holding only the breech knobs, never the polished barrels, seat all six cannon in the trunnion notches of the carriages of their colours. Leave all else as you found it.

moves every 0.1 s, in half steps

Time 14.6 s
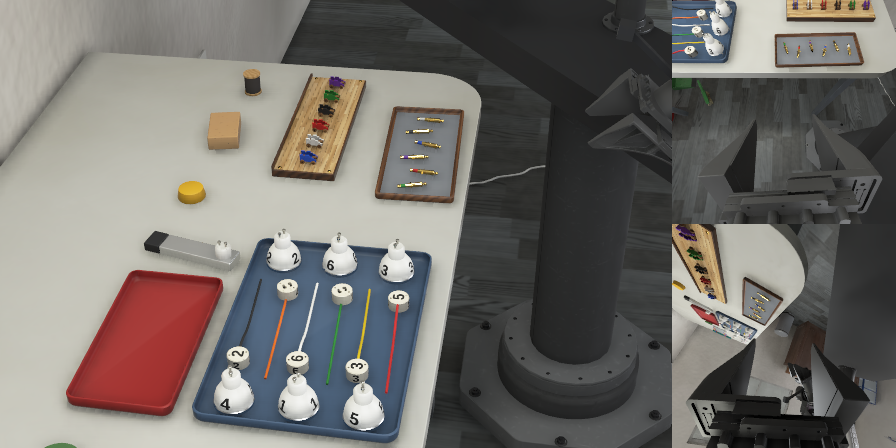C537 R550710689493572431594528519075 L585715588433574510513499599075

L500500500500500500493
L496500500496508498500
L488498501489520495493
L479496502479536493500
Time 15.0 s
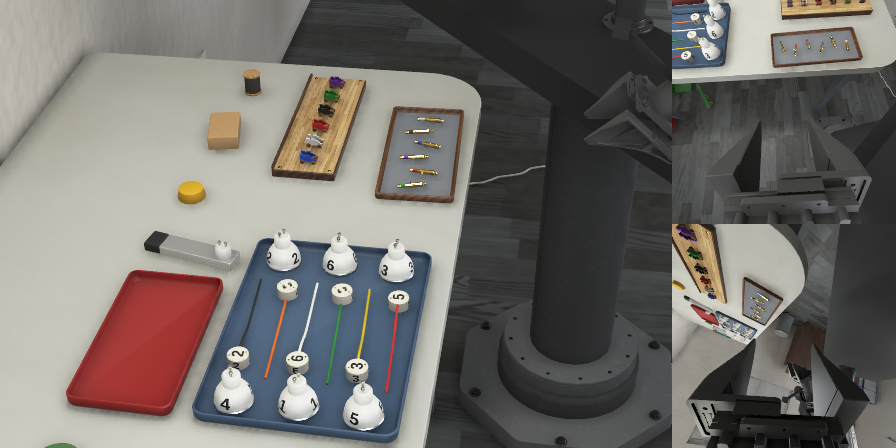C537 R550710689493572431594528519075 L583715588435575512522504598062

L472494503470552493493
L466496507464562492500
L461496508460570491494
L458498509460574491500
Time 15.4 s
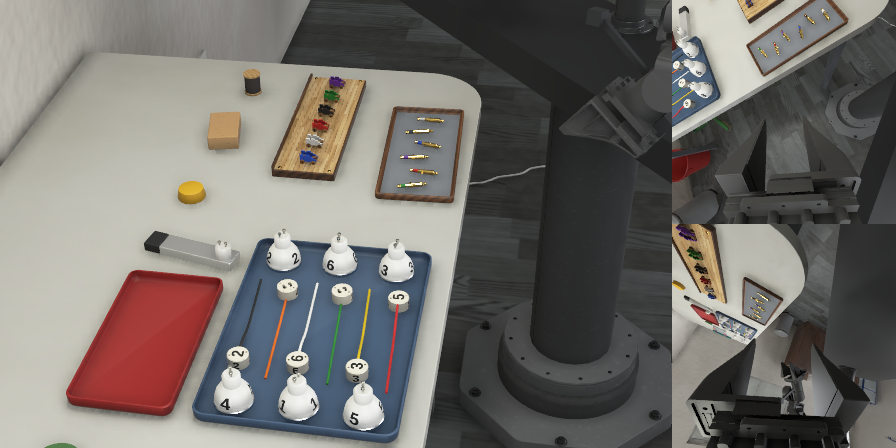C537 R550710689493572431594528519075 L576714589445582517560524576049

L456502510462576491493
L454506514463576494500
L451510520462576496493
L449512521462578496500
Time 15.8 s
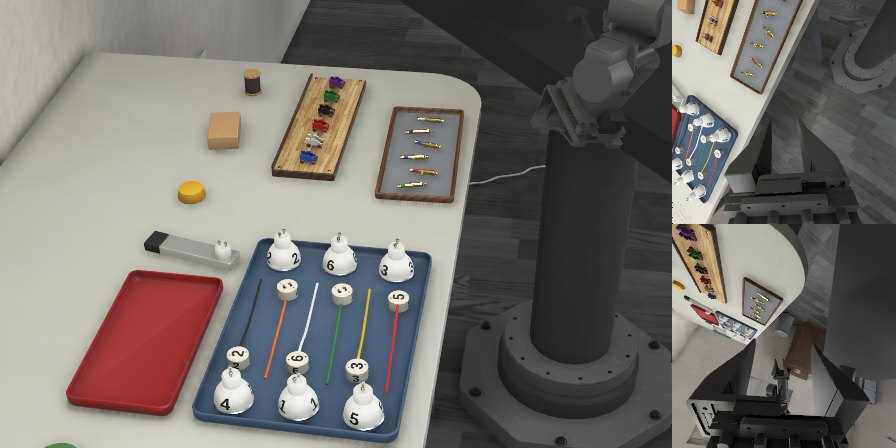C537 R550710689493572431594528519075 L566715592457588519588537529035

L447514520465578495494
L444518521466578498500
L442522526466578498493
L439526532466578498500
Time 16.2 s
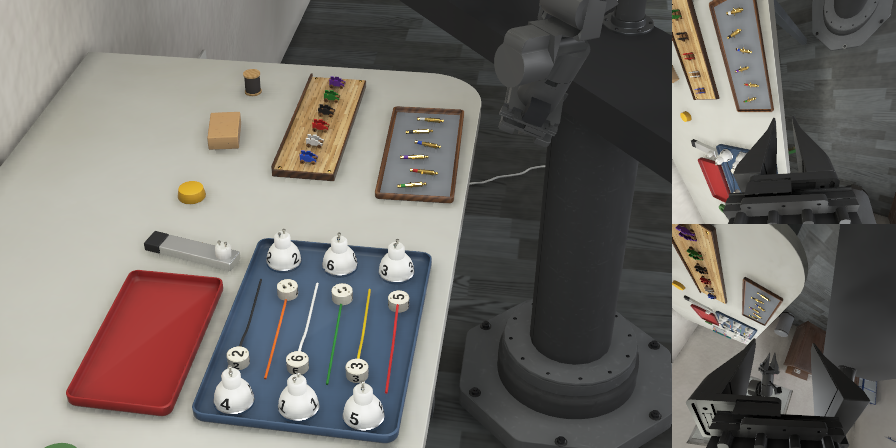C537 R550710689493572431594528519075 L554719596467593517589536472022

L437530533465578499495
L438534535467578500500
L438538540467580500500
L434542547469580501500
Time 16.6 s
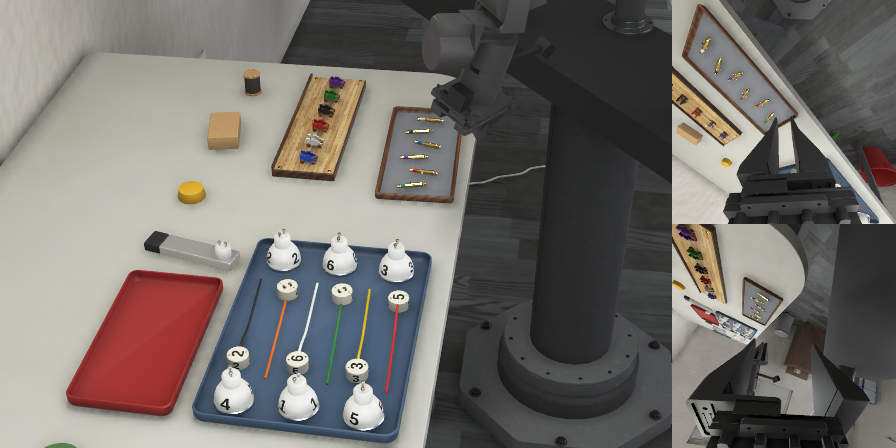C537 R550710689493572431594528519075 L541725604473596511560525424017

L433544555469580501500
L436546559469576501500
L441548557471570500500
L453546551478558501500
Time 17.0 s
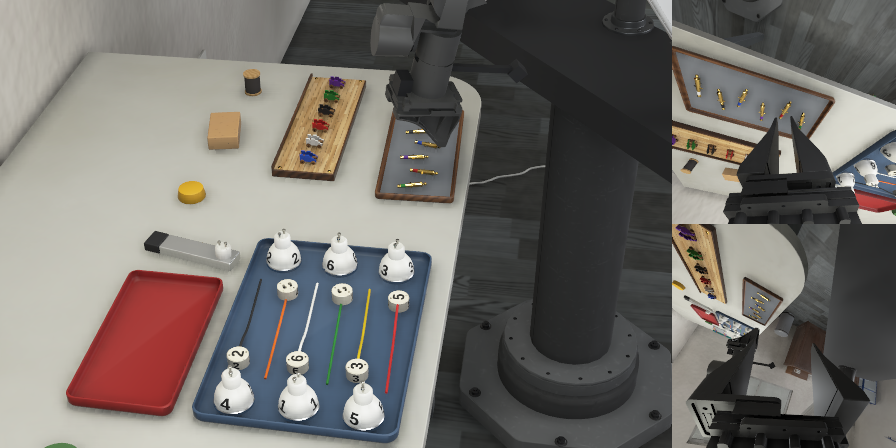C537 R550710689493572431594528519075 L529734614476597504515508402017

L462540544482546501500
L474530537487534500500
L483522523491522500500
L492512514496514500500
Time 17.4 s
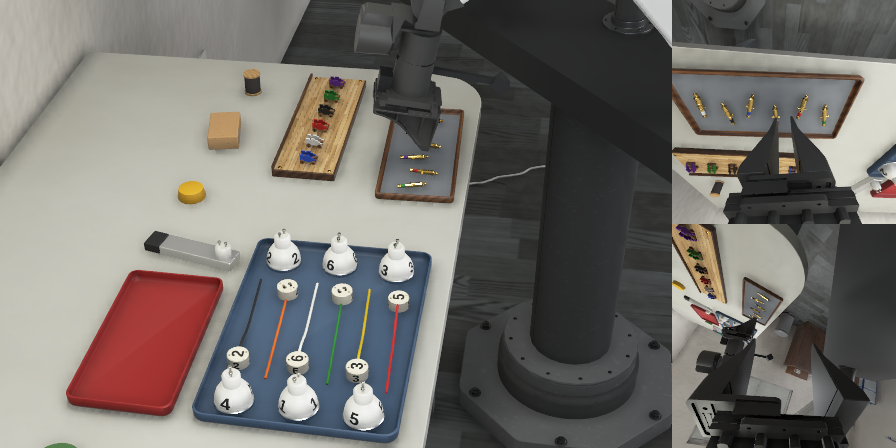C537 R550710689493572431594528519075 L525739621476597502495501400017

L495506506
L496504500497502501500
hold
hold
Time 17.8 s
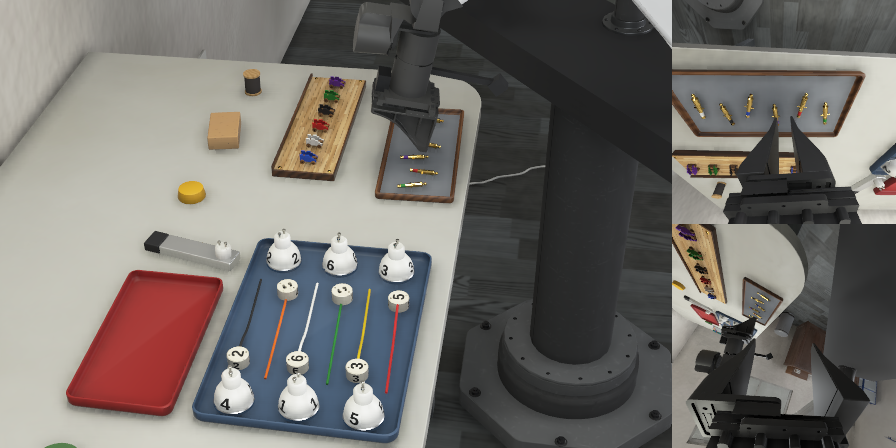C537 R550710689493572431594528519075 L524739621475597501493500400017

L502510510498502499500
L503518523497504501500
L507522523497506503500
L510524511
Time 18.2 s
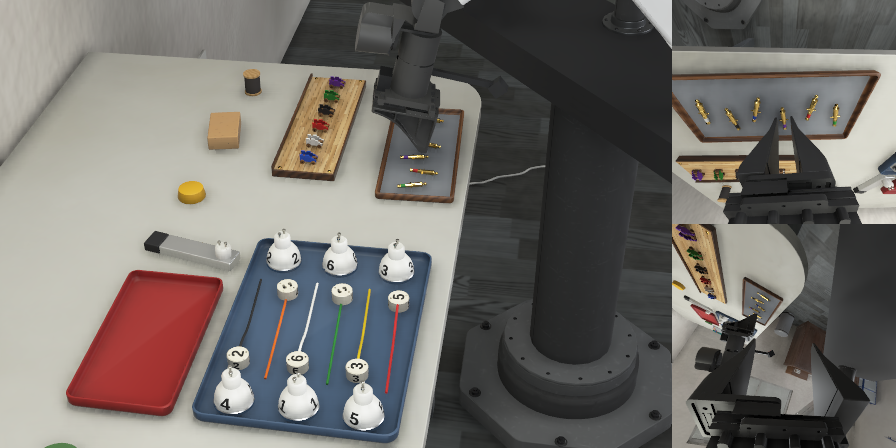C537 R550710689493572431594528519075 L525742625474597501491498400017

L513518501
L507510499
L506506496
L506506501
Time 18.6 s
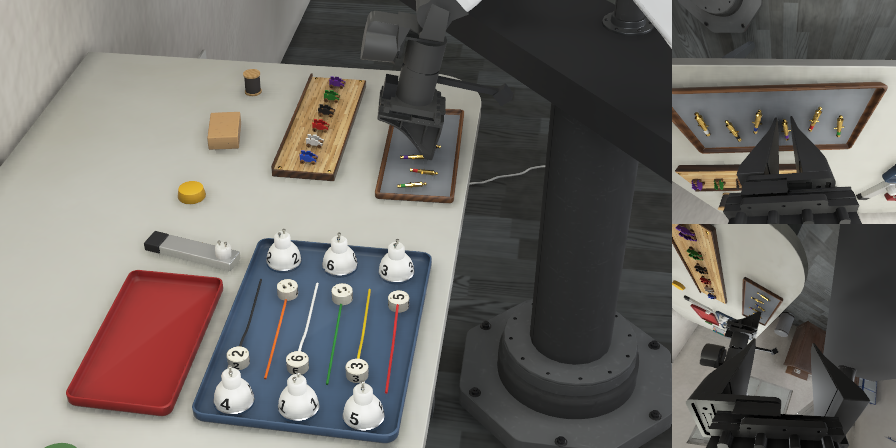C537 R550710689493572431594528519075 L526745624475597501491498400017

L506504501
L503504497
hold
hold
L500496500500500500483
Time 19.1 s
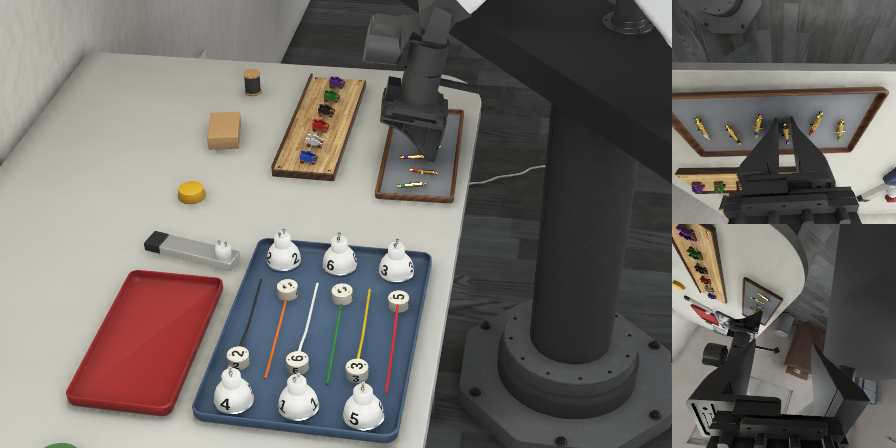C537 R550710689493572431594528519075 L527746624475597501490498400017

hold
hold
hold
hold
L500484500500502500500
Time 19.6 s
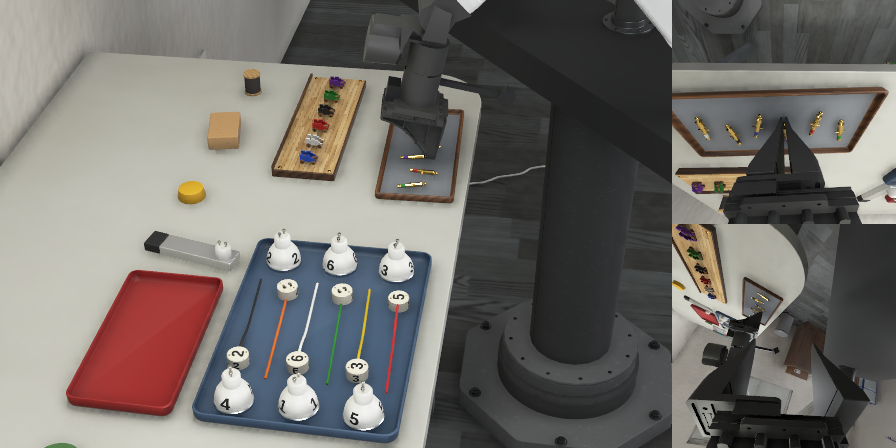C537 R550710689493572431594528519075 L528746624475597501490498400003

L504474500499504497500
L516472499498506490500
L528478497497508483500
L538488498497510479500
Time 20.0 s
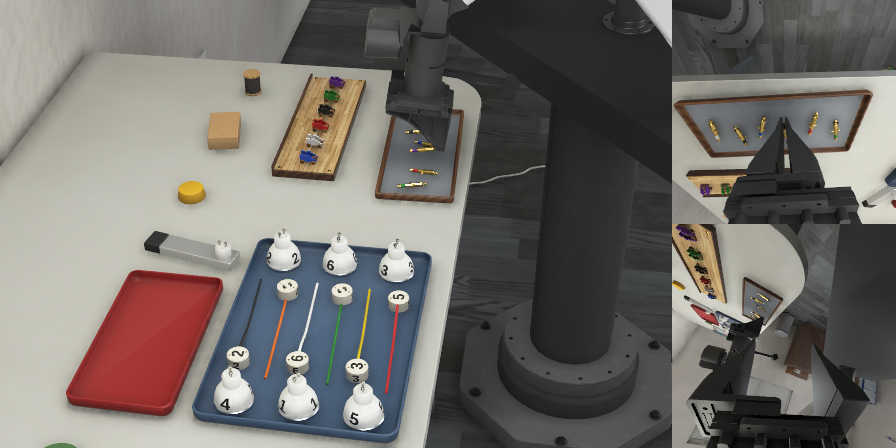C537 R550710689493572431594528519075 L532742624484599500486498401003

L544498496497510479500
L546508495497508479500
L544512496498506481500
L532510497497504488500
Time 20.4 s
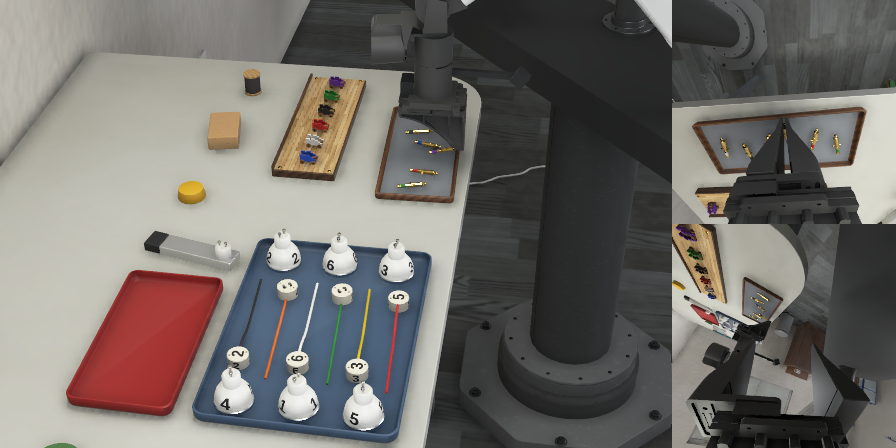C537 R550710689493572431594528519075 L540743623496600499481499402003

L520508496
hold
L504502500500502500500
hold
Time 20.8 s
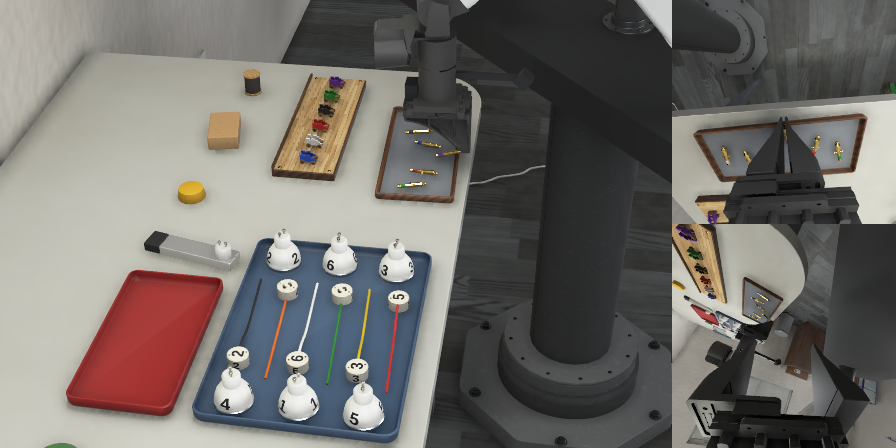C537 R550710689493572431594528519075 L542744623497600499480498402003

hold
L500498500500502500514
hold
hold
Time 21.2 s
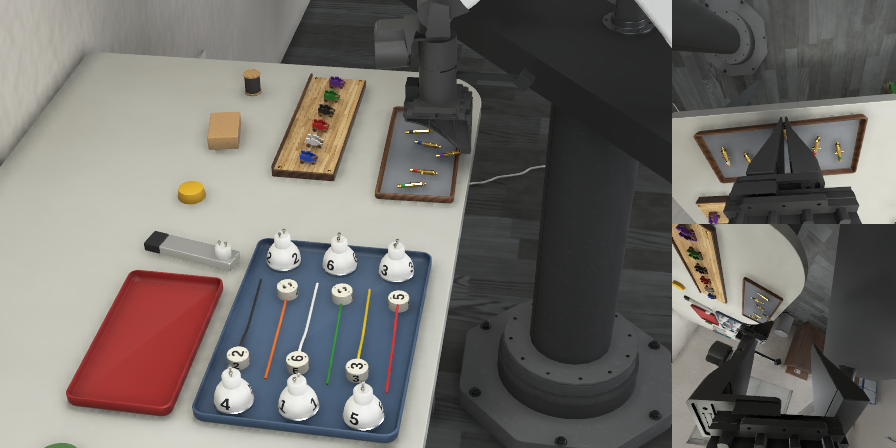C537 R550710689493572431594528519075 L542744623498600499480498402003

L497496501499500502500
hold
hold
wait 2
L500496500502498514500
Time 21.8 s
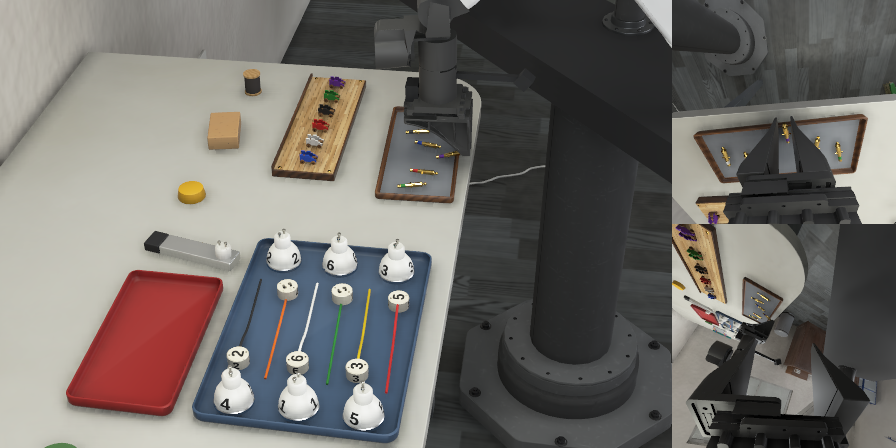C537 R550710689493572431594528519075 L542744623498600499480498402017

L498496499505496527500
L500498500507496534500
L498498499507496534500
L500500500505498533500
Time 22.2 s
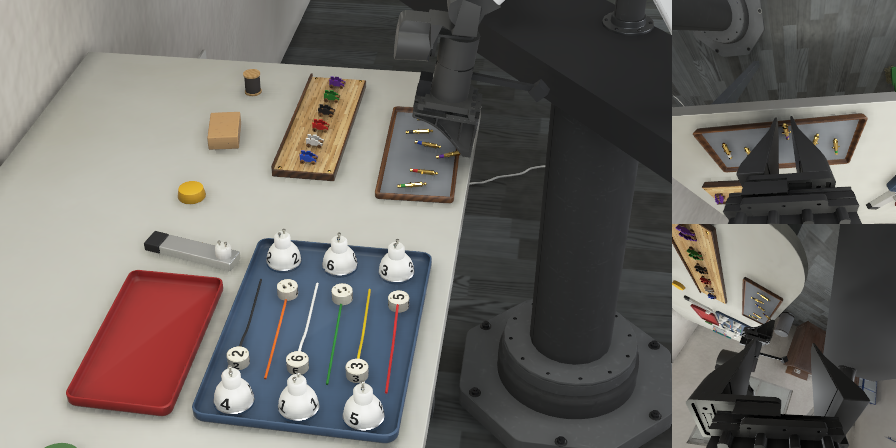C537 R550710689492572431594528519075 L541744623481598501482498402017

L499498502506498529500
L497500501506498525500
L496498498504498520500
L498498499503498512500
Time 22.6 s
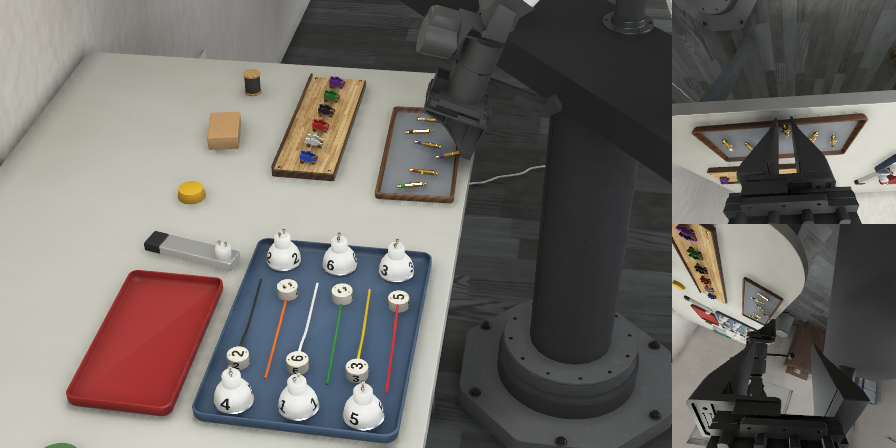C537 R550710689493572431594528519075 L541744623462592504484498401017

hold
L499498502501500503500
hold
hold
L499494502500498500500
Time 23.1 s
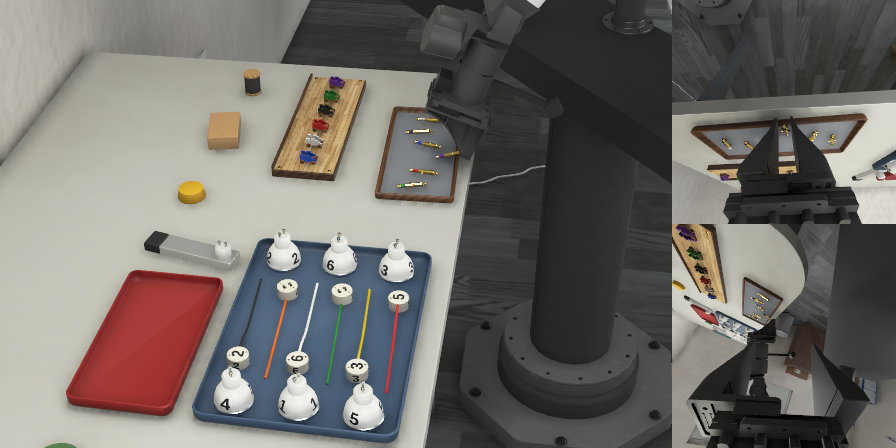C537 R550710689493572431594528519075 L541744623460592505484498401017

L498492505500496500500
hold
hold
hold
L496494500499502502500
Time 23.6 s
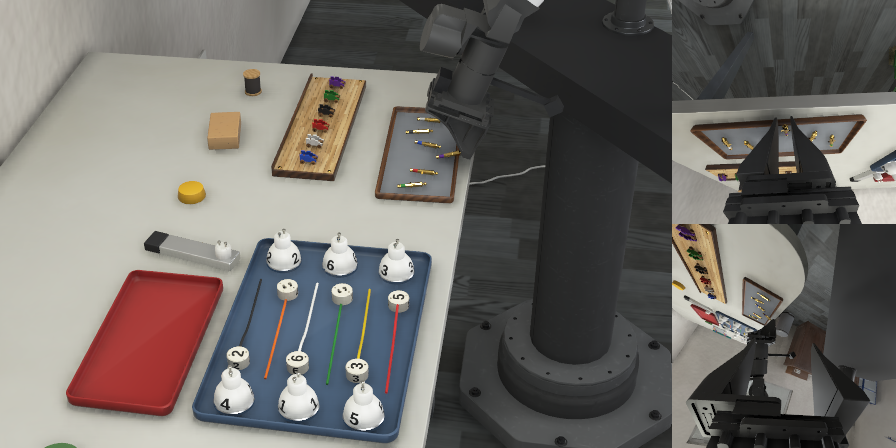C537 R550710689493572431594528519075 L541744623461592504486498401017

hold
L495494502498502504500
hold
hold
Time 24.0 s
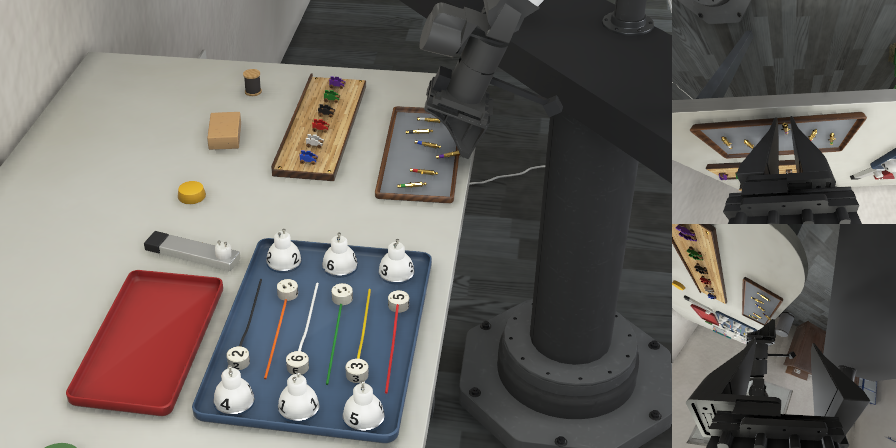C537 R550710689493572431594528519075 L541743623460591504485498401017

hold
L500496500498500499500
L501496498
L499496497500498500500
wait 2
L497496501500500500483
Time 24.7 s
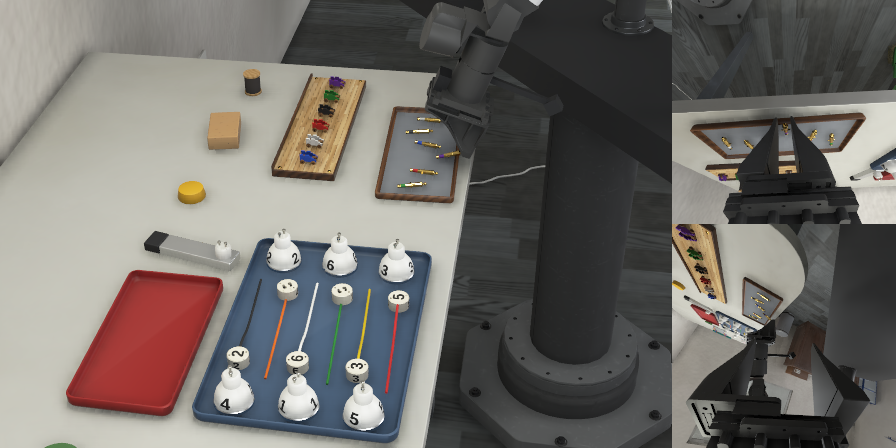C537 R550710689493572431594528519075 L541743623461592503486498401017

hold
hold
L498498499
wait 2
L496486505499500502500
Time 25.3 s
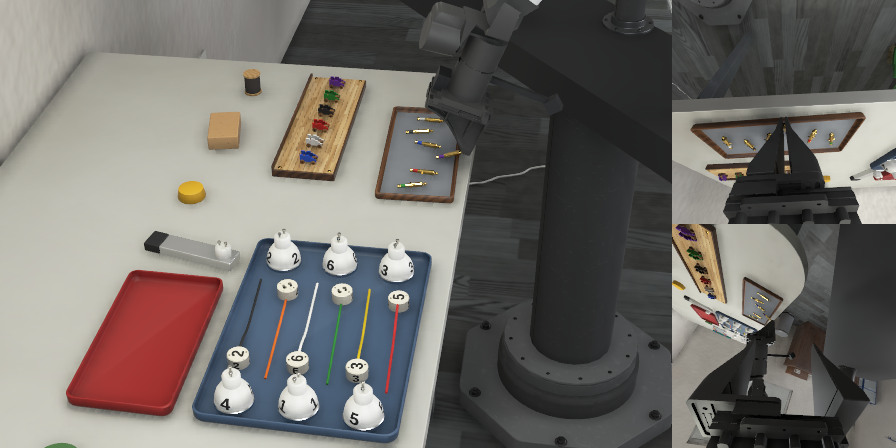C537 R550710689493572431594528519075 L541743623461592503486498401003

L492474512501500503500
L482466525500500504500
L470466541501502507500
L456468563502504510500
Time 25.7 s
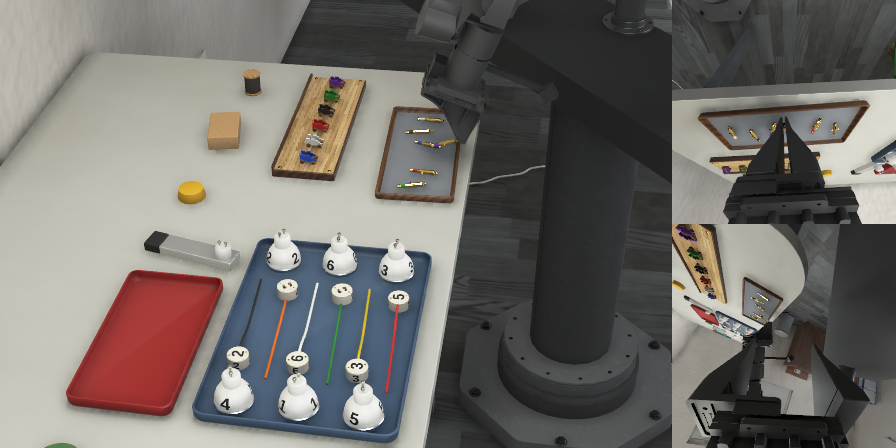C537 R550710689493572431594528519075 L538738627459591504485498401003

L445472576502504510500
L439482584502502510500
L441488585502502510500
L441490585502504510500
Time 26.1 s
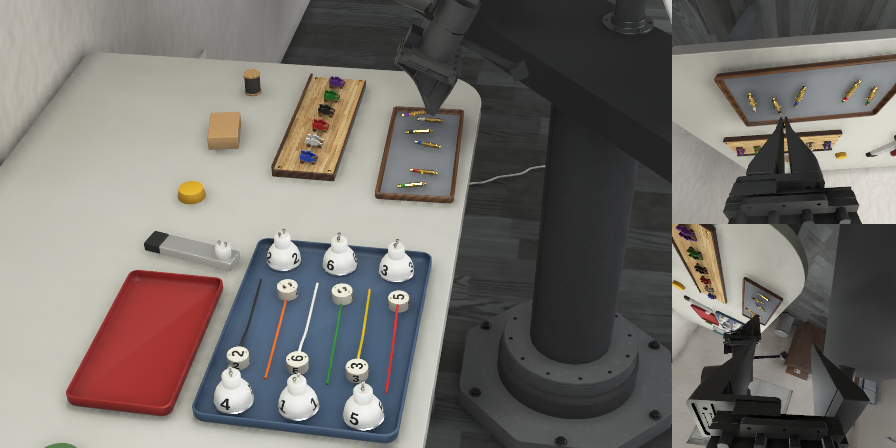C537 R550710689493572431594528519075 L527734643452588507484498401003

L438490586501504512500
L438496588501504512500
L441502590501504512500
L439506589502504510500
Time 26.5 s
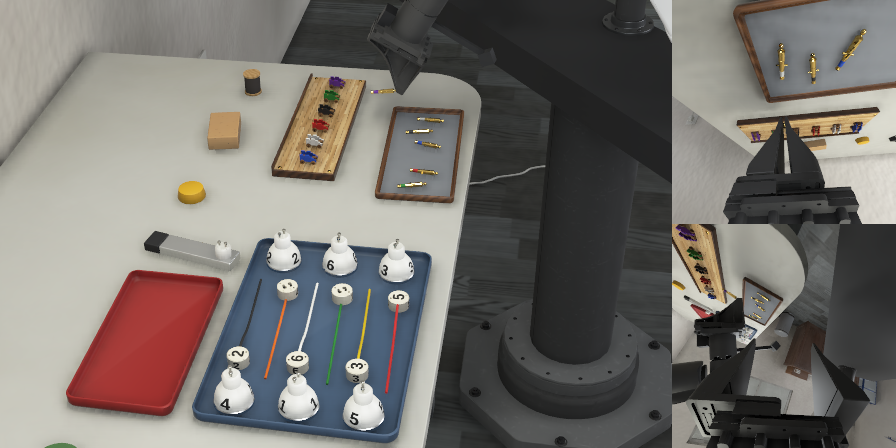C537 R550710689493572431594528519075 L516733660446584509481498402003

L438508584502502510500
L439512575502502510500
L448516566502502510500
L459518552
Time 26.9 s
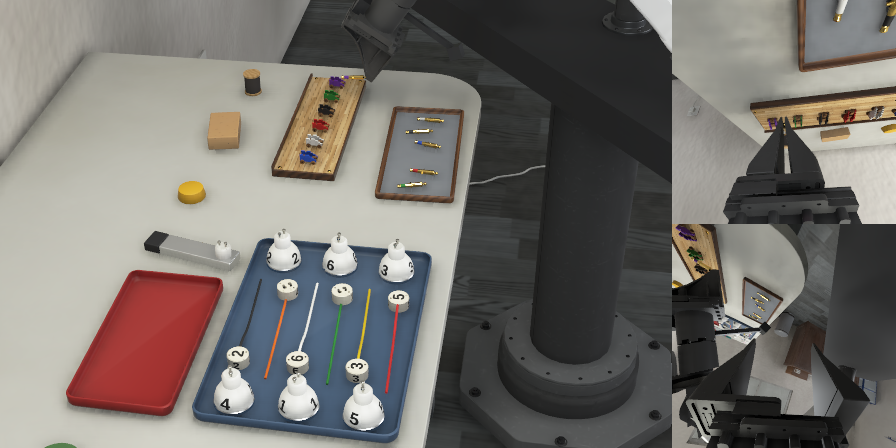C537 R550710689493572431594528519075 L504734675440579512479499402003

L468520536500502504500
L478518523
L486514511
L491508505
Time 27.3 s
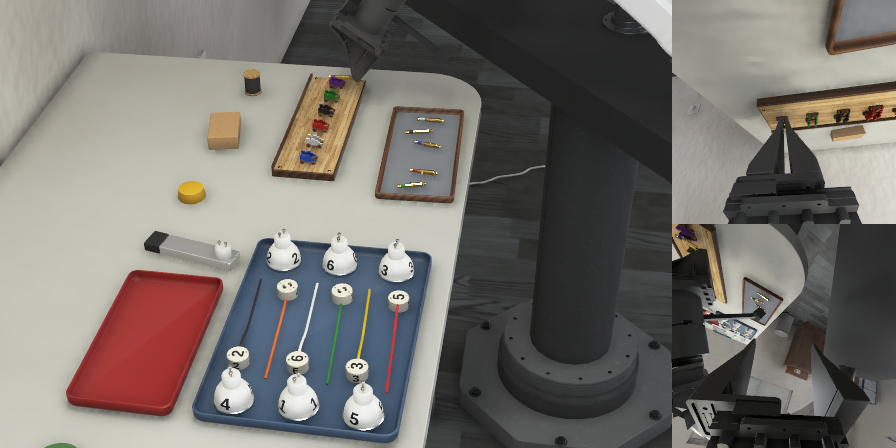C537 R550710689493572431594528519075 L499737680439578512479499402003

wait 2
L499502502
L499502502500500500500
L495504506502500501500
L492506514504500502500
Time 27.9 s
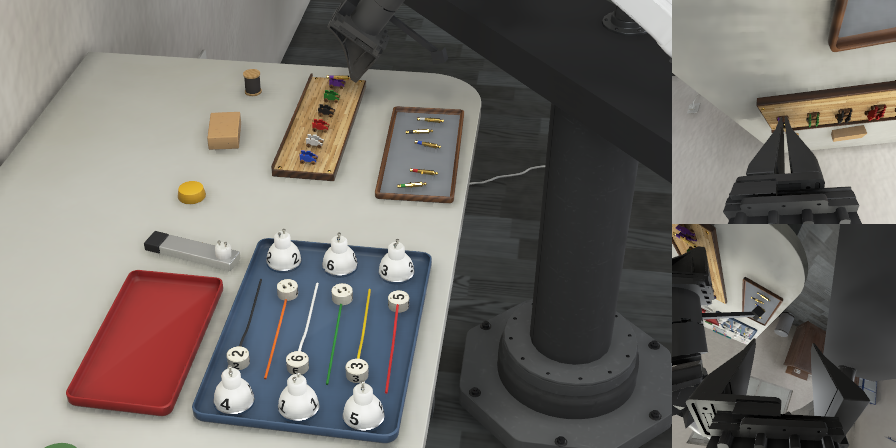C537 R550710689493572431594528519075 L499737681439578513478499402003

L491514509
L495520502
L496516500
L497516503
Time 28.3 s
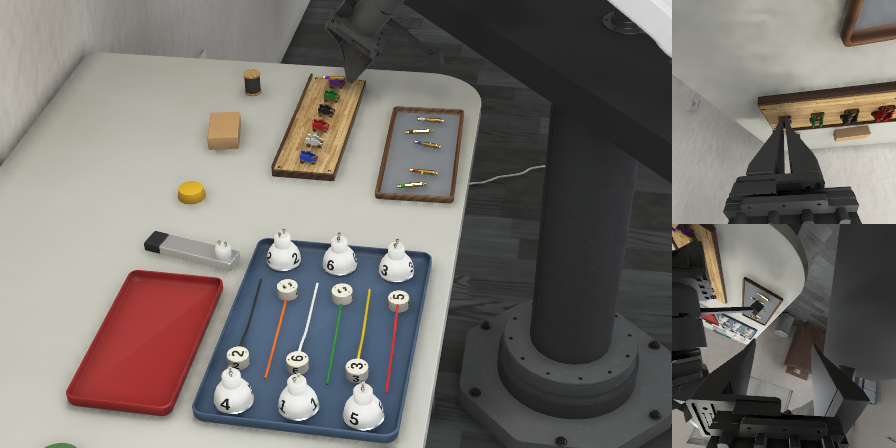C537 R550710689493572431594528519075 L497738681437576514479500402003

L497514501
hold
L501506503500500500500
L503502503
L503502499501500503500
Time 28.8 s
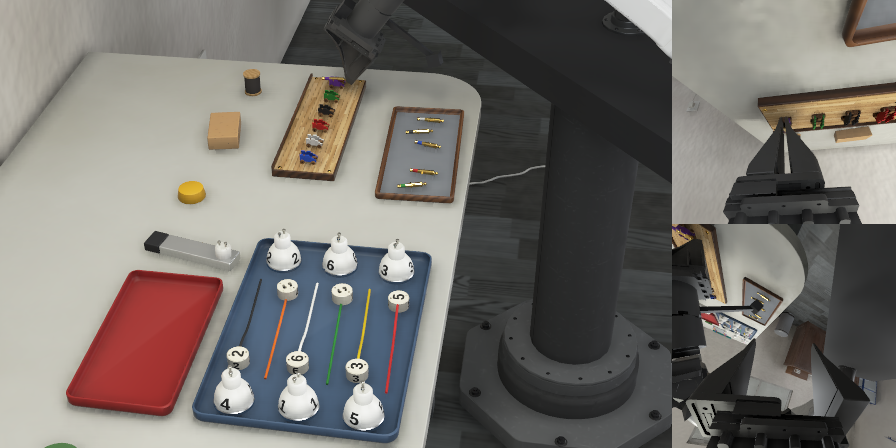C537 R550710689493572431594528519075 L497739682438577514479500402003

hold
L503504499500500500500
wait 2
L502500501
L500500500500500500514
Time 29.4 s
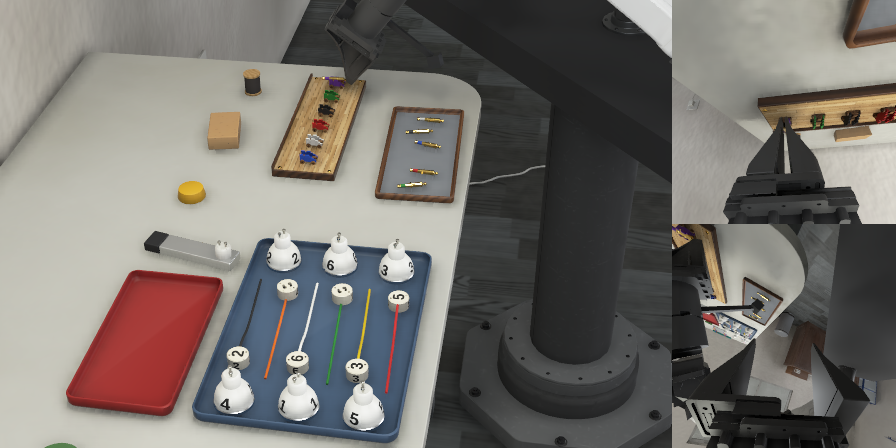C537 R550710689493572431594528519075 L497739682437576514479500402003

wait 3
L502502501
hold
hold
L505490489
L510478474500498496500
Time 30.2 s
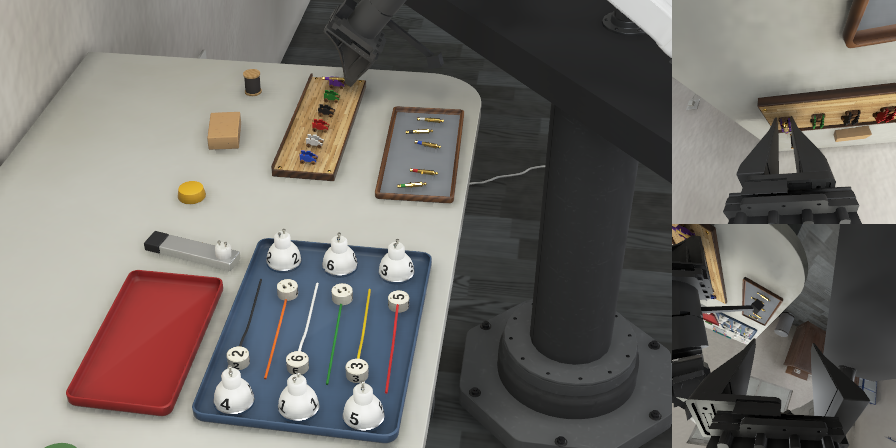C537 R550710689493572431594528519075 L497738681437576514479500402017

L519472454499496493500
L524472429498494490500
L529478408498492486500
L530484395499490484500
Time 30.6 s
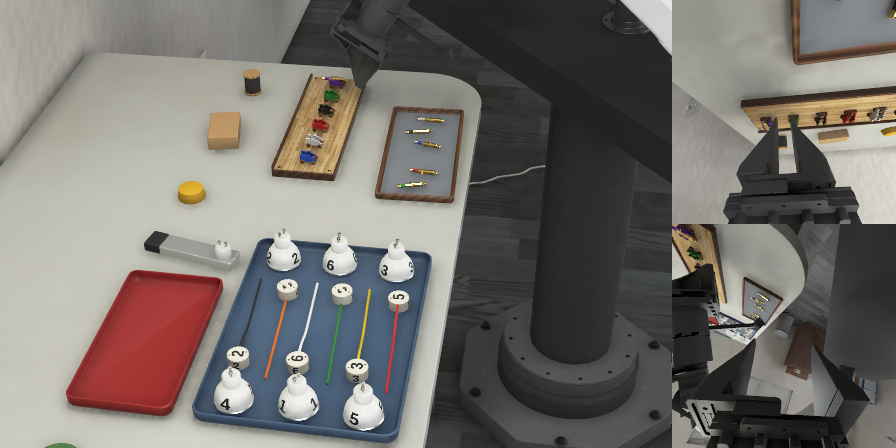C537 R550710689493572431594528519075 L501734669442581511482500402017

L530490391499488482500
L532494392498488481500
L534498392498490481500
L537500391498490481500
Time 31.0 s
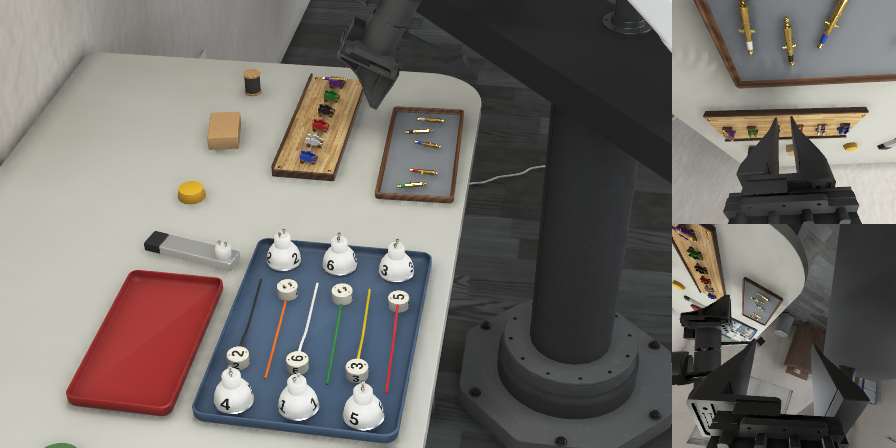C537 R550710689493572431594528519075 L507734647451587505490500400017

L538504388498488479500
L539510386498488479500
L543520388498490479500
L545526393498490479500
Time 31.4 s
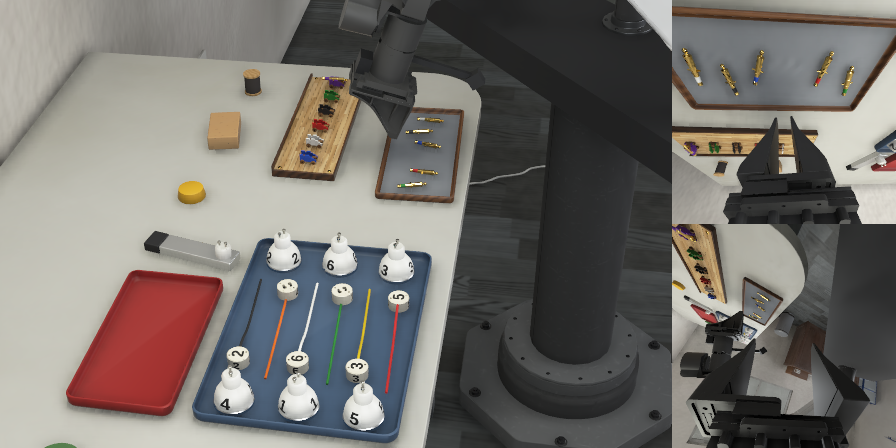C537 R550710689493572431594528519075 L514737625464593500498500400017

L543524405499490482500
L538524421499492484500
L535526439500494487500
L529524456500494491500
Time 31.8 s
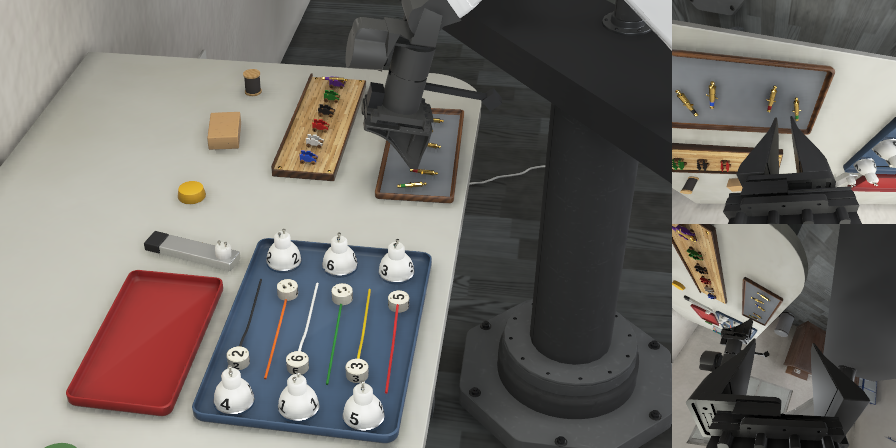C537 R550710689493572431594528519075 L520740610472596497503498400017

L522518475
L516512490
L507504494500500500500
hold
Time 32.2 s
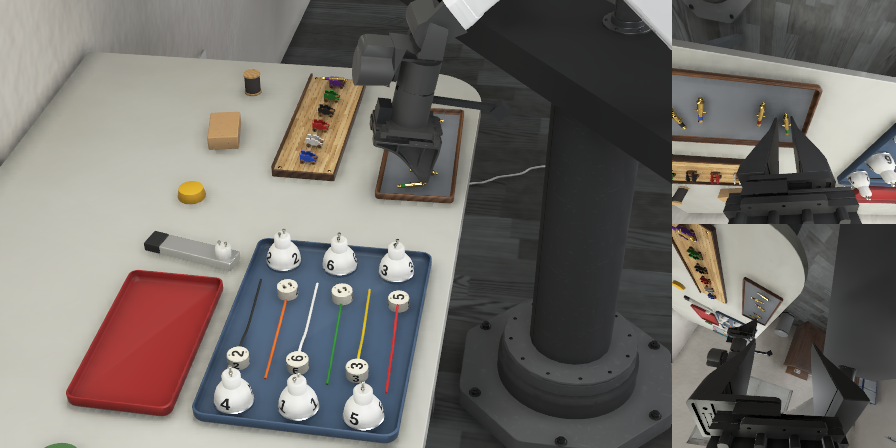C537 R550710689493572431594528519075 L523743605475597497505498400017

hold
hold
L503500497
L507504494500502504500
L509508495
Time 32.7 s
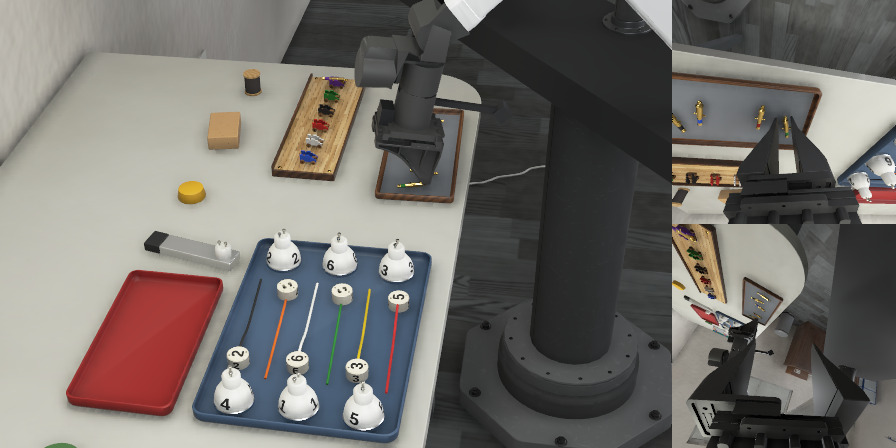C537 R550710689493572431594528519075 L524744605475597497505498400017

L508508497499500502500
hold
hold
hold
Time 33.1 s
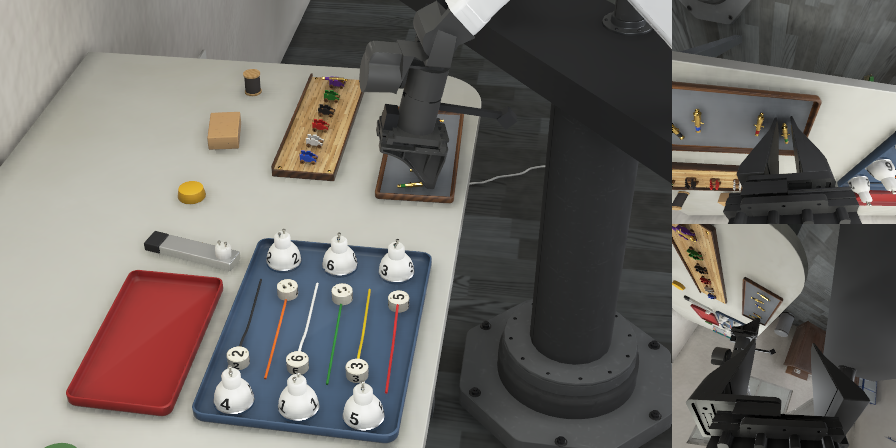C537 R550710689493572431594528519075 L526746604475597496505498400017

L498498499500500500483
hold
L499498497
hold
hold
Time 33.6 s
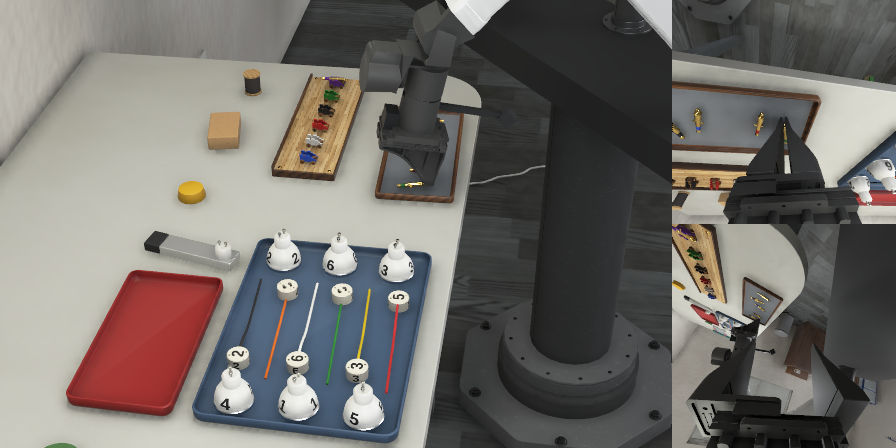C537 R550710689493572431594528519075 L526746605475597496505498400003

L501486498498502499500
L504474495499504497500
L515476491499508488500
L527484495499514482500
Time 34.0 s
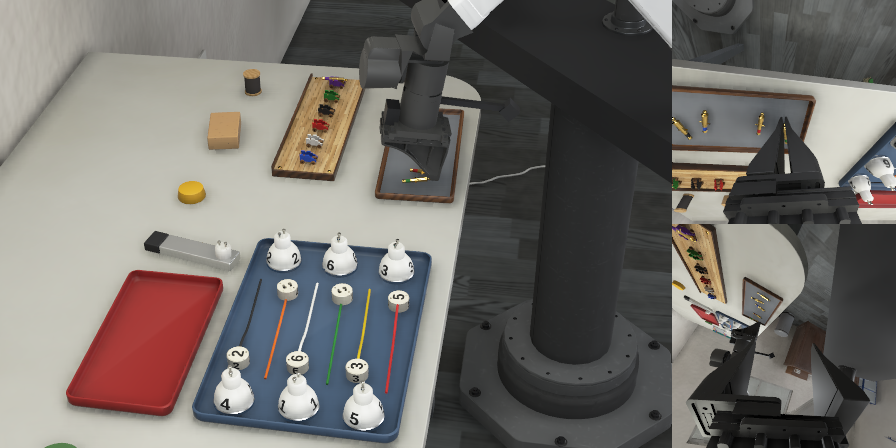C537 R550710689493572431594528519075 L528743604480598497501497400003

L534492493498518479500
L539500492497518477500
L541508492497516477500
L541510492498514481500
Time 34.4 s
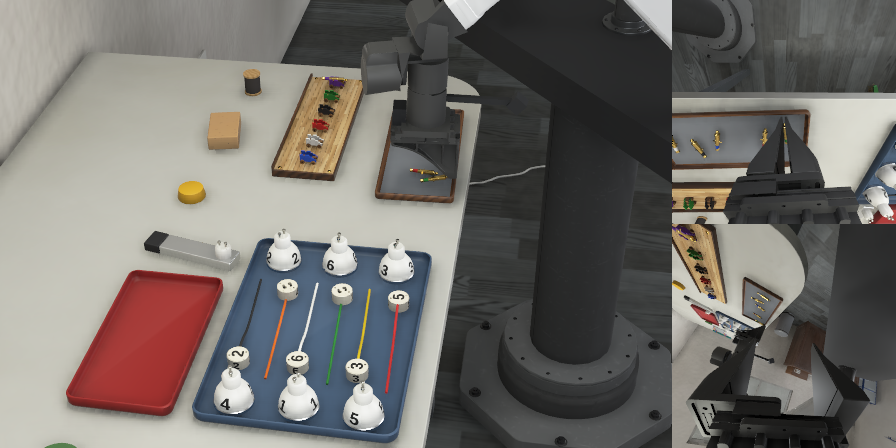C537 R550710689493572431594528519075 L536743603494600497489496401003

L530508492499510488500
L518506495
hold
hold
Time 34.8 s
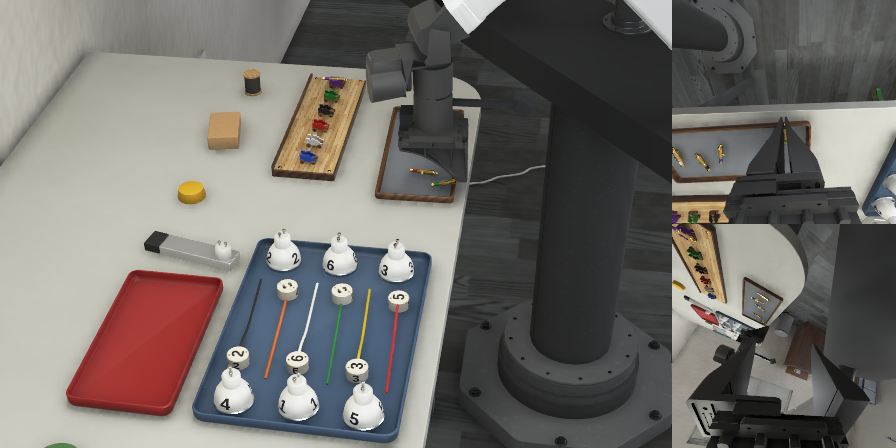C537 R550710689493572431594528519075 L539744602498600497485497401003

hold
L501498498499500502514
hold
hold
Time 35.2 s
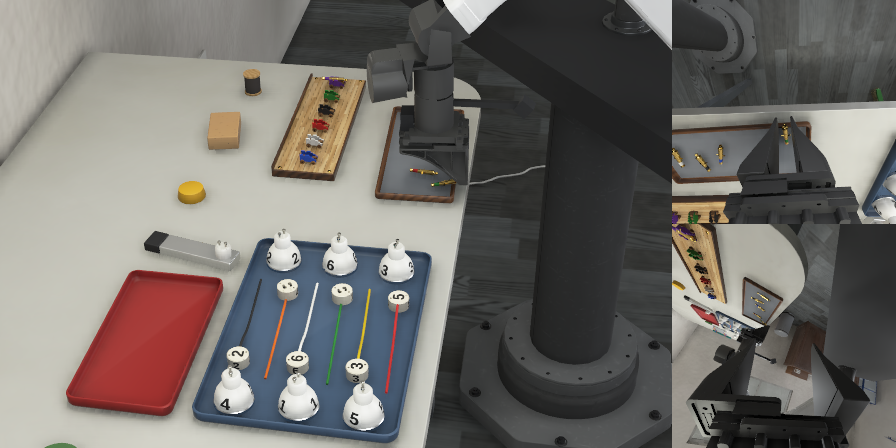C537 R550710689493572431594528519075 L539744602498600497485497401017

L500496496
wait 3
L498496499502500514500
L496496498503502528500
L498494499505502533500
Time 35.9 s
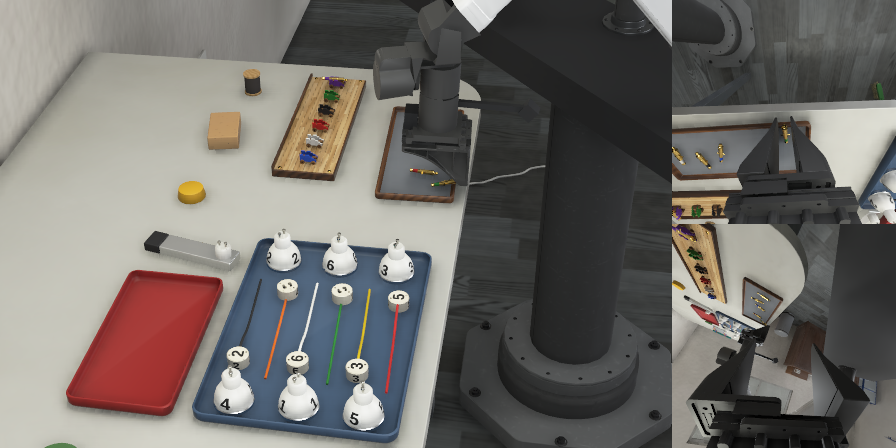C537 R550710689493572431594528519075 L539744602489599498485497401017

L496496500504502535500
L497496501505500533500
L499496502504500530500
L498496499504502526500
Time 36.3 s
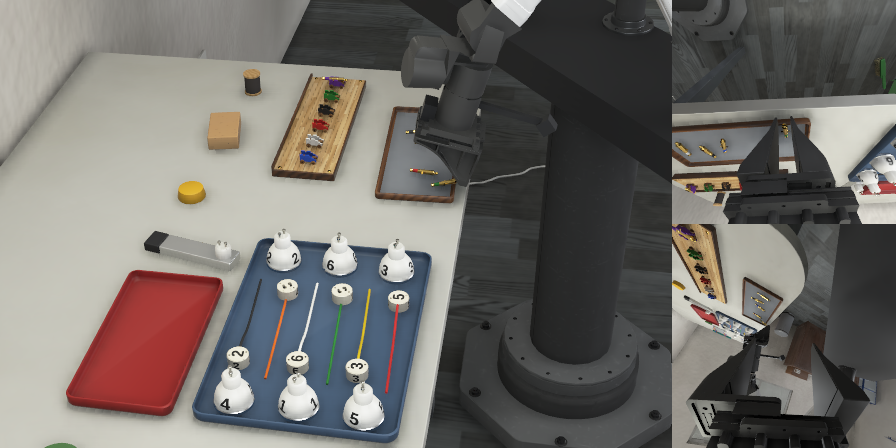C537 R550710689493572431594528519075 L538744602468595501486496401017

L497496501502502519500
L498496499501502512500
hold
L500498500
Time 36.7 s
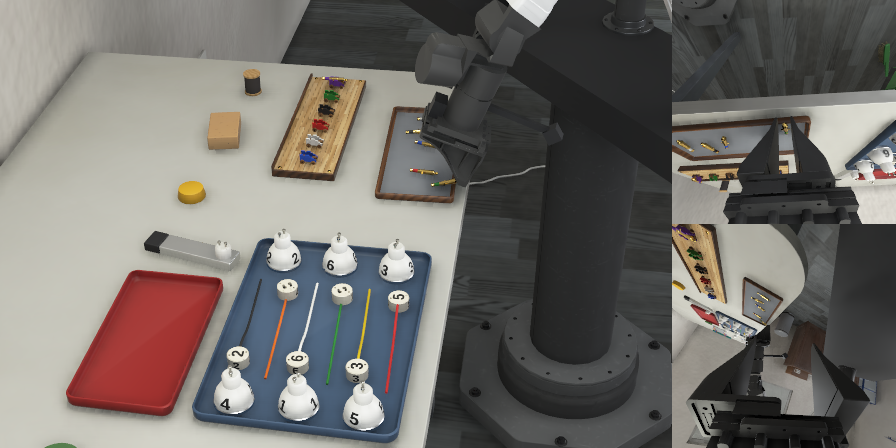C537 R550710689493572431594528519075 L538743602460592502485496401017

hold
L501498498501500503483
hold
hold
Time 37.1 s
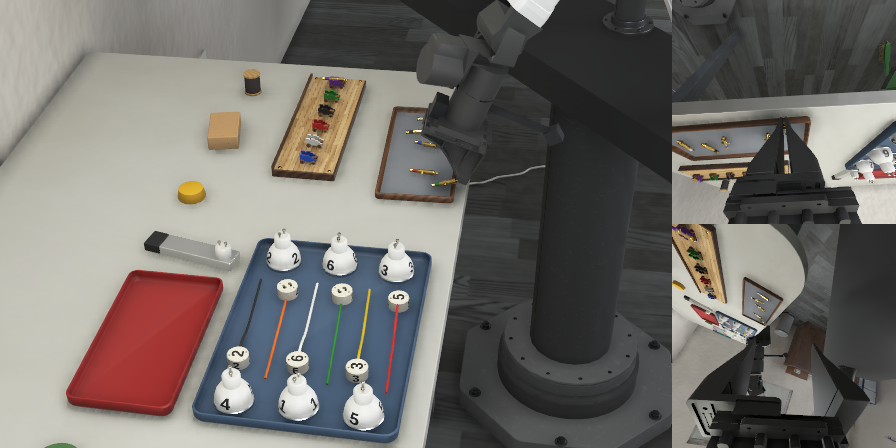C537 R550710689493572431594528519075 L538744602460591503485496401003

L498498499500500500500
hold
L498496499
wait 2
L494486504
L489472515501500503500
L480460530499500506500
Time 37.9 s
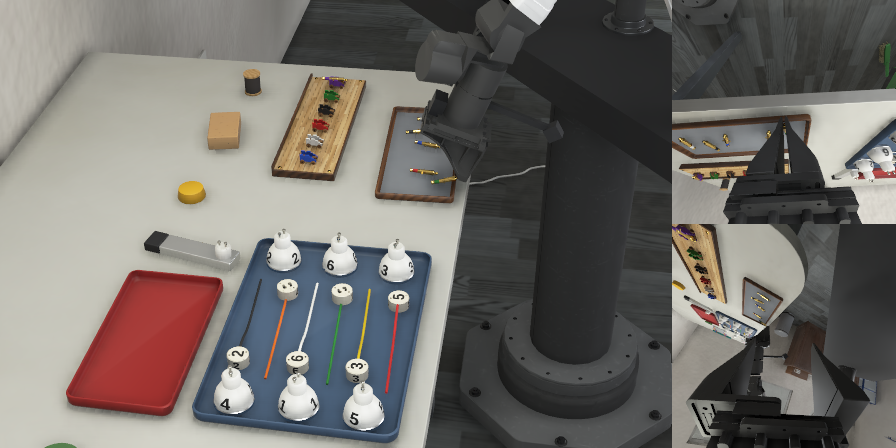C537 R550710689493572431594528519075 L538742603460592503485497401003

L470458552500502509500
L456466572502502510500
L445478587502502510500
L440482593504502511500
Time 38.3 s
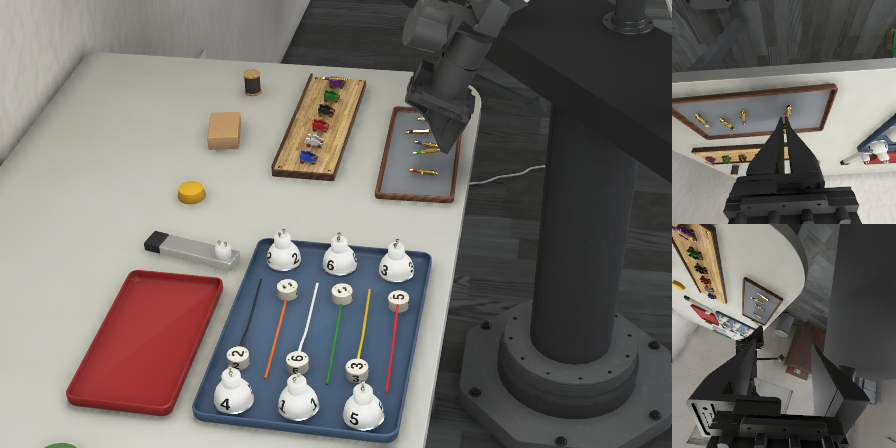C537 R550710689493572431594528519075 L530736616455589504484497401003

L437486594503504512500
L436490596503504512500
L436496601503502512500
L435500604504502511500
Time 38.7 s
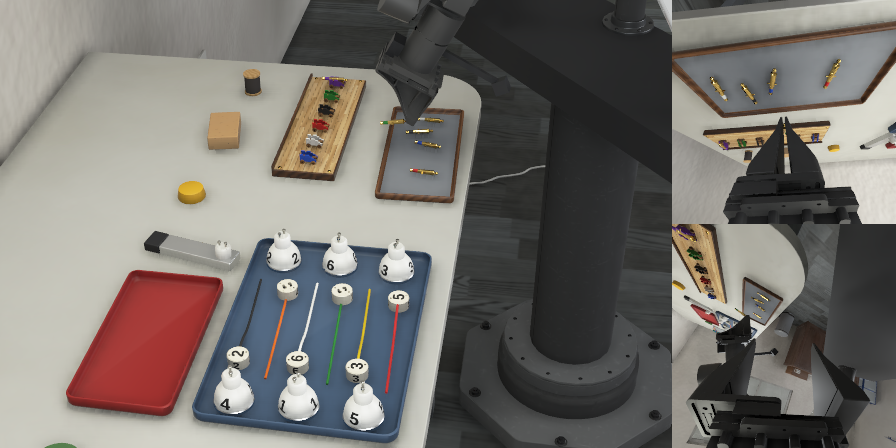C537 R550710689493572431594528519075 L518733635448585507482498402003

L436500605504502511500
L437500603502502510500
L441502600502502510500
L443506591502504510500
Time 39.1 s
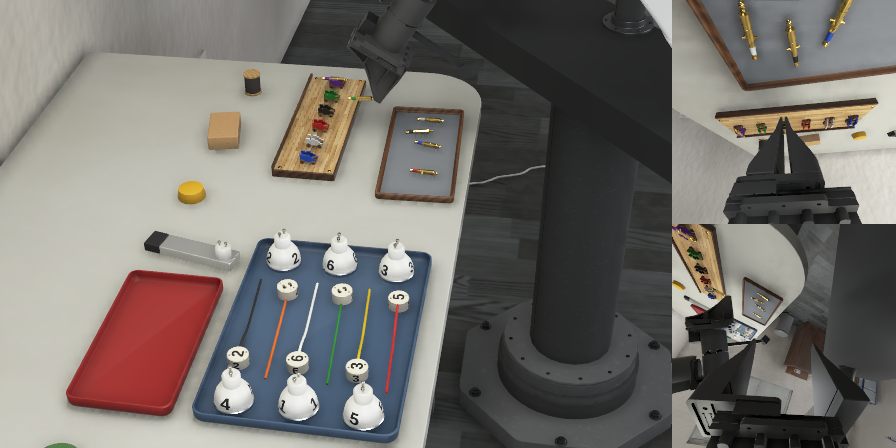C537 R550710689493572431594528519075 L506733655442581510481499402003

L448512580503502508500
L461516561502502505500
L468518545
L479516528499502502500
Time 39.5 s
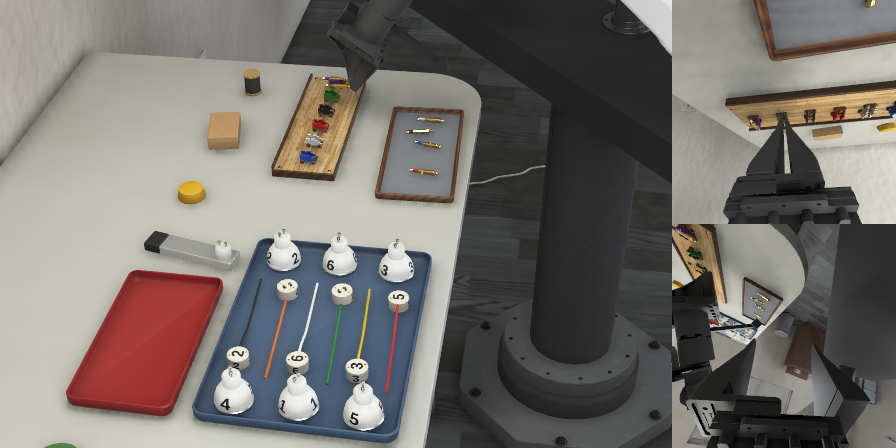C537 R550710689493572431594528519075 L498735668439578512480499402003

L483512514501500503500
hold
hold
hold
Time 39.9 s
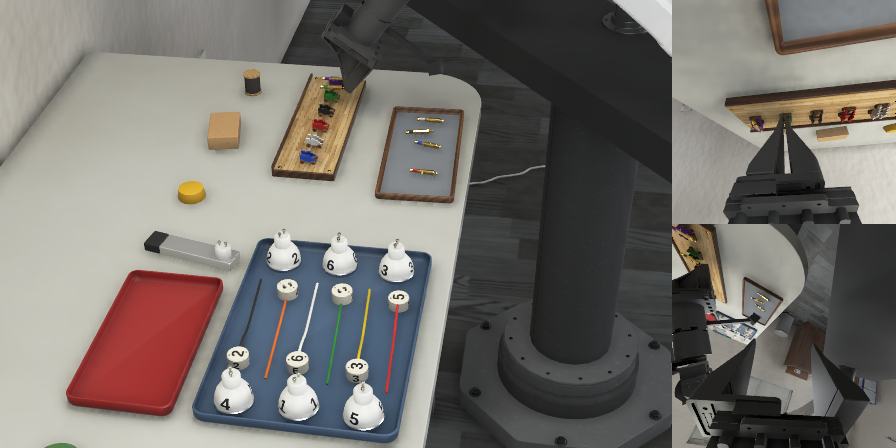C537 R550710689493572431594528519075 L496737670438577513479500402003

L495508498500500500500
L493516492
L494520495501500498500
L495520498
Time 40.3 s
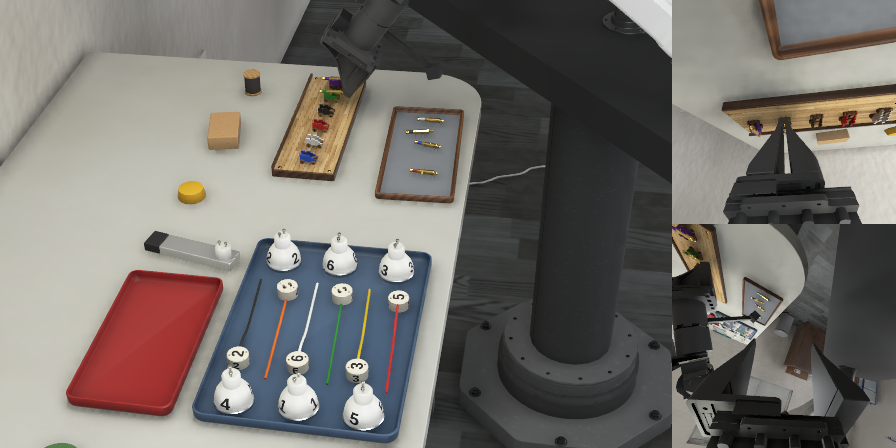C537 R550710689493572431594528519075 L495739669438578513479500402003

L494516499
L494516499
L496516498
L497514497
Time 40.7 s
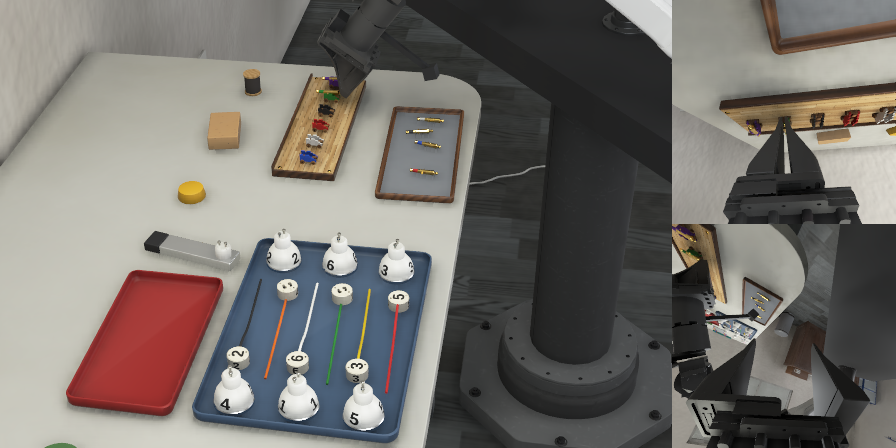C537 R550710689493572431594528519075 L494739669438577513480500402003

L501510498
L502506501499500502500
L503506499
L502506495500498500500
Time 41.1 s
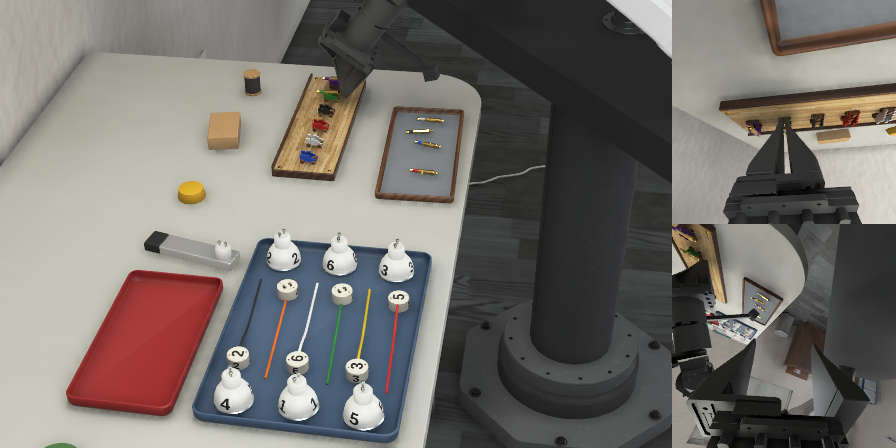C537 R550710689493572431594528519075 L494739669437577513480500402003

hold
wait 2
L501500498500500500514
hold
hold
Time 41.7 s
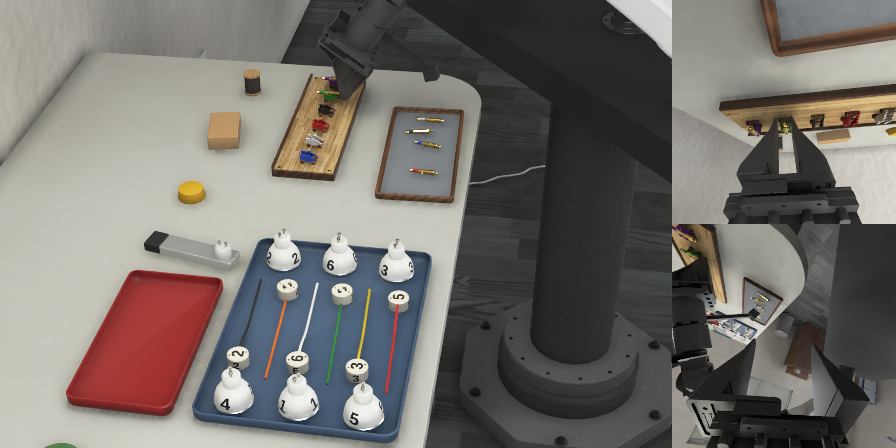C537 R550710689493572431594528519075 L494739669437577513480500402017

hold
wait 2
L507488494501498498500
L517476488500498496500
L536470475499496488500
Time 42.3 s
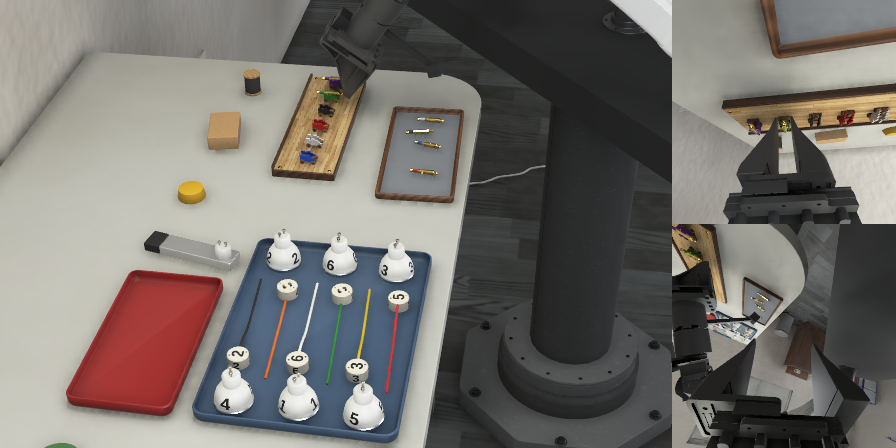C537 R550710689493572431594528519075 L496737668439578512480500402017

L551470460498492481500
L567478445499488473500
L577490437498486471500
L585504434497486468500
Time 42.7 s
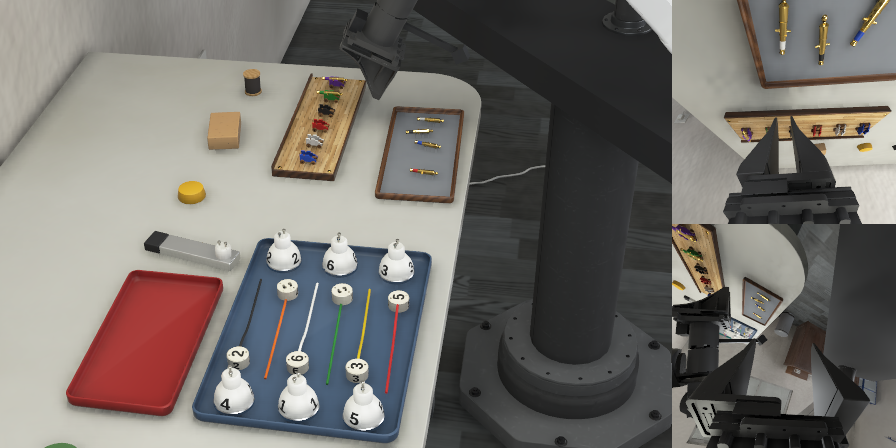C537 R550710689493572431594528519075 L507734659451587508487501401017

L588512437496486465500
L578518445496488470500
L567522456497490477500
L553526467499492484500
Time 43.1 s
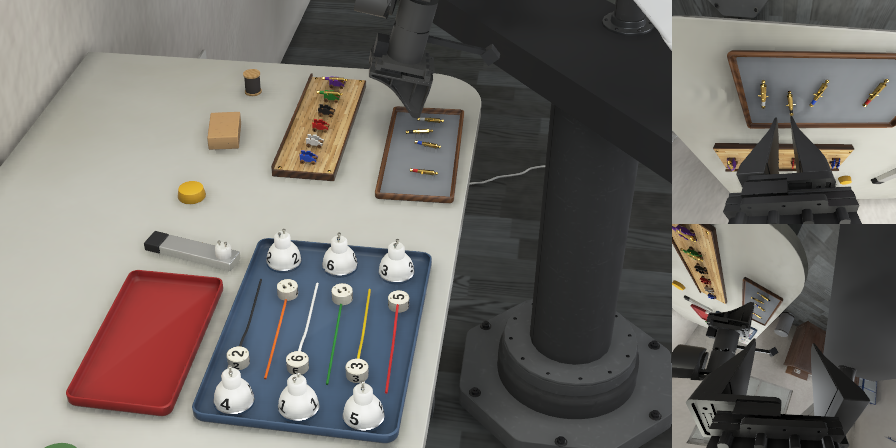C537 R550710689493572431594528519075 L524739647471596501496500400017

L539526476500494491500
L527520488
L517512497
L507504499
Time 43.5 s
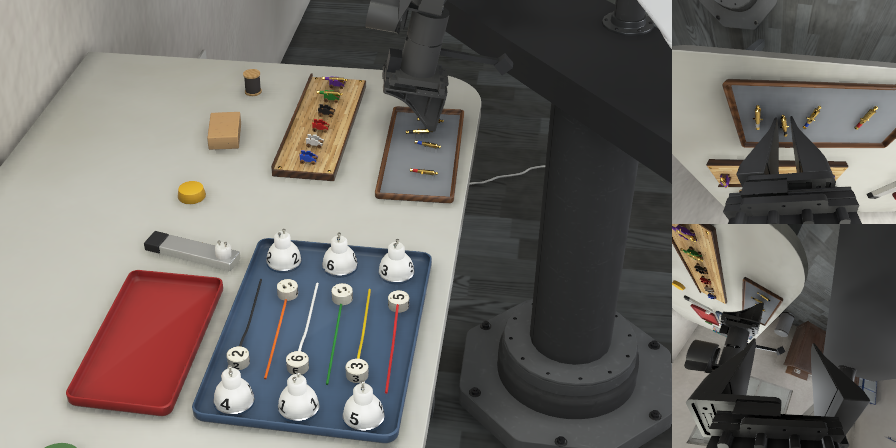C537 R550710689493572431594528519075 L529743645474597500497499400017

hold
L501498498500500500500
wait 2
L503500503502502501500
L506504505501504503500
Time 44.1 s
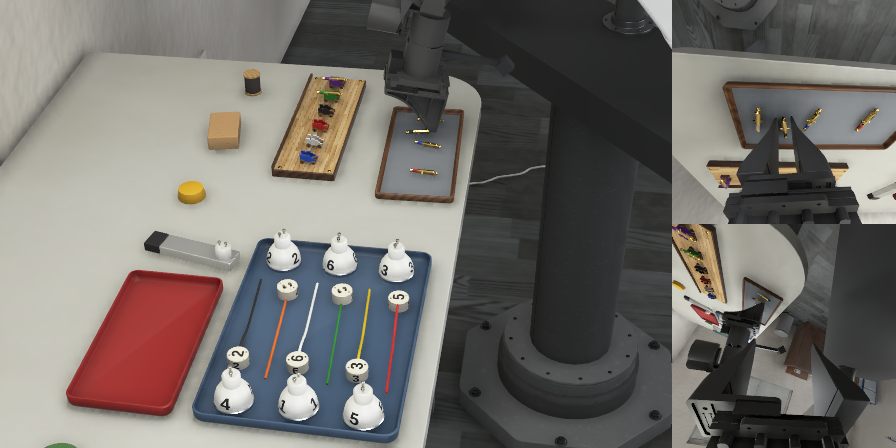C537 R550710689493572431594528519075 L530744645474597501497500400017

L509508504
L508506502
L504502502
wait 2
L496496498502500501500
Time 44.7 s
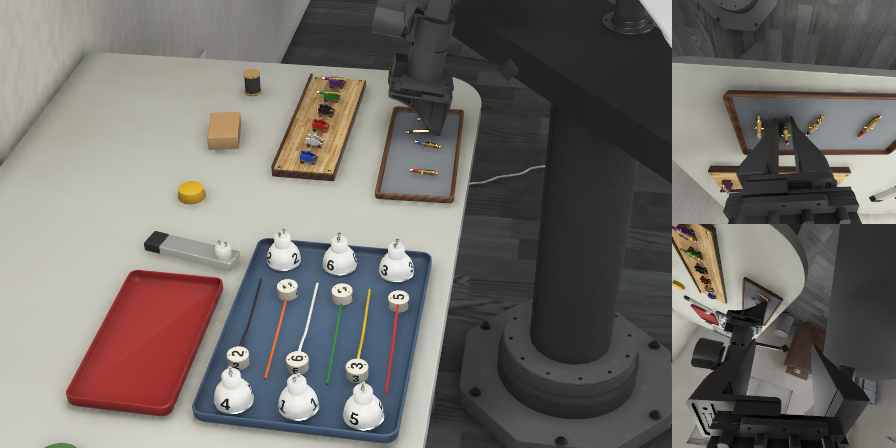C537 R550710689493572431594528519075 L531746645474597501496500400017

L492496498
L495496502
L497498503
hold
L501502498
hold
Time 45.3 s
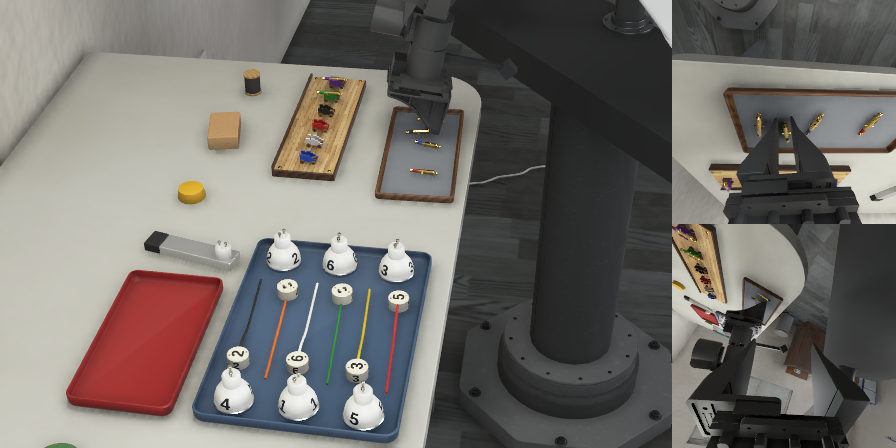C537 R550710689493572431594528519075 L531745645474596501496500400017

hold
L501502498500498500500
L499502497
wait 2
L499500497500500500483
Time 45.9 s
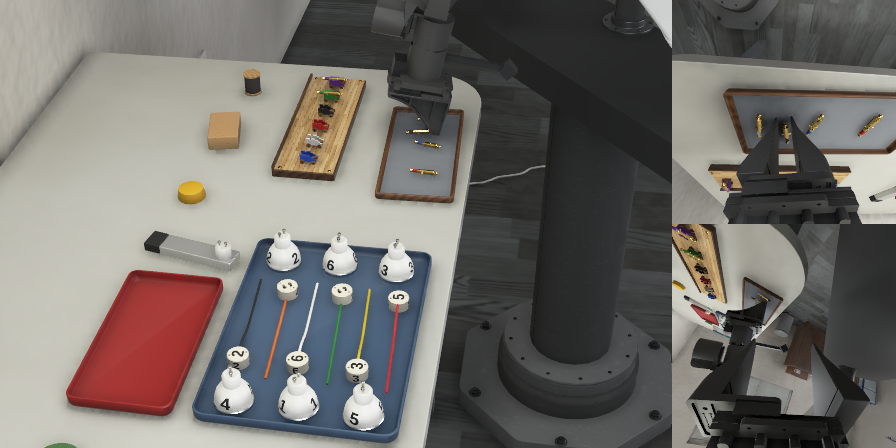C537 R550710689493572431594528519075 L531746645474597501497500400017

hold
hold
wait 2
L501488498500502500500
L505476498499504497500
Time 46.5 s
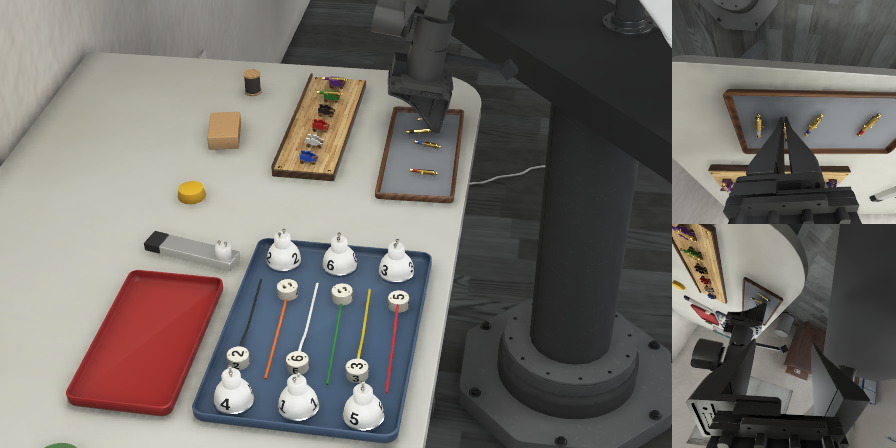C537 R550710689493572431594528519075 L531745644474597501496500400003

L515474496500508491500
L526478492499510484500
L537488495498514479500
L542498495497514479500
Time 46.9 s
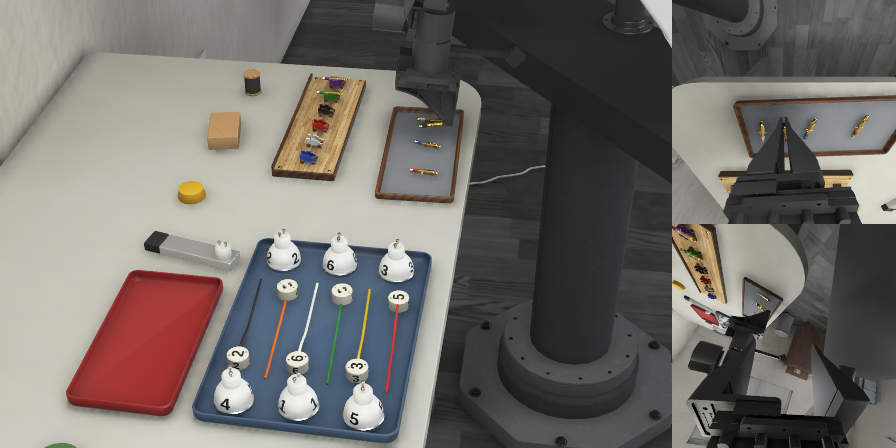C537 R550710689493572431594528519075 L537742643486599501488500401003

L543508493498514479500
L541512492498510481500
L531510494499508488500
L520506496
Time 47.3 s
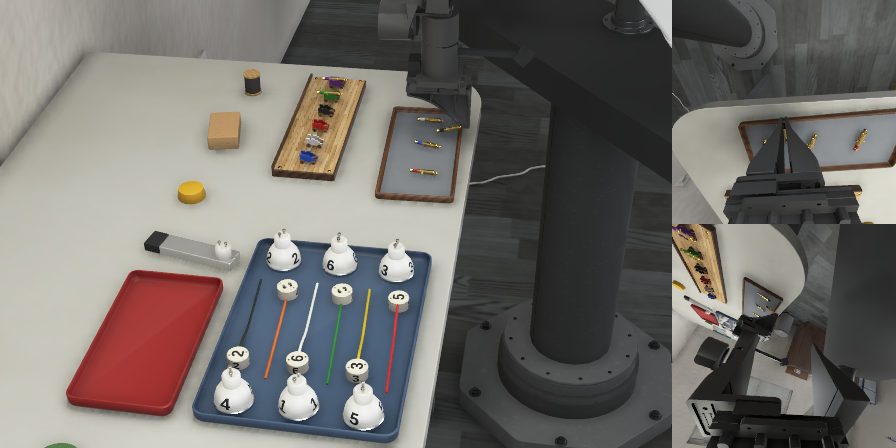C537 R550710689493572431594528519075 L544743642496600500482500402003

hold
hold
hold
L503498503502502501514
hold
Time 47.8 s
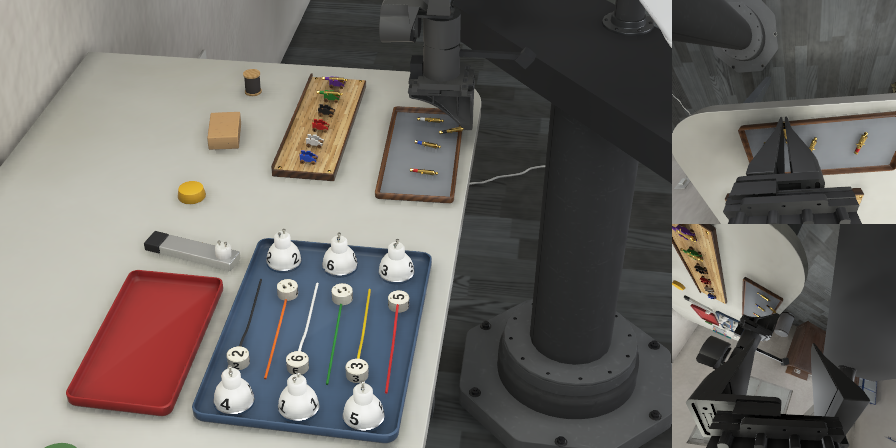C537 R550710689493572431594528519075 L544744642496600500481500402012

L502498501500500500500
hold
hold
hold
L497496501502500514500
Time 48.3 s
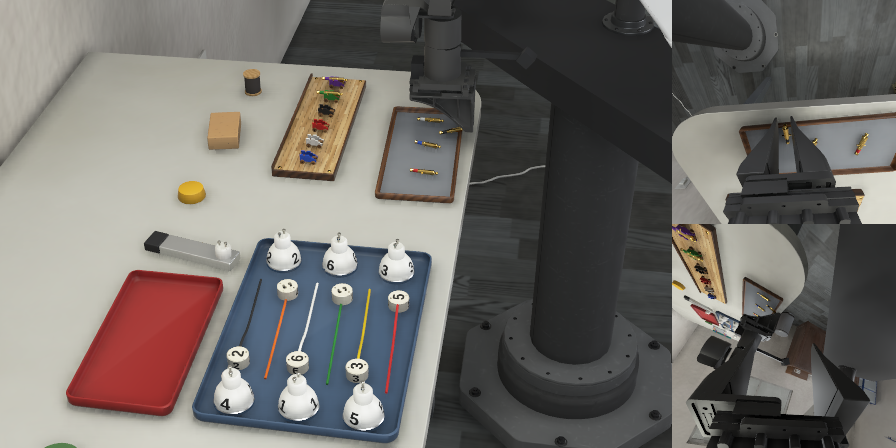C537 R550710689493572431594528519075 L545744642496600500481500402017

L497496501504498526500
L499496502503498532500
L497496501505498533500
L497496501506498531500
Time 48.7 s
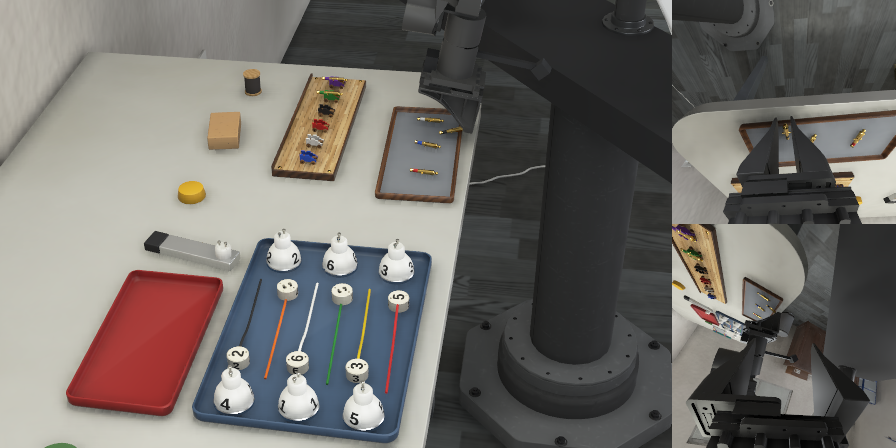C537 R550710689493572431594528519075 L544743642477597503483499402017

L499494502505498528500
L499494502504498524500
L500496500504498520500
hold
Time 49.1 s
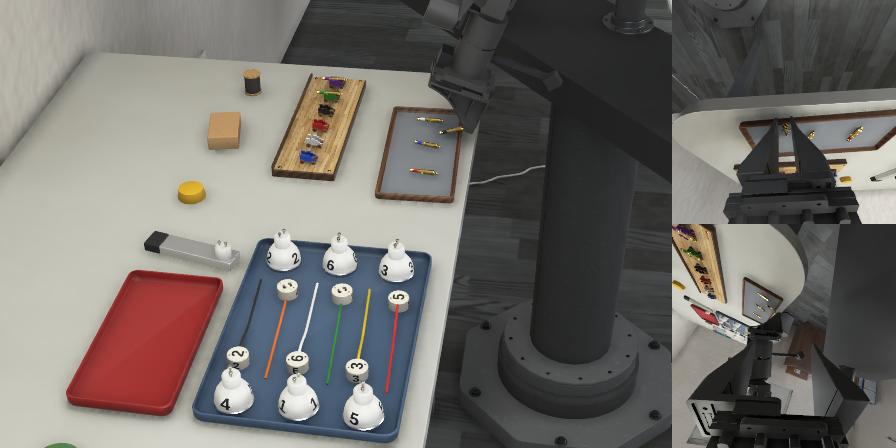C537 R550710689493572431594528519075 L544743642461592505485499401017

hold
hold
L499496502
hold
L496496498499500502500
L495496496
L496496498
L496496500
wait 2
L495496498500500500500
L493496497
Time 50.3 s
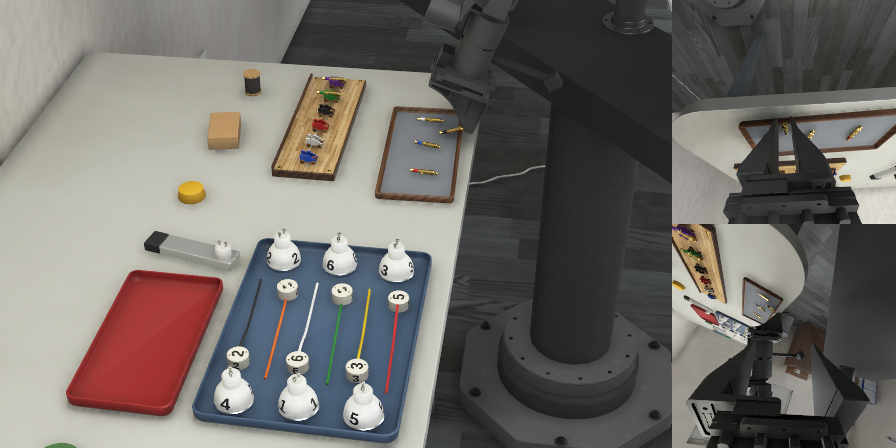C537 R550710689493572431594528519075 L544743641461592505484499401017

hold
hold
hold
L504506502
L507508503
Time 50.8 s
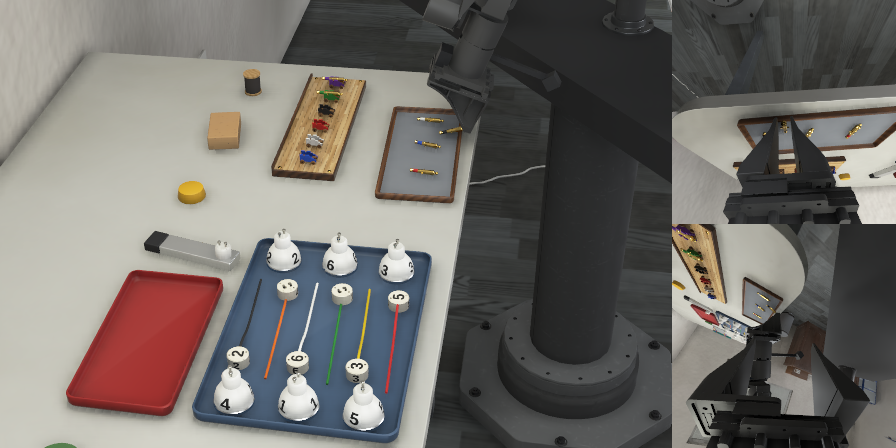C537 R550710689493572431594528519075 L543742642460592506484499401017

L507508499499500497500
L504506500
hold
hold
L497500501
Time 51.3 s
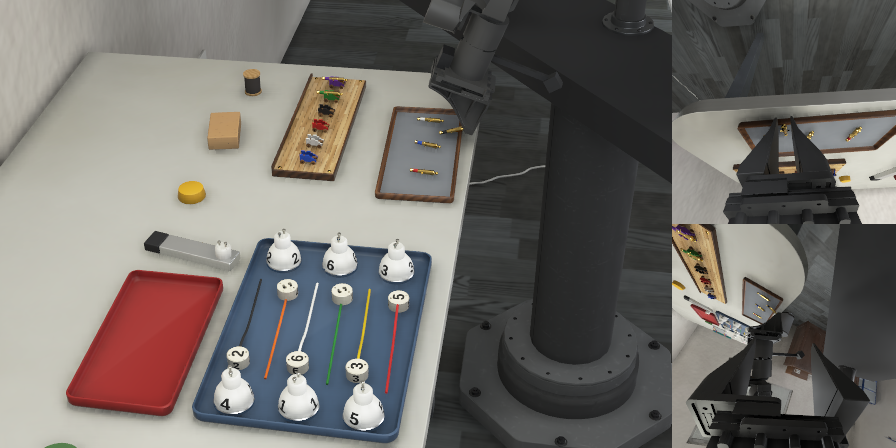C537 R550710689493572431594528519075 L544743642461592505484499401017

L496496505499500502500
hold
hold
hold
L497498501500500500483
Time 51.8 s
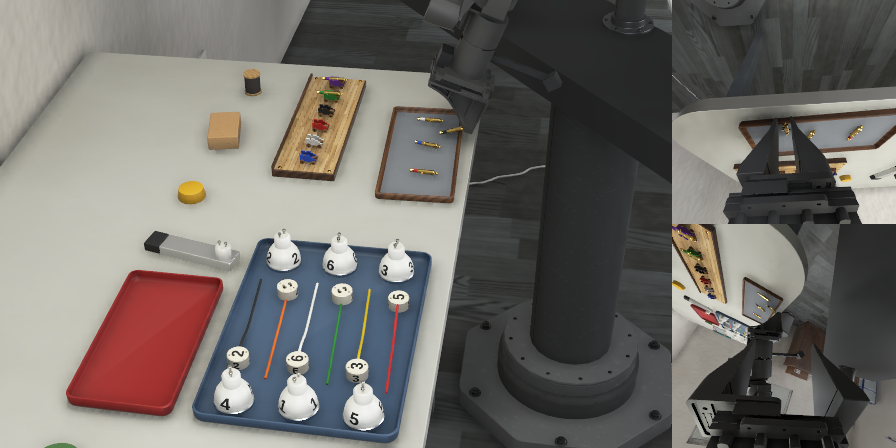C537 R550710689493572431594528519075 L544743642461592505484499401017

hold
hold
hold
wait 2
L495486502501500503500
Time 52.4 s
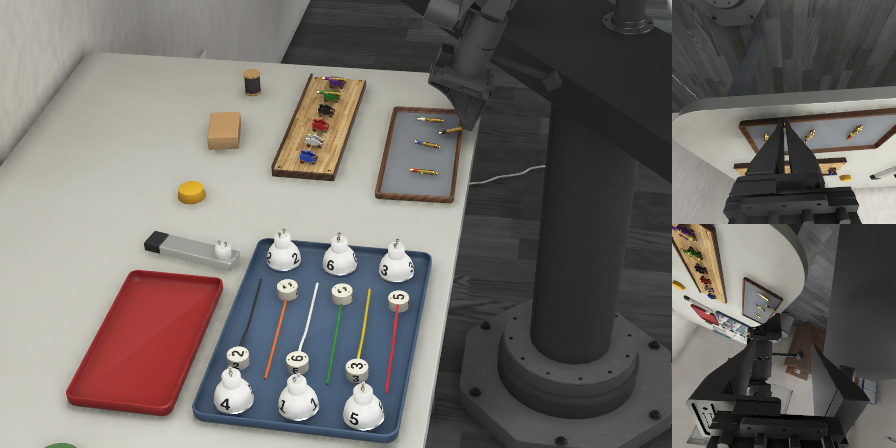C537 R550710689493572431594528519075 L544743642461592505484499401003

L488472503
L473464512500502504500
L453466520499504506500
L427468524501506512500
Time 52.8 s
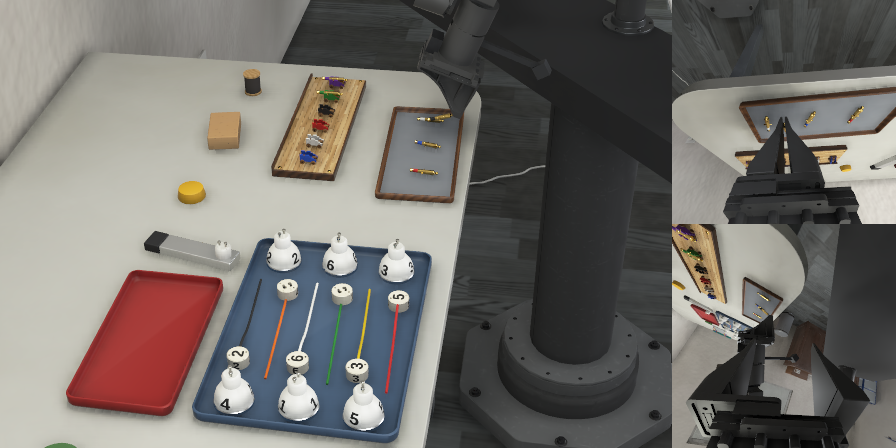C537 R550710689493572431594528519075 L537737644458591506483499401003

L408472528501506516500
L397480532503506517500
L394488535503506517500
L393494532503506517500
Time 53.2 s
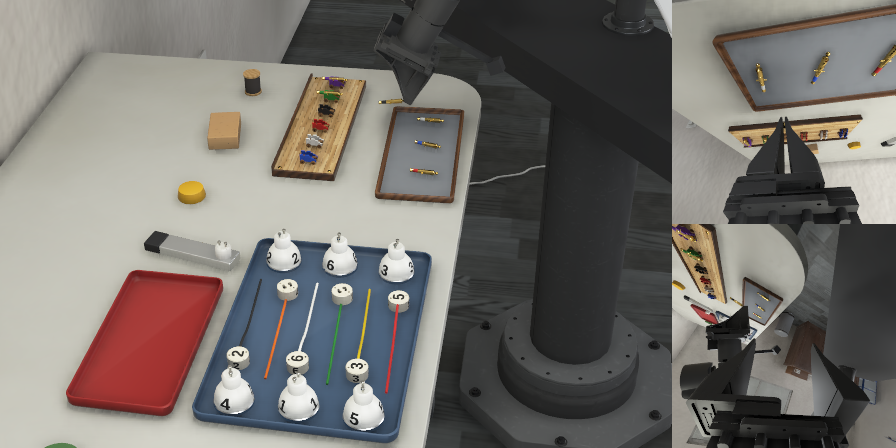C537 R550710689493572431594528519075 L517733650448585510479499402003

L395498533503506517500
L403504530501506516500
L413510526500504513500
L431516521500502509500
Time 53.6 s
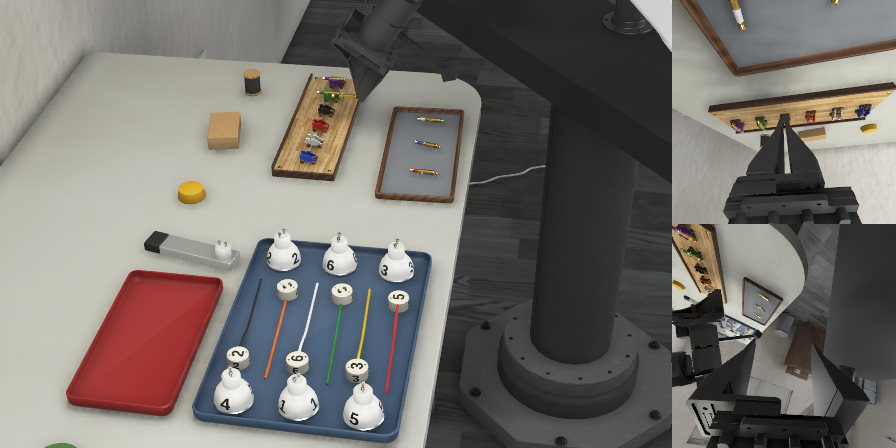C537 R550710689493572431594528519075 L499733656440579512477497403003

L447518515502502505500
L466518507
L483514508
L494510504
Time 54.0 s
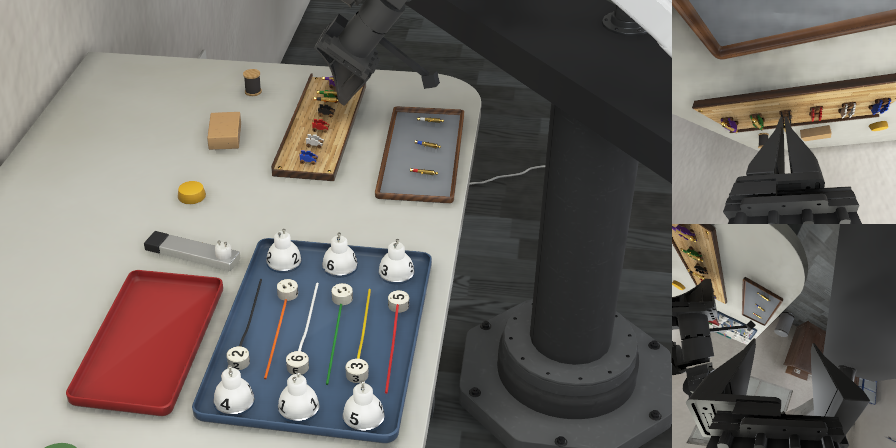C537 R550710689493572431594528519075 L493736657438578513476498403003

hold
L500504500500500500500
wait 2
L500514496
L498520490498498499500
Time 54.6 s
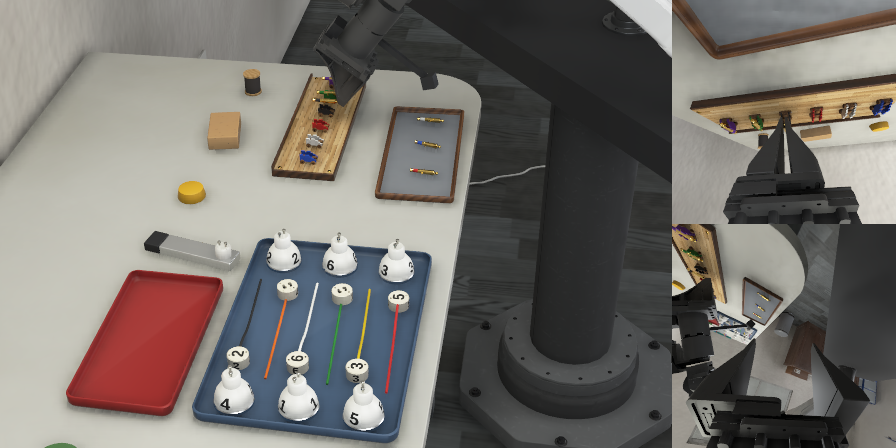C537 R550710689493572431594528519075 L493737657438577513477498403003

L498524495
L498524499499500497500
L495518498501500498500
L492514498500500500500
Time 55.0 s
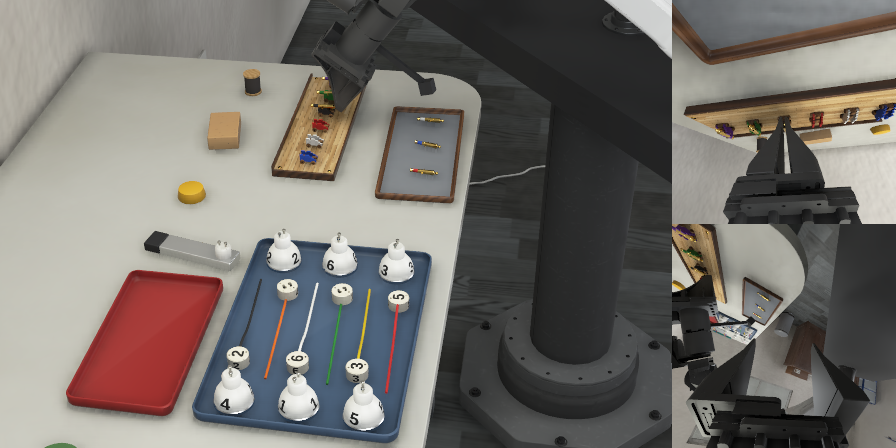C537 R550710689493572431594528519075 L492739657438577513477498403003

hold
L496512498
L498508499
L501504503
L501504498
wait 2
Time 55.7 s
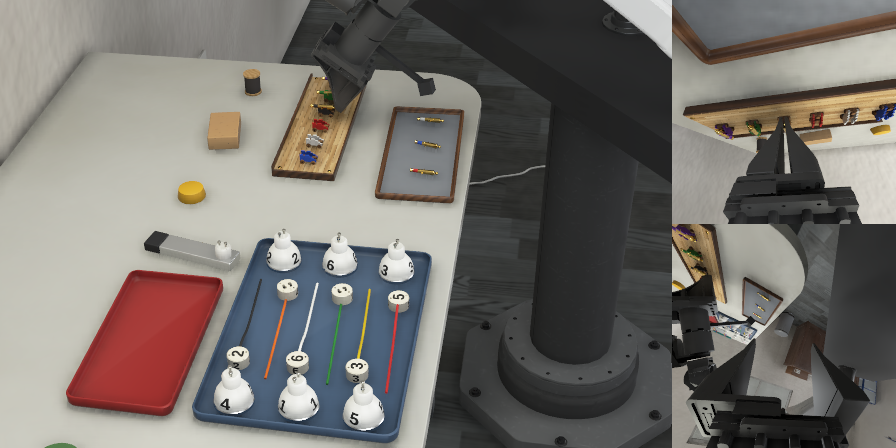C537 R550710689493572431594528519075 L492739657438578513477497403003

L500504500
L498502499500500500514
L498500499
hold
hold
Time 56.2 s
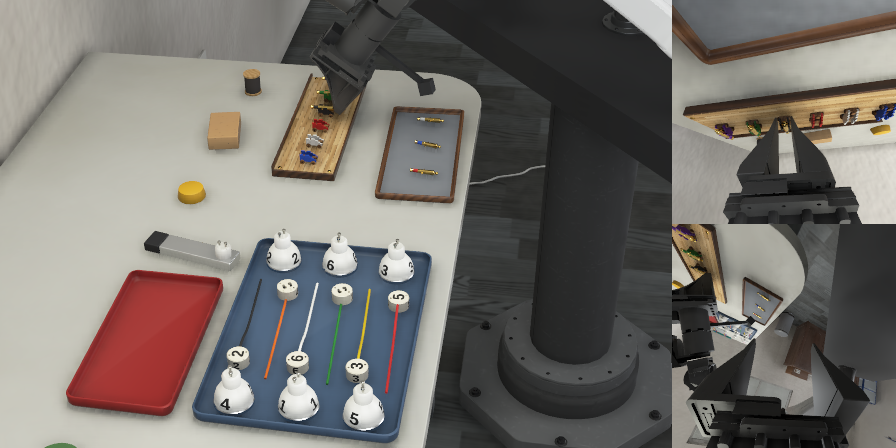C537 R550710689493572431594528519075 L492739657438578513477498403017

hold
hold
L506486492
L515474481499500497500
L532468464498502490500
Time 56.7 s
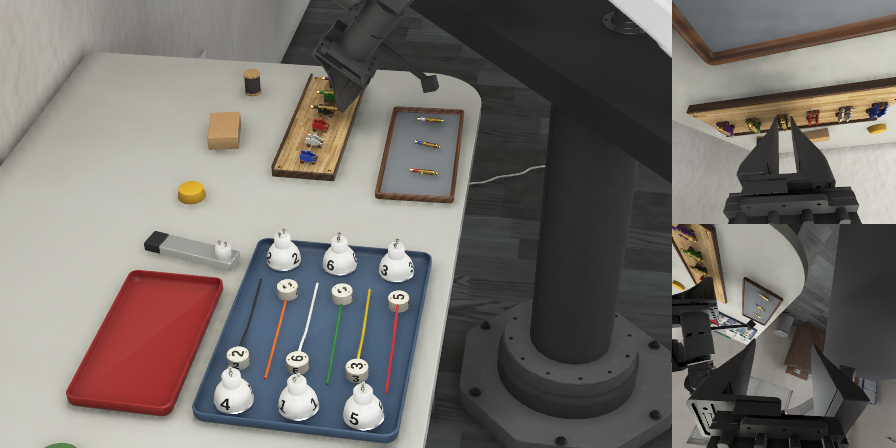C537 R550710689493572431594528519075 L494736654439579512477497403017

L544472447496504485500
L557478427494506480500
L568486414493506477500
L573496408492506474500
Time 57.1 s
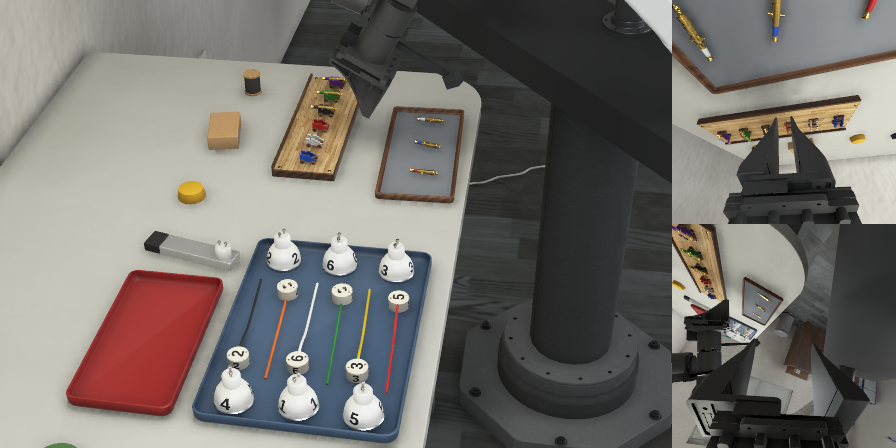C537 R550710689493572431594528519075 L503733642450586511473497404017

L575506409492506474500
L574514411492506474500
L573518412494506475500
L569520422494504480500
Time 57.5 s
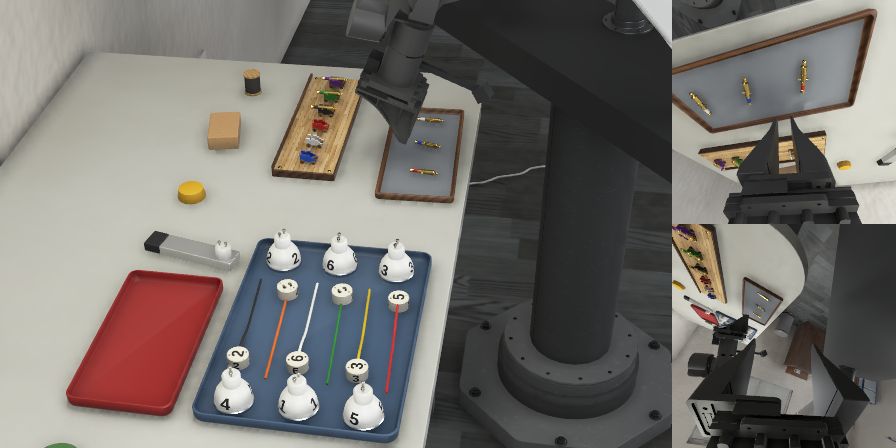C537 R550710689493572431594528519075 L517737624466594507469496405017

L564522432494504484500
L552522449496502489500
L538520465499502493500
L523516478
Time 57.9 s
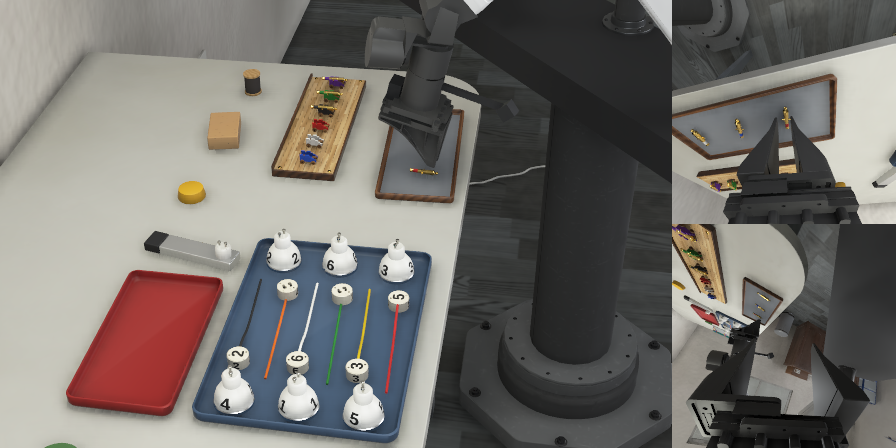C537 R550710689493572431594528519075 L528742613475597505467497406017

L514512489
L506504496500500500500
L503500499
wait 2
L503506497500500500500
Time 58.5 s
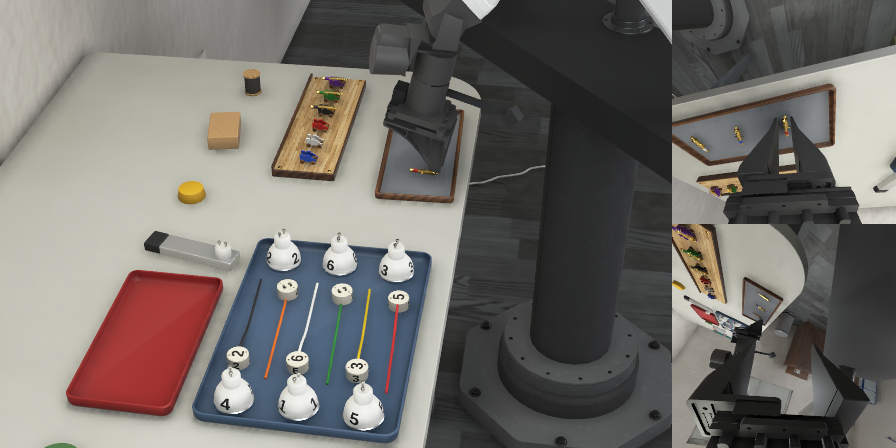C537 R550710689493572431594528519075 L529744612476597505467497406017

L506514496498500499500
L506512496
L504506495500500500500
L505506498
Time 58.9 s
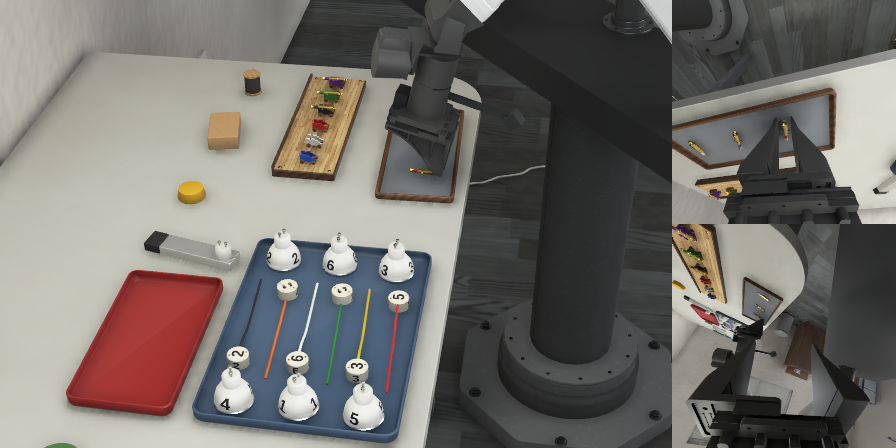C537 R550710689493572431594528519075 L530745611475597505467496406017

L505508498
hold
hold
L500502500
L500504500
hold
L501504498
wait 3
L502506501
hold
hold
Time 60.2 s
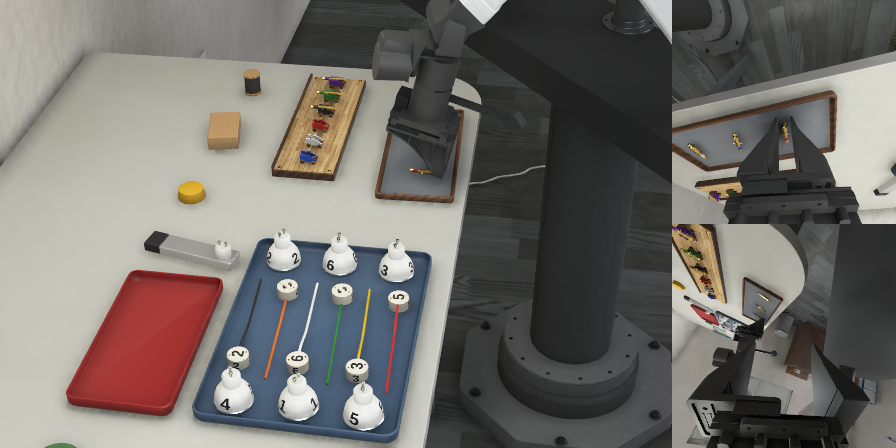C537 R550710689493572431594528519075 L530746611475597505467496406017

L503508499
L504510502
L505508504
L504506502501500498500
hold
hold
L502504501500500500483
L503502499
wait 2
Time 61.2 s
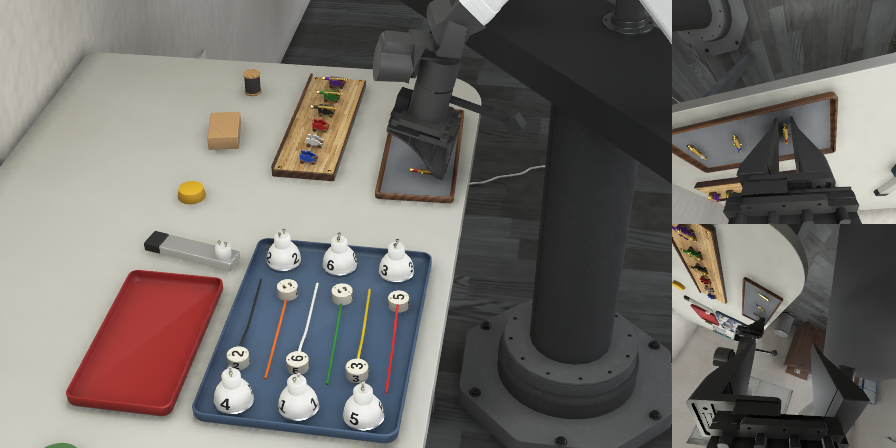C537 R550710689493572431594528519075 L530746611475597504467496406017

hold
hold
hold
hold
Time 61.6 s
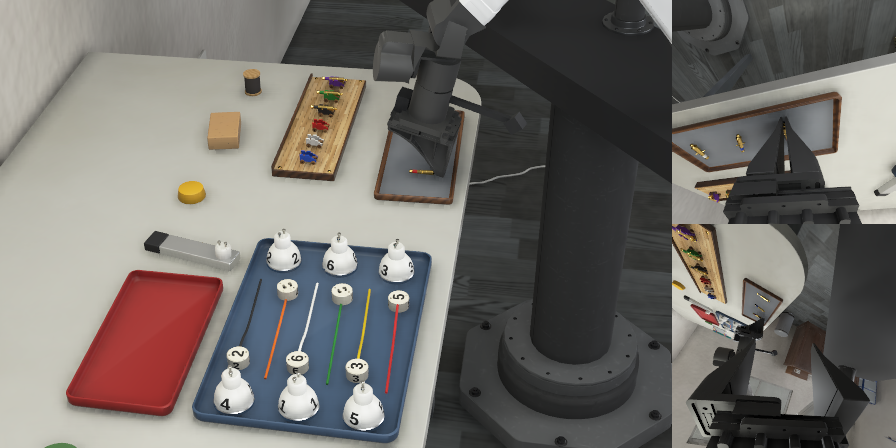C537 R550710689493572431594528519075 L530746612475597505467496406003

hold
L501488498
L503478497499498497500
L510478498496494489500
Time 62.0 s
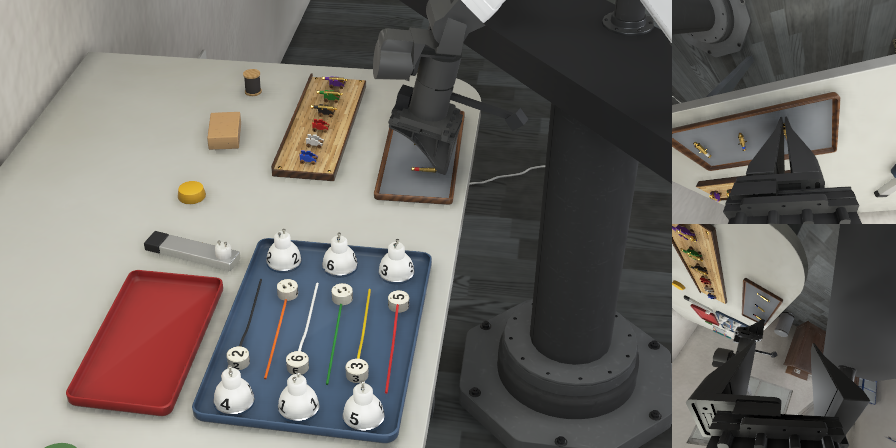C537 R550710689493572431594528519075 L531745611478597504467497405003

L518484495497492483500
L522490490496490480500
L526498492497490479500
L527506493496492480500
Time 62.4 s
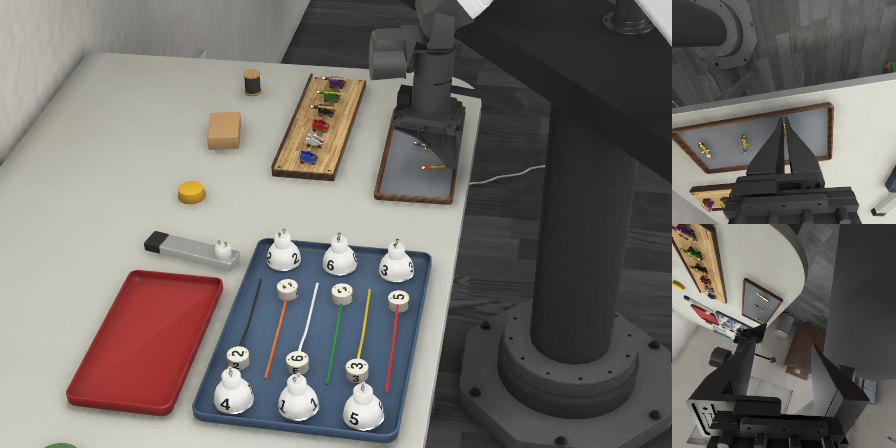C537 R550710689493572431594528519075 L536743610491600501473498404003

L525510494497492483500
L522510495
L514508498498496495500
L510506498
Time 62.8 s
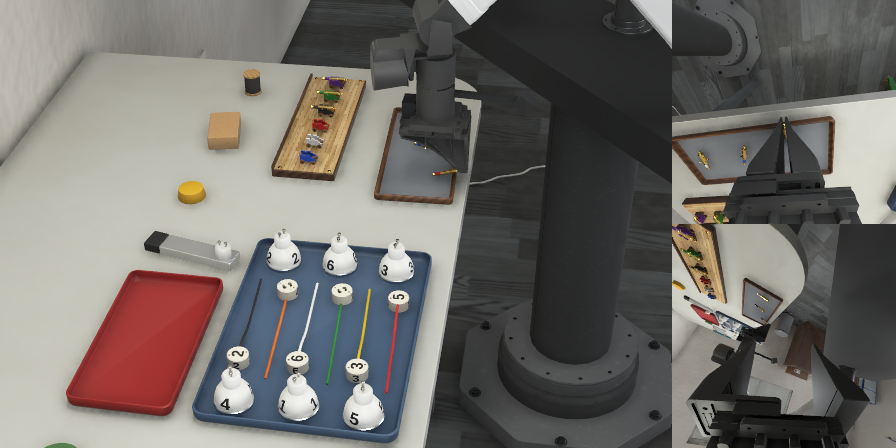C537 R550710689493572431594528519075 L539744610496600499476498403003

hold
L503504497499500497500
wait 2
L503502499498500499514
hold
L504504495
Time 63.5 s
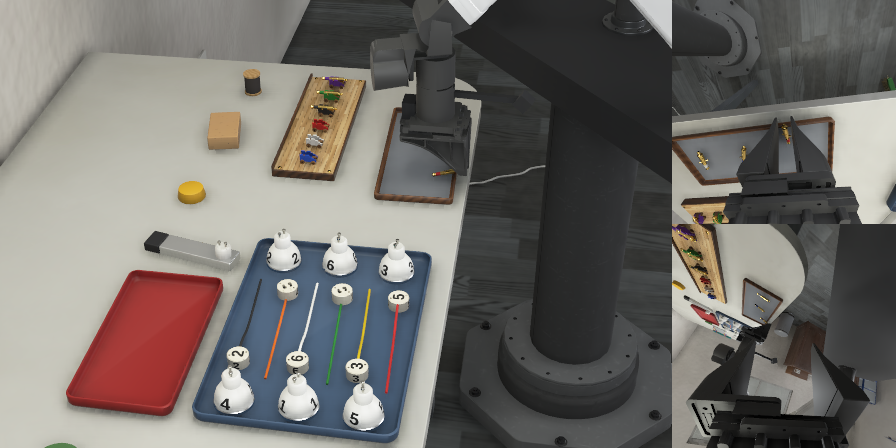C537 R550710689493572431594528519075 L540745609497600499476498403017

hold
L503502499
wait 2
L501498498501498512500
L500496500504494526500
L500494500506494531500
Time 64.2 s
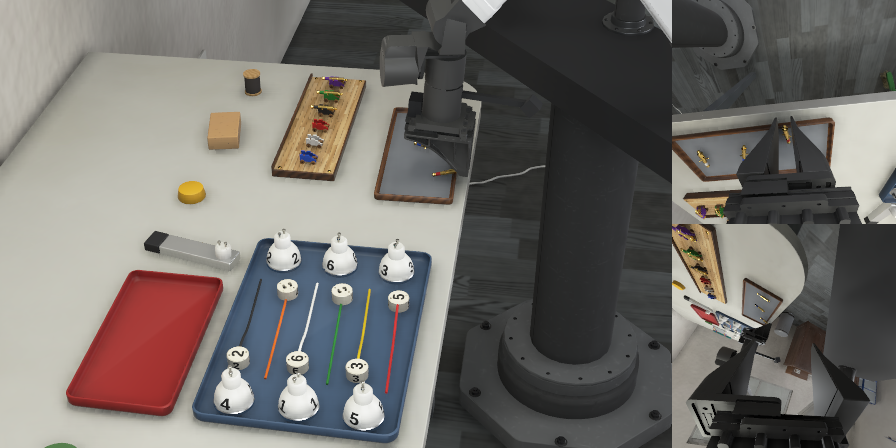C537 R550710689492572431594528519075 L540744609487599500478497402017

L497494501505494533500
L496492500506496531500
L497492501505496528500
L496494498504496524500
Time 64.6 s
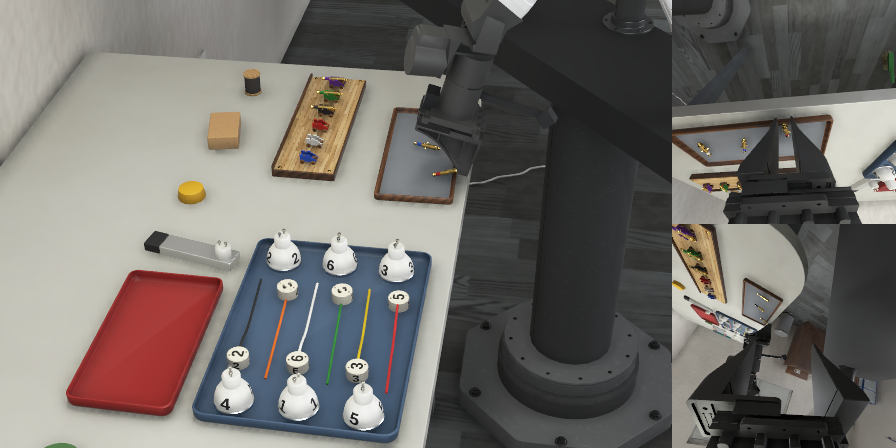C537 R550710689493572431594528519075 L539743609467595503482496402017

L498496499504496520500
hold
hold
L499496502501500503500
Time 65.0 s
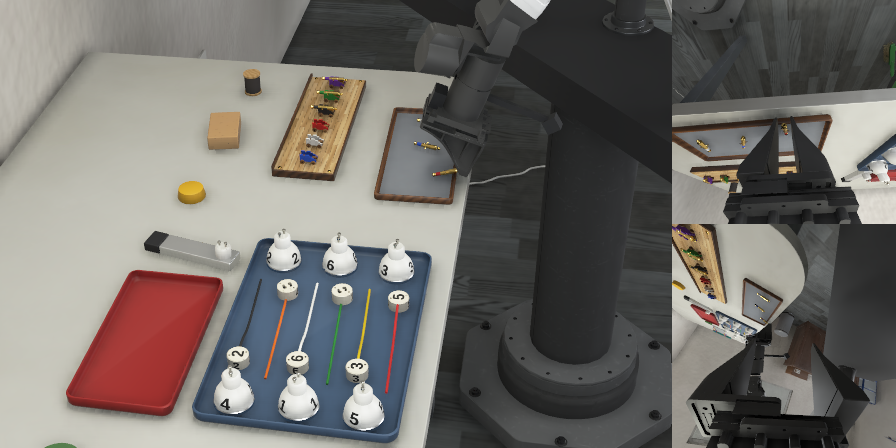C537 R550710689493572431594528519075 L539743609462592504483497402017

hold
hold
L498500499500502500500
hold
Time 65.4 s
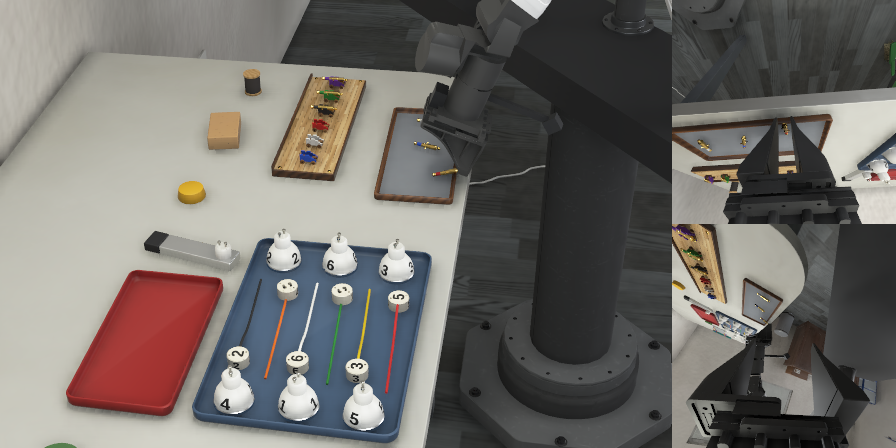C537 R550710689493572431594528519075 L539743609462592504482497402017

L496500498500502500500
hold
L498500499
hold
L499500502501500498483
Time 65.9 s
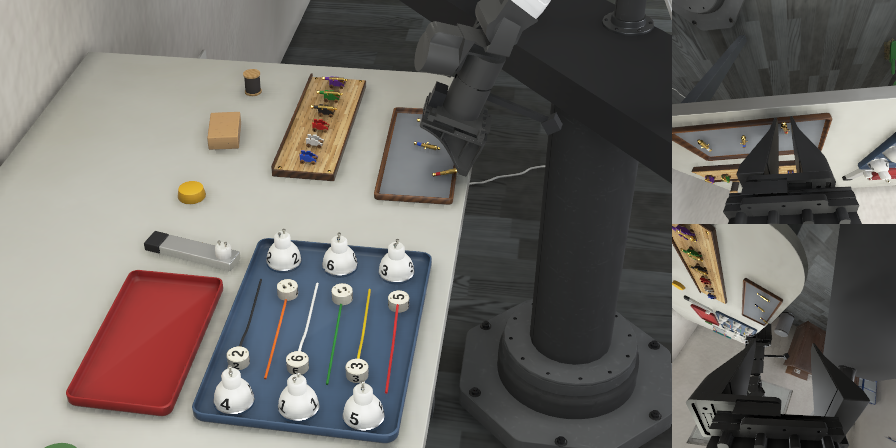C537 R550710689493572431594528519075 L539743609462592504482496402017

hold
hold
L501502498502500501500
hold
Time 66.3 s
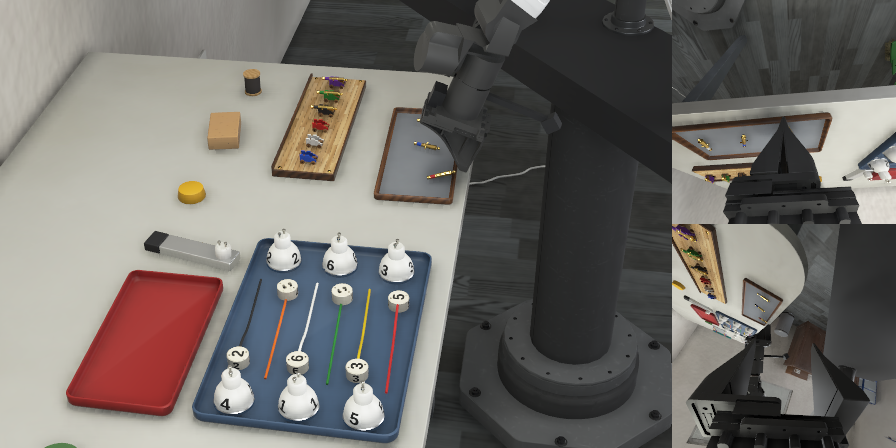C537 R550710689493572431594528519075 L539743609462592504482497402000

hold
hold
L502502501500500500517
hold
L501502498
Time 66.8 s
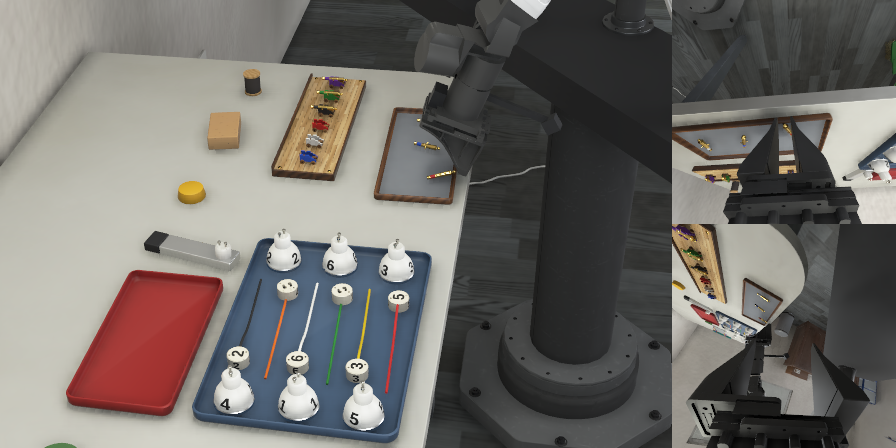C537 R550710689493572431594528519075 L539743609462592504482497402017

hold
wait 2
L498490499499498497500
L496482500499494497500
L493484501499490493500
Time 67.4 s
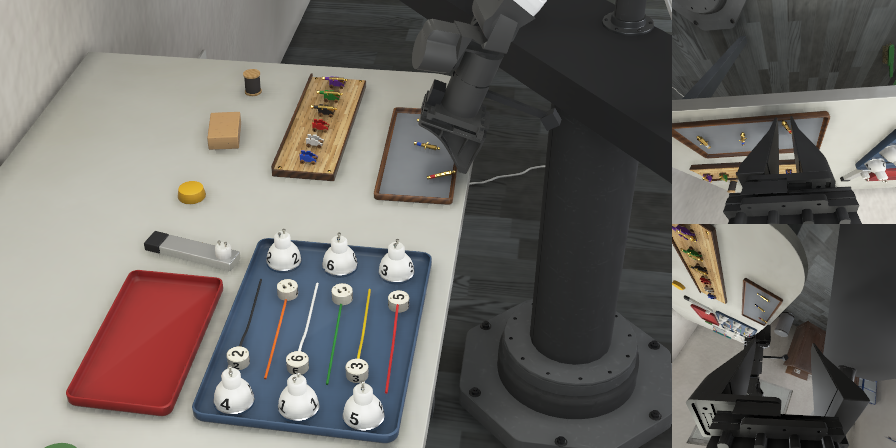C537 R550710689493572431594528519075 L538741609463593503484497401017

L492492503500486487500
L487496505501480483500
L483498503499478482500
L486502502499478482500
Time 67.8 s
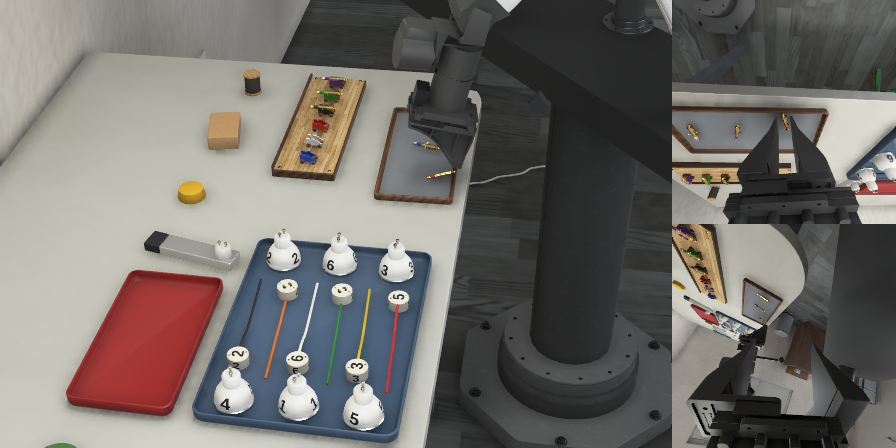C537 R550710689493572431594528519075 L536740610473596499497498400017

L489506504500482485500
L495508502500484487500
L498510504499488488500
L504512502499492493500
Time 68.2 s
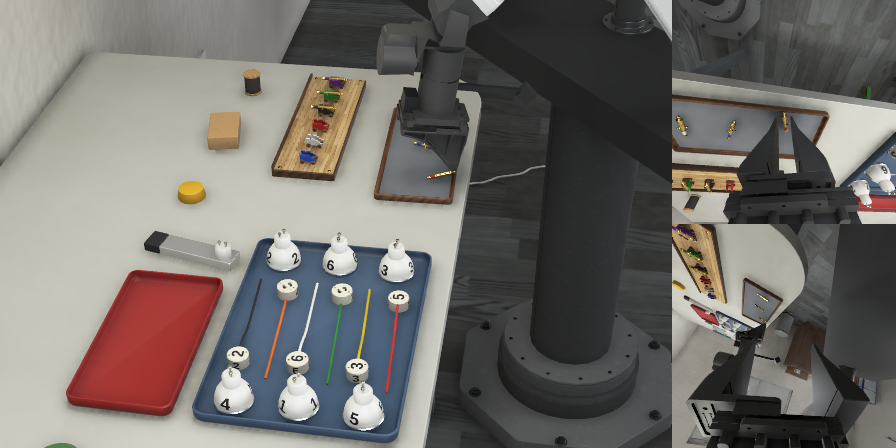C537 R550710689493572431594528519075 L535742610482598496506498400017

L506512501500496496500
L506508501501498498500
hold
hold
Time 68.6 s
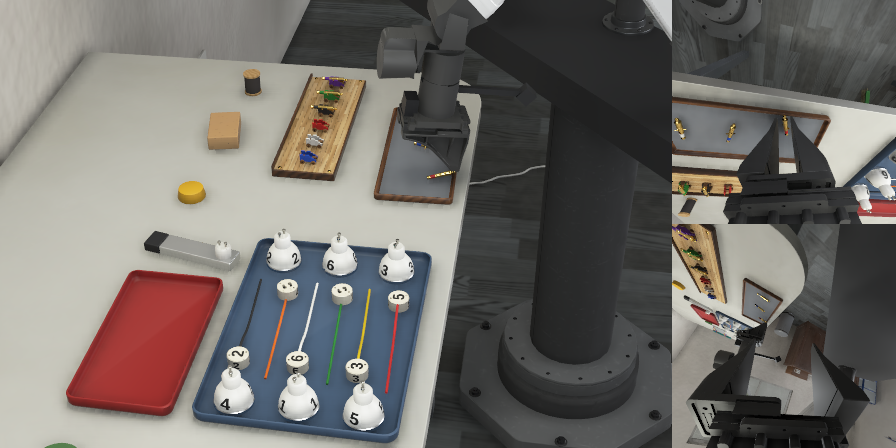C537 R550710689493572431594528519075 L535743610482598497507498400017

L502504501
hold
L504504500500500500500
L508506497501502503500
L509508500
L506506501
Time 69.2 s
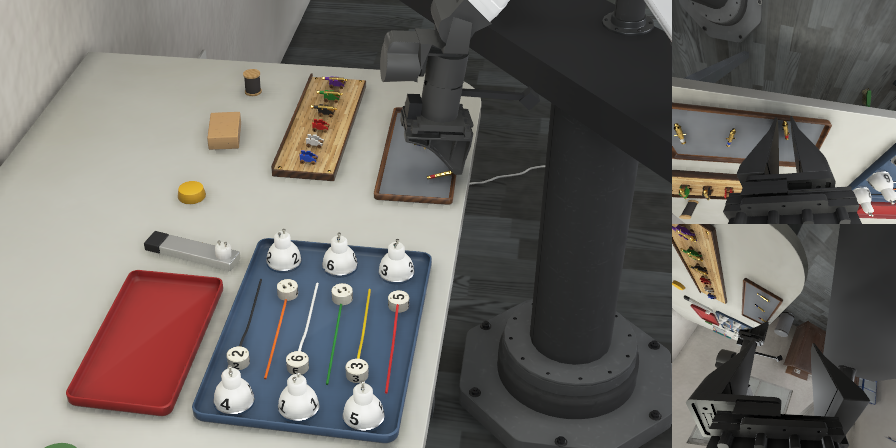C537 R550710689493572431594528519075 L537744610482598497506498400017

hold
L499498497
hold
hold
L498496499
L497496497499500502500
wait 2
L495494496498500504500
L494494493
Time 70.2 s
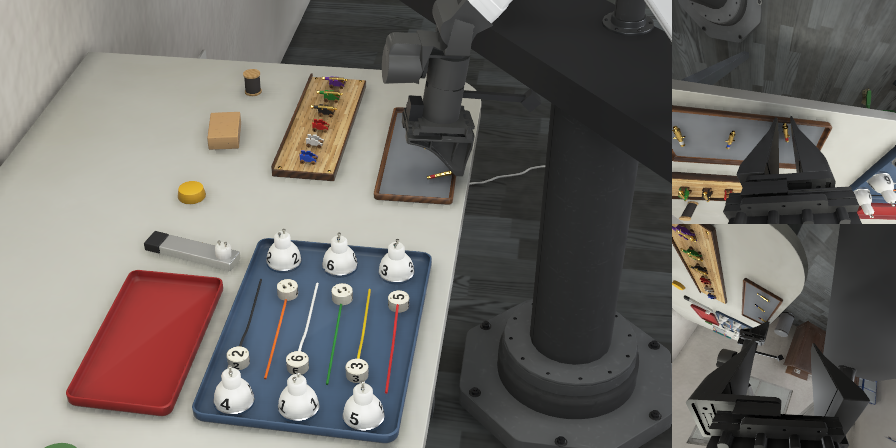C537 R550710689493572431594528519075 L537745610481598496507498400017

hold
hold
hold
L497494497499500502483
hold
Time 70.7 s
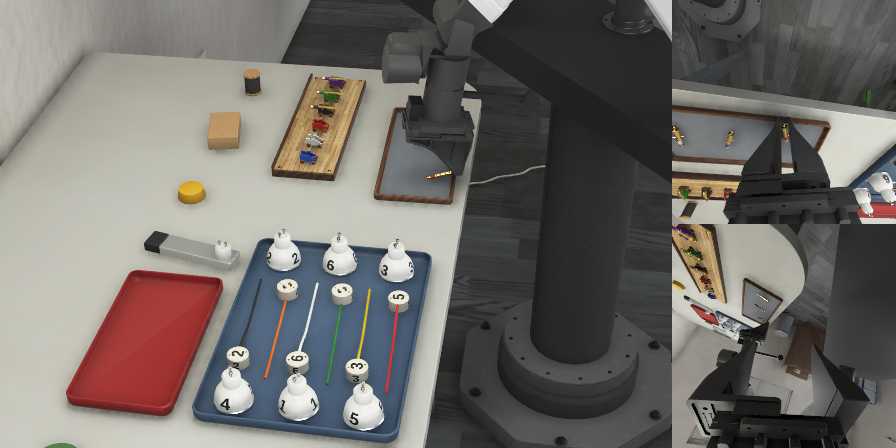C537 R550710689493572431594528519075 L537745610481598497507498400004

L497496497
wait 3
L496486498502500501500
L496478498506502501500
L499482497512504497500
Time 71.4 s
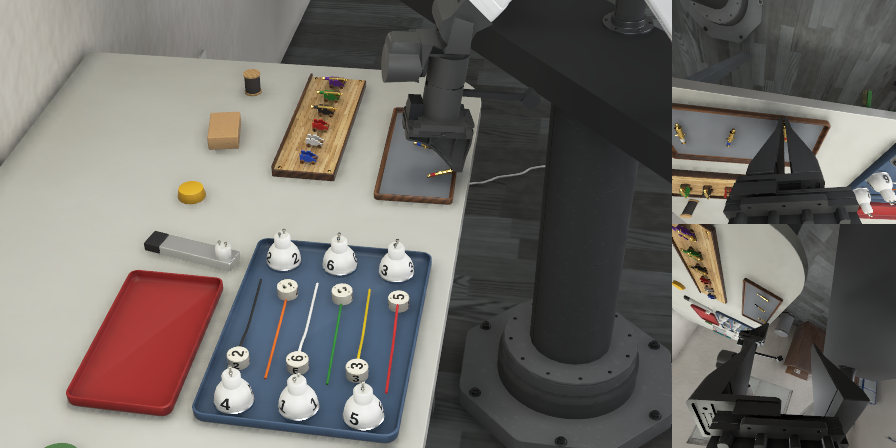C537 R550710689493572431594528519075 L537743610482598498506499400003

L501490498518504495500
L501494498525504494500
L501498498529506494500
L504502500530506492500
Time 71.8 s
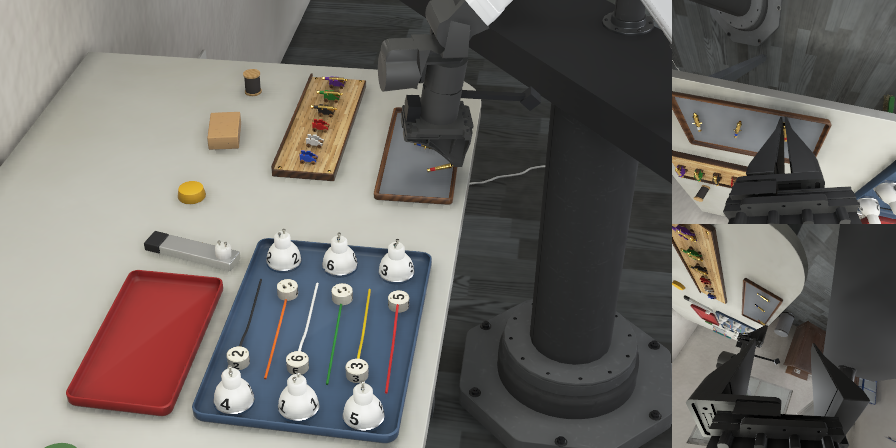C537 R550710689493572431594528519075 L537742609486598514503515401003

L506506501530506492500
L506508501527506493500
L505510498527506495500
L505510498522504495500
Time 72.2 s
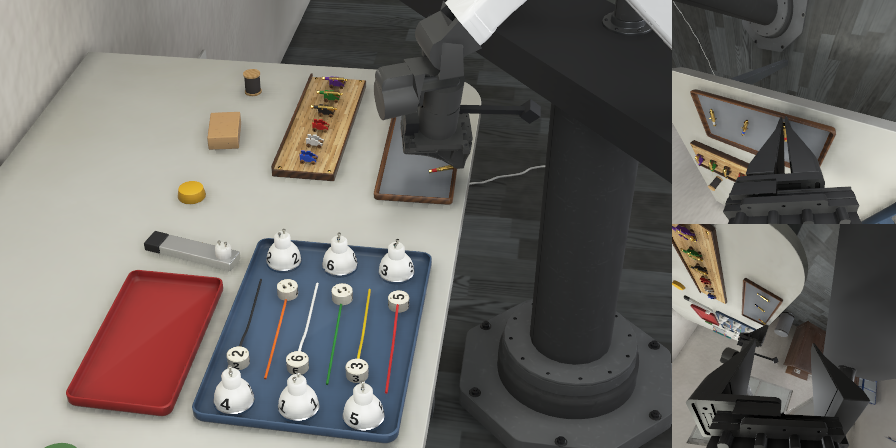C537 R550710689493572431594528519075 L538743609491594532500533405003

L507510499518504495500
L509510500512502497500
L511510501508502497500
L508508502
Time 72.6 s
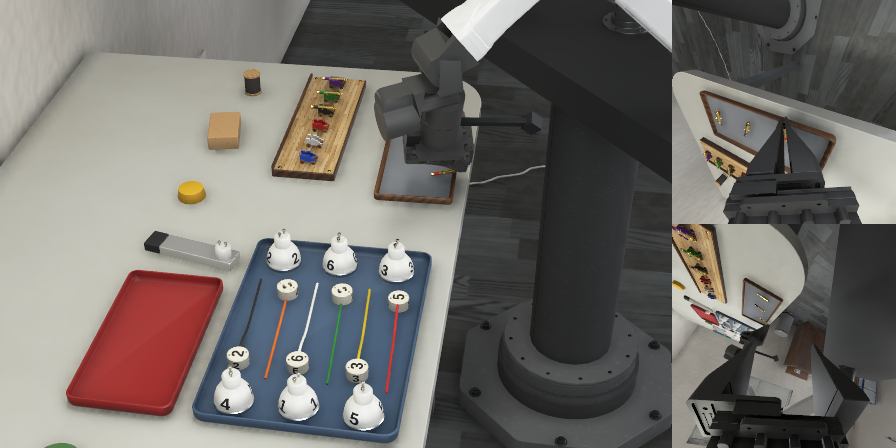C537 R550710689493572431594528519075 L540745609494591541499541409003

hold
hold
L504504500503500499514
hold
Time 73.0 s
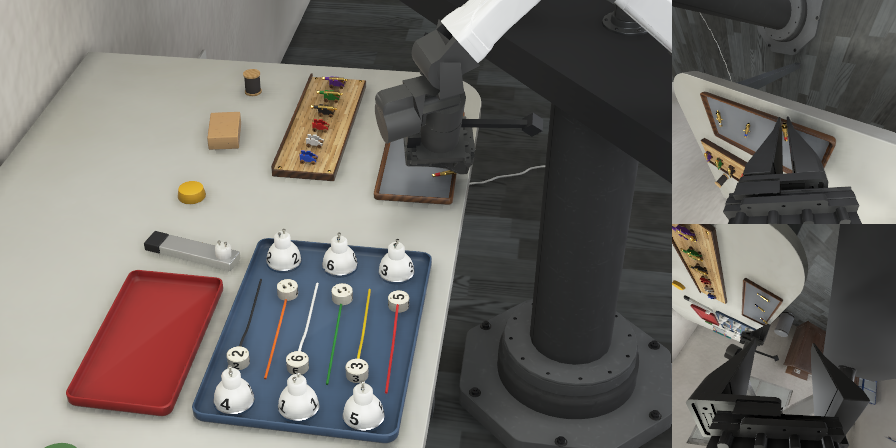C537 R550710689493572431594528519075 L540745609494591541499541409017

hold
hold
L504504502501500498500
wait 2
L501500503490502508500
L498496504477506520500
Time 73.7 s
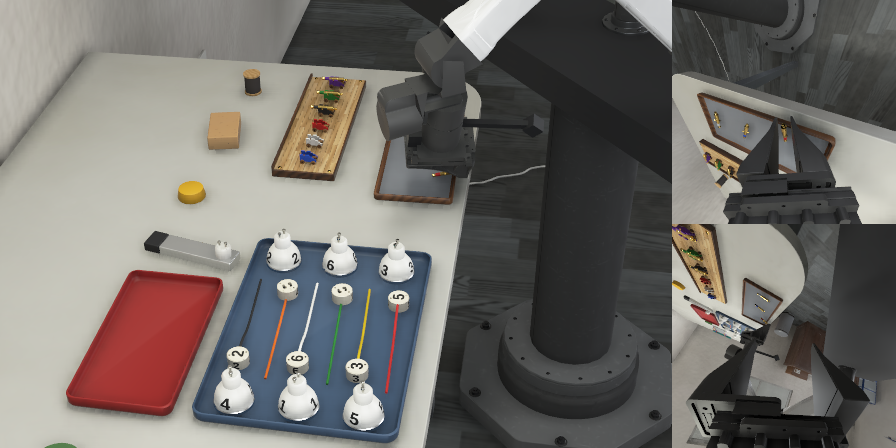C537 R550710689493572431594528519075 L540745609491592537497537407017

L497492501470506526500
L494490499470506526500
L496492500470504526500
L498494499471504524500
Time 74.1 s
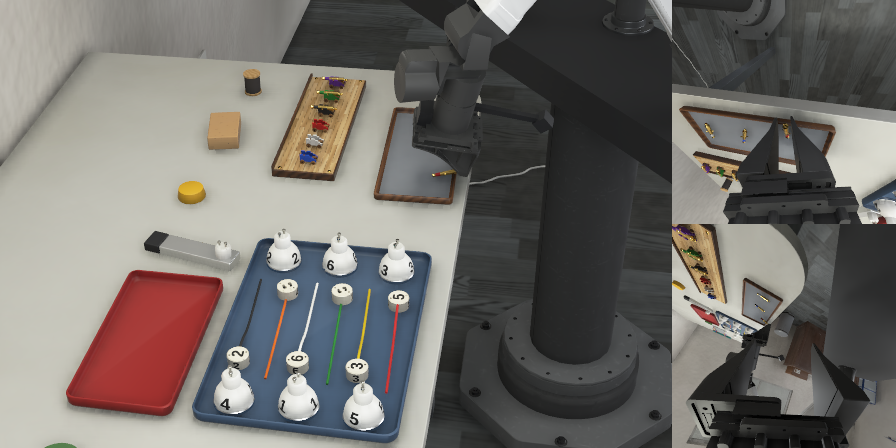C537 R551710689493572431594528519075 L539744610478595522489520403017

L498496499473504525500
L496496498476504524500
L498496499478504519500
L498494499483504514500
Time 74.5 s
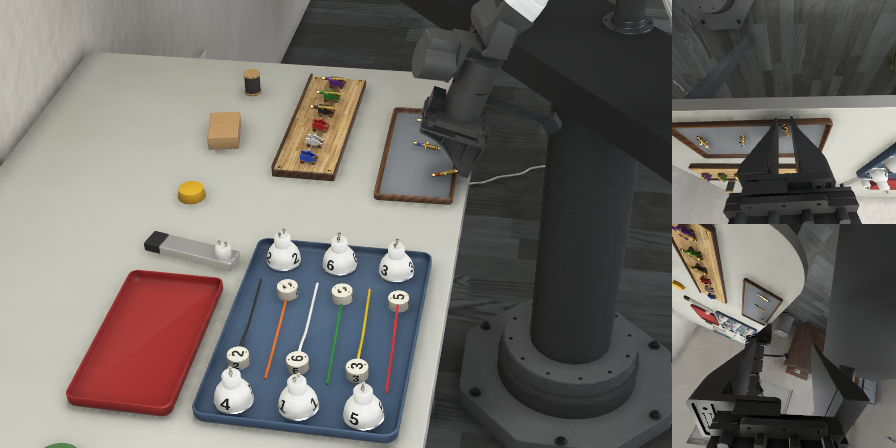C537 R550710689493572431594528519075 L539744609464593505485500401017

hold
hold
hold
L497496501498500504500
L497496501498498504500
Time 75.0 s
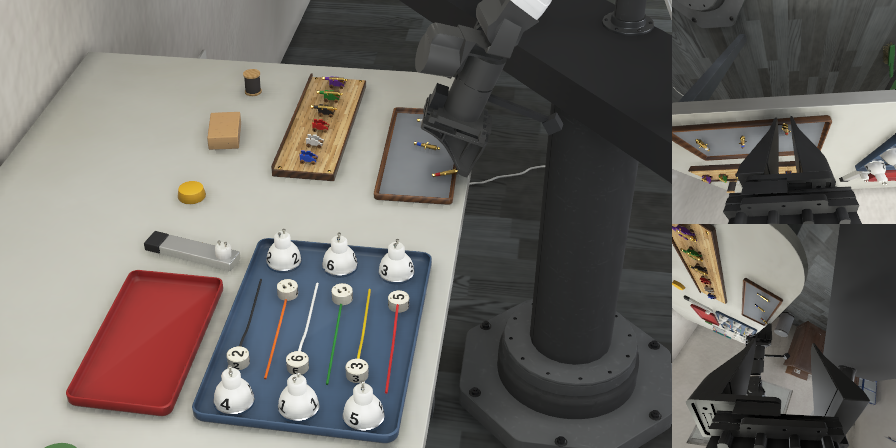C537 R550710689493572431594528519075 L539743609461592503484497401017

hold
hold
L498496499499500502483
hold
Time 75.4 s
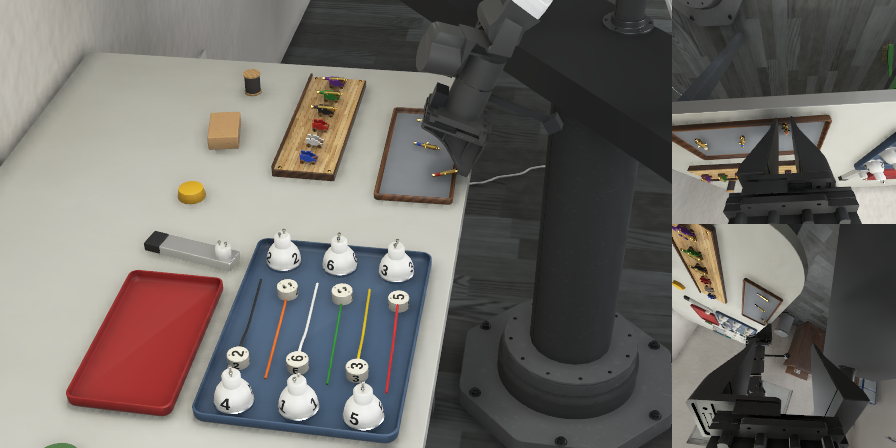C537 R550710689493572431594528519075 L539743609461592503485496401008

hold
hold
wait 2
L495486502
L490474507501500503500
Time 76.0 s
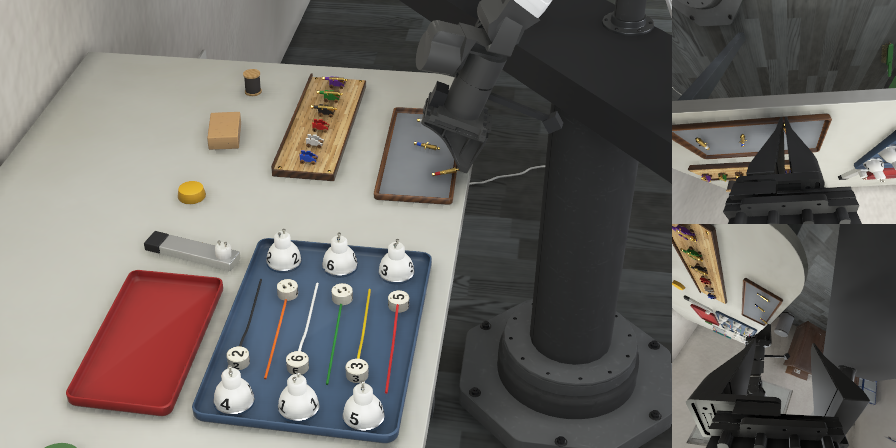C537 R550710689493572431594528519075 L539743610461592503485496401003

L476468518503502503500
L460466530506502507500
L437466546507502510500
L426468556510502511500
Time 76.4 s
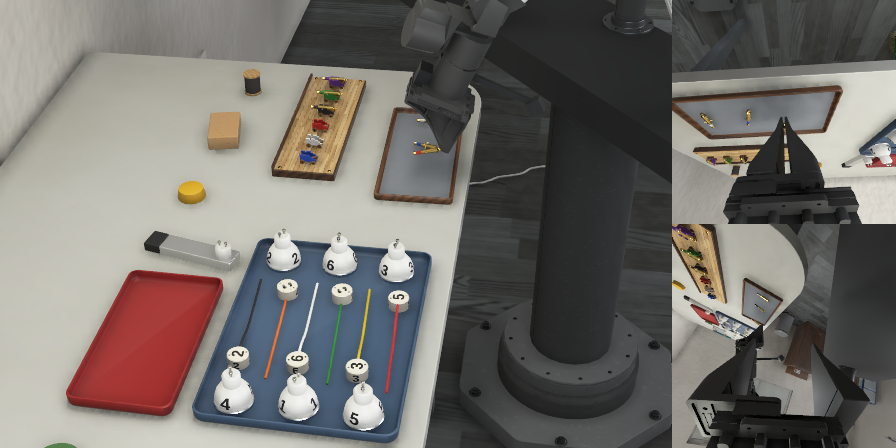C537 R550710689493572431594528519075 L530736616456590507484499401003

L418478564510504511500
L419484566510504511500
L416492567510504511500
L415496565512504512500
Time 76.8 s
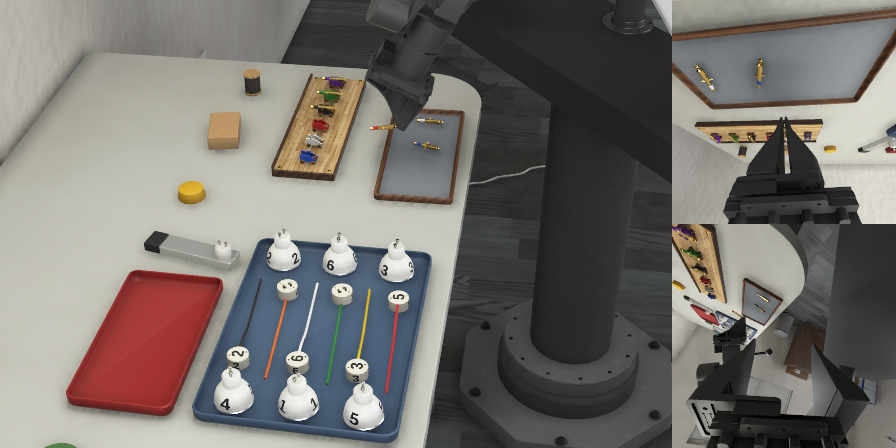C537 R550710689493572431594528519075 L514733629449585514481505402003

L414500562511504514500
L417500561509504513500
L423504557508504510500
L434510549507502508500
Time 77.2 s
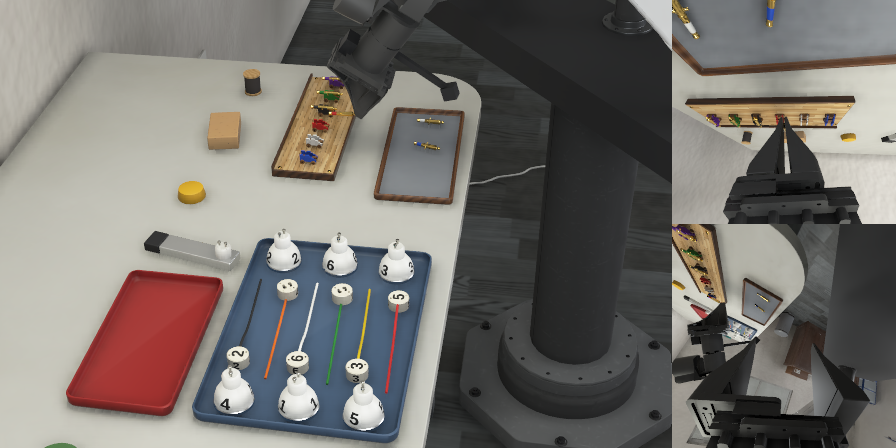C537 R550710689493572431594528519075 L498733640442579520478509403003

L448518538506502505500
L461524528505502502500
L475522517
L487516509502500501500
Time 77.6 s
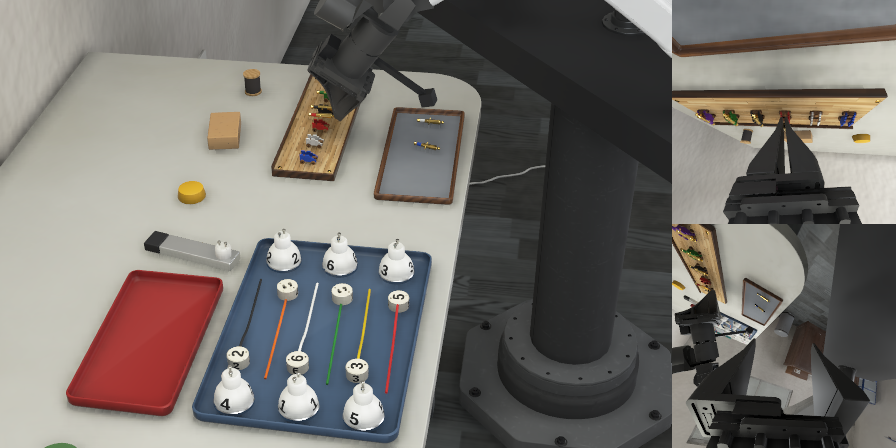C537 R550710689493572431594528519075 L491736644441577523478511403003

L496508505
hold
L498504504
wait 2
L498508505
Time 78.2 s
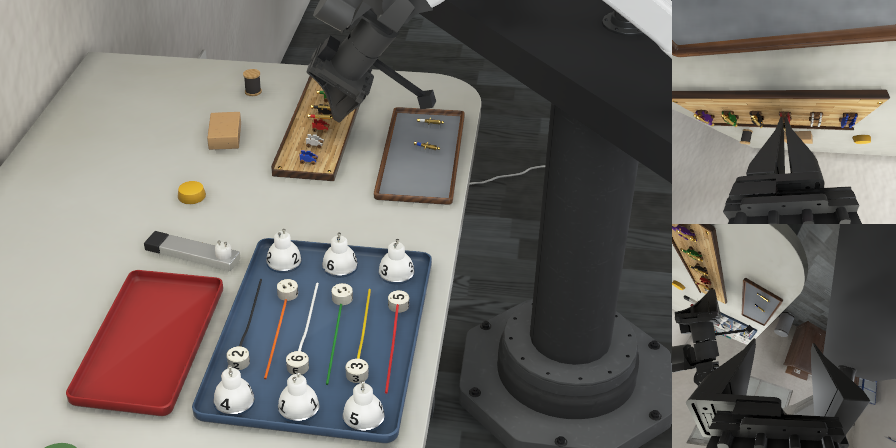C537 R550710689493572431594528519075 L491737644441577523478511403003

L497516507
L498520505
L497520503
L495516502
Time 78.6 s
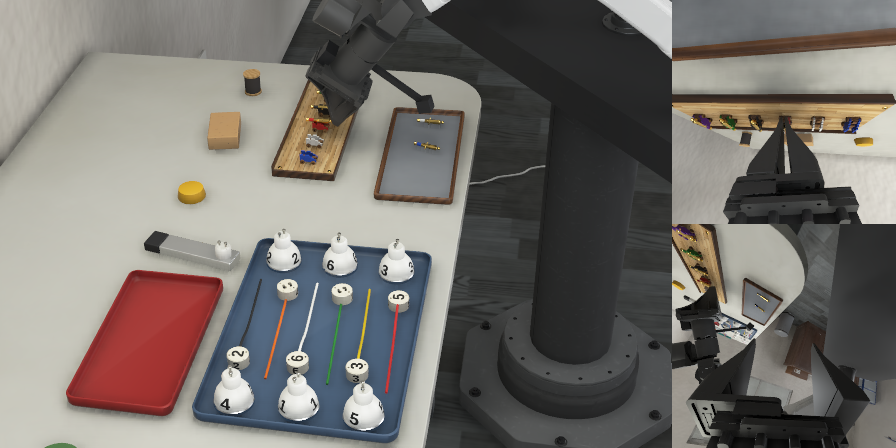C537 R550710689493572431594528519075 L490739644440577523478511403003

L496516505500500500500
L498516505
L497512501499500497500
L500506500
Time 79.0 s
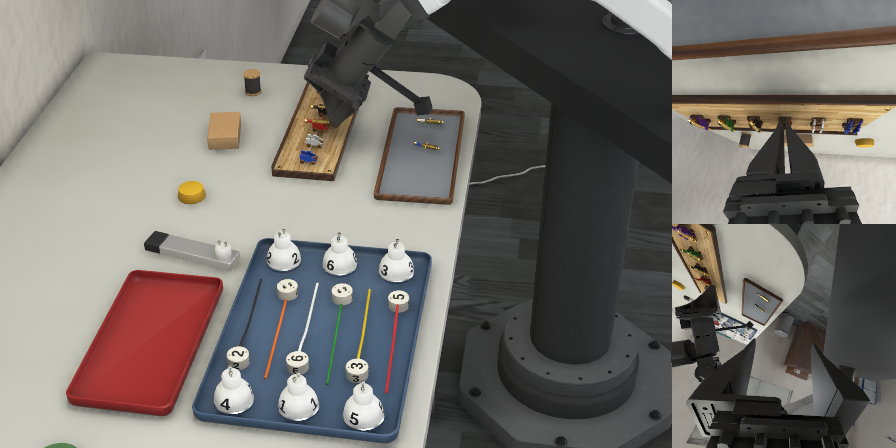C537 R550710689493572431594528519075 L489740645440577523478511403003

L502500501500500500500
L502502501
L504502502499500502500
hold
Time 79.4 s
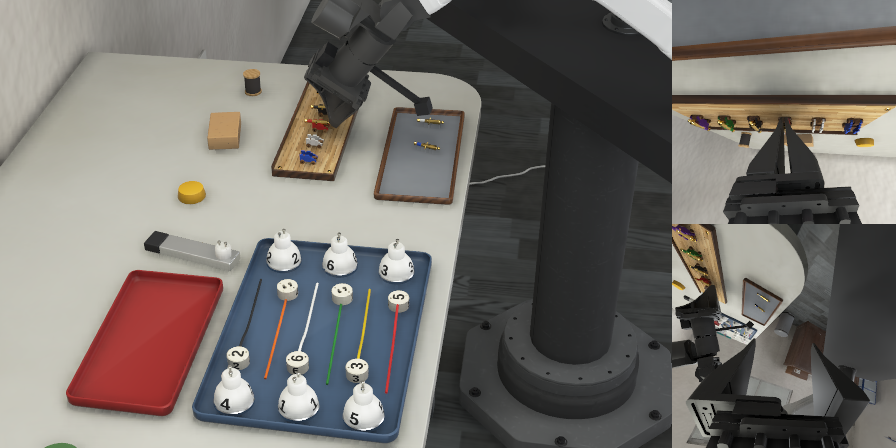C537 R550710689493572431594528519075 L489739645439576523478511403003

L503504499500500500500
hold
L503500503
L501498503500500500514
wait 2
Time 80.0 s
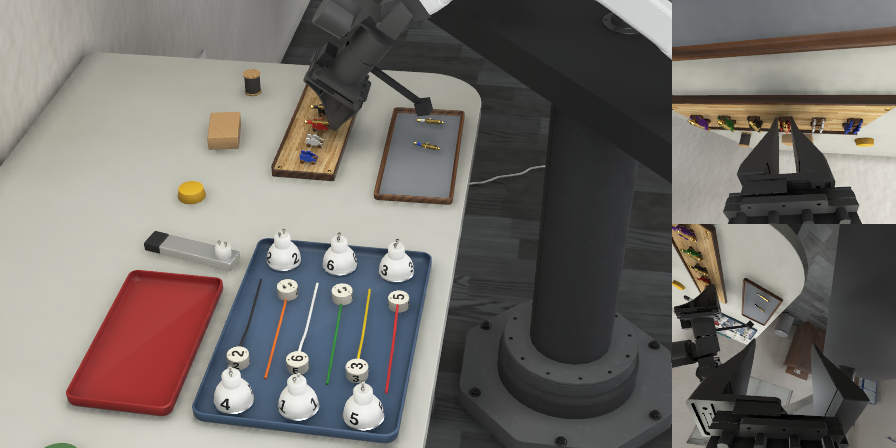C537 R550710689493572431594528519075 L489739645439576523478511403017

hold
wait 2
L508486502498502499500
L521474503497502497500
L543468507493502490500
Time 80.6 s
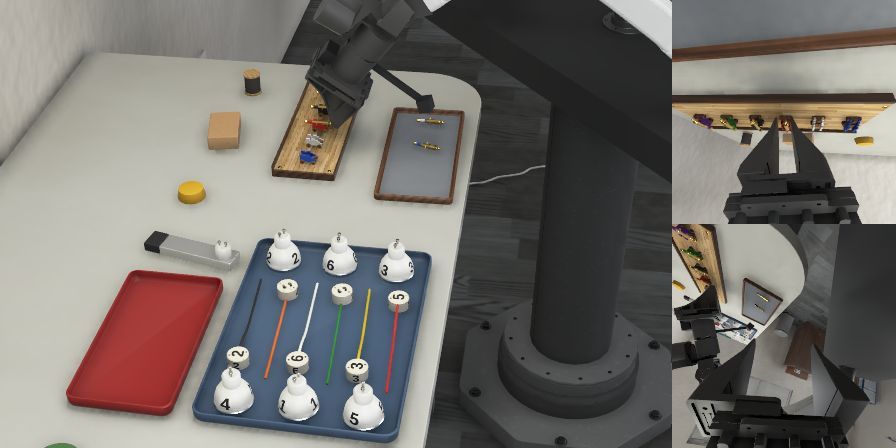C537 R550710689493572431594528519075 L491738645440577522477510403017

L567468513490504484500
L590480519487506476500
L609492521482506472500
L615506522481506469500
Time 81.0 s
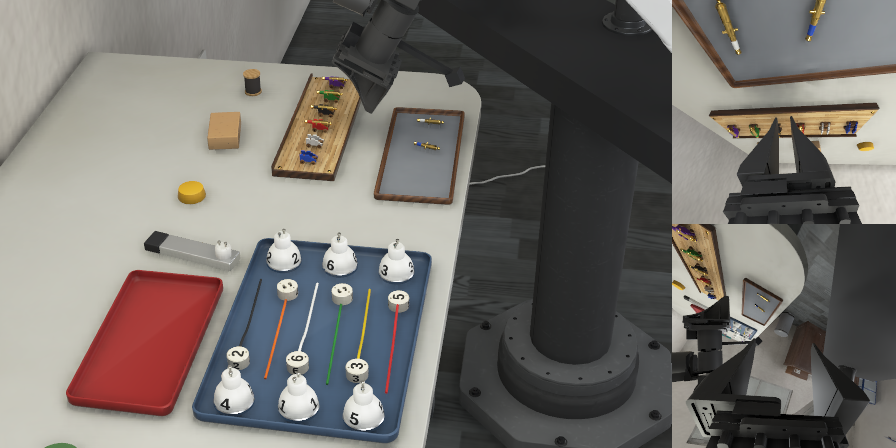C537 R550710689493572431594528519075 L504734648451585518475507403017

L612514519482506472500
L599520515485504475500
L586524509487504481500
L566524506491502487500
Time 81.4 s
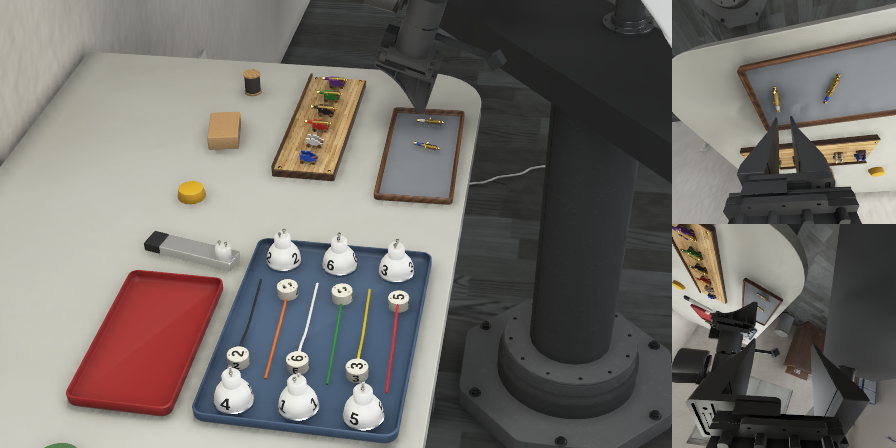C537 R550710689493572431594528519075 L527739652470595509472500404017

L547522502494502493500
L526518501
L513512500500500500500
L504506500500500500500
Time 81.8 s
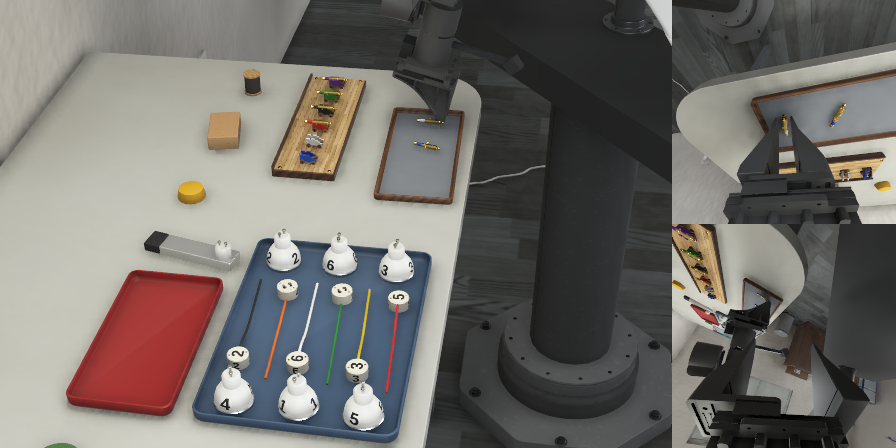C537 R550710689493572431594528519075 L534743652474596507471499404017

L502500501
hold
hold
L505508498500500500500
L509516495501500498500
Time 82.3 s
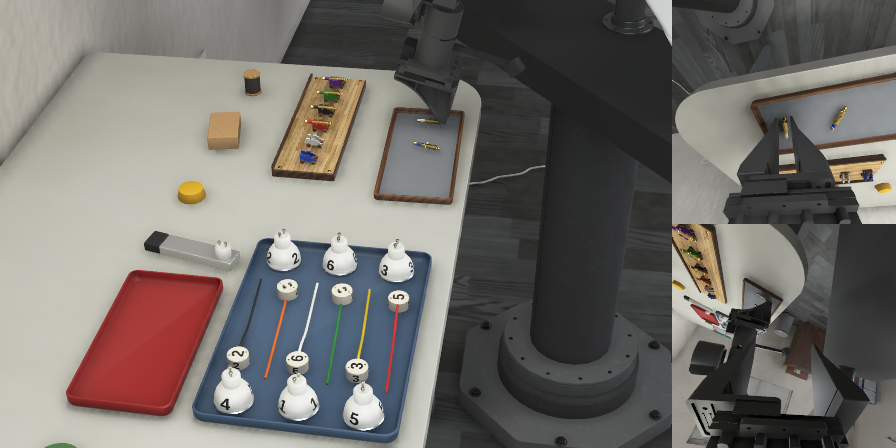C537 R550710689493572431594528519075 L535745651474596507471499404017

L508512497
L503504499
hold
L503504499500500500500
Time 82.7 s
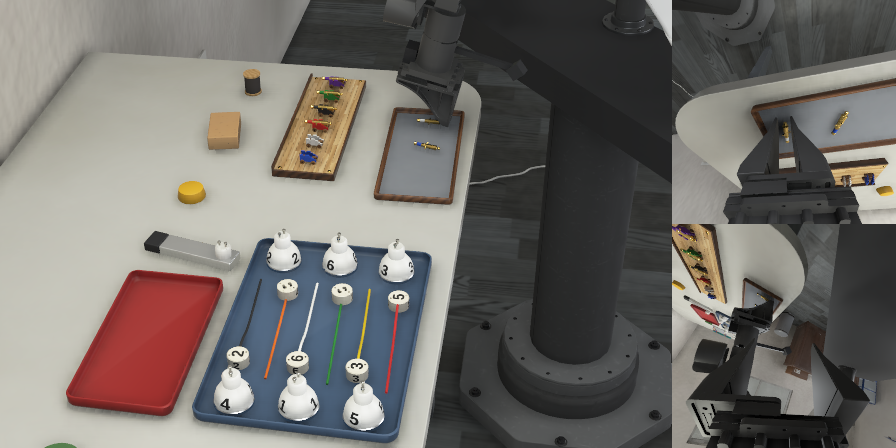C537 R550710689493572431594528519075 L536745651474596507471499404017

hold
hold
L501502498500500500483
L500504500
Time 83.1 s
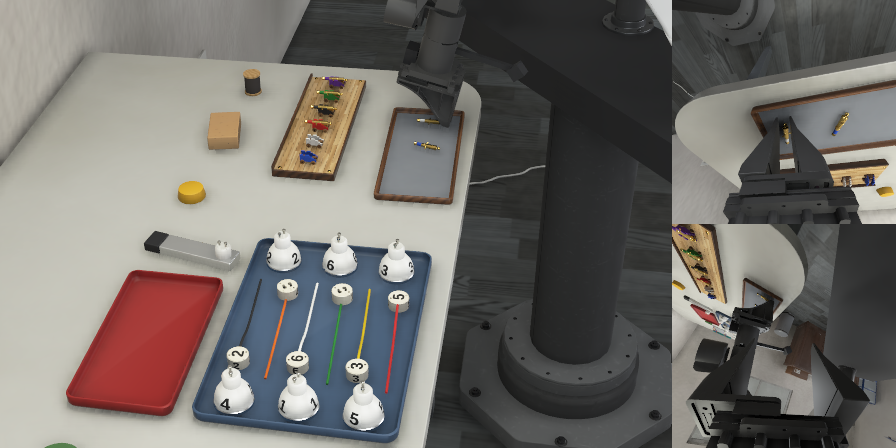C537 R550710689493572431594528519075 L536746651474596507471499404005

L498504499
hold
hold
L502488501498500499500
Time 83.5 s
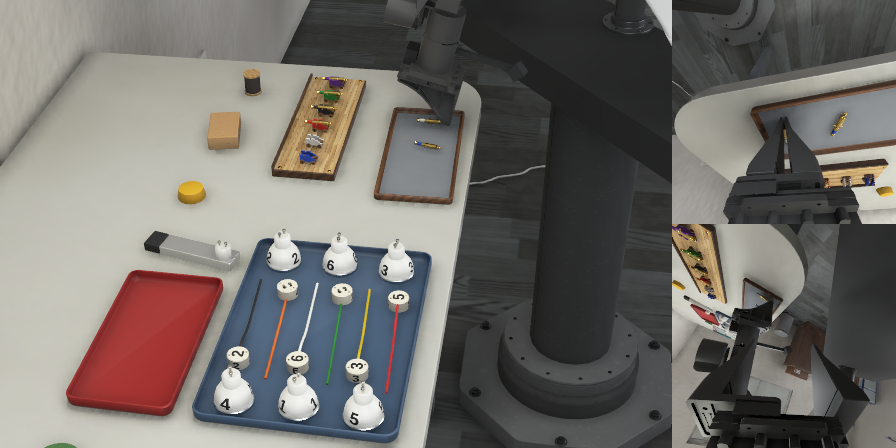C537 R550710689493572431594528519075 L536746651474596507471499404003

L504476500495498498500
L512478497491496491500
L519486498487494485500
L524494500484492482500
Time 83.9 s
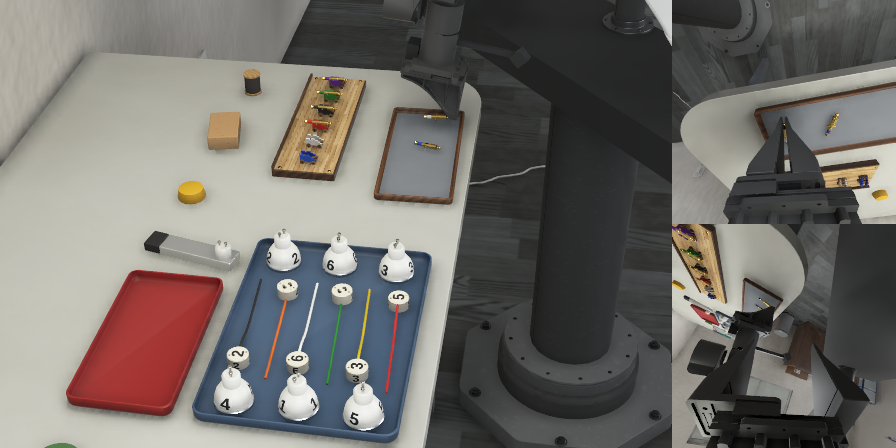C537 R550710689493572431594528519075 L539743650482598499474494404003

L527500499482490481500
L530506496483492484500
L527510495487494485500
L522512495491496491500
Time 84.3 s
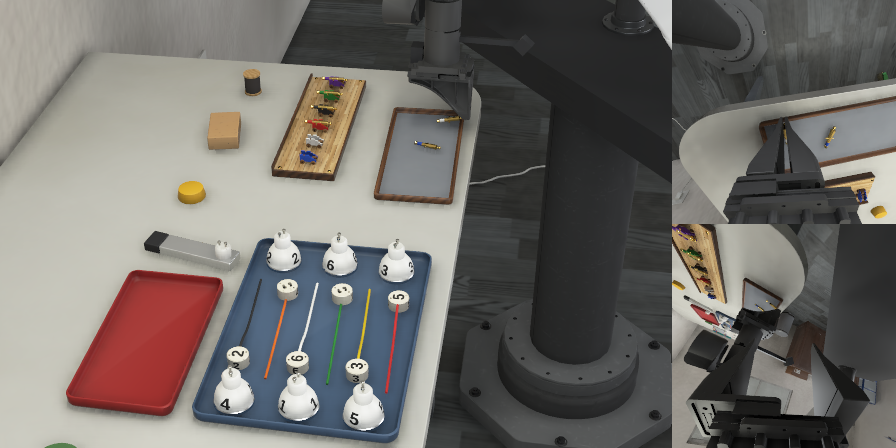C537 R550710689493572431594528519075 L545744650493599489477488403003

L516510499494498495500
L510508498
hold
hold
L509508500499500497514
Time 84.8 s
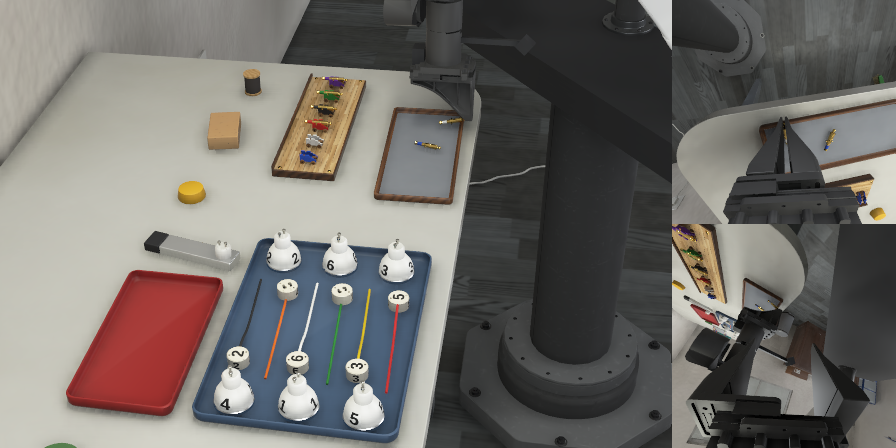C537 R550710689493572431594528519075 L545744650493599487478486403003

hold
hold
hold
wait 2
L501500498508498512500
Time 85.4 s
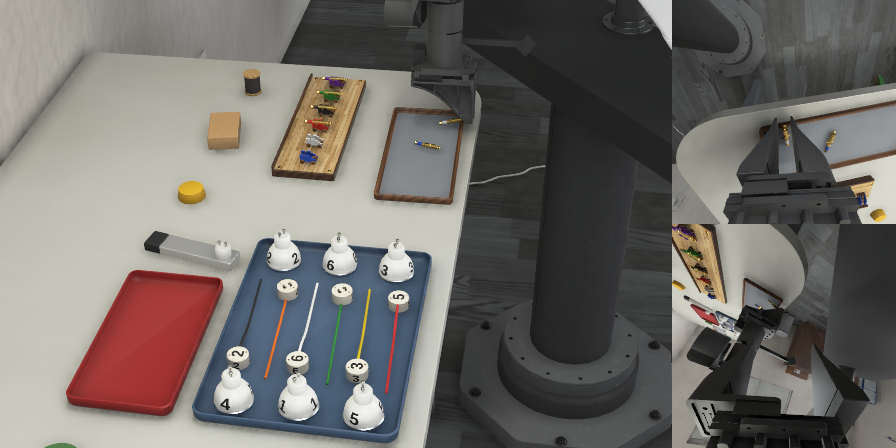C537 R550710689493572431594528519075 L546744649493599487478486403017

L496496498515496525500
L497492501518496532500
L493490501520498533500
L495490502519498531500
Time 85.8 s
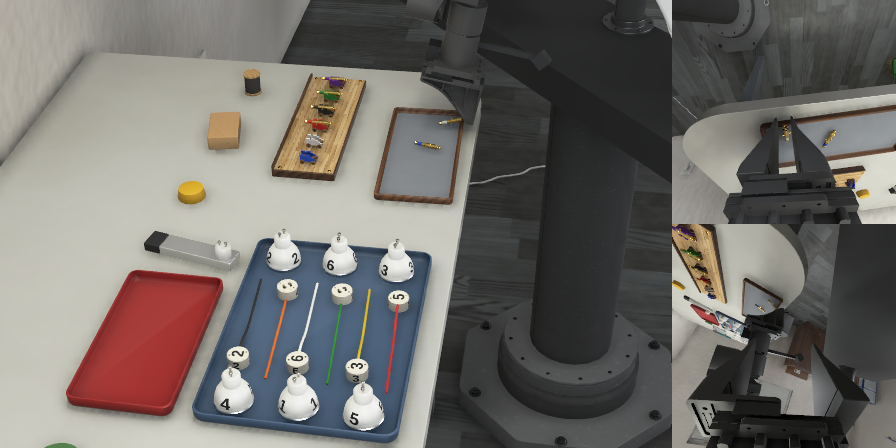C537 R551710689493572431594528519075 L545744649476597497482493402017

L495492502518498528500
L497496503515498525500
L499498502511498518500
L499498502506500511500
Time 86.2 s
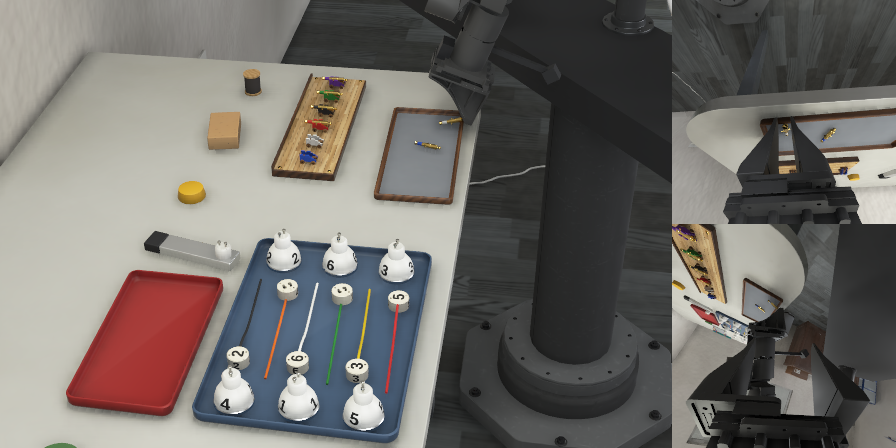C537 R550710689493572431594528519075 L544743650460592506484500401017

L499496502504500506500
L498496499
hold
L500498500500500500483
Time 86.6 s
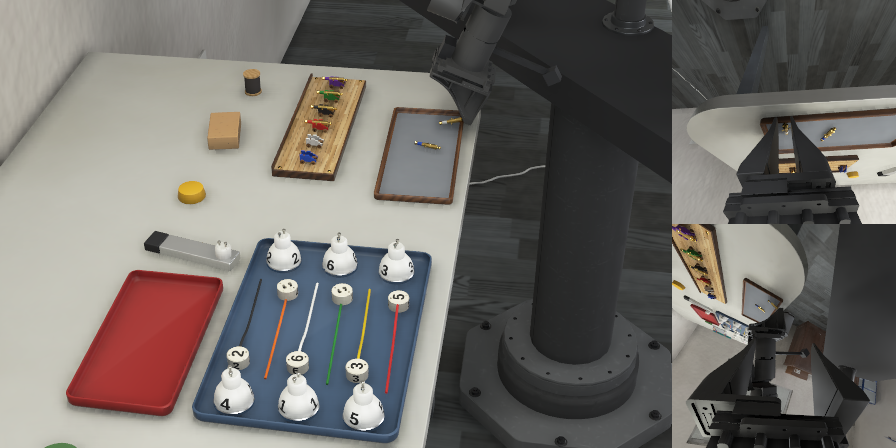C537 R550710689493572431594528519075 L544743650458590507484501401015

hold
hold
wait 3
L496486498
L489474495501500503500
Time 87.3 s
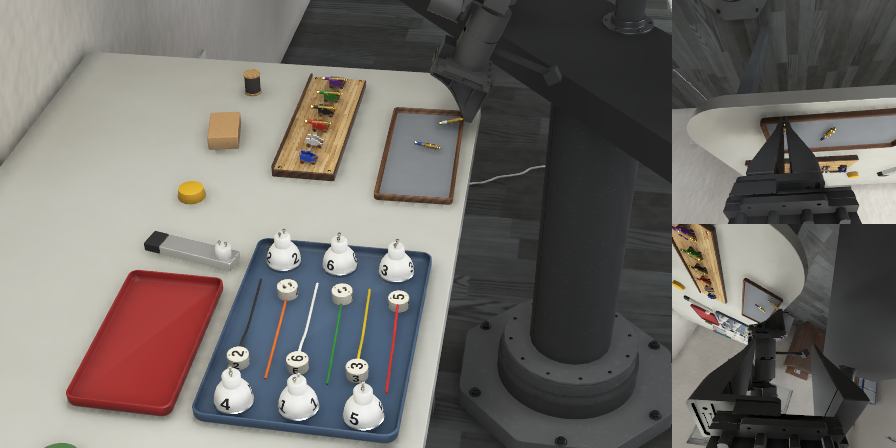C537 R550710689493572431594528519075 L544743650458591507484501401003

L474468490500502504500
L455468484499502506500
L429468476500502509500
L411470473501504512500
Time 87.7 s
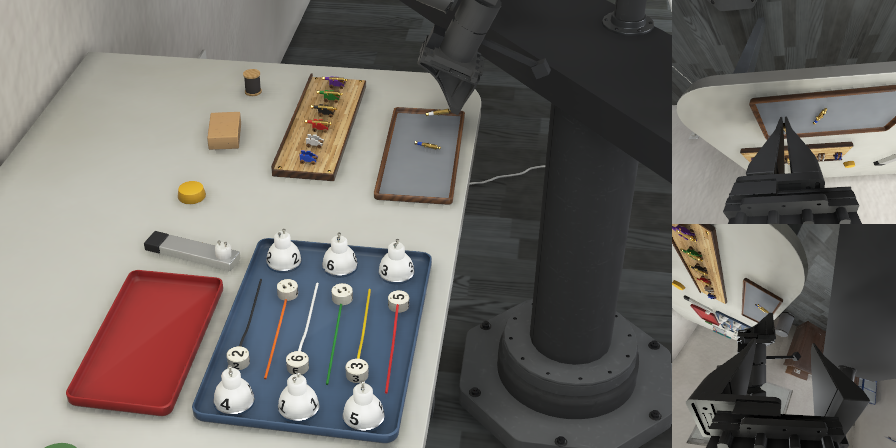C537 R551710689493572431594528519075 L536737647455589508483500401003

L402478468501504512500
L401484466499504511500
L401492466499504511500
L403498467501504512500
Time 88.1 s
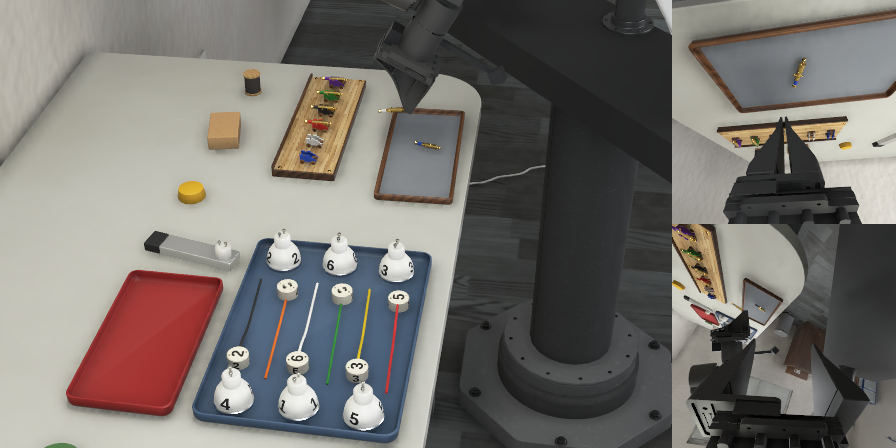C537 R550710689493572431594528519075 L517733640447585509480498402003

L406504466501502512500
L408510466499502511500
L413514469500502509500
L424516474501504507500
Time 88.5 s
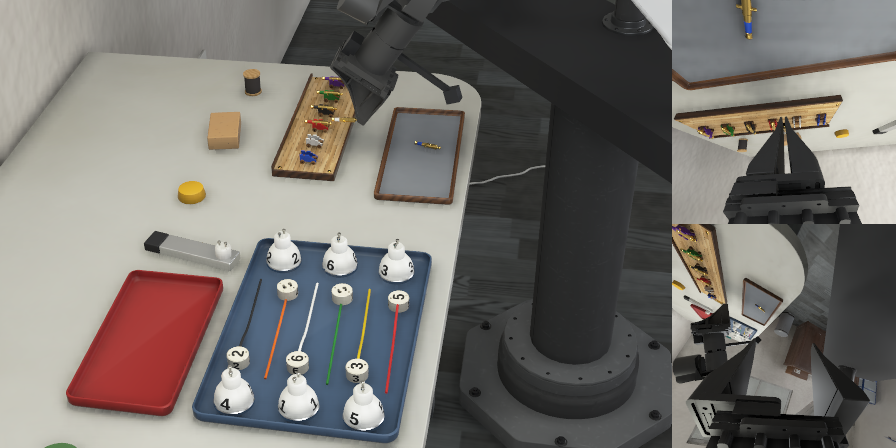C537 R550710689493572431594528519075 L500734635441580510479497402003

L440518481499502506500
L455518488500502504500
L470516493
L483514499
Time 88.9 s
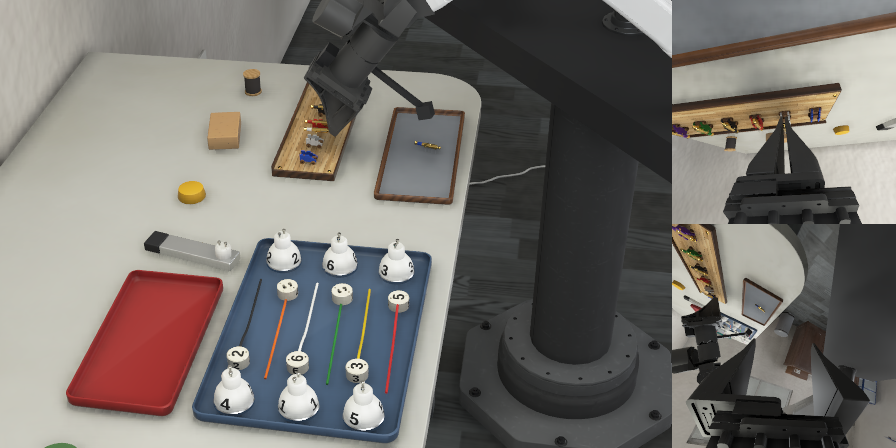C537 R550710689493572431594528519075 L489737632438578512477497403003

L493510501500500500500
hold
L497502497
L499504497
hold
L498510504
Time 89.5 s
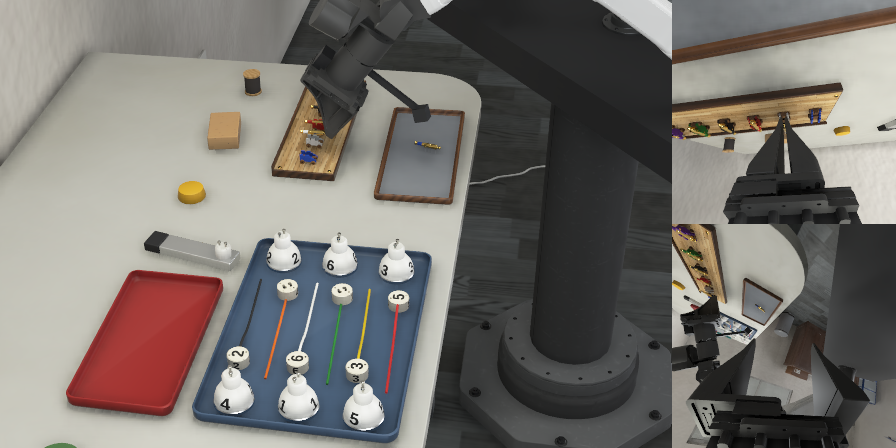C537 R550710689493572431594528519075 L488737632438577512478496403003

L499516506
L500522500499500497500
L500522500
L497518501500500500500
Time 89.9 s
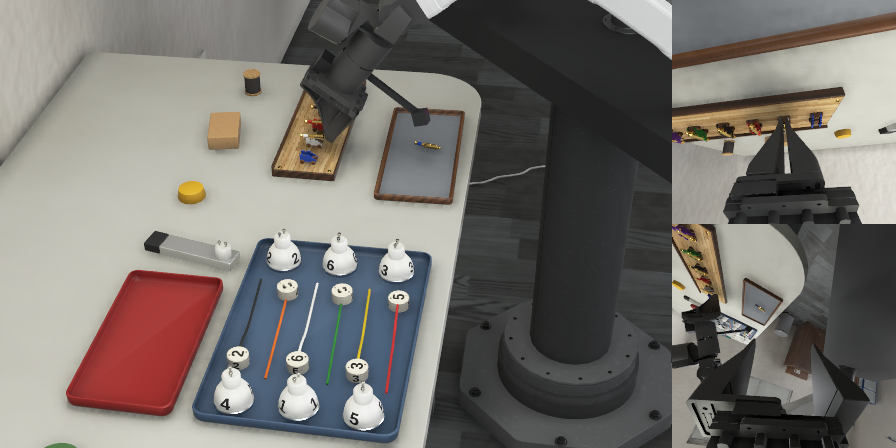C537 R550710689493572431594528519075 L487739633438578511477496403003

L497518501
L499518502
L499514502
L501508498
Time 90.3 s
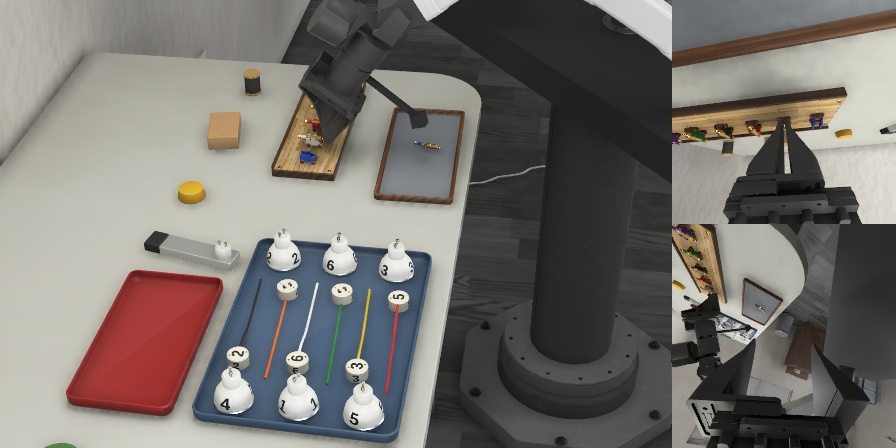C537 R550710689493572431594528519075 L487740633438577512477497403003

L502504496500500500500
L504504500
hold
hold
L505512504499500497500
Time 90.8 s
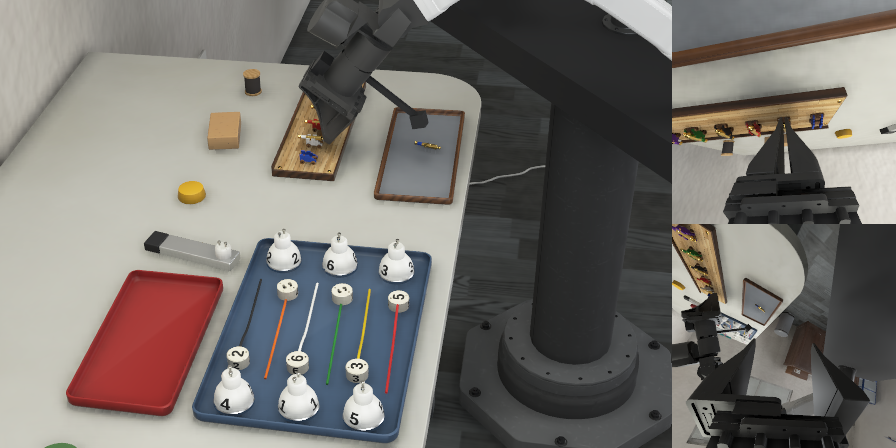C537 R550710689493572431594528519075 L487740632437577512477497403003

L503516508
L499516506
L498514505
L498508504
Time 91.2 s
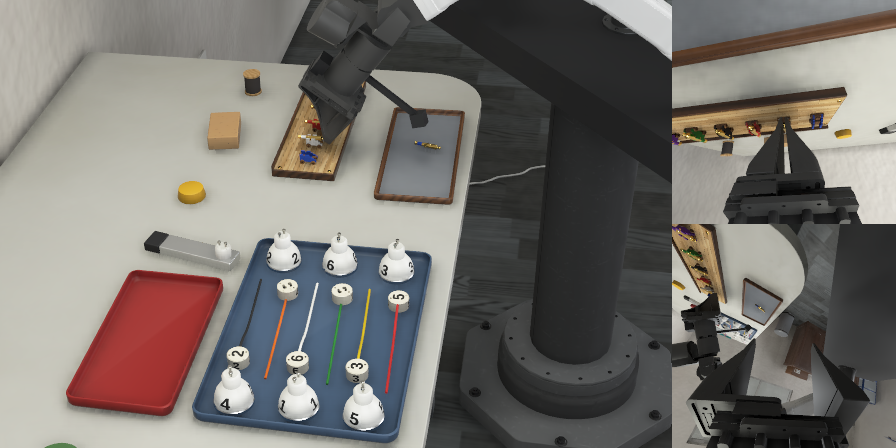C537 R550710689493572431594528519075 L487740633438578511478496403003

L502504501
L504506502
hold
L505506504500500500500
hold
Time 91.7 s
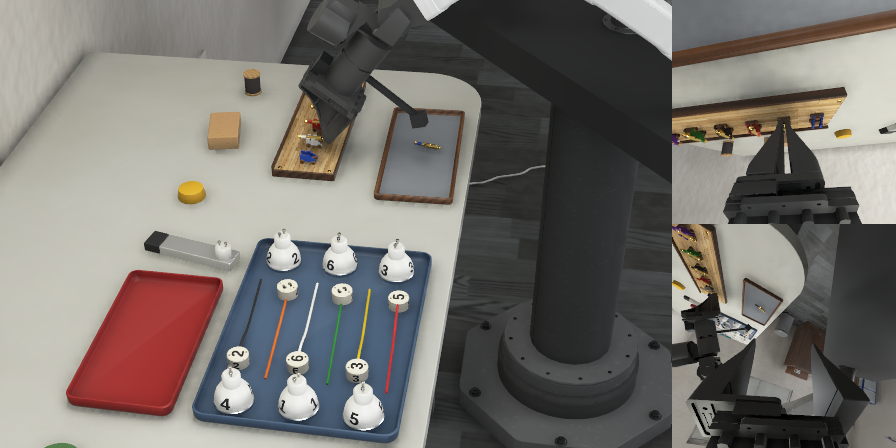C537 R550710689493572431594528519075 L487740633437577511478496403003

hold
L502504501
L502502501500500500514
L501500503
hold
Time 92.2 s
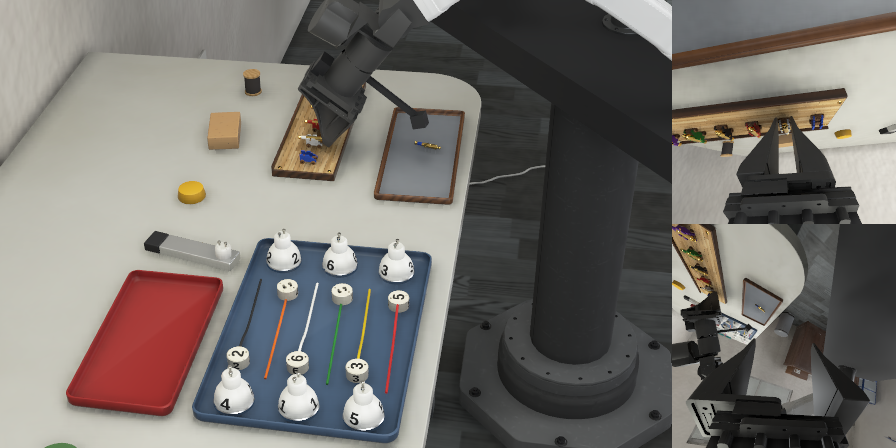C537 R550710689493572431594528519075 L487740633437577511478496403017

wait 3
L509486500498502499500
L520474500497504497500
L543468502496508489500
L564470505495512482500
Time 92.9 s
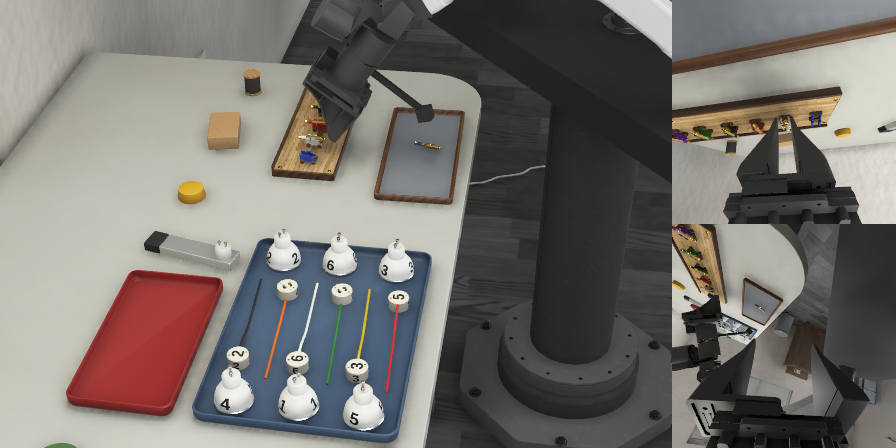C537 R550710689493572431594528519075 L489738633439578511476495403017

L587478507492516474500
L600488506489520471500
L610500504488520468500
L612510501487520470500
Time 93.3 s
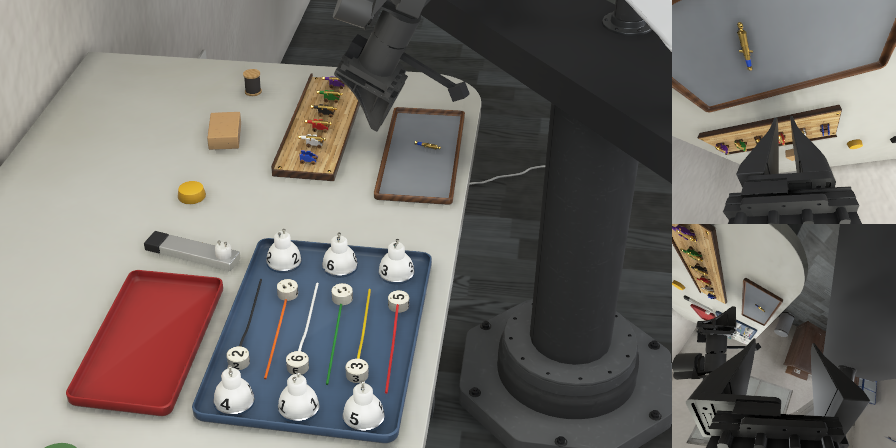C537 R550710689493572431594528519075 L509735634458590512463495407017

L602520498488518473500
L586526495490514478500
L565526492494510484500
L549524489
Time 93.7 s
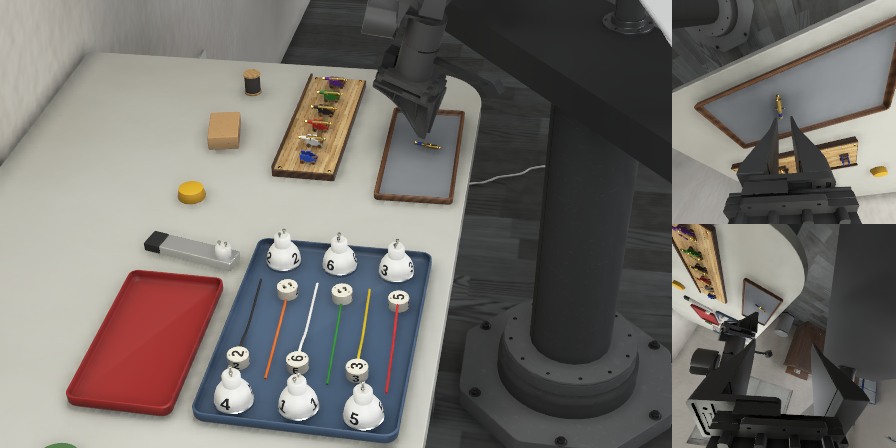C537 R551710689493572431594528519075 L527740632474596509454496412017

L530516492499504497500
L517512492498502499500
hold
hold
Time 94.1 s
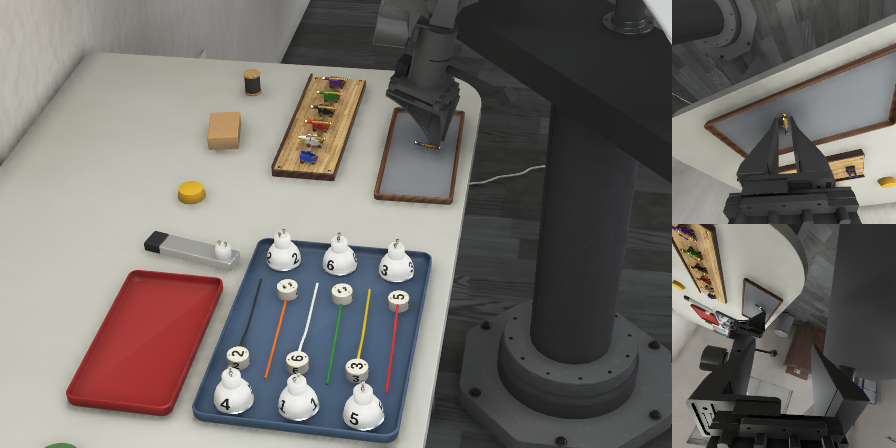C537 R550710689493572431594528519075 L531743631476597509452496412017

hold
L503504493502498501500
L506510487
L508510488
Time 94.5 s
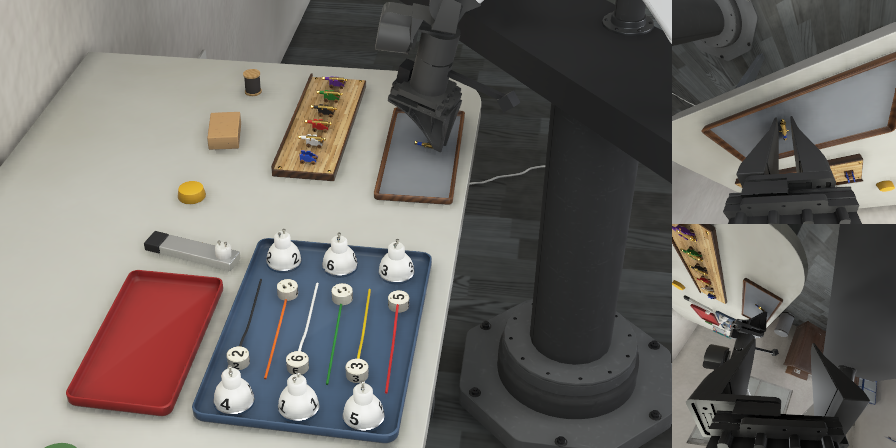C537 R550710689493572431594528519075 L532745630476597509453497412017

L505506494
L503502497
hold
L500498500500500500500
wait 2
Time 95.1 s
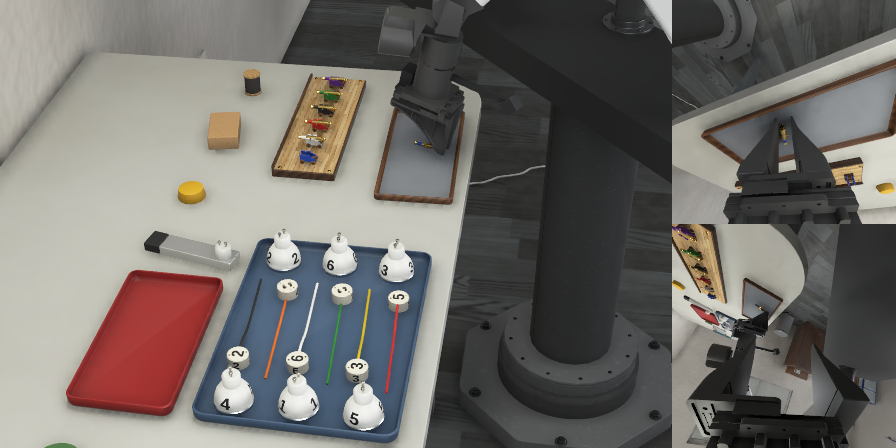C537 R550710689493572431594528519075 L533746629477597509453497412017

L496494505
L495492511500502500500
L498496505
L502504501
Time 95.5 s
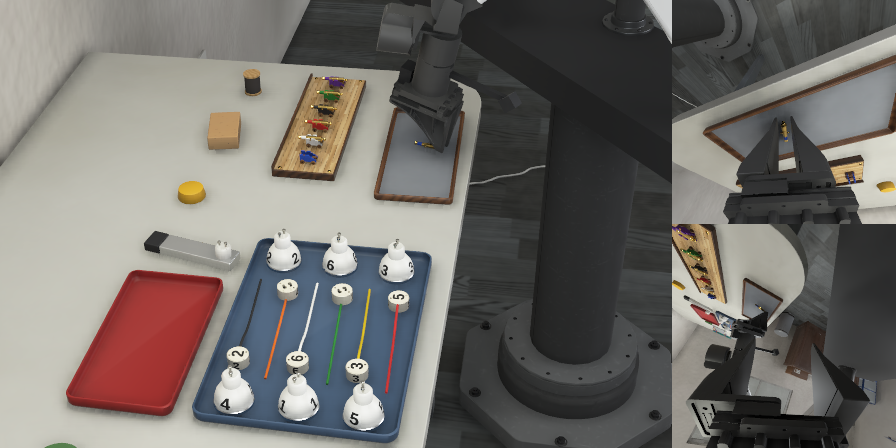C537 R550710689493572431594528519075 L532745630476597509452497412017

L503506499
hold
hold
L501502498500500500483
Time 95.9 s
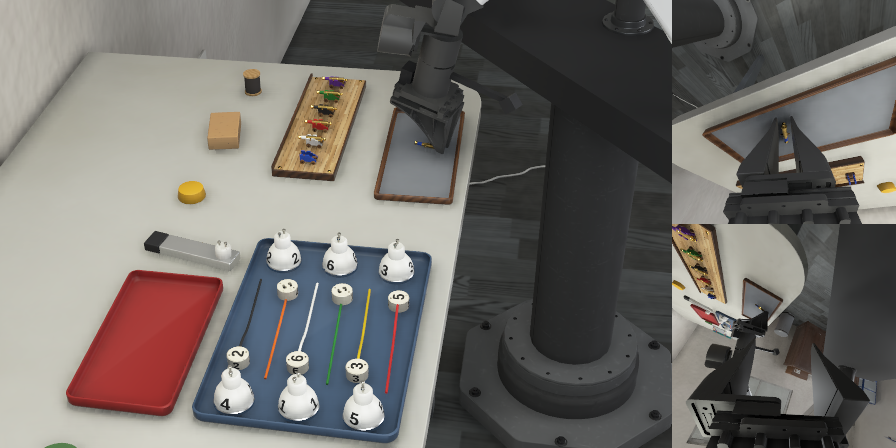C537 R550710689493572431594528519075 L532746630476597509452497412016

L499504497
hold
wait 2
L500490500498498499500
L502480501499494497500
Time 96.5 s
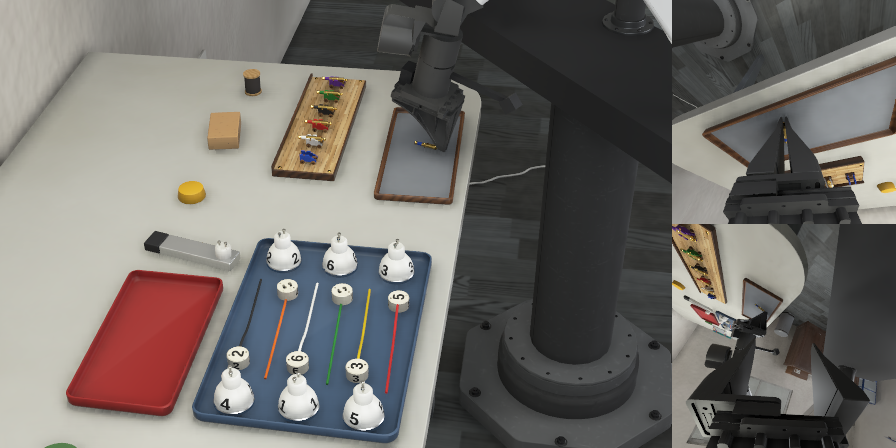C537 R550710689493572431594528519075 L532745630477597509453497412003

L507480499499488493500
L513486500496484489500
L518490499495478487500
L522496499494474484500
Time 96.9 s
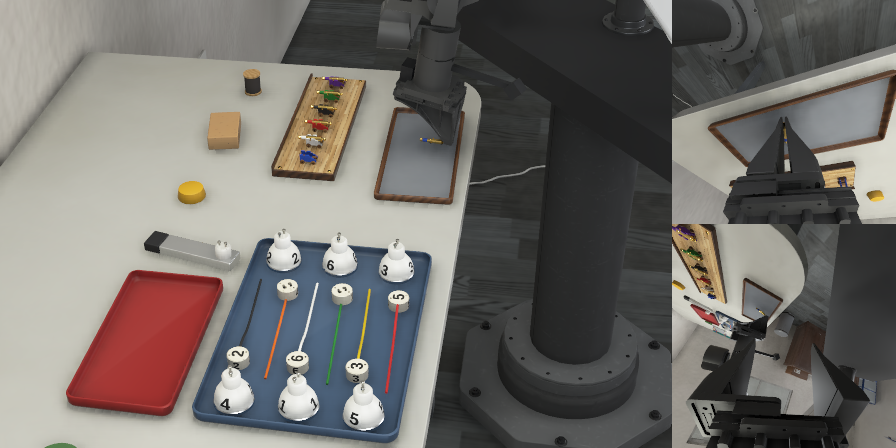C537 R550710689493572431594528519075 L535743630483598505462498408003

L525502498495472482500
L526504496495474482500
L523506497496478485500
L521508498496484489500
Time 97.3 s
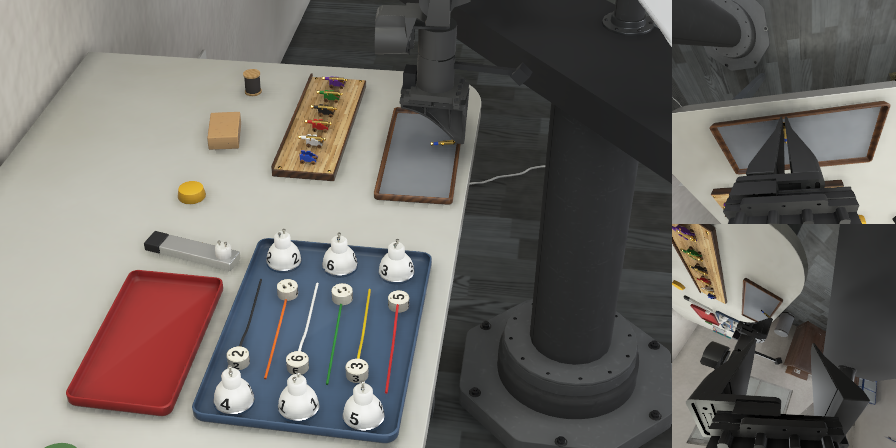C537 R550710689493572431594528519075 L540743629494600500478498402003

L516508499496490494500
L512506499499494497500
L508506497
hold
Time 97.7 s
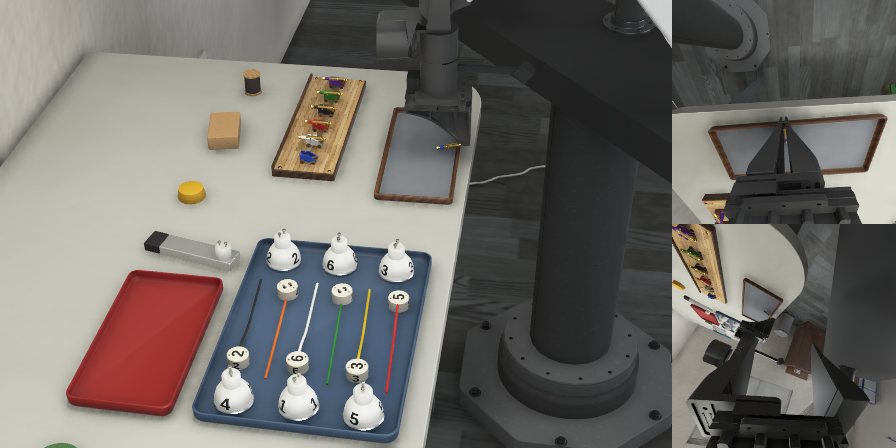C537 R550710689493572431594528519075 L542744629496600499483498401003

hold
L505504498499498497514
hold
hold
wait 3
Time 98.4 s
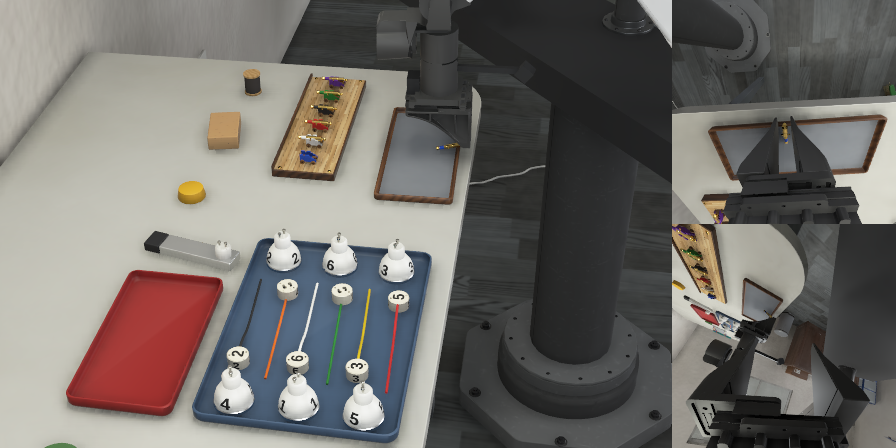C537 R550710689493572431594528519075 L542744629496600498484498401017

L501500498503500512500
L498498499505502527500
L498496499505502533500
L496494500505502533500
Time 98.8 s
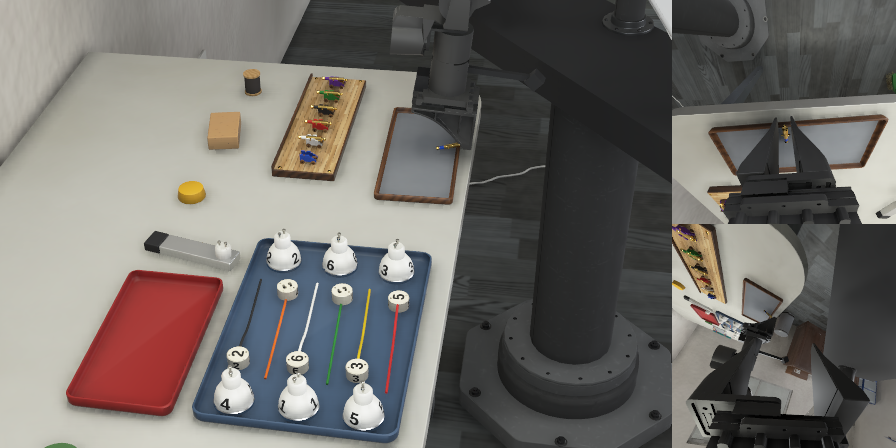C537 R550710689492572431594528519075 L542744629483599501483498401017

L496494500506502531500
L496494498506502529500
L496496498506502525500
L500496500504502520500
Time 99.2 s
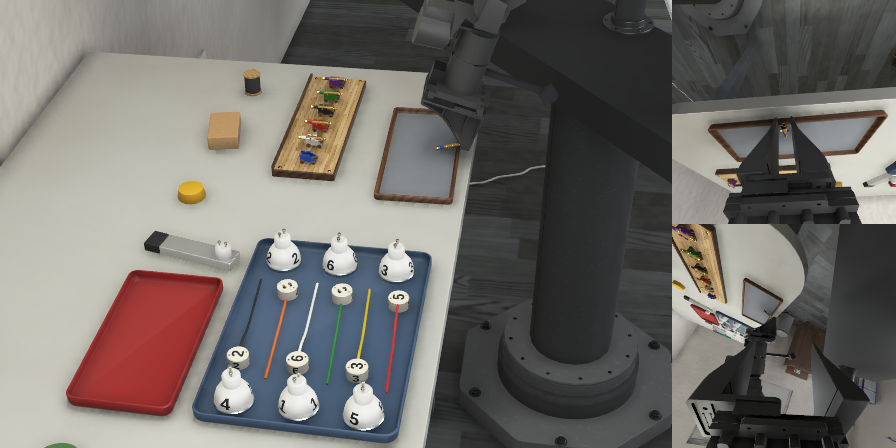C537 R550710689493572431594528519075 L541743629464593505483498402017

hold
hold
L498498499501500503500
hold
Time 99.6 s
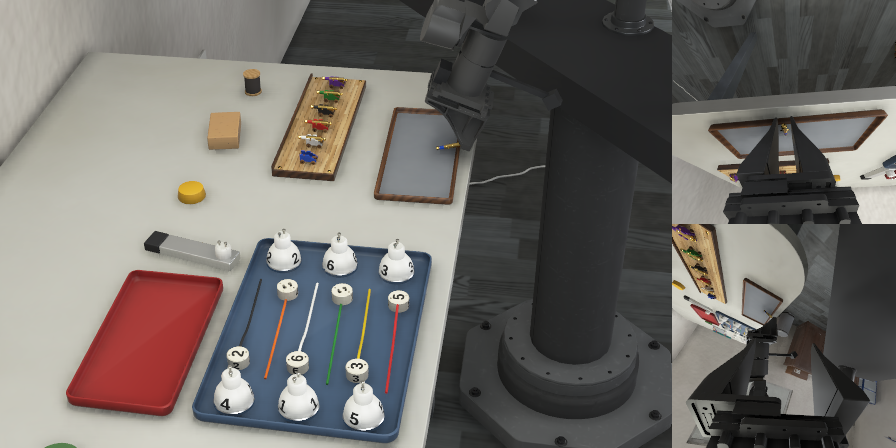C537 R551710689493572431594528519075 L542743629460592505483498402017

hold
L499498502500502500500
L498498504
L499498502
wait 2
L498498504
L498498505
L498498505
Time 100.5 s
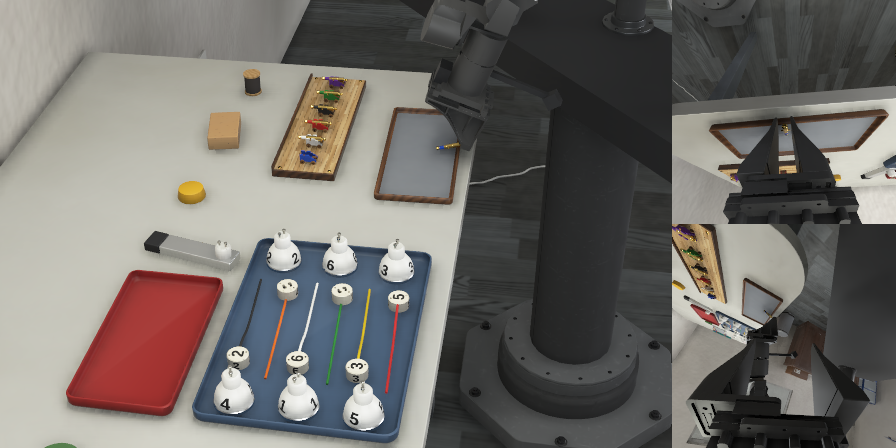C537 R550710689493572431594528519075 L542744629460592505482498402017

L497498503500500500500
hold
hold
L499502502500500500483
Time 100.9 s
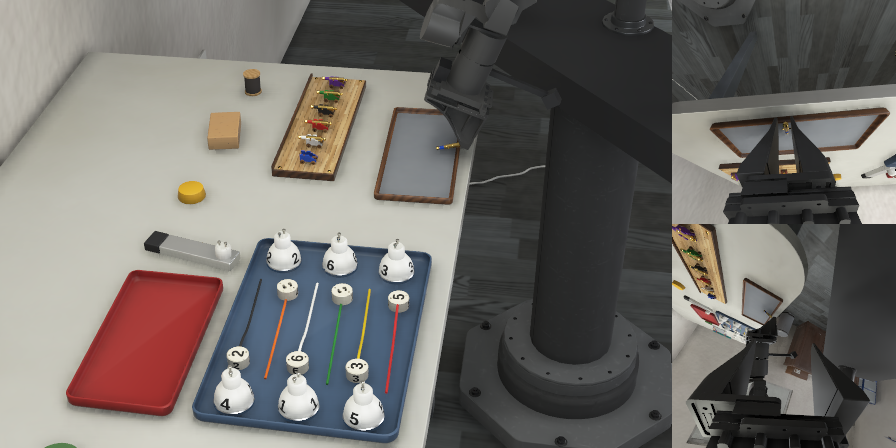C537 R550710689493572431594528519075 L541743630460592506482498402017

hold
hold
hold
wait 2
L496488498
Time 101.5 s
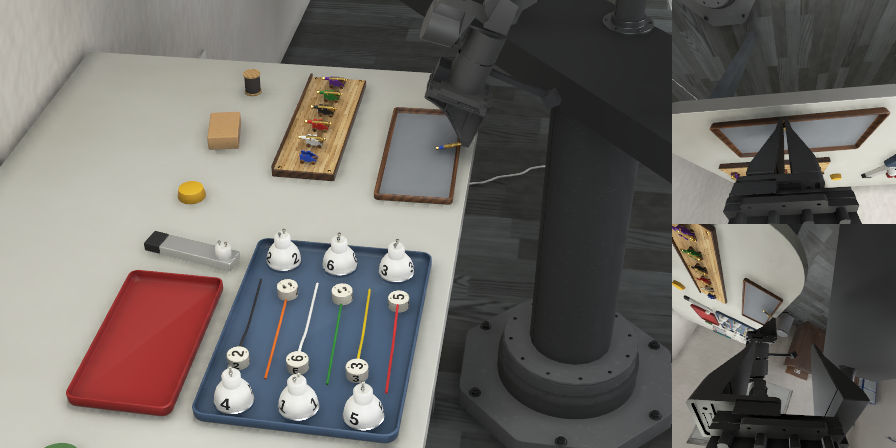C537 R550710689493572431594528519075 L541743630460592506482498402003

L490476498501500503500
L474470495500502504500
L456468491499502506500
L429468487500502509500
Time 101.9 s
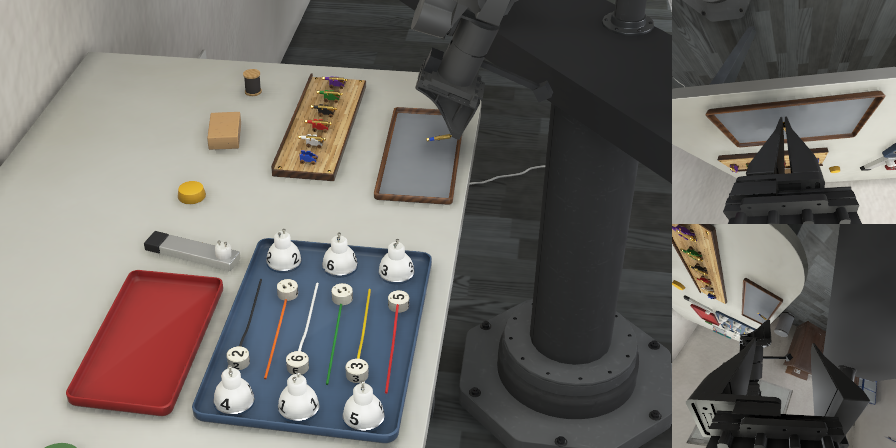C537 R550710689493572431594528519075 L537739629459591506481498402003

L410470485501504512500
L403478482500504513500
L406484479500506513500
L407492477501506512500
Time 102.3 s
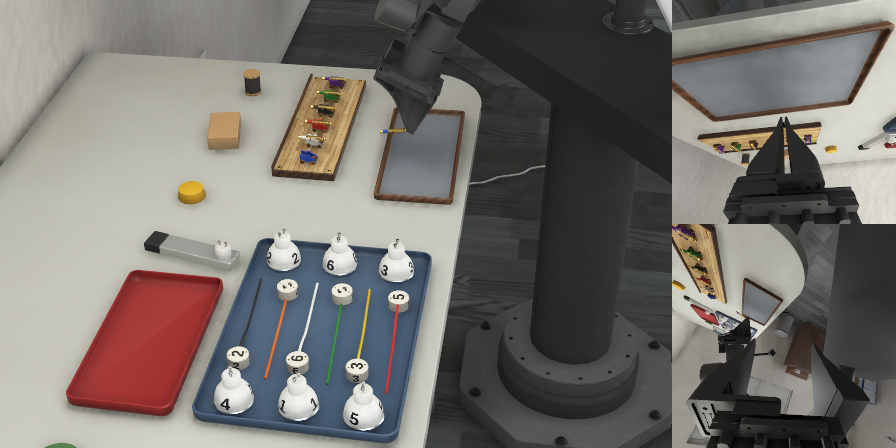C537 R550710689493572431594528519075 L517733625450586508478496403003

L403496476501504512500
L401500477501504512500
L404504478501504512500
L413512482501504512500
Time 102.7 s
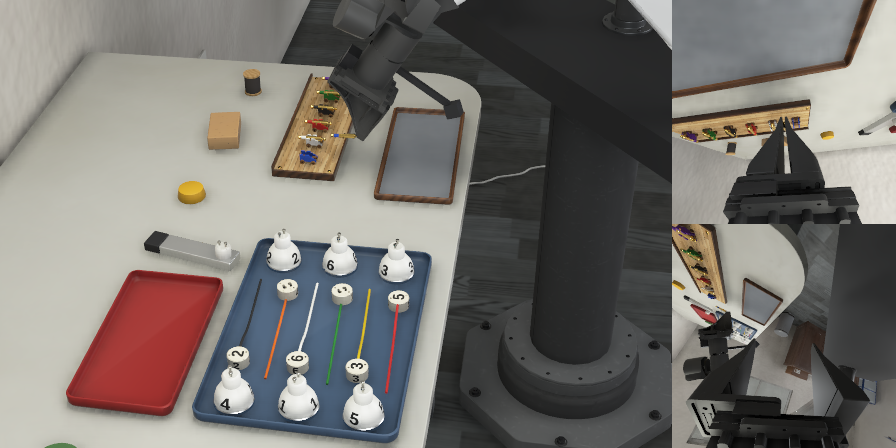C537 R550710689493572431594528519075 L498733621442581510476495403003

L425516486500504509500
L442522491500504504500
L456522495501502503500
L471520500501500503500
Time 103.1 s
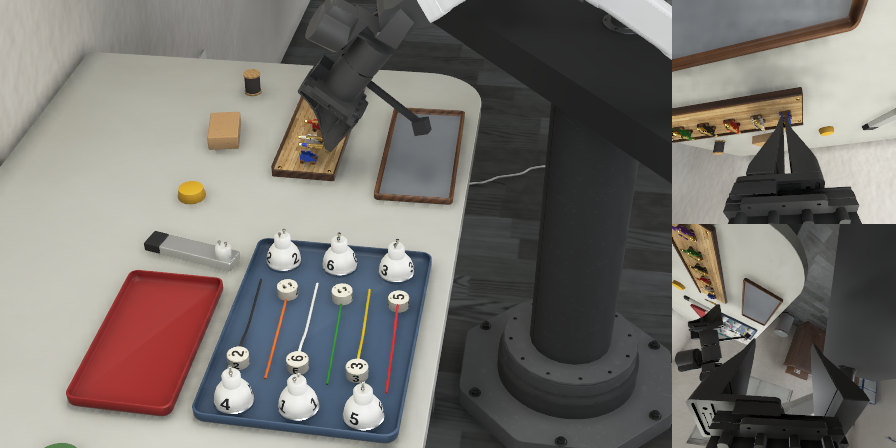C537 R550710689493572431594528519075 L487736620439578511474494404003

L484514501
hold
L496504498
hold
hold
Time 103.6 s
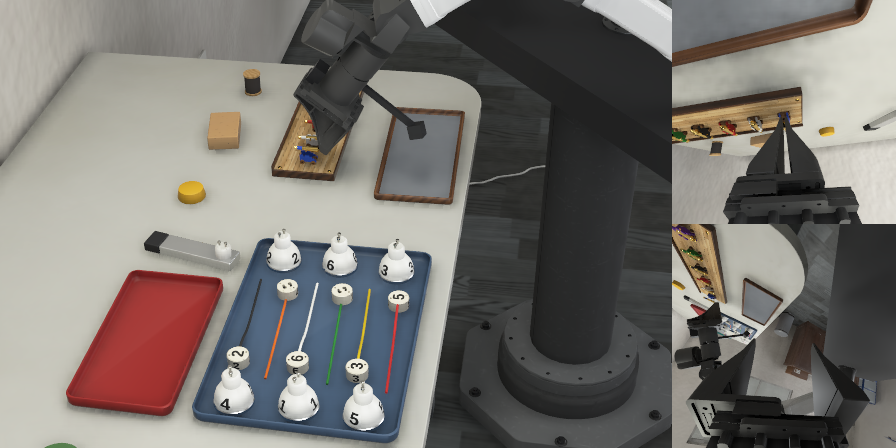C537 R550710689493572431594528519075 L485737620438578511474494404003

L499510502501500498500
L498516504
L498522499
L498522499501500498500
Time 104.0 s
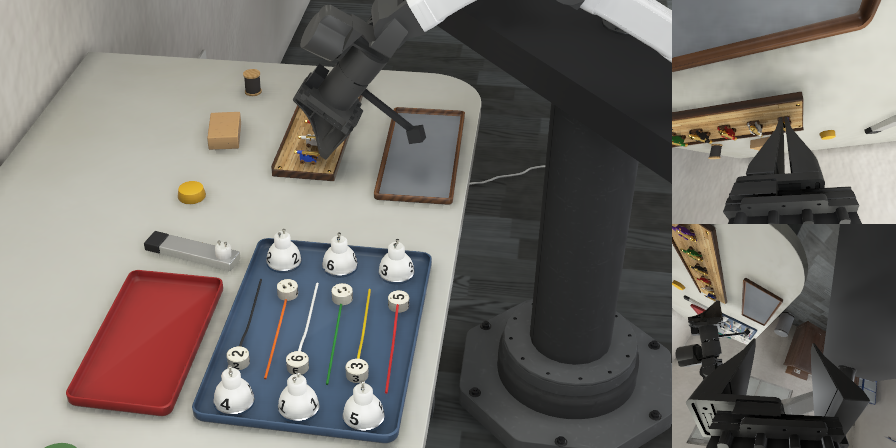C537 R550710689493572431594528519075 L485740620439578511474494404003

L496516505
L495518506501500498500
L497518501
hold
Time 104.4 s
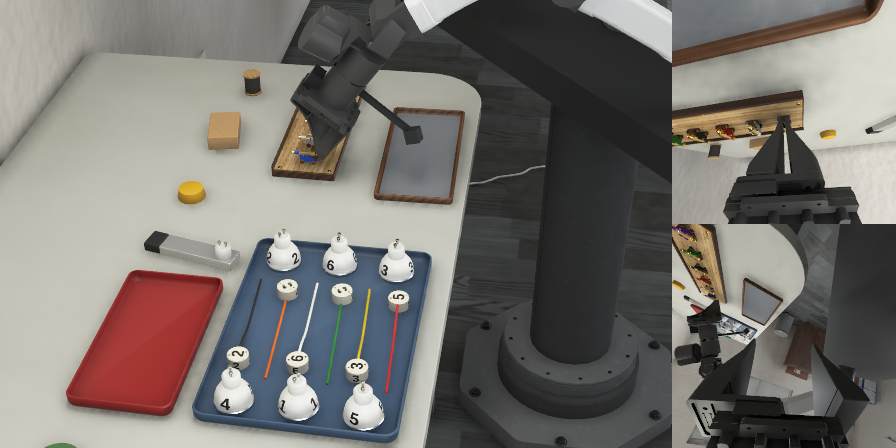C537 R550710689493572431594528519075 L484740621439578512474494404003

L501510498
L502506496500500500500
L503506499
L502506501500500500500
L502506501
hold
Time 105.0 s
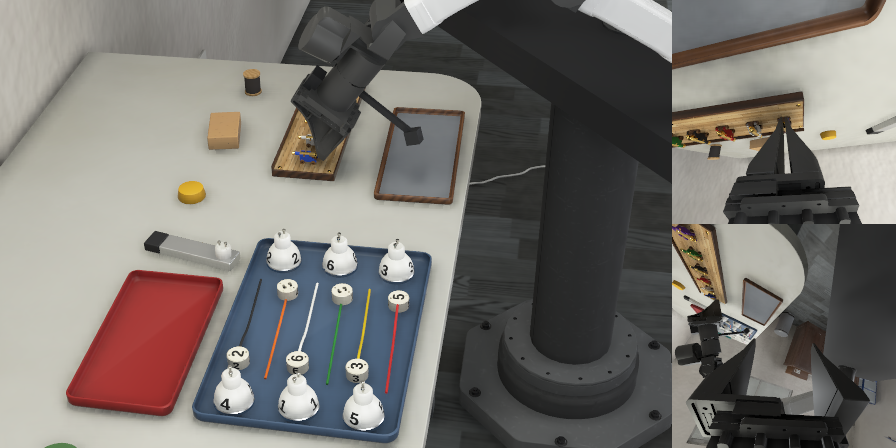C537 R550710689493572431594528519075 L484740620439578511474494404003

hold
L502502501
L500500500500500500514
hold
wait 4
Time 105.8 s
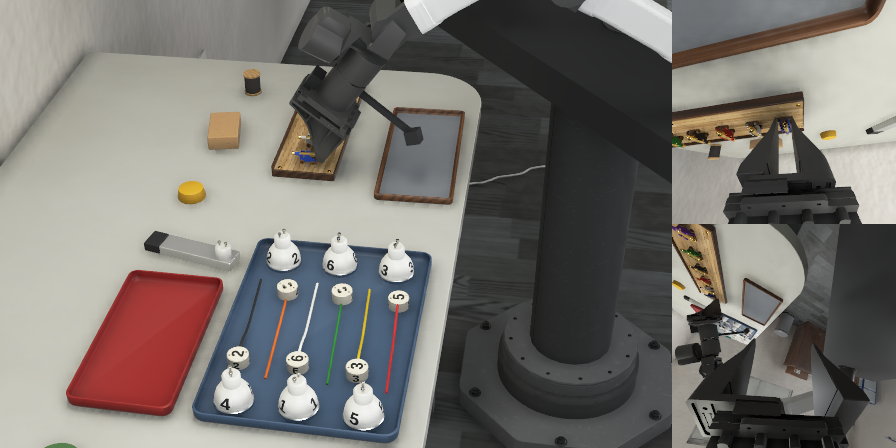C537 R550710689493572431594528519075 L484740620439578511474494404017

L503484499
L507468499
L514446502501496503500
L522426506502494505514
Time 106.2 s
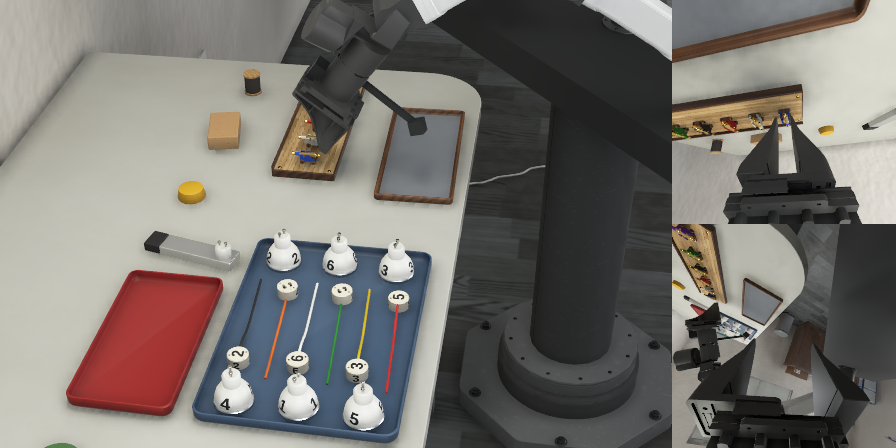C537 R550710689493572431594528519075 L486734620438578511476494403019

L534408502502488510500
L545402503503484512516
L557404504505482513500
L563414502505480513515
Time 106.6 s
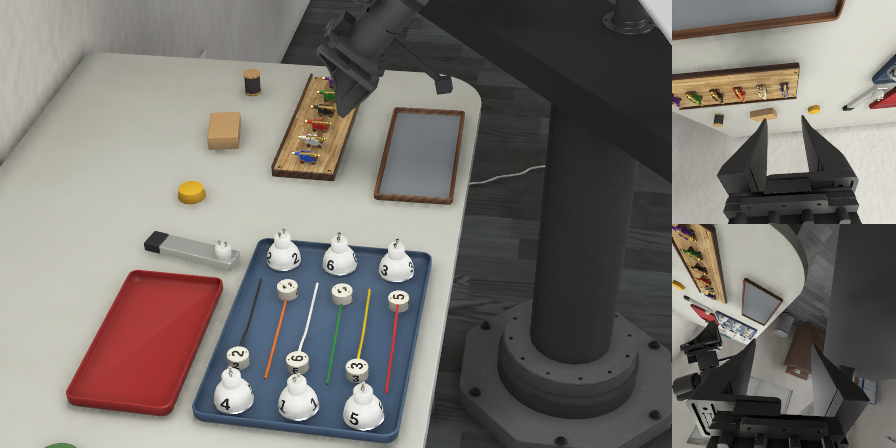C537 R550710689493572431594528519075 L495715621431572506487495401057

L561428502505480513500
L553442500506482511514
L542458499505486509500
L529470498503490508500
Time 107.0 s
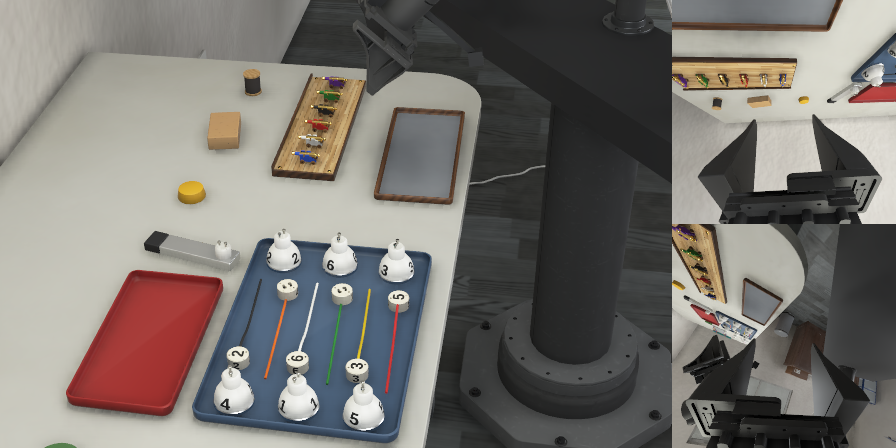C537 R550710689493572431594528519075 L505705620427568500498498400075

L518482499
hold
hold
hold
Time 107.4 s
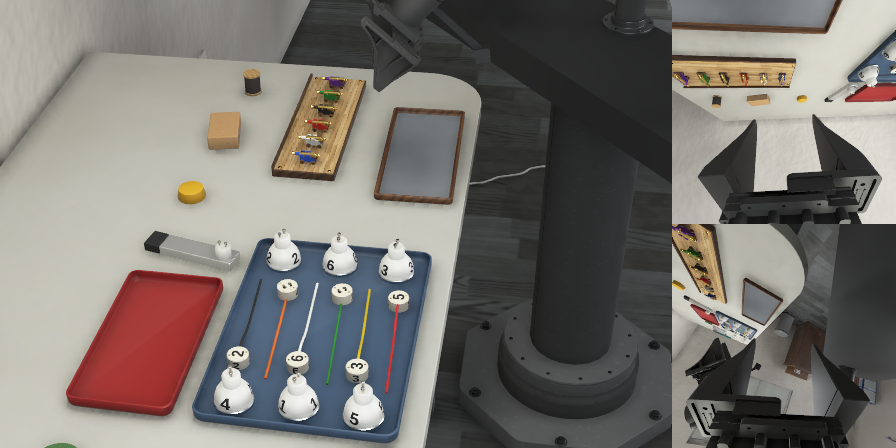C537 R550710689493572431594528519075 L507704620426567500499498400075

hold
hold
hold
hold
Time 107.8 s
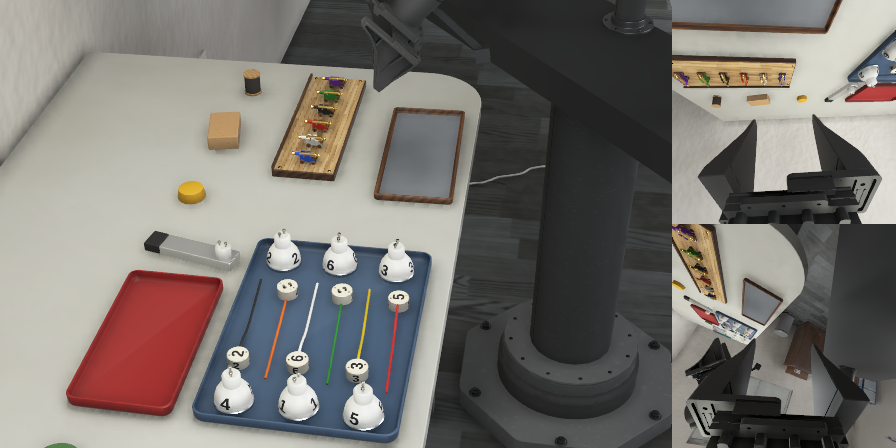C537 R550710689493572431594528519075 L507704620426567500499498400075

hold
hold
hold
hold
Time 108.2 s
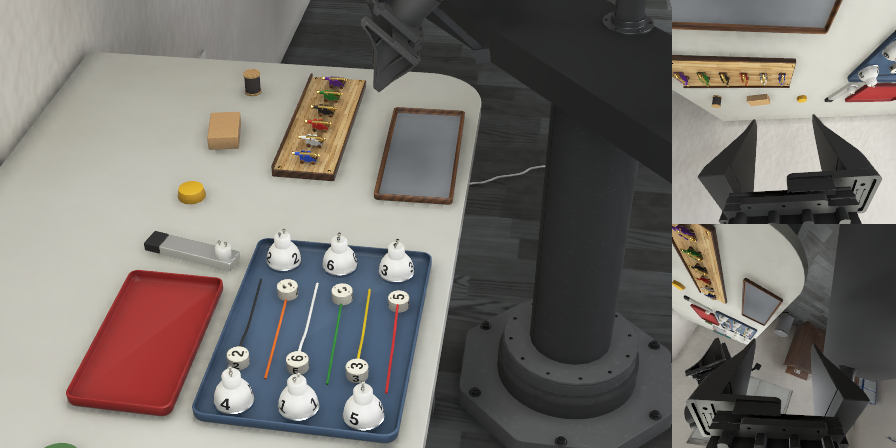C537 R550710689493572431594528519075 L507704620426567500499498400075

done
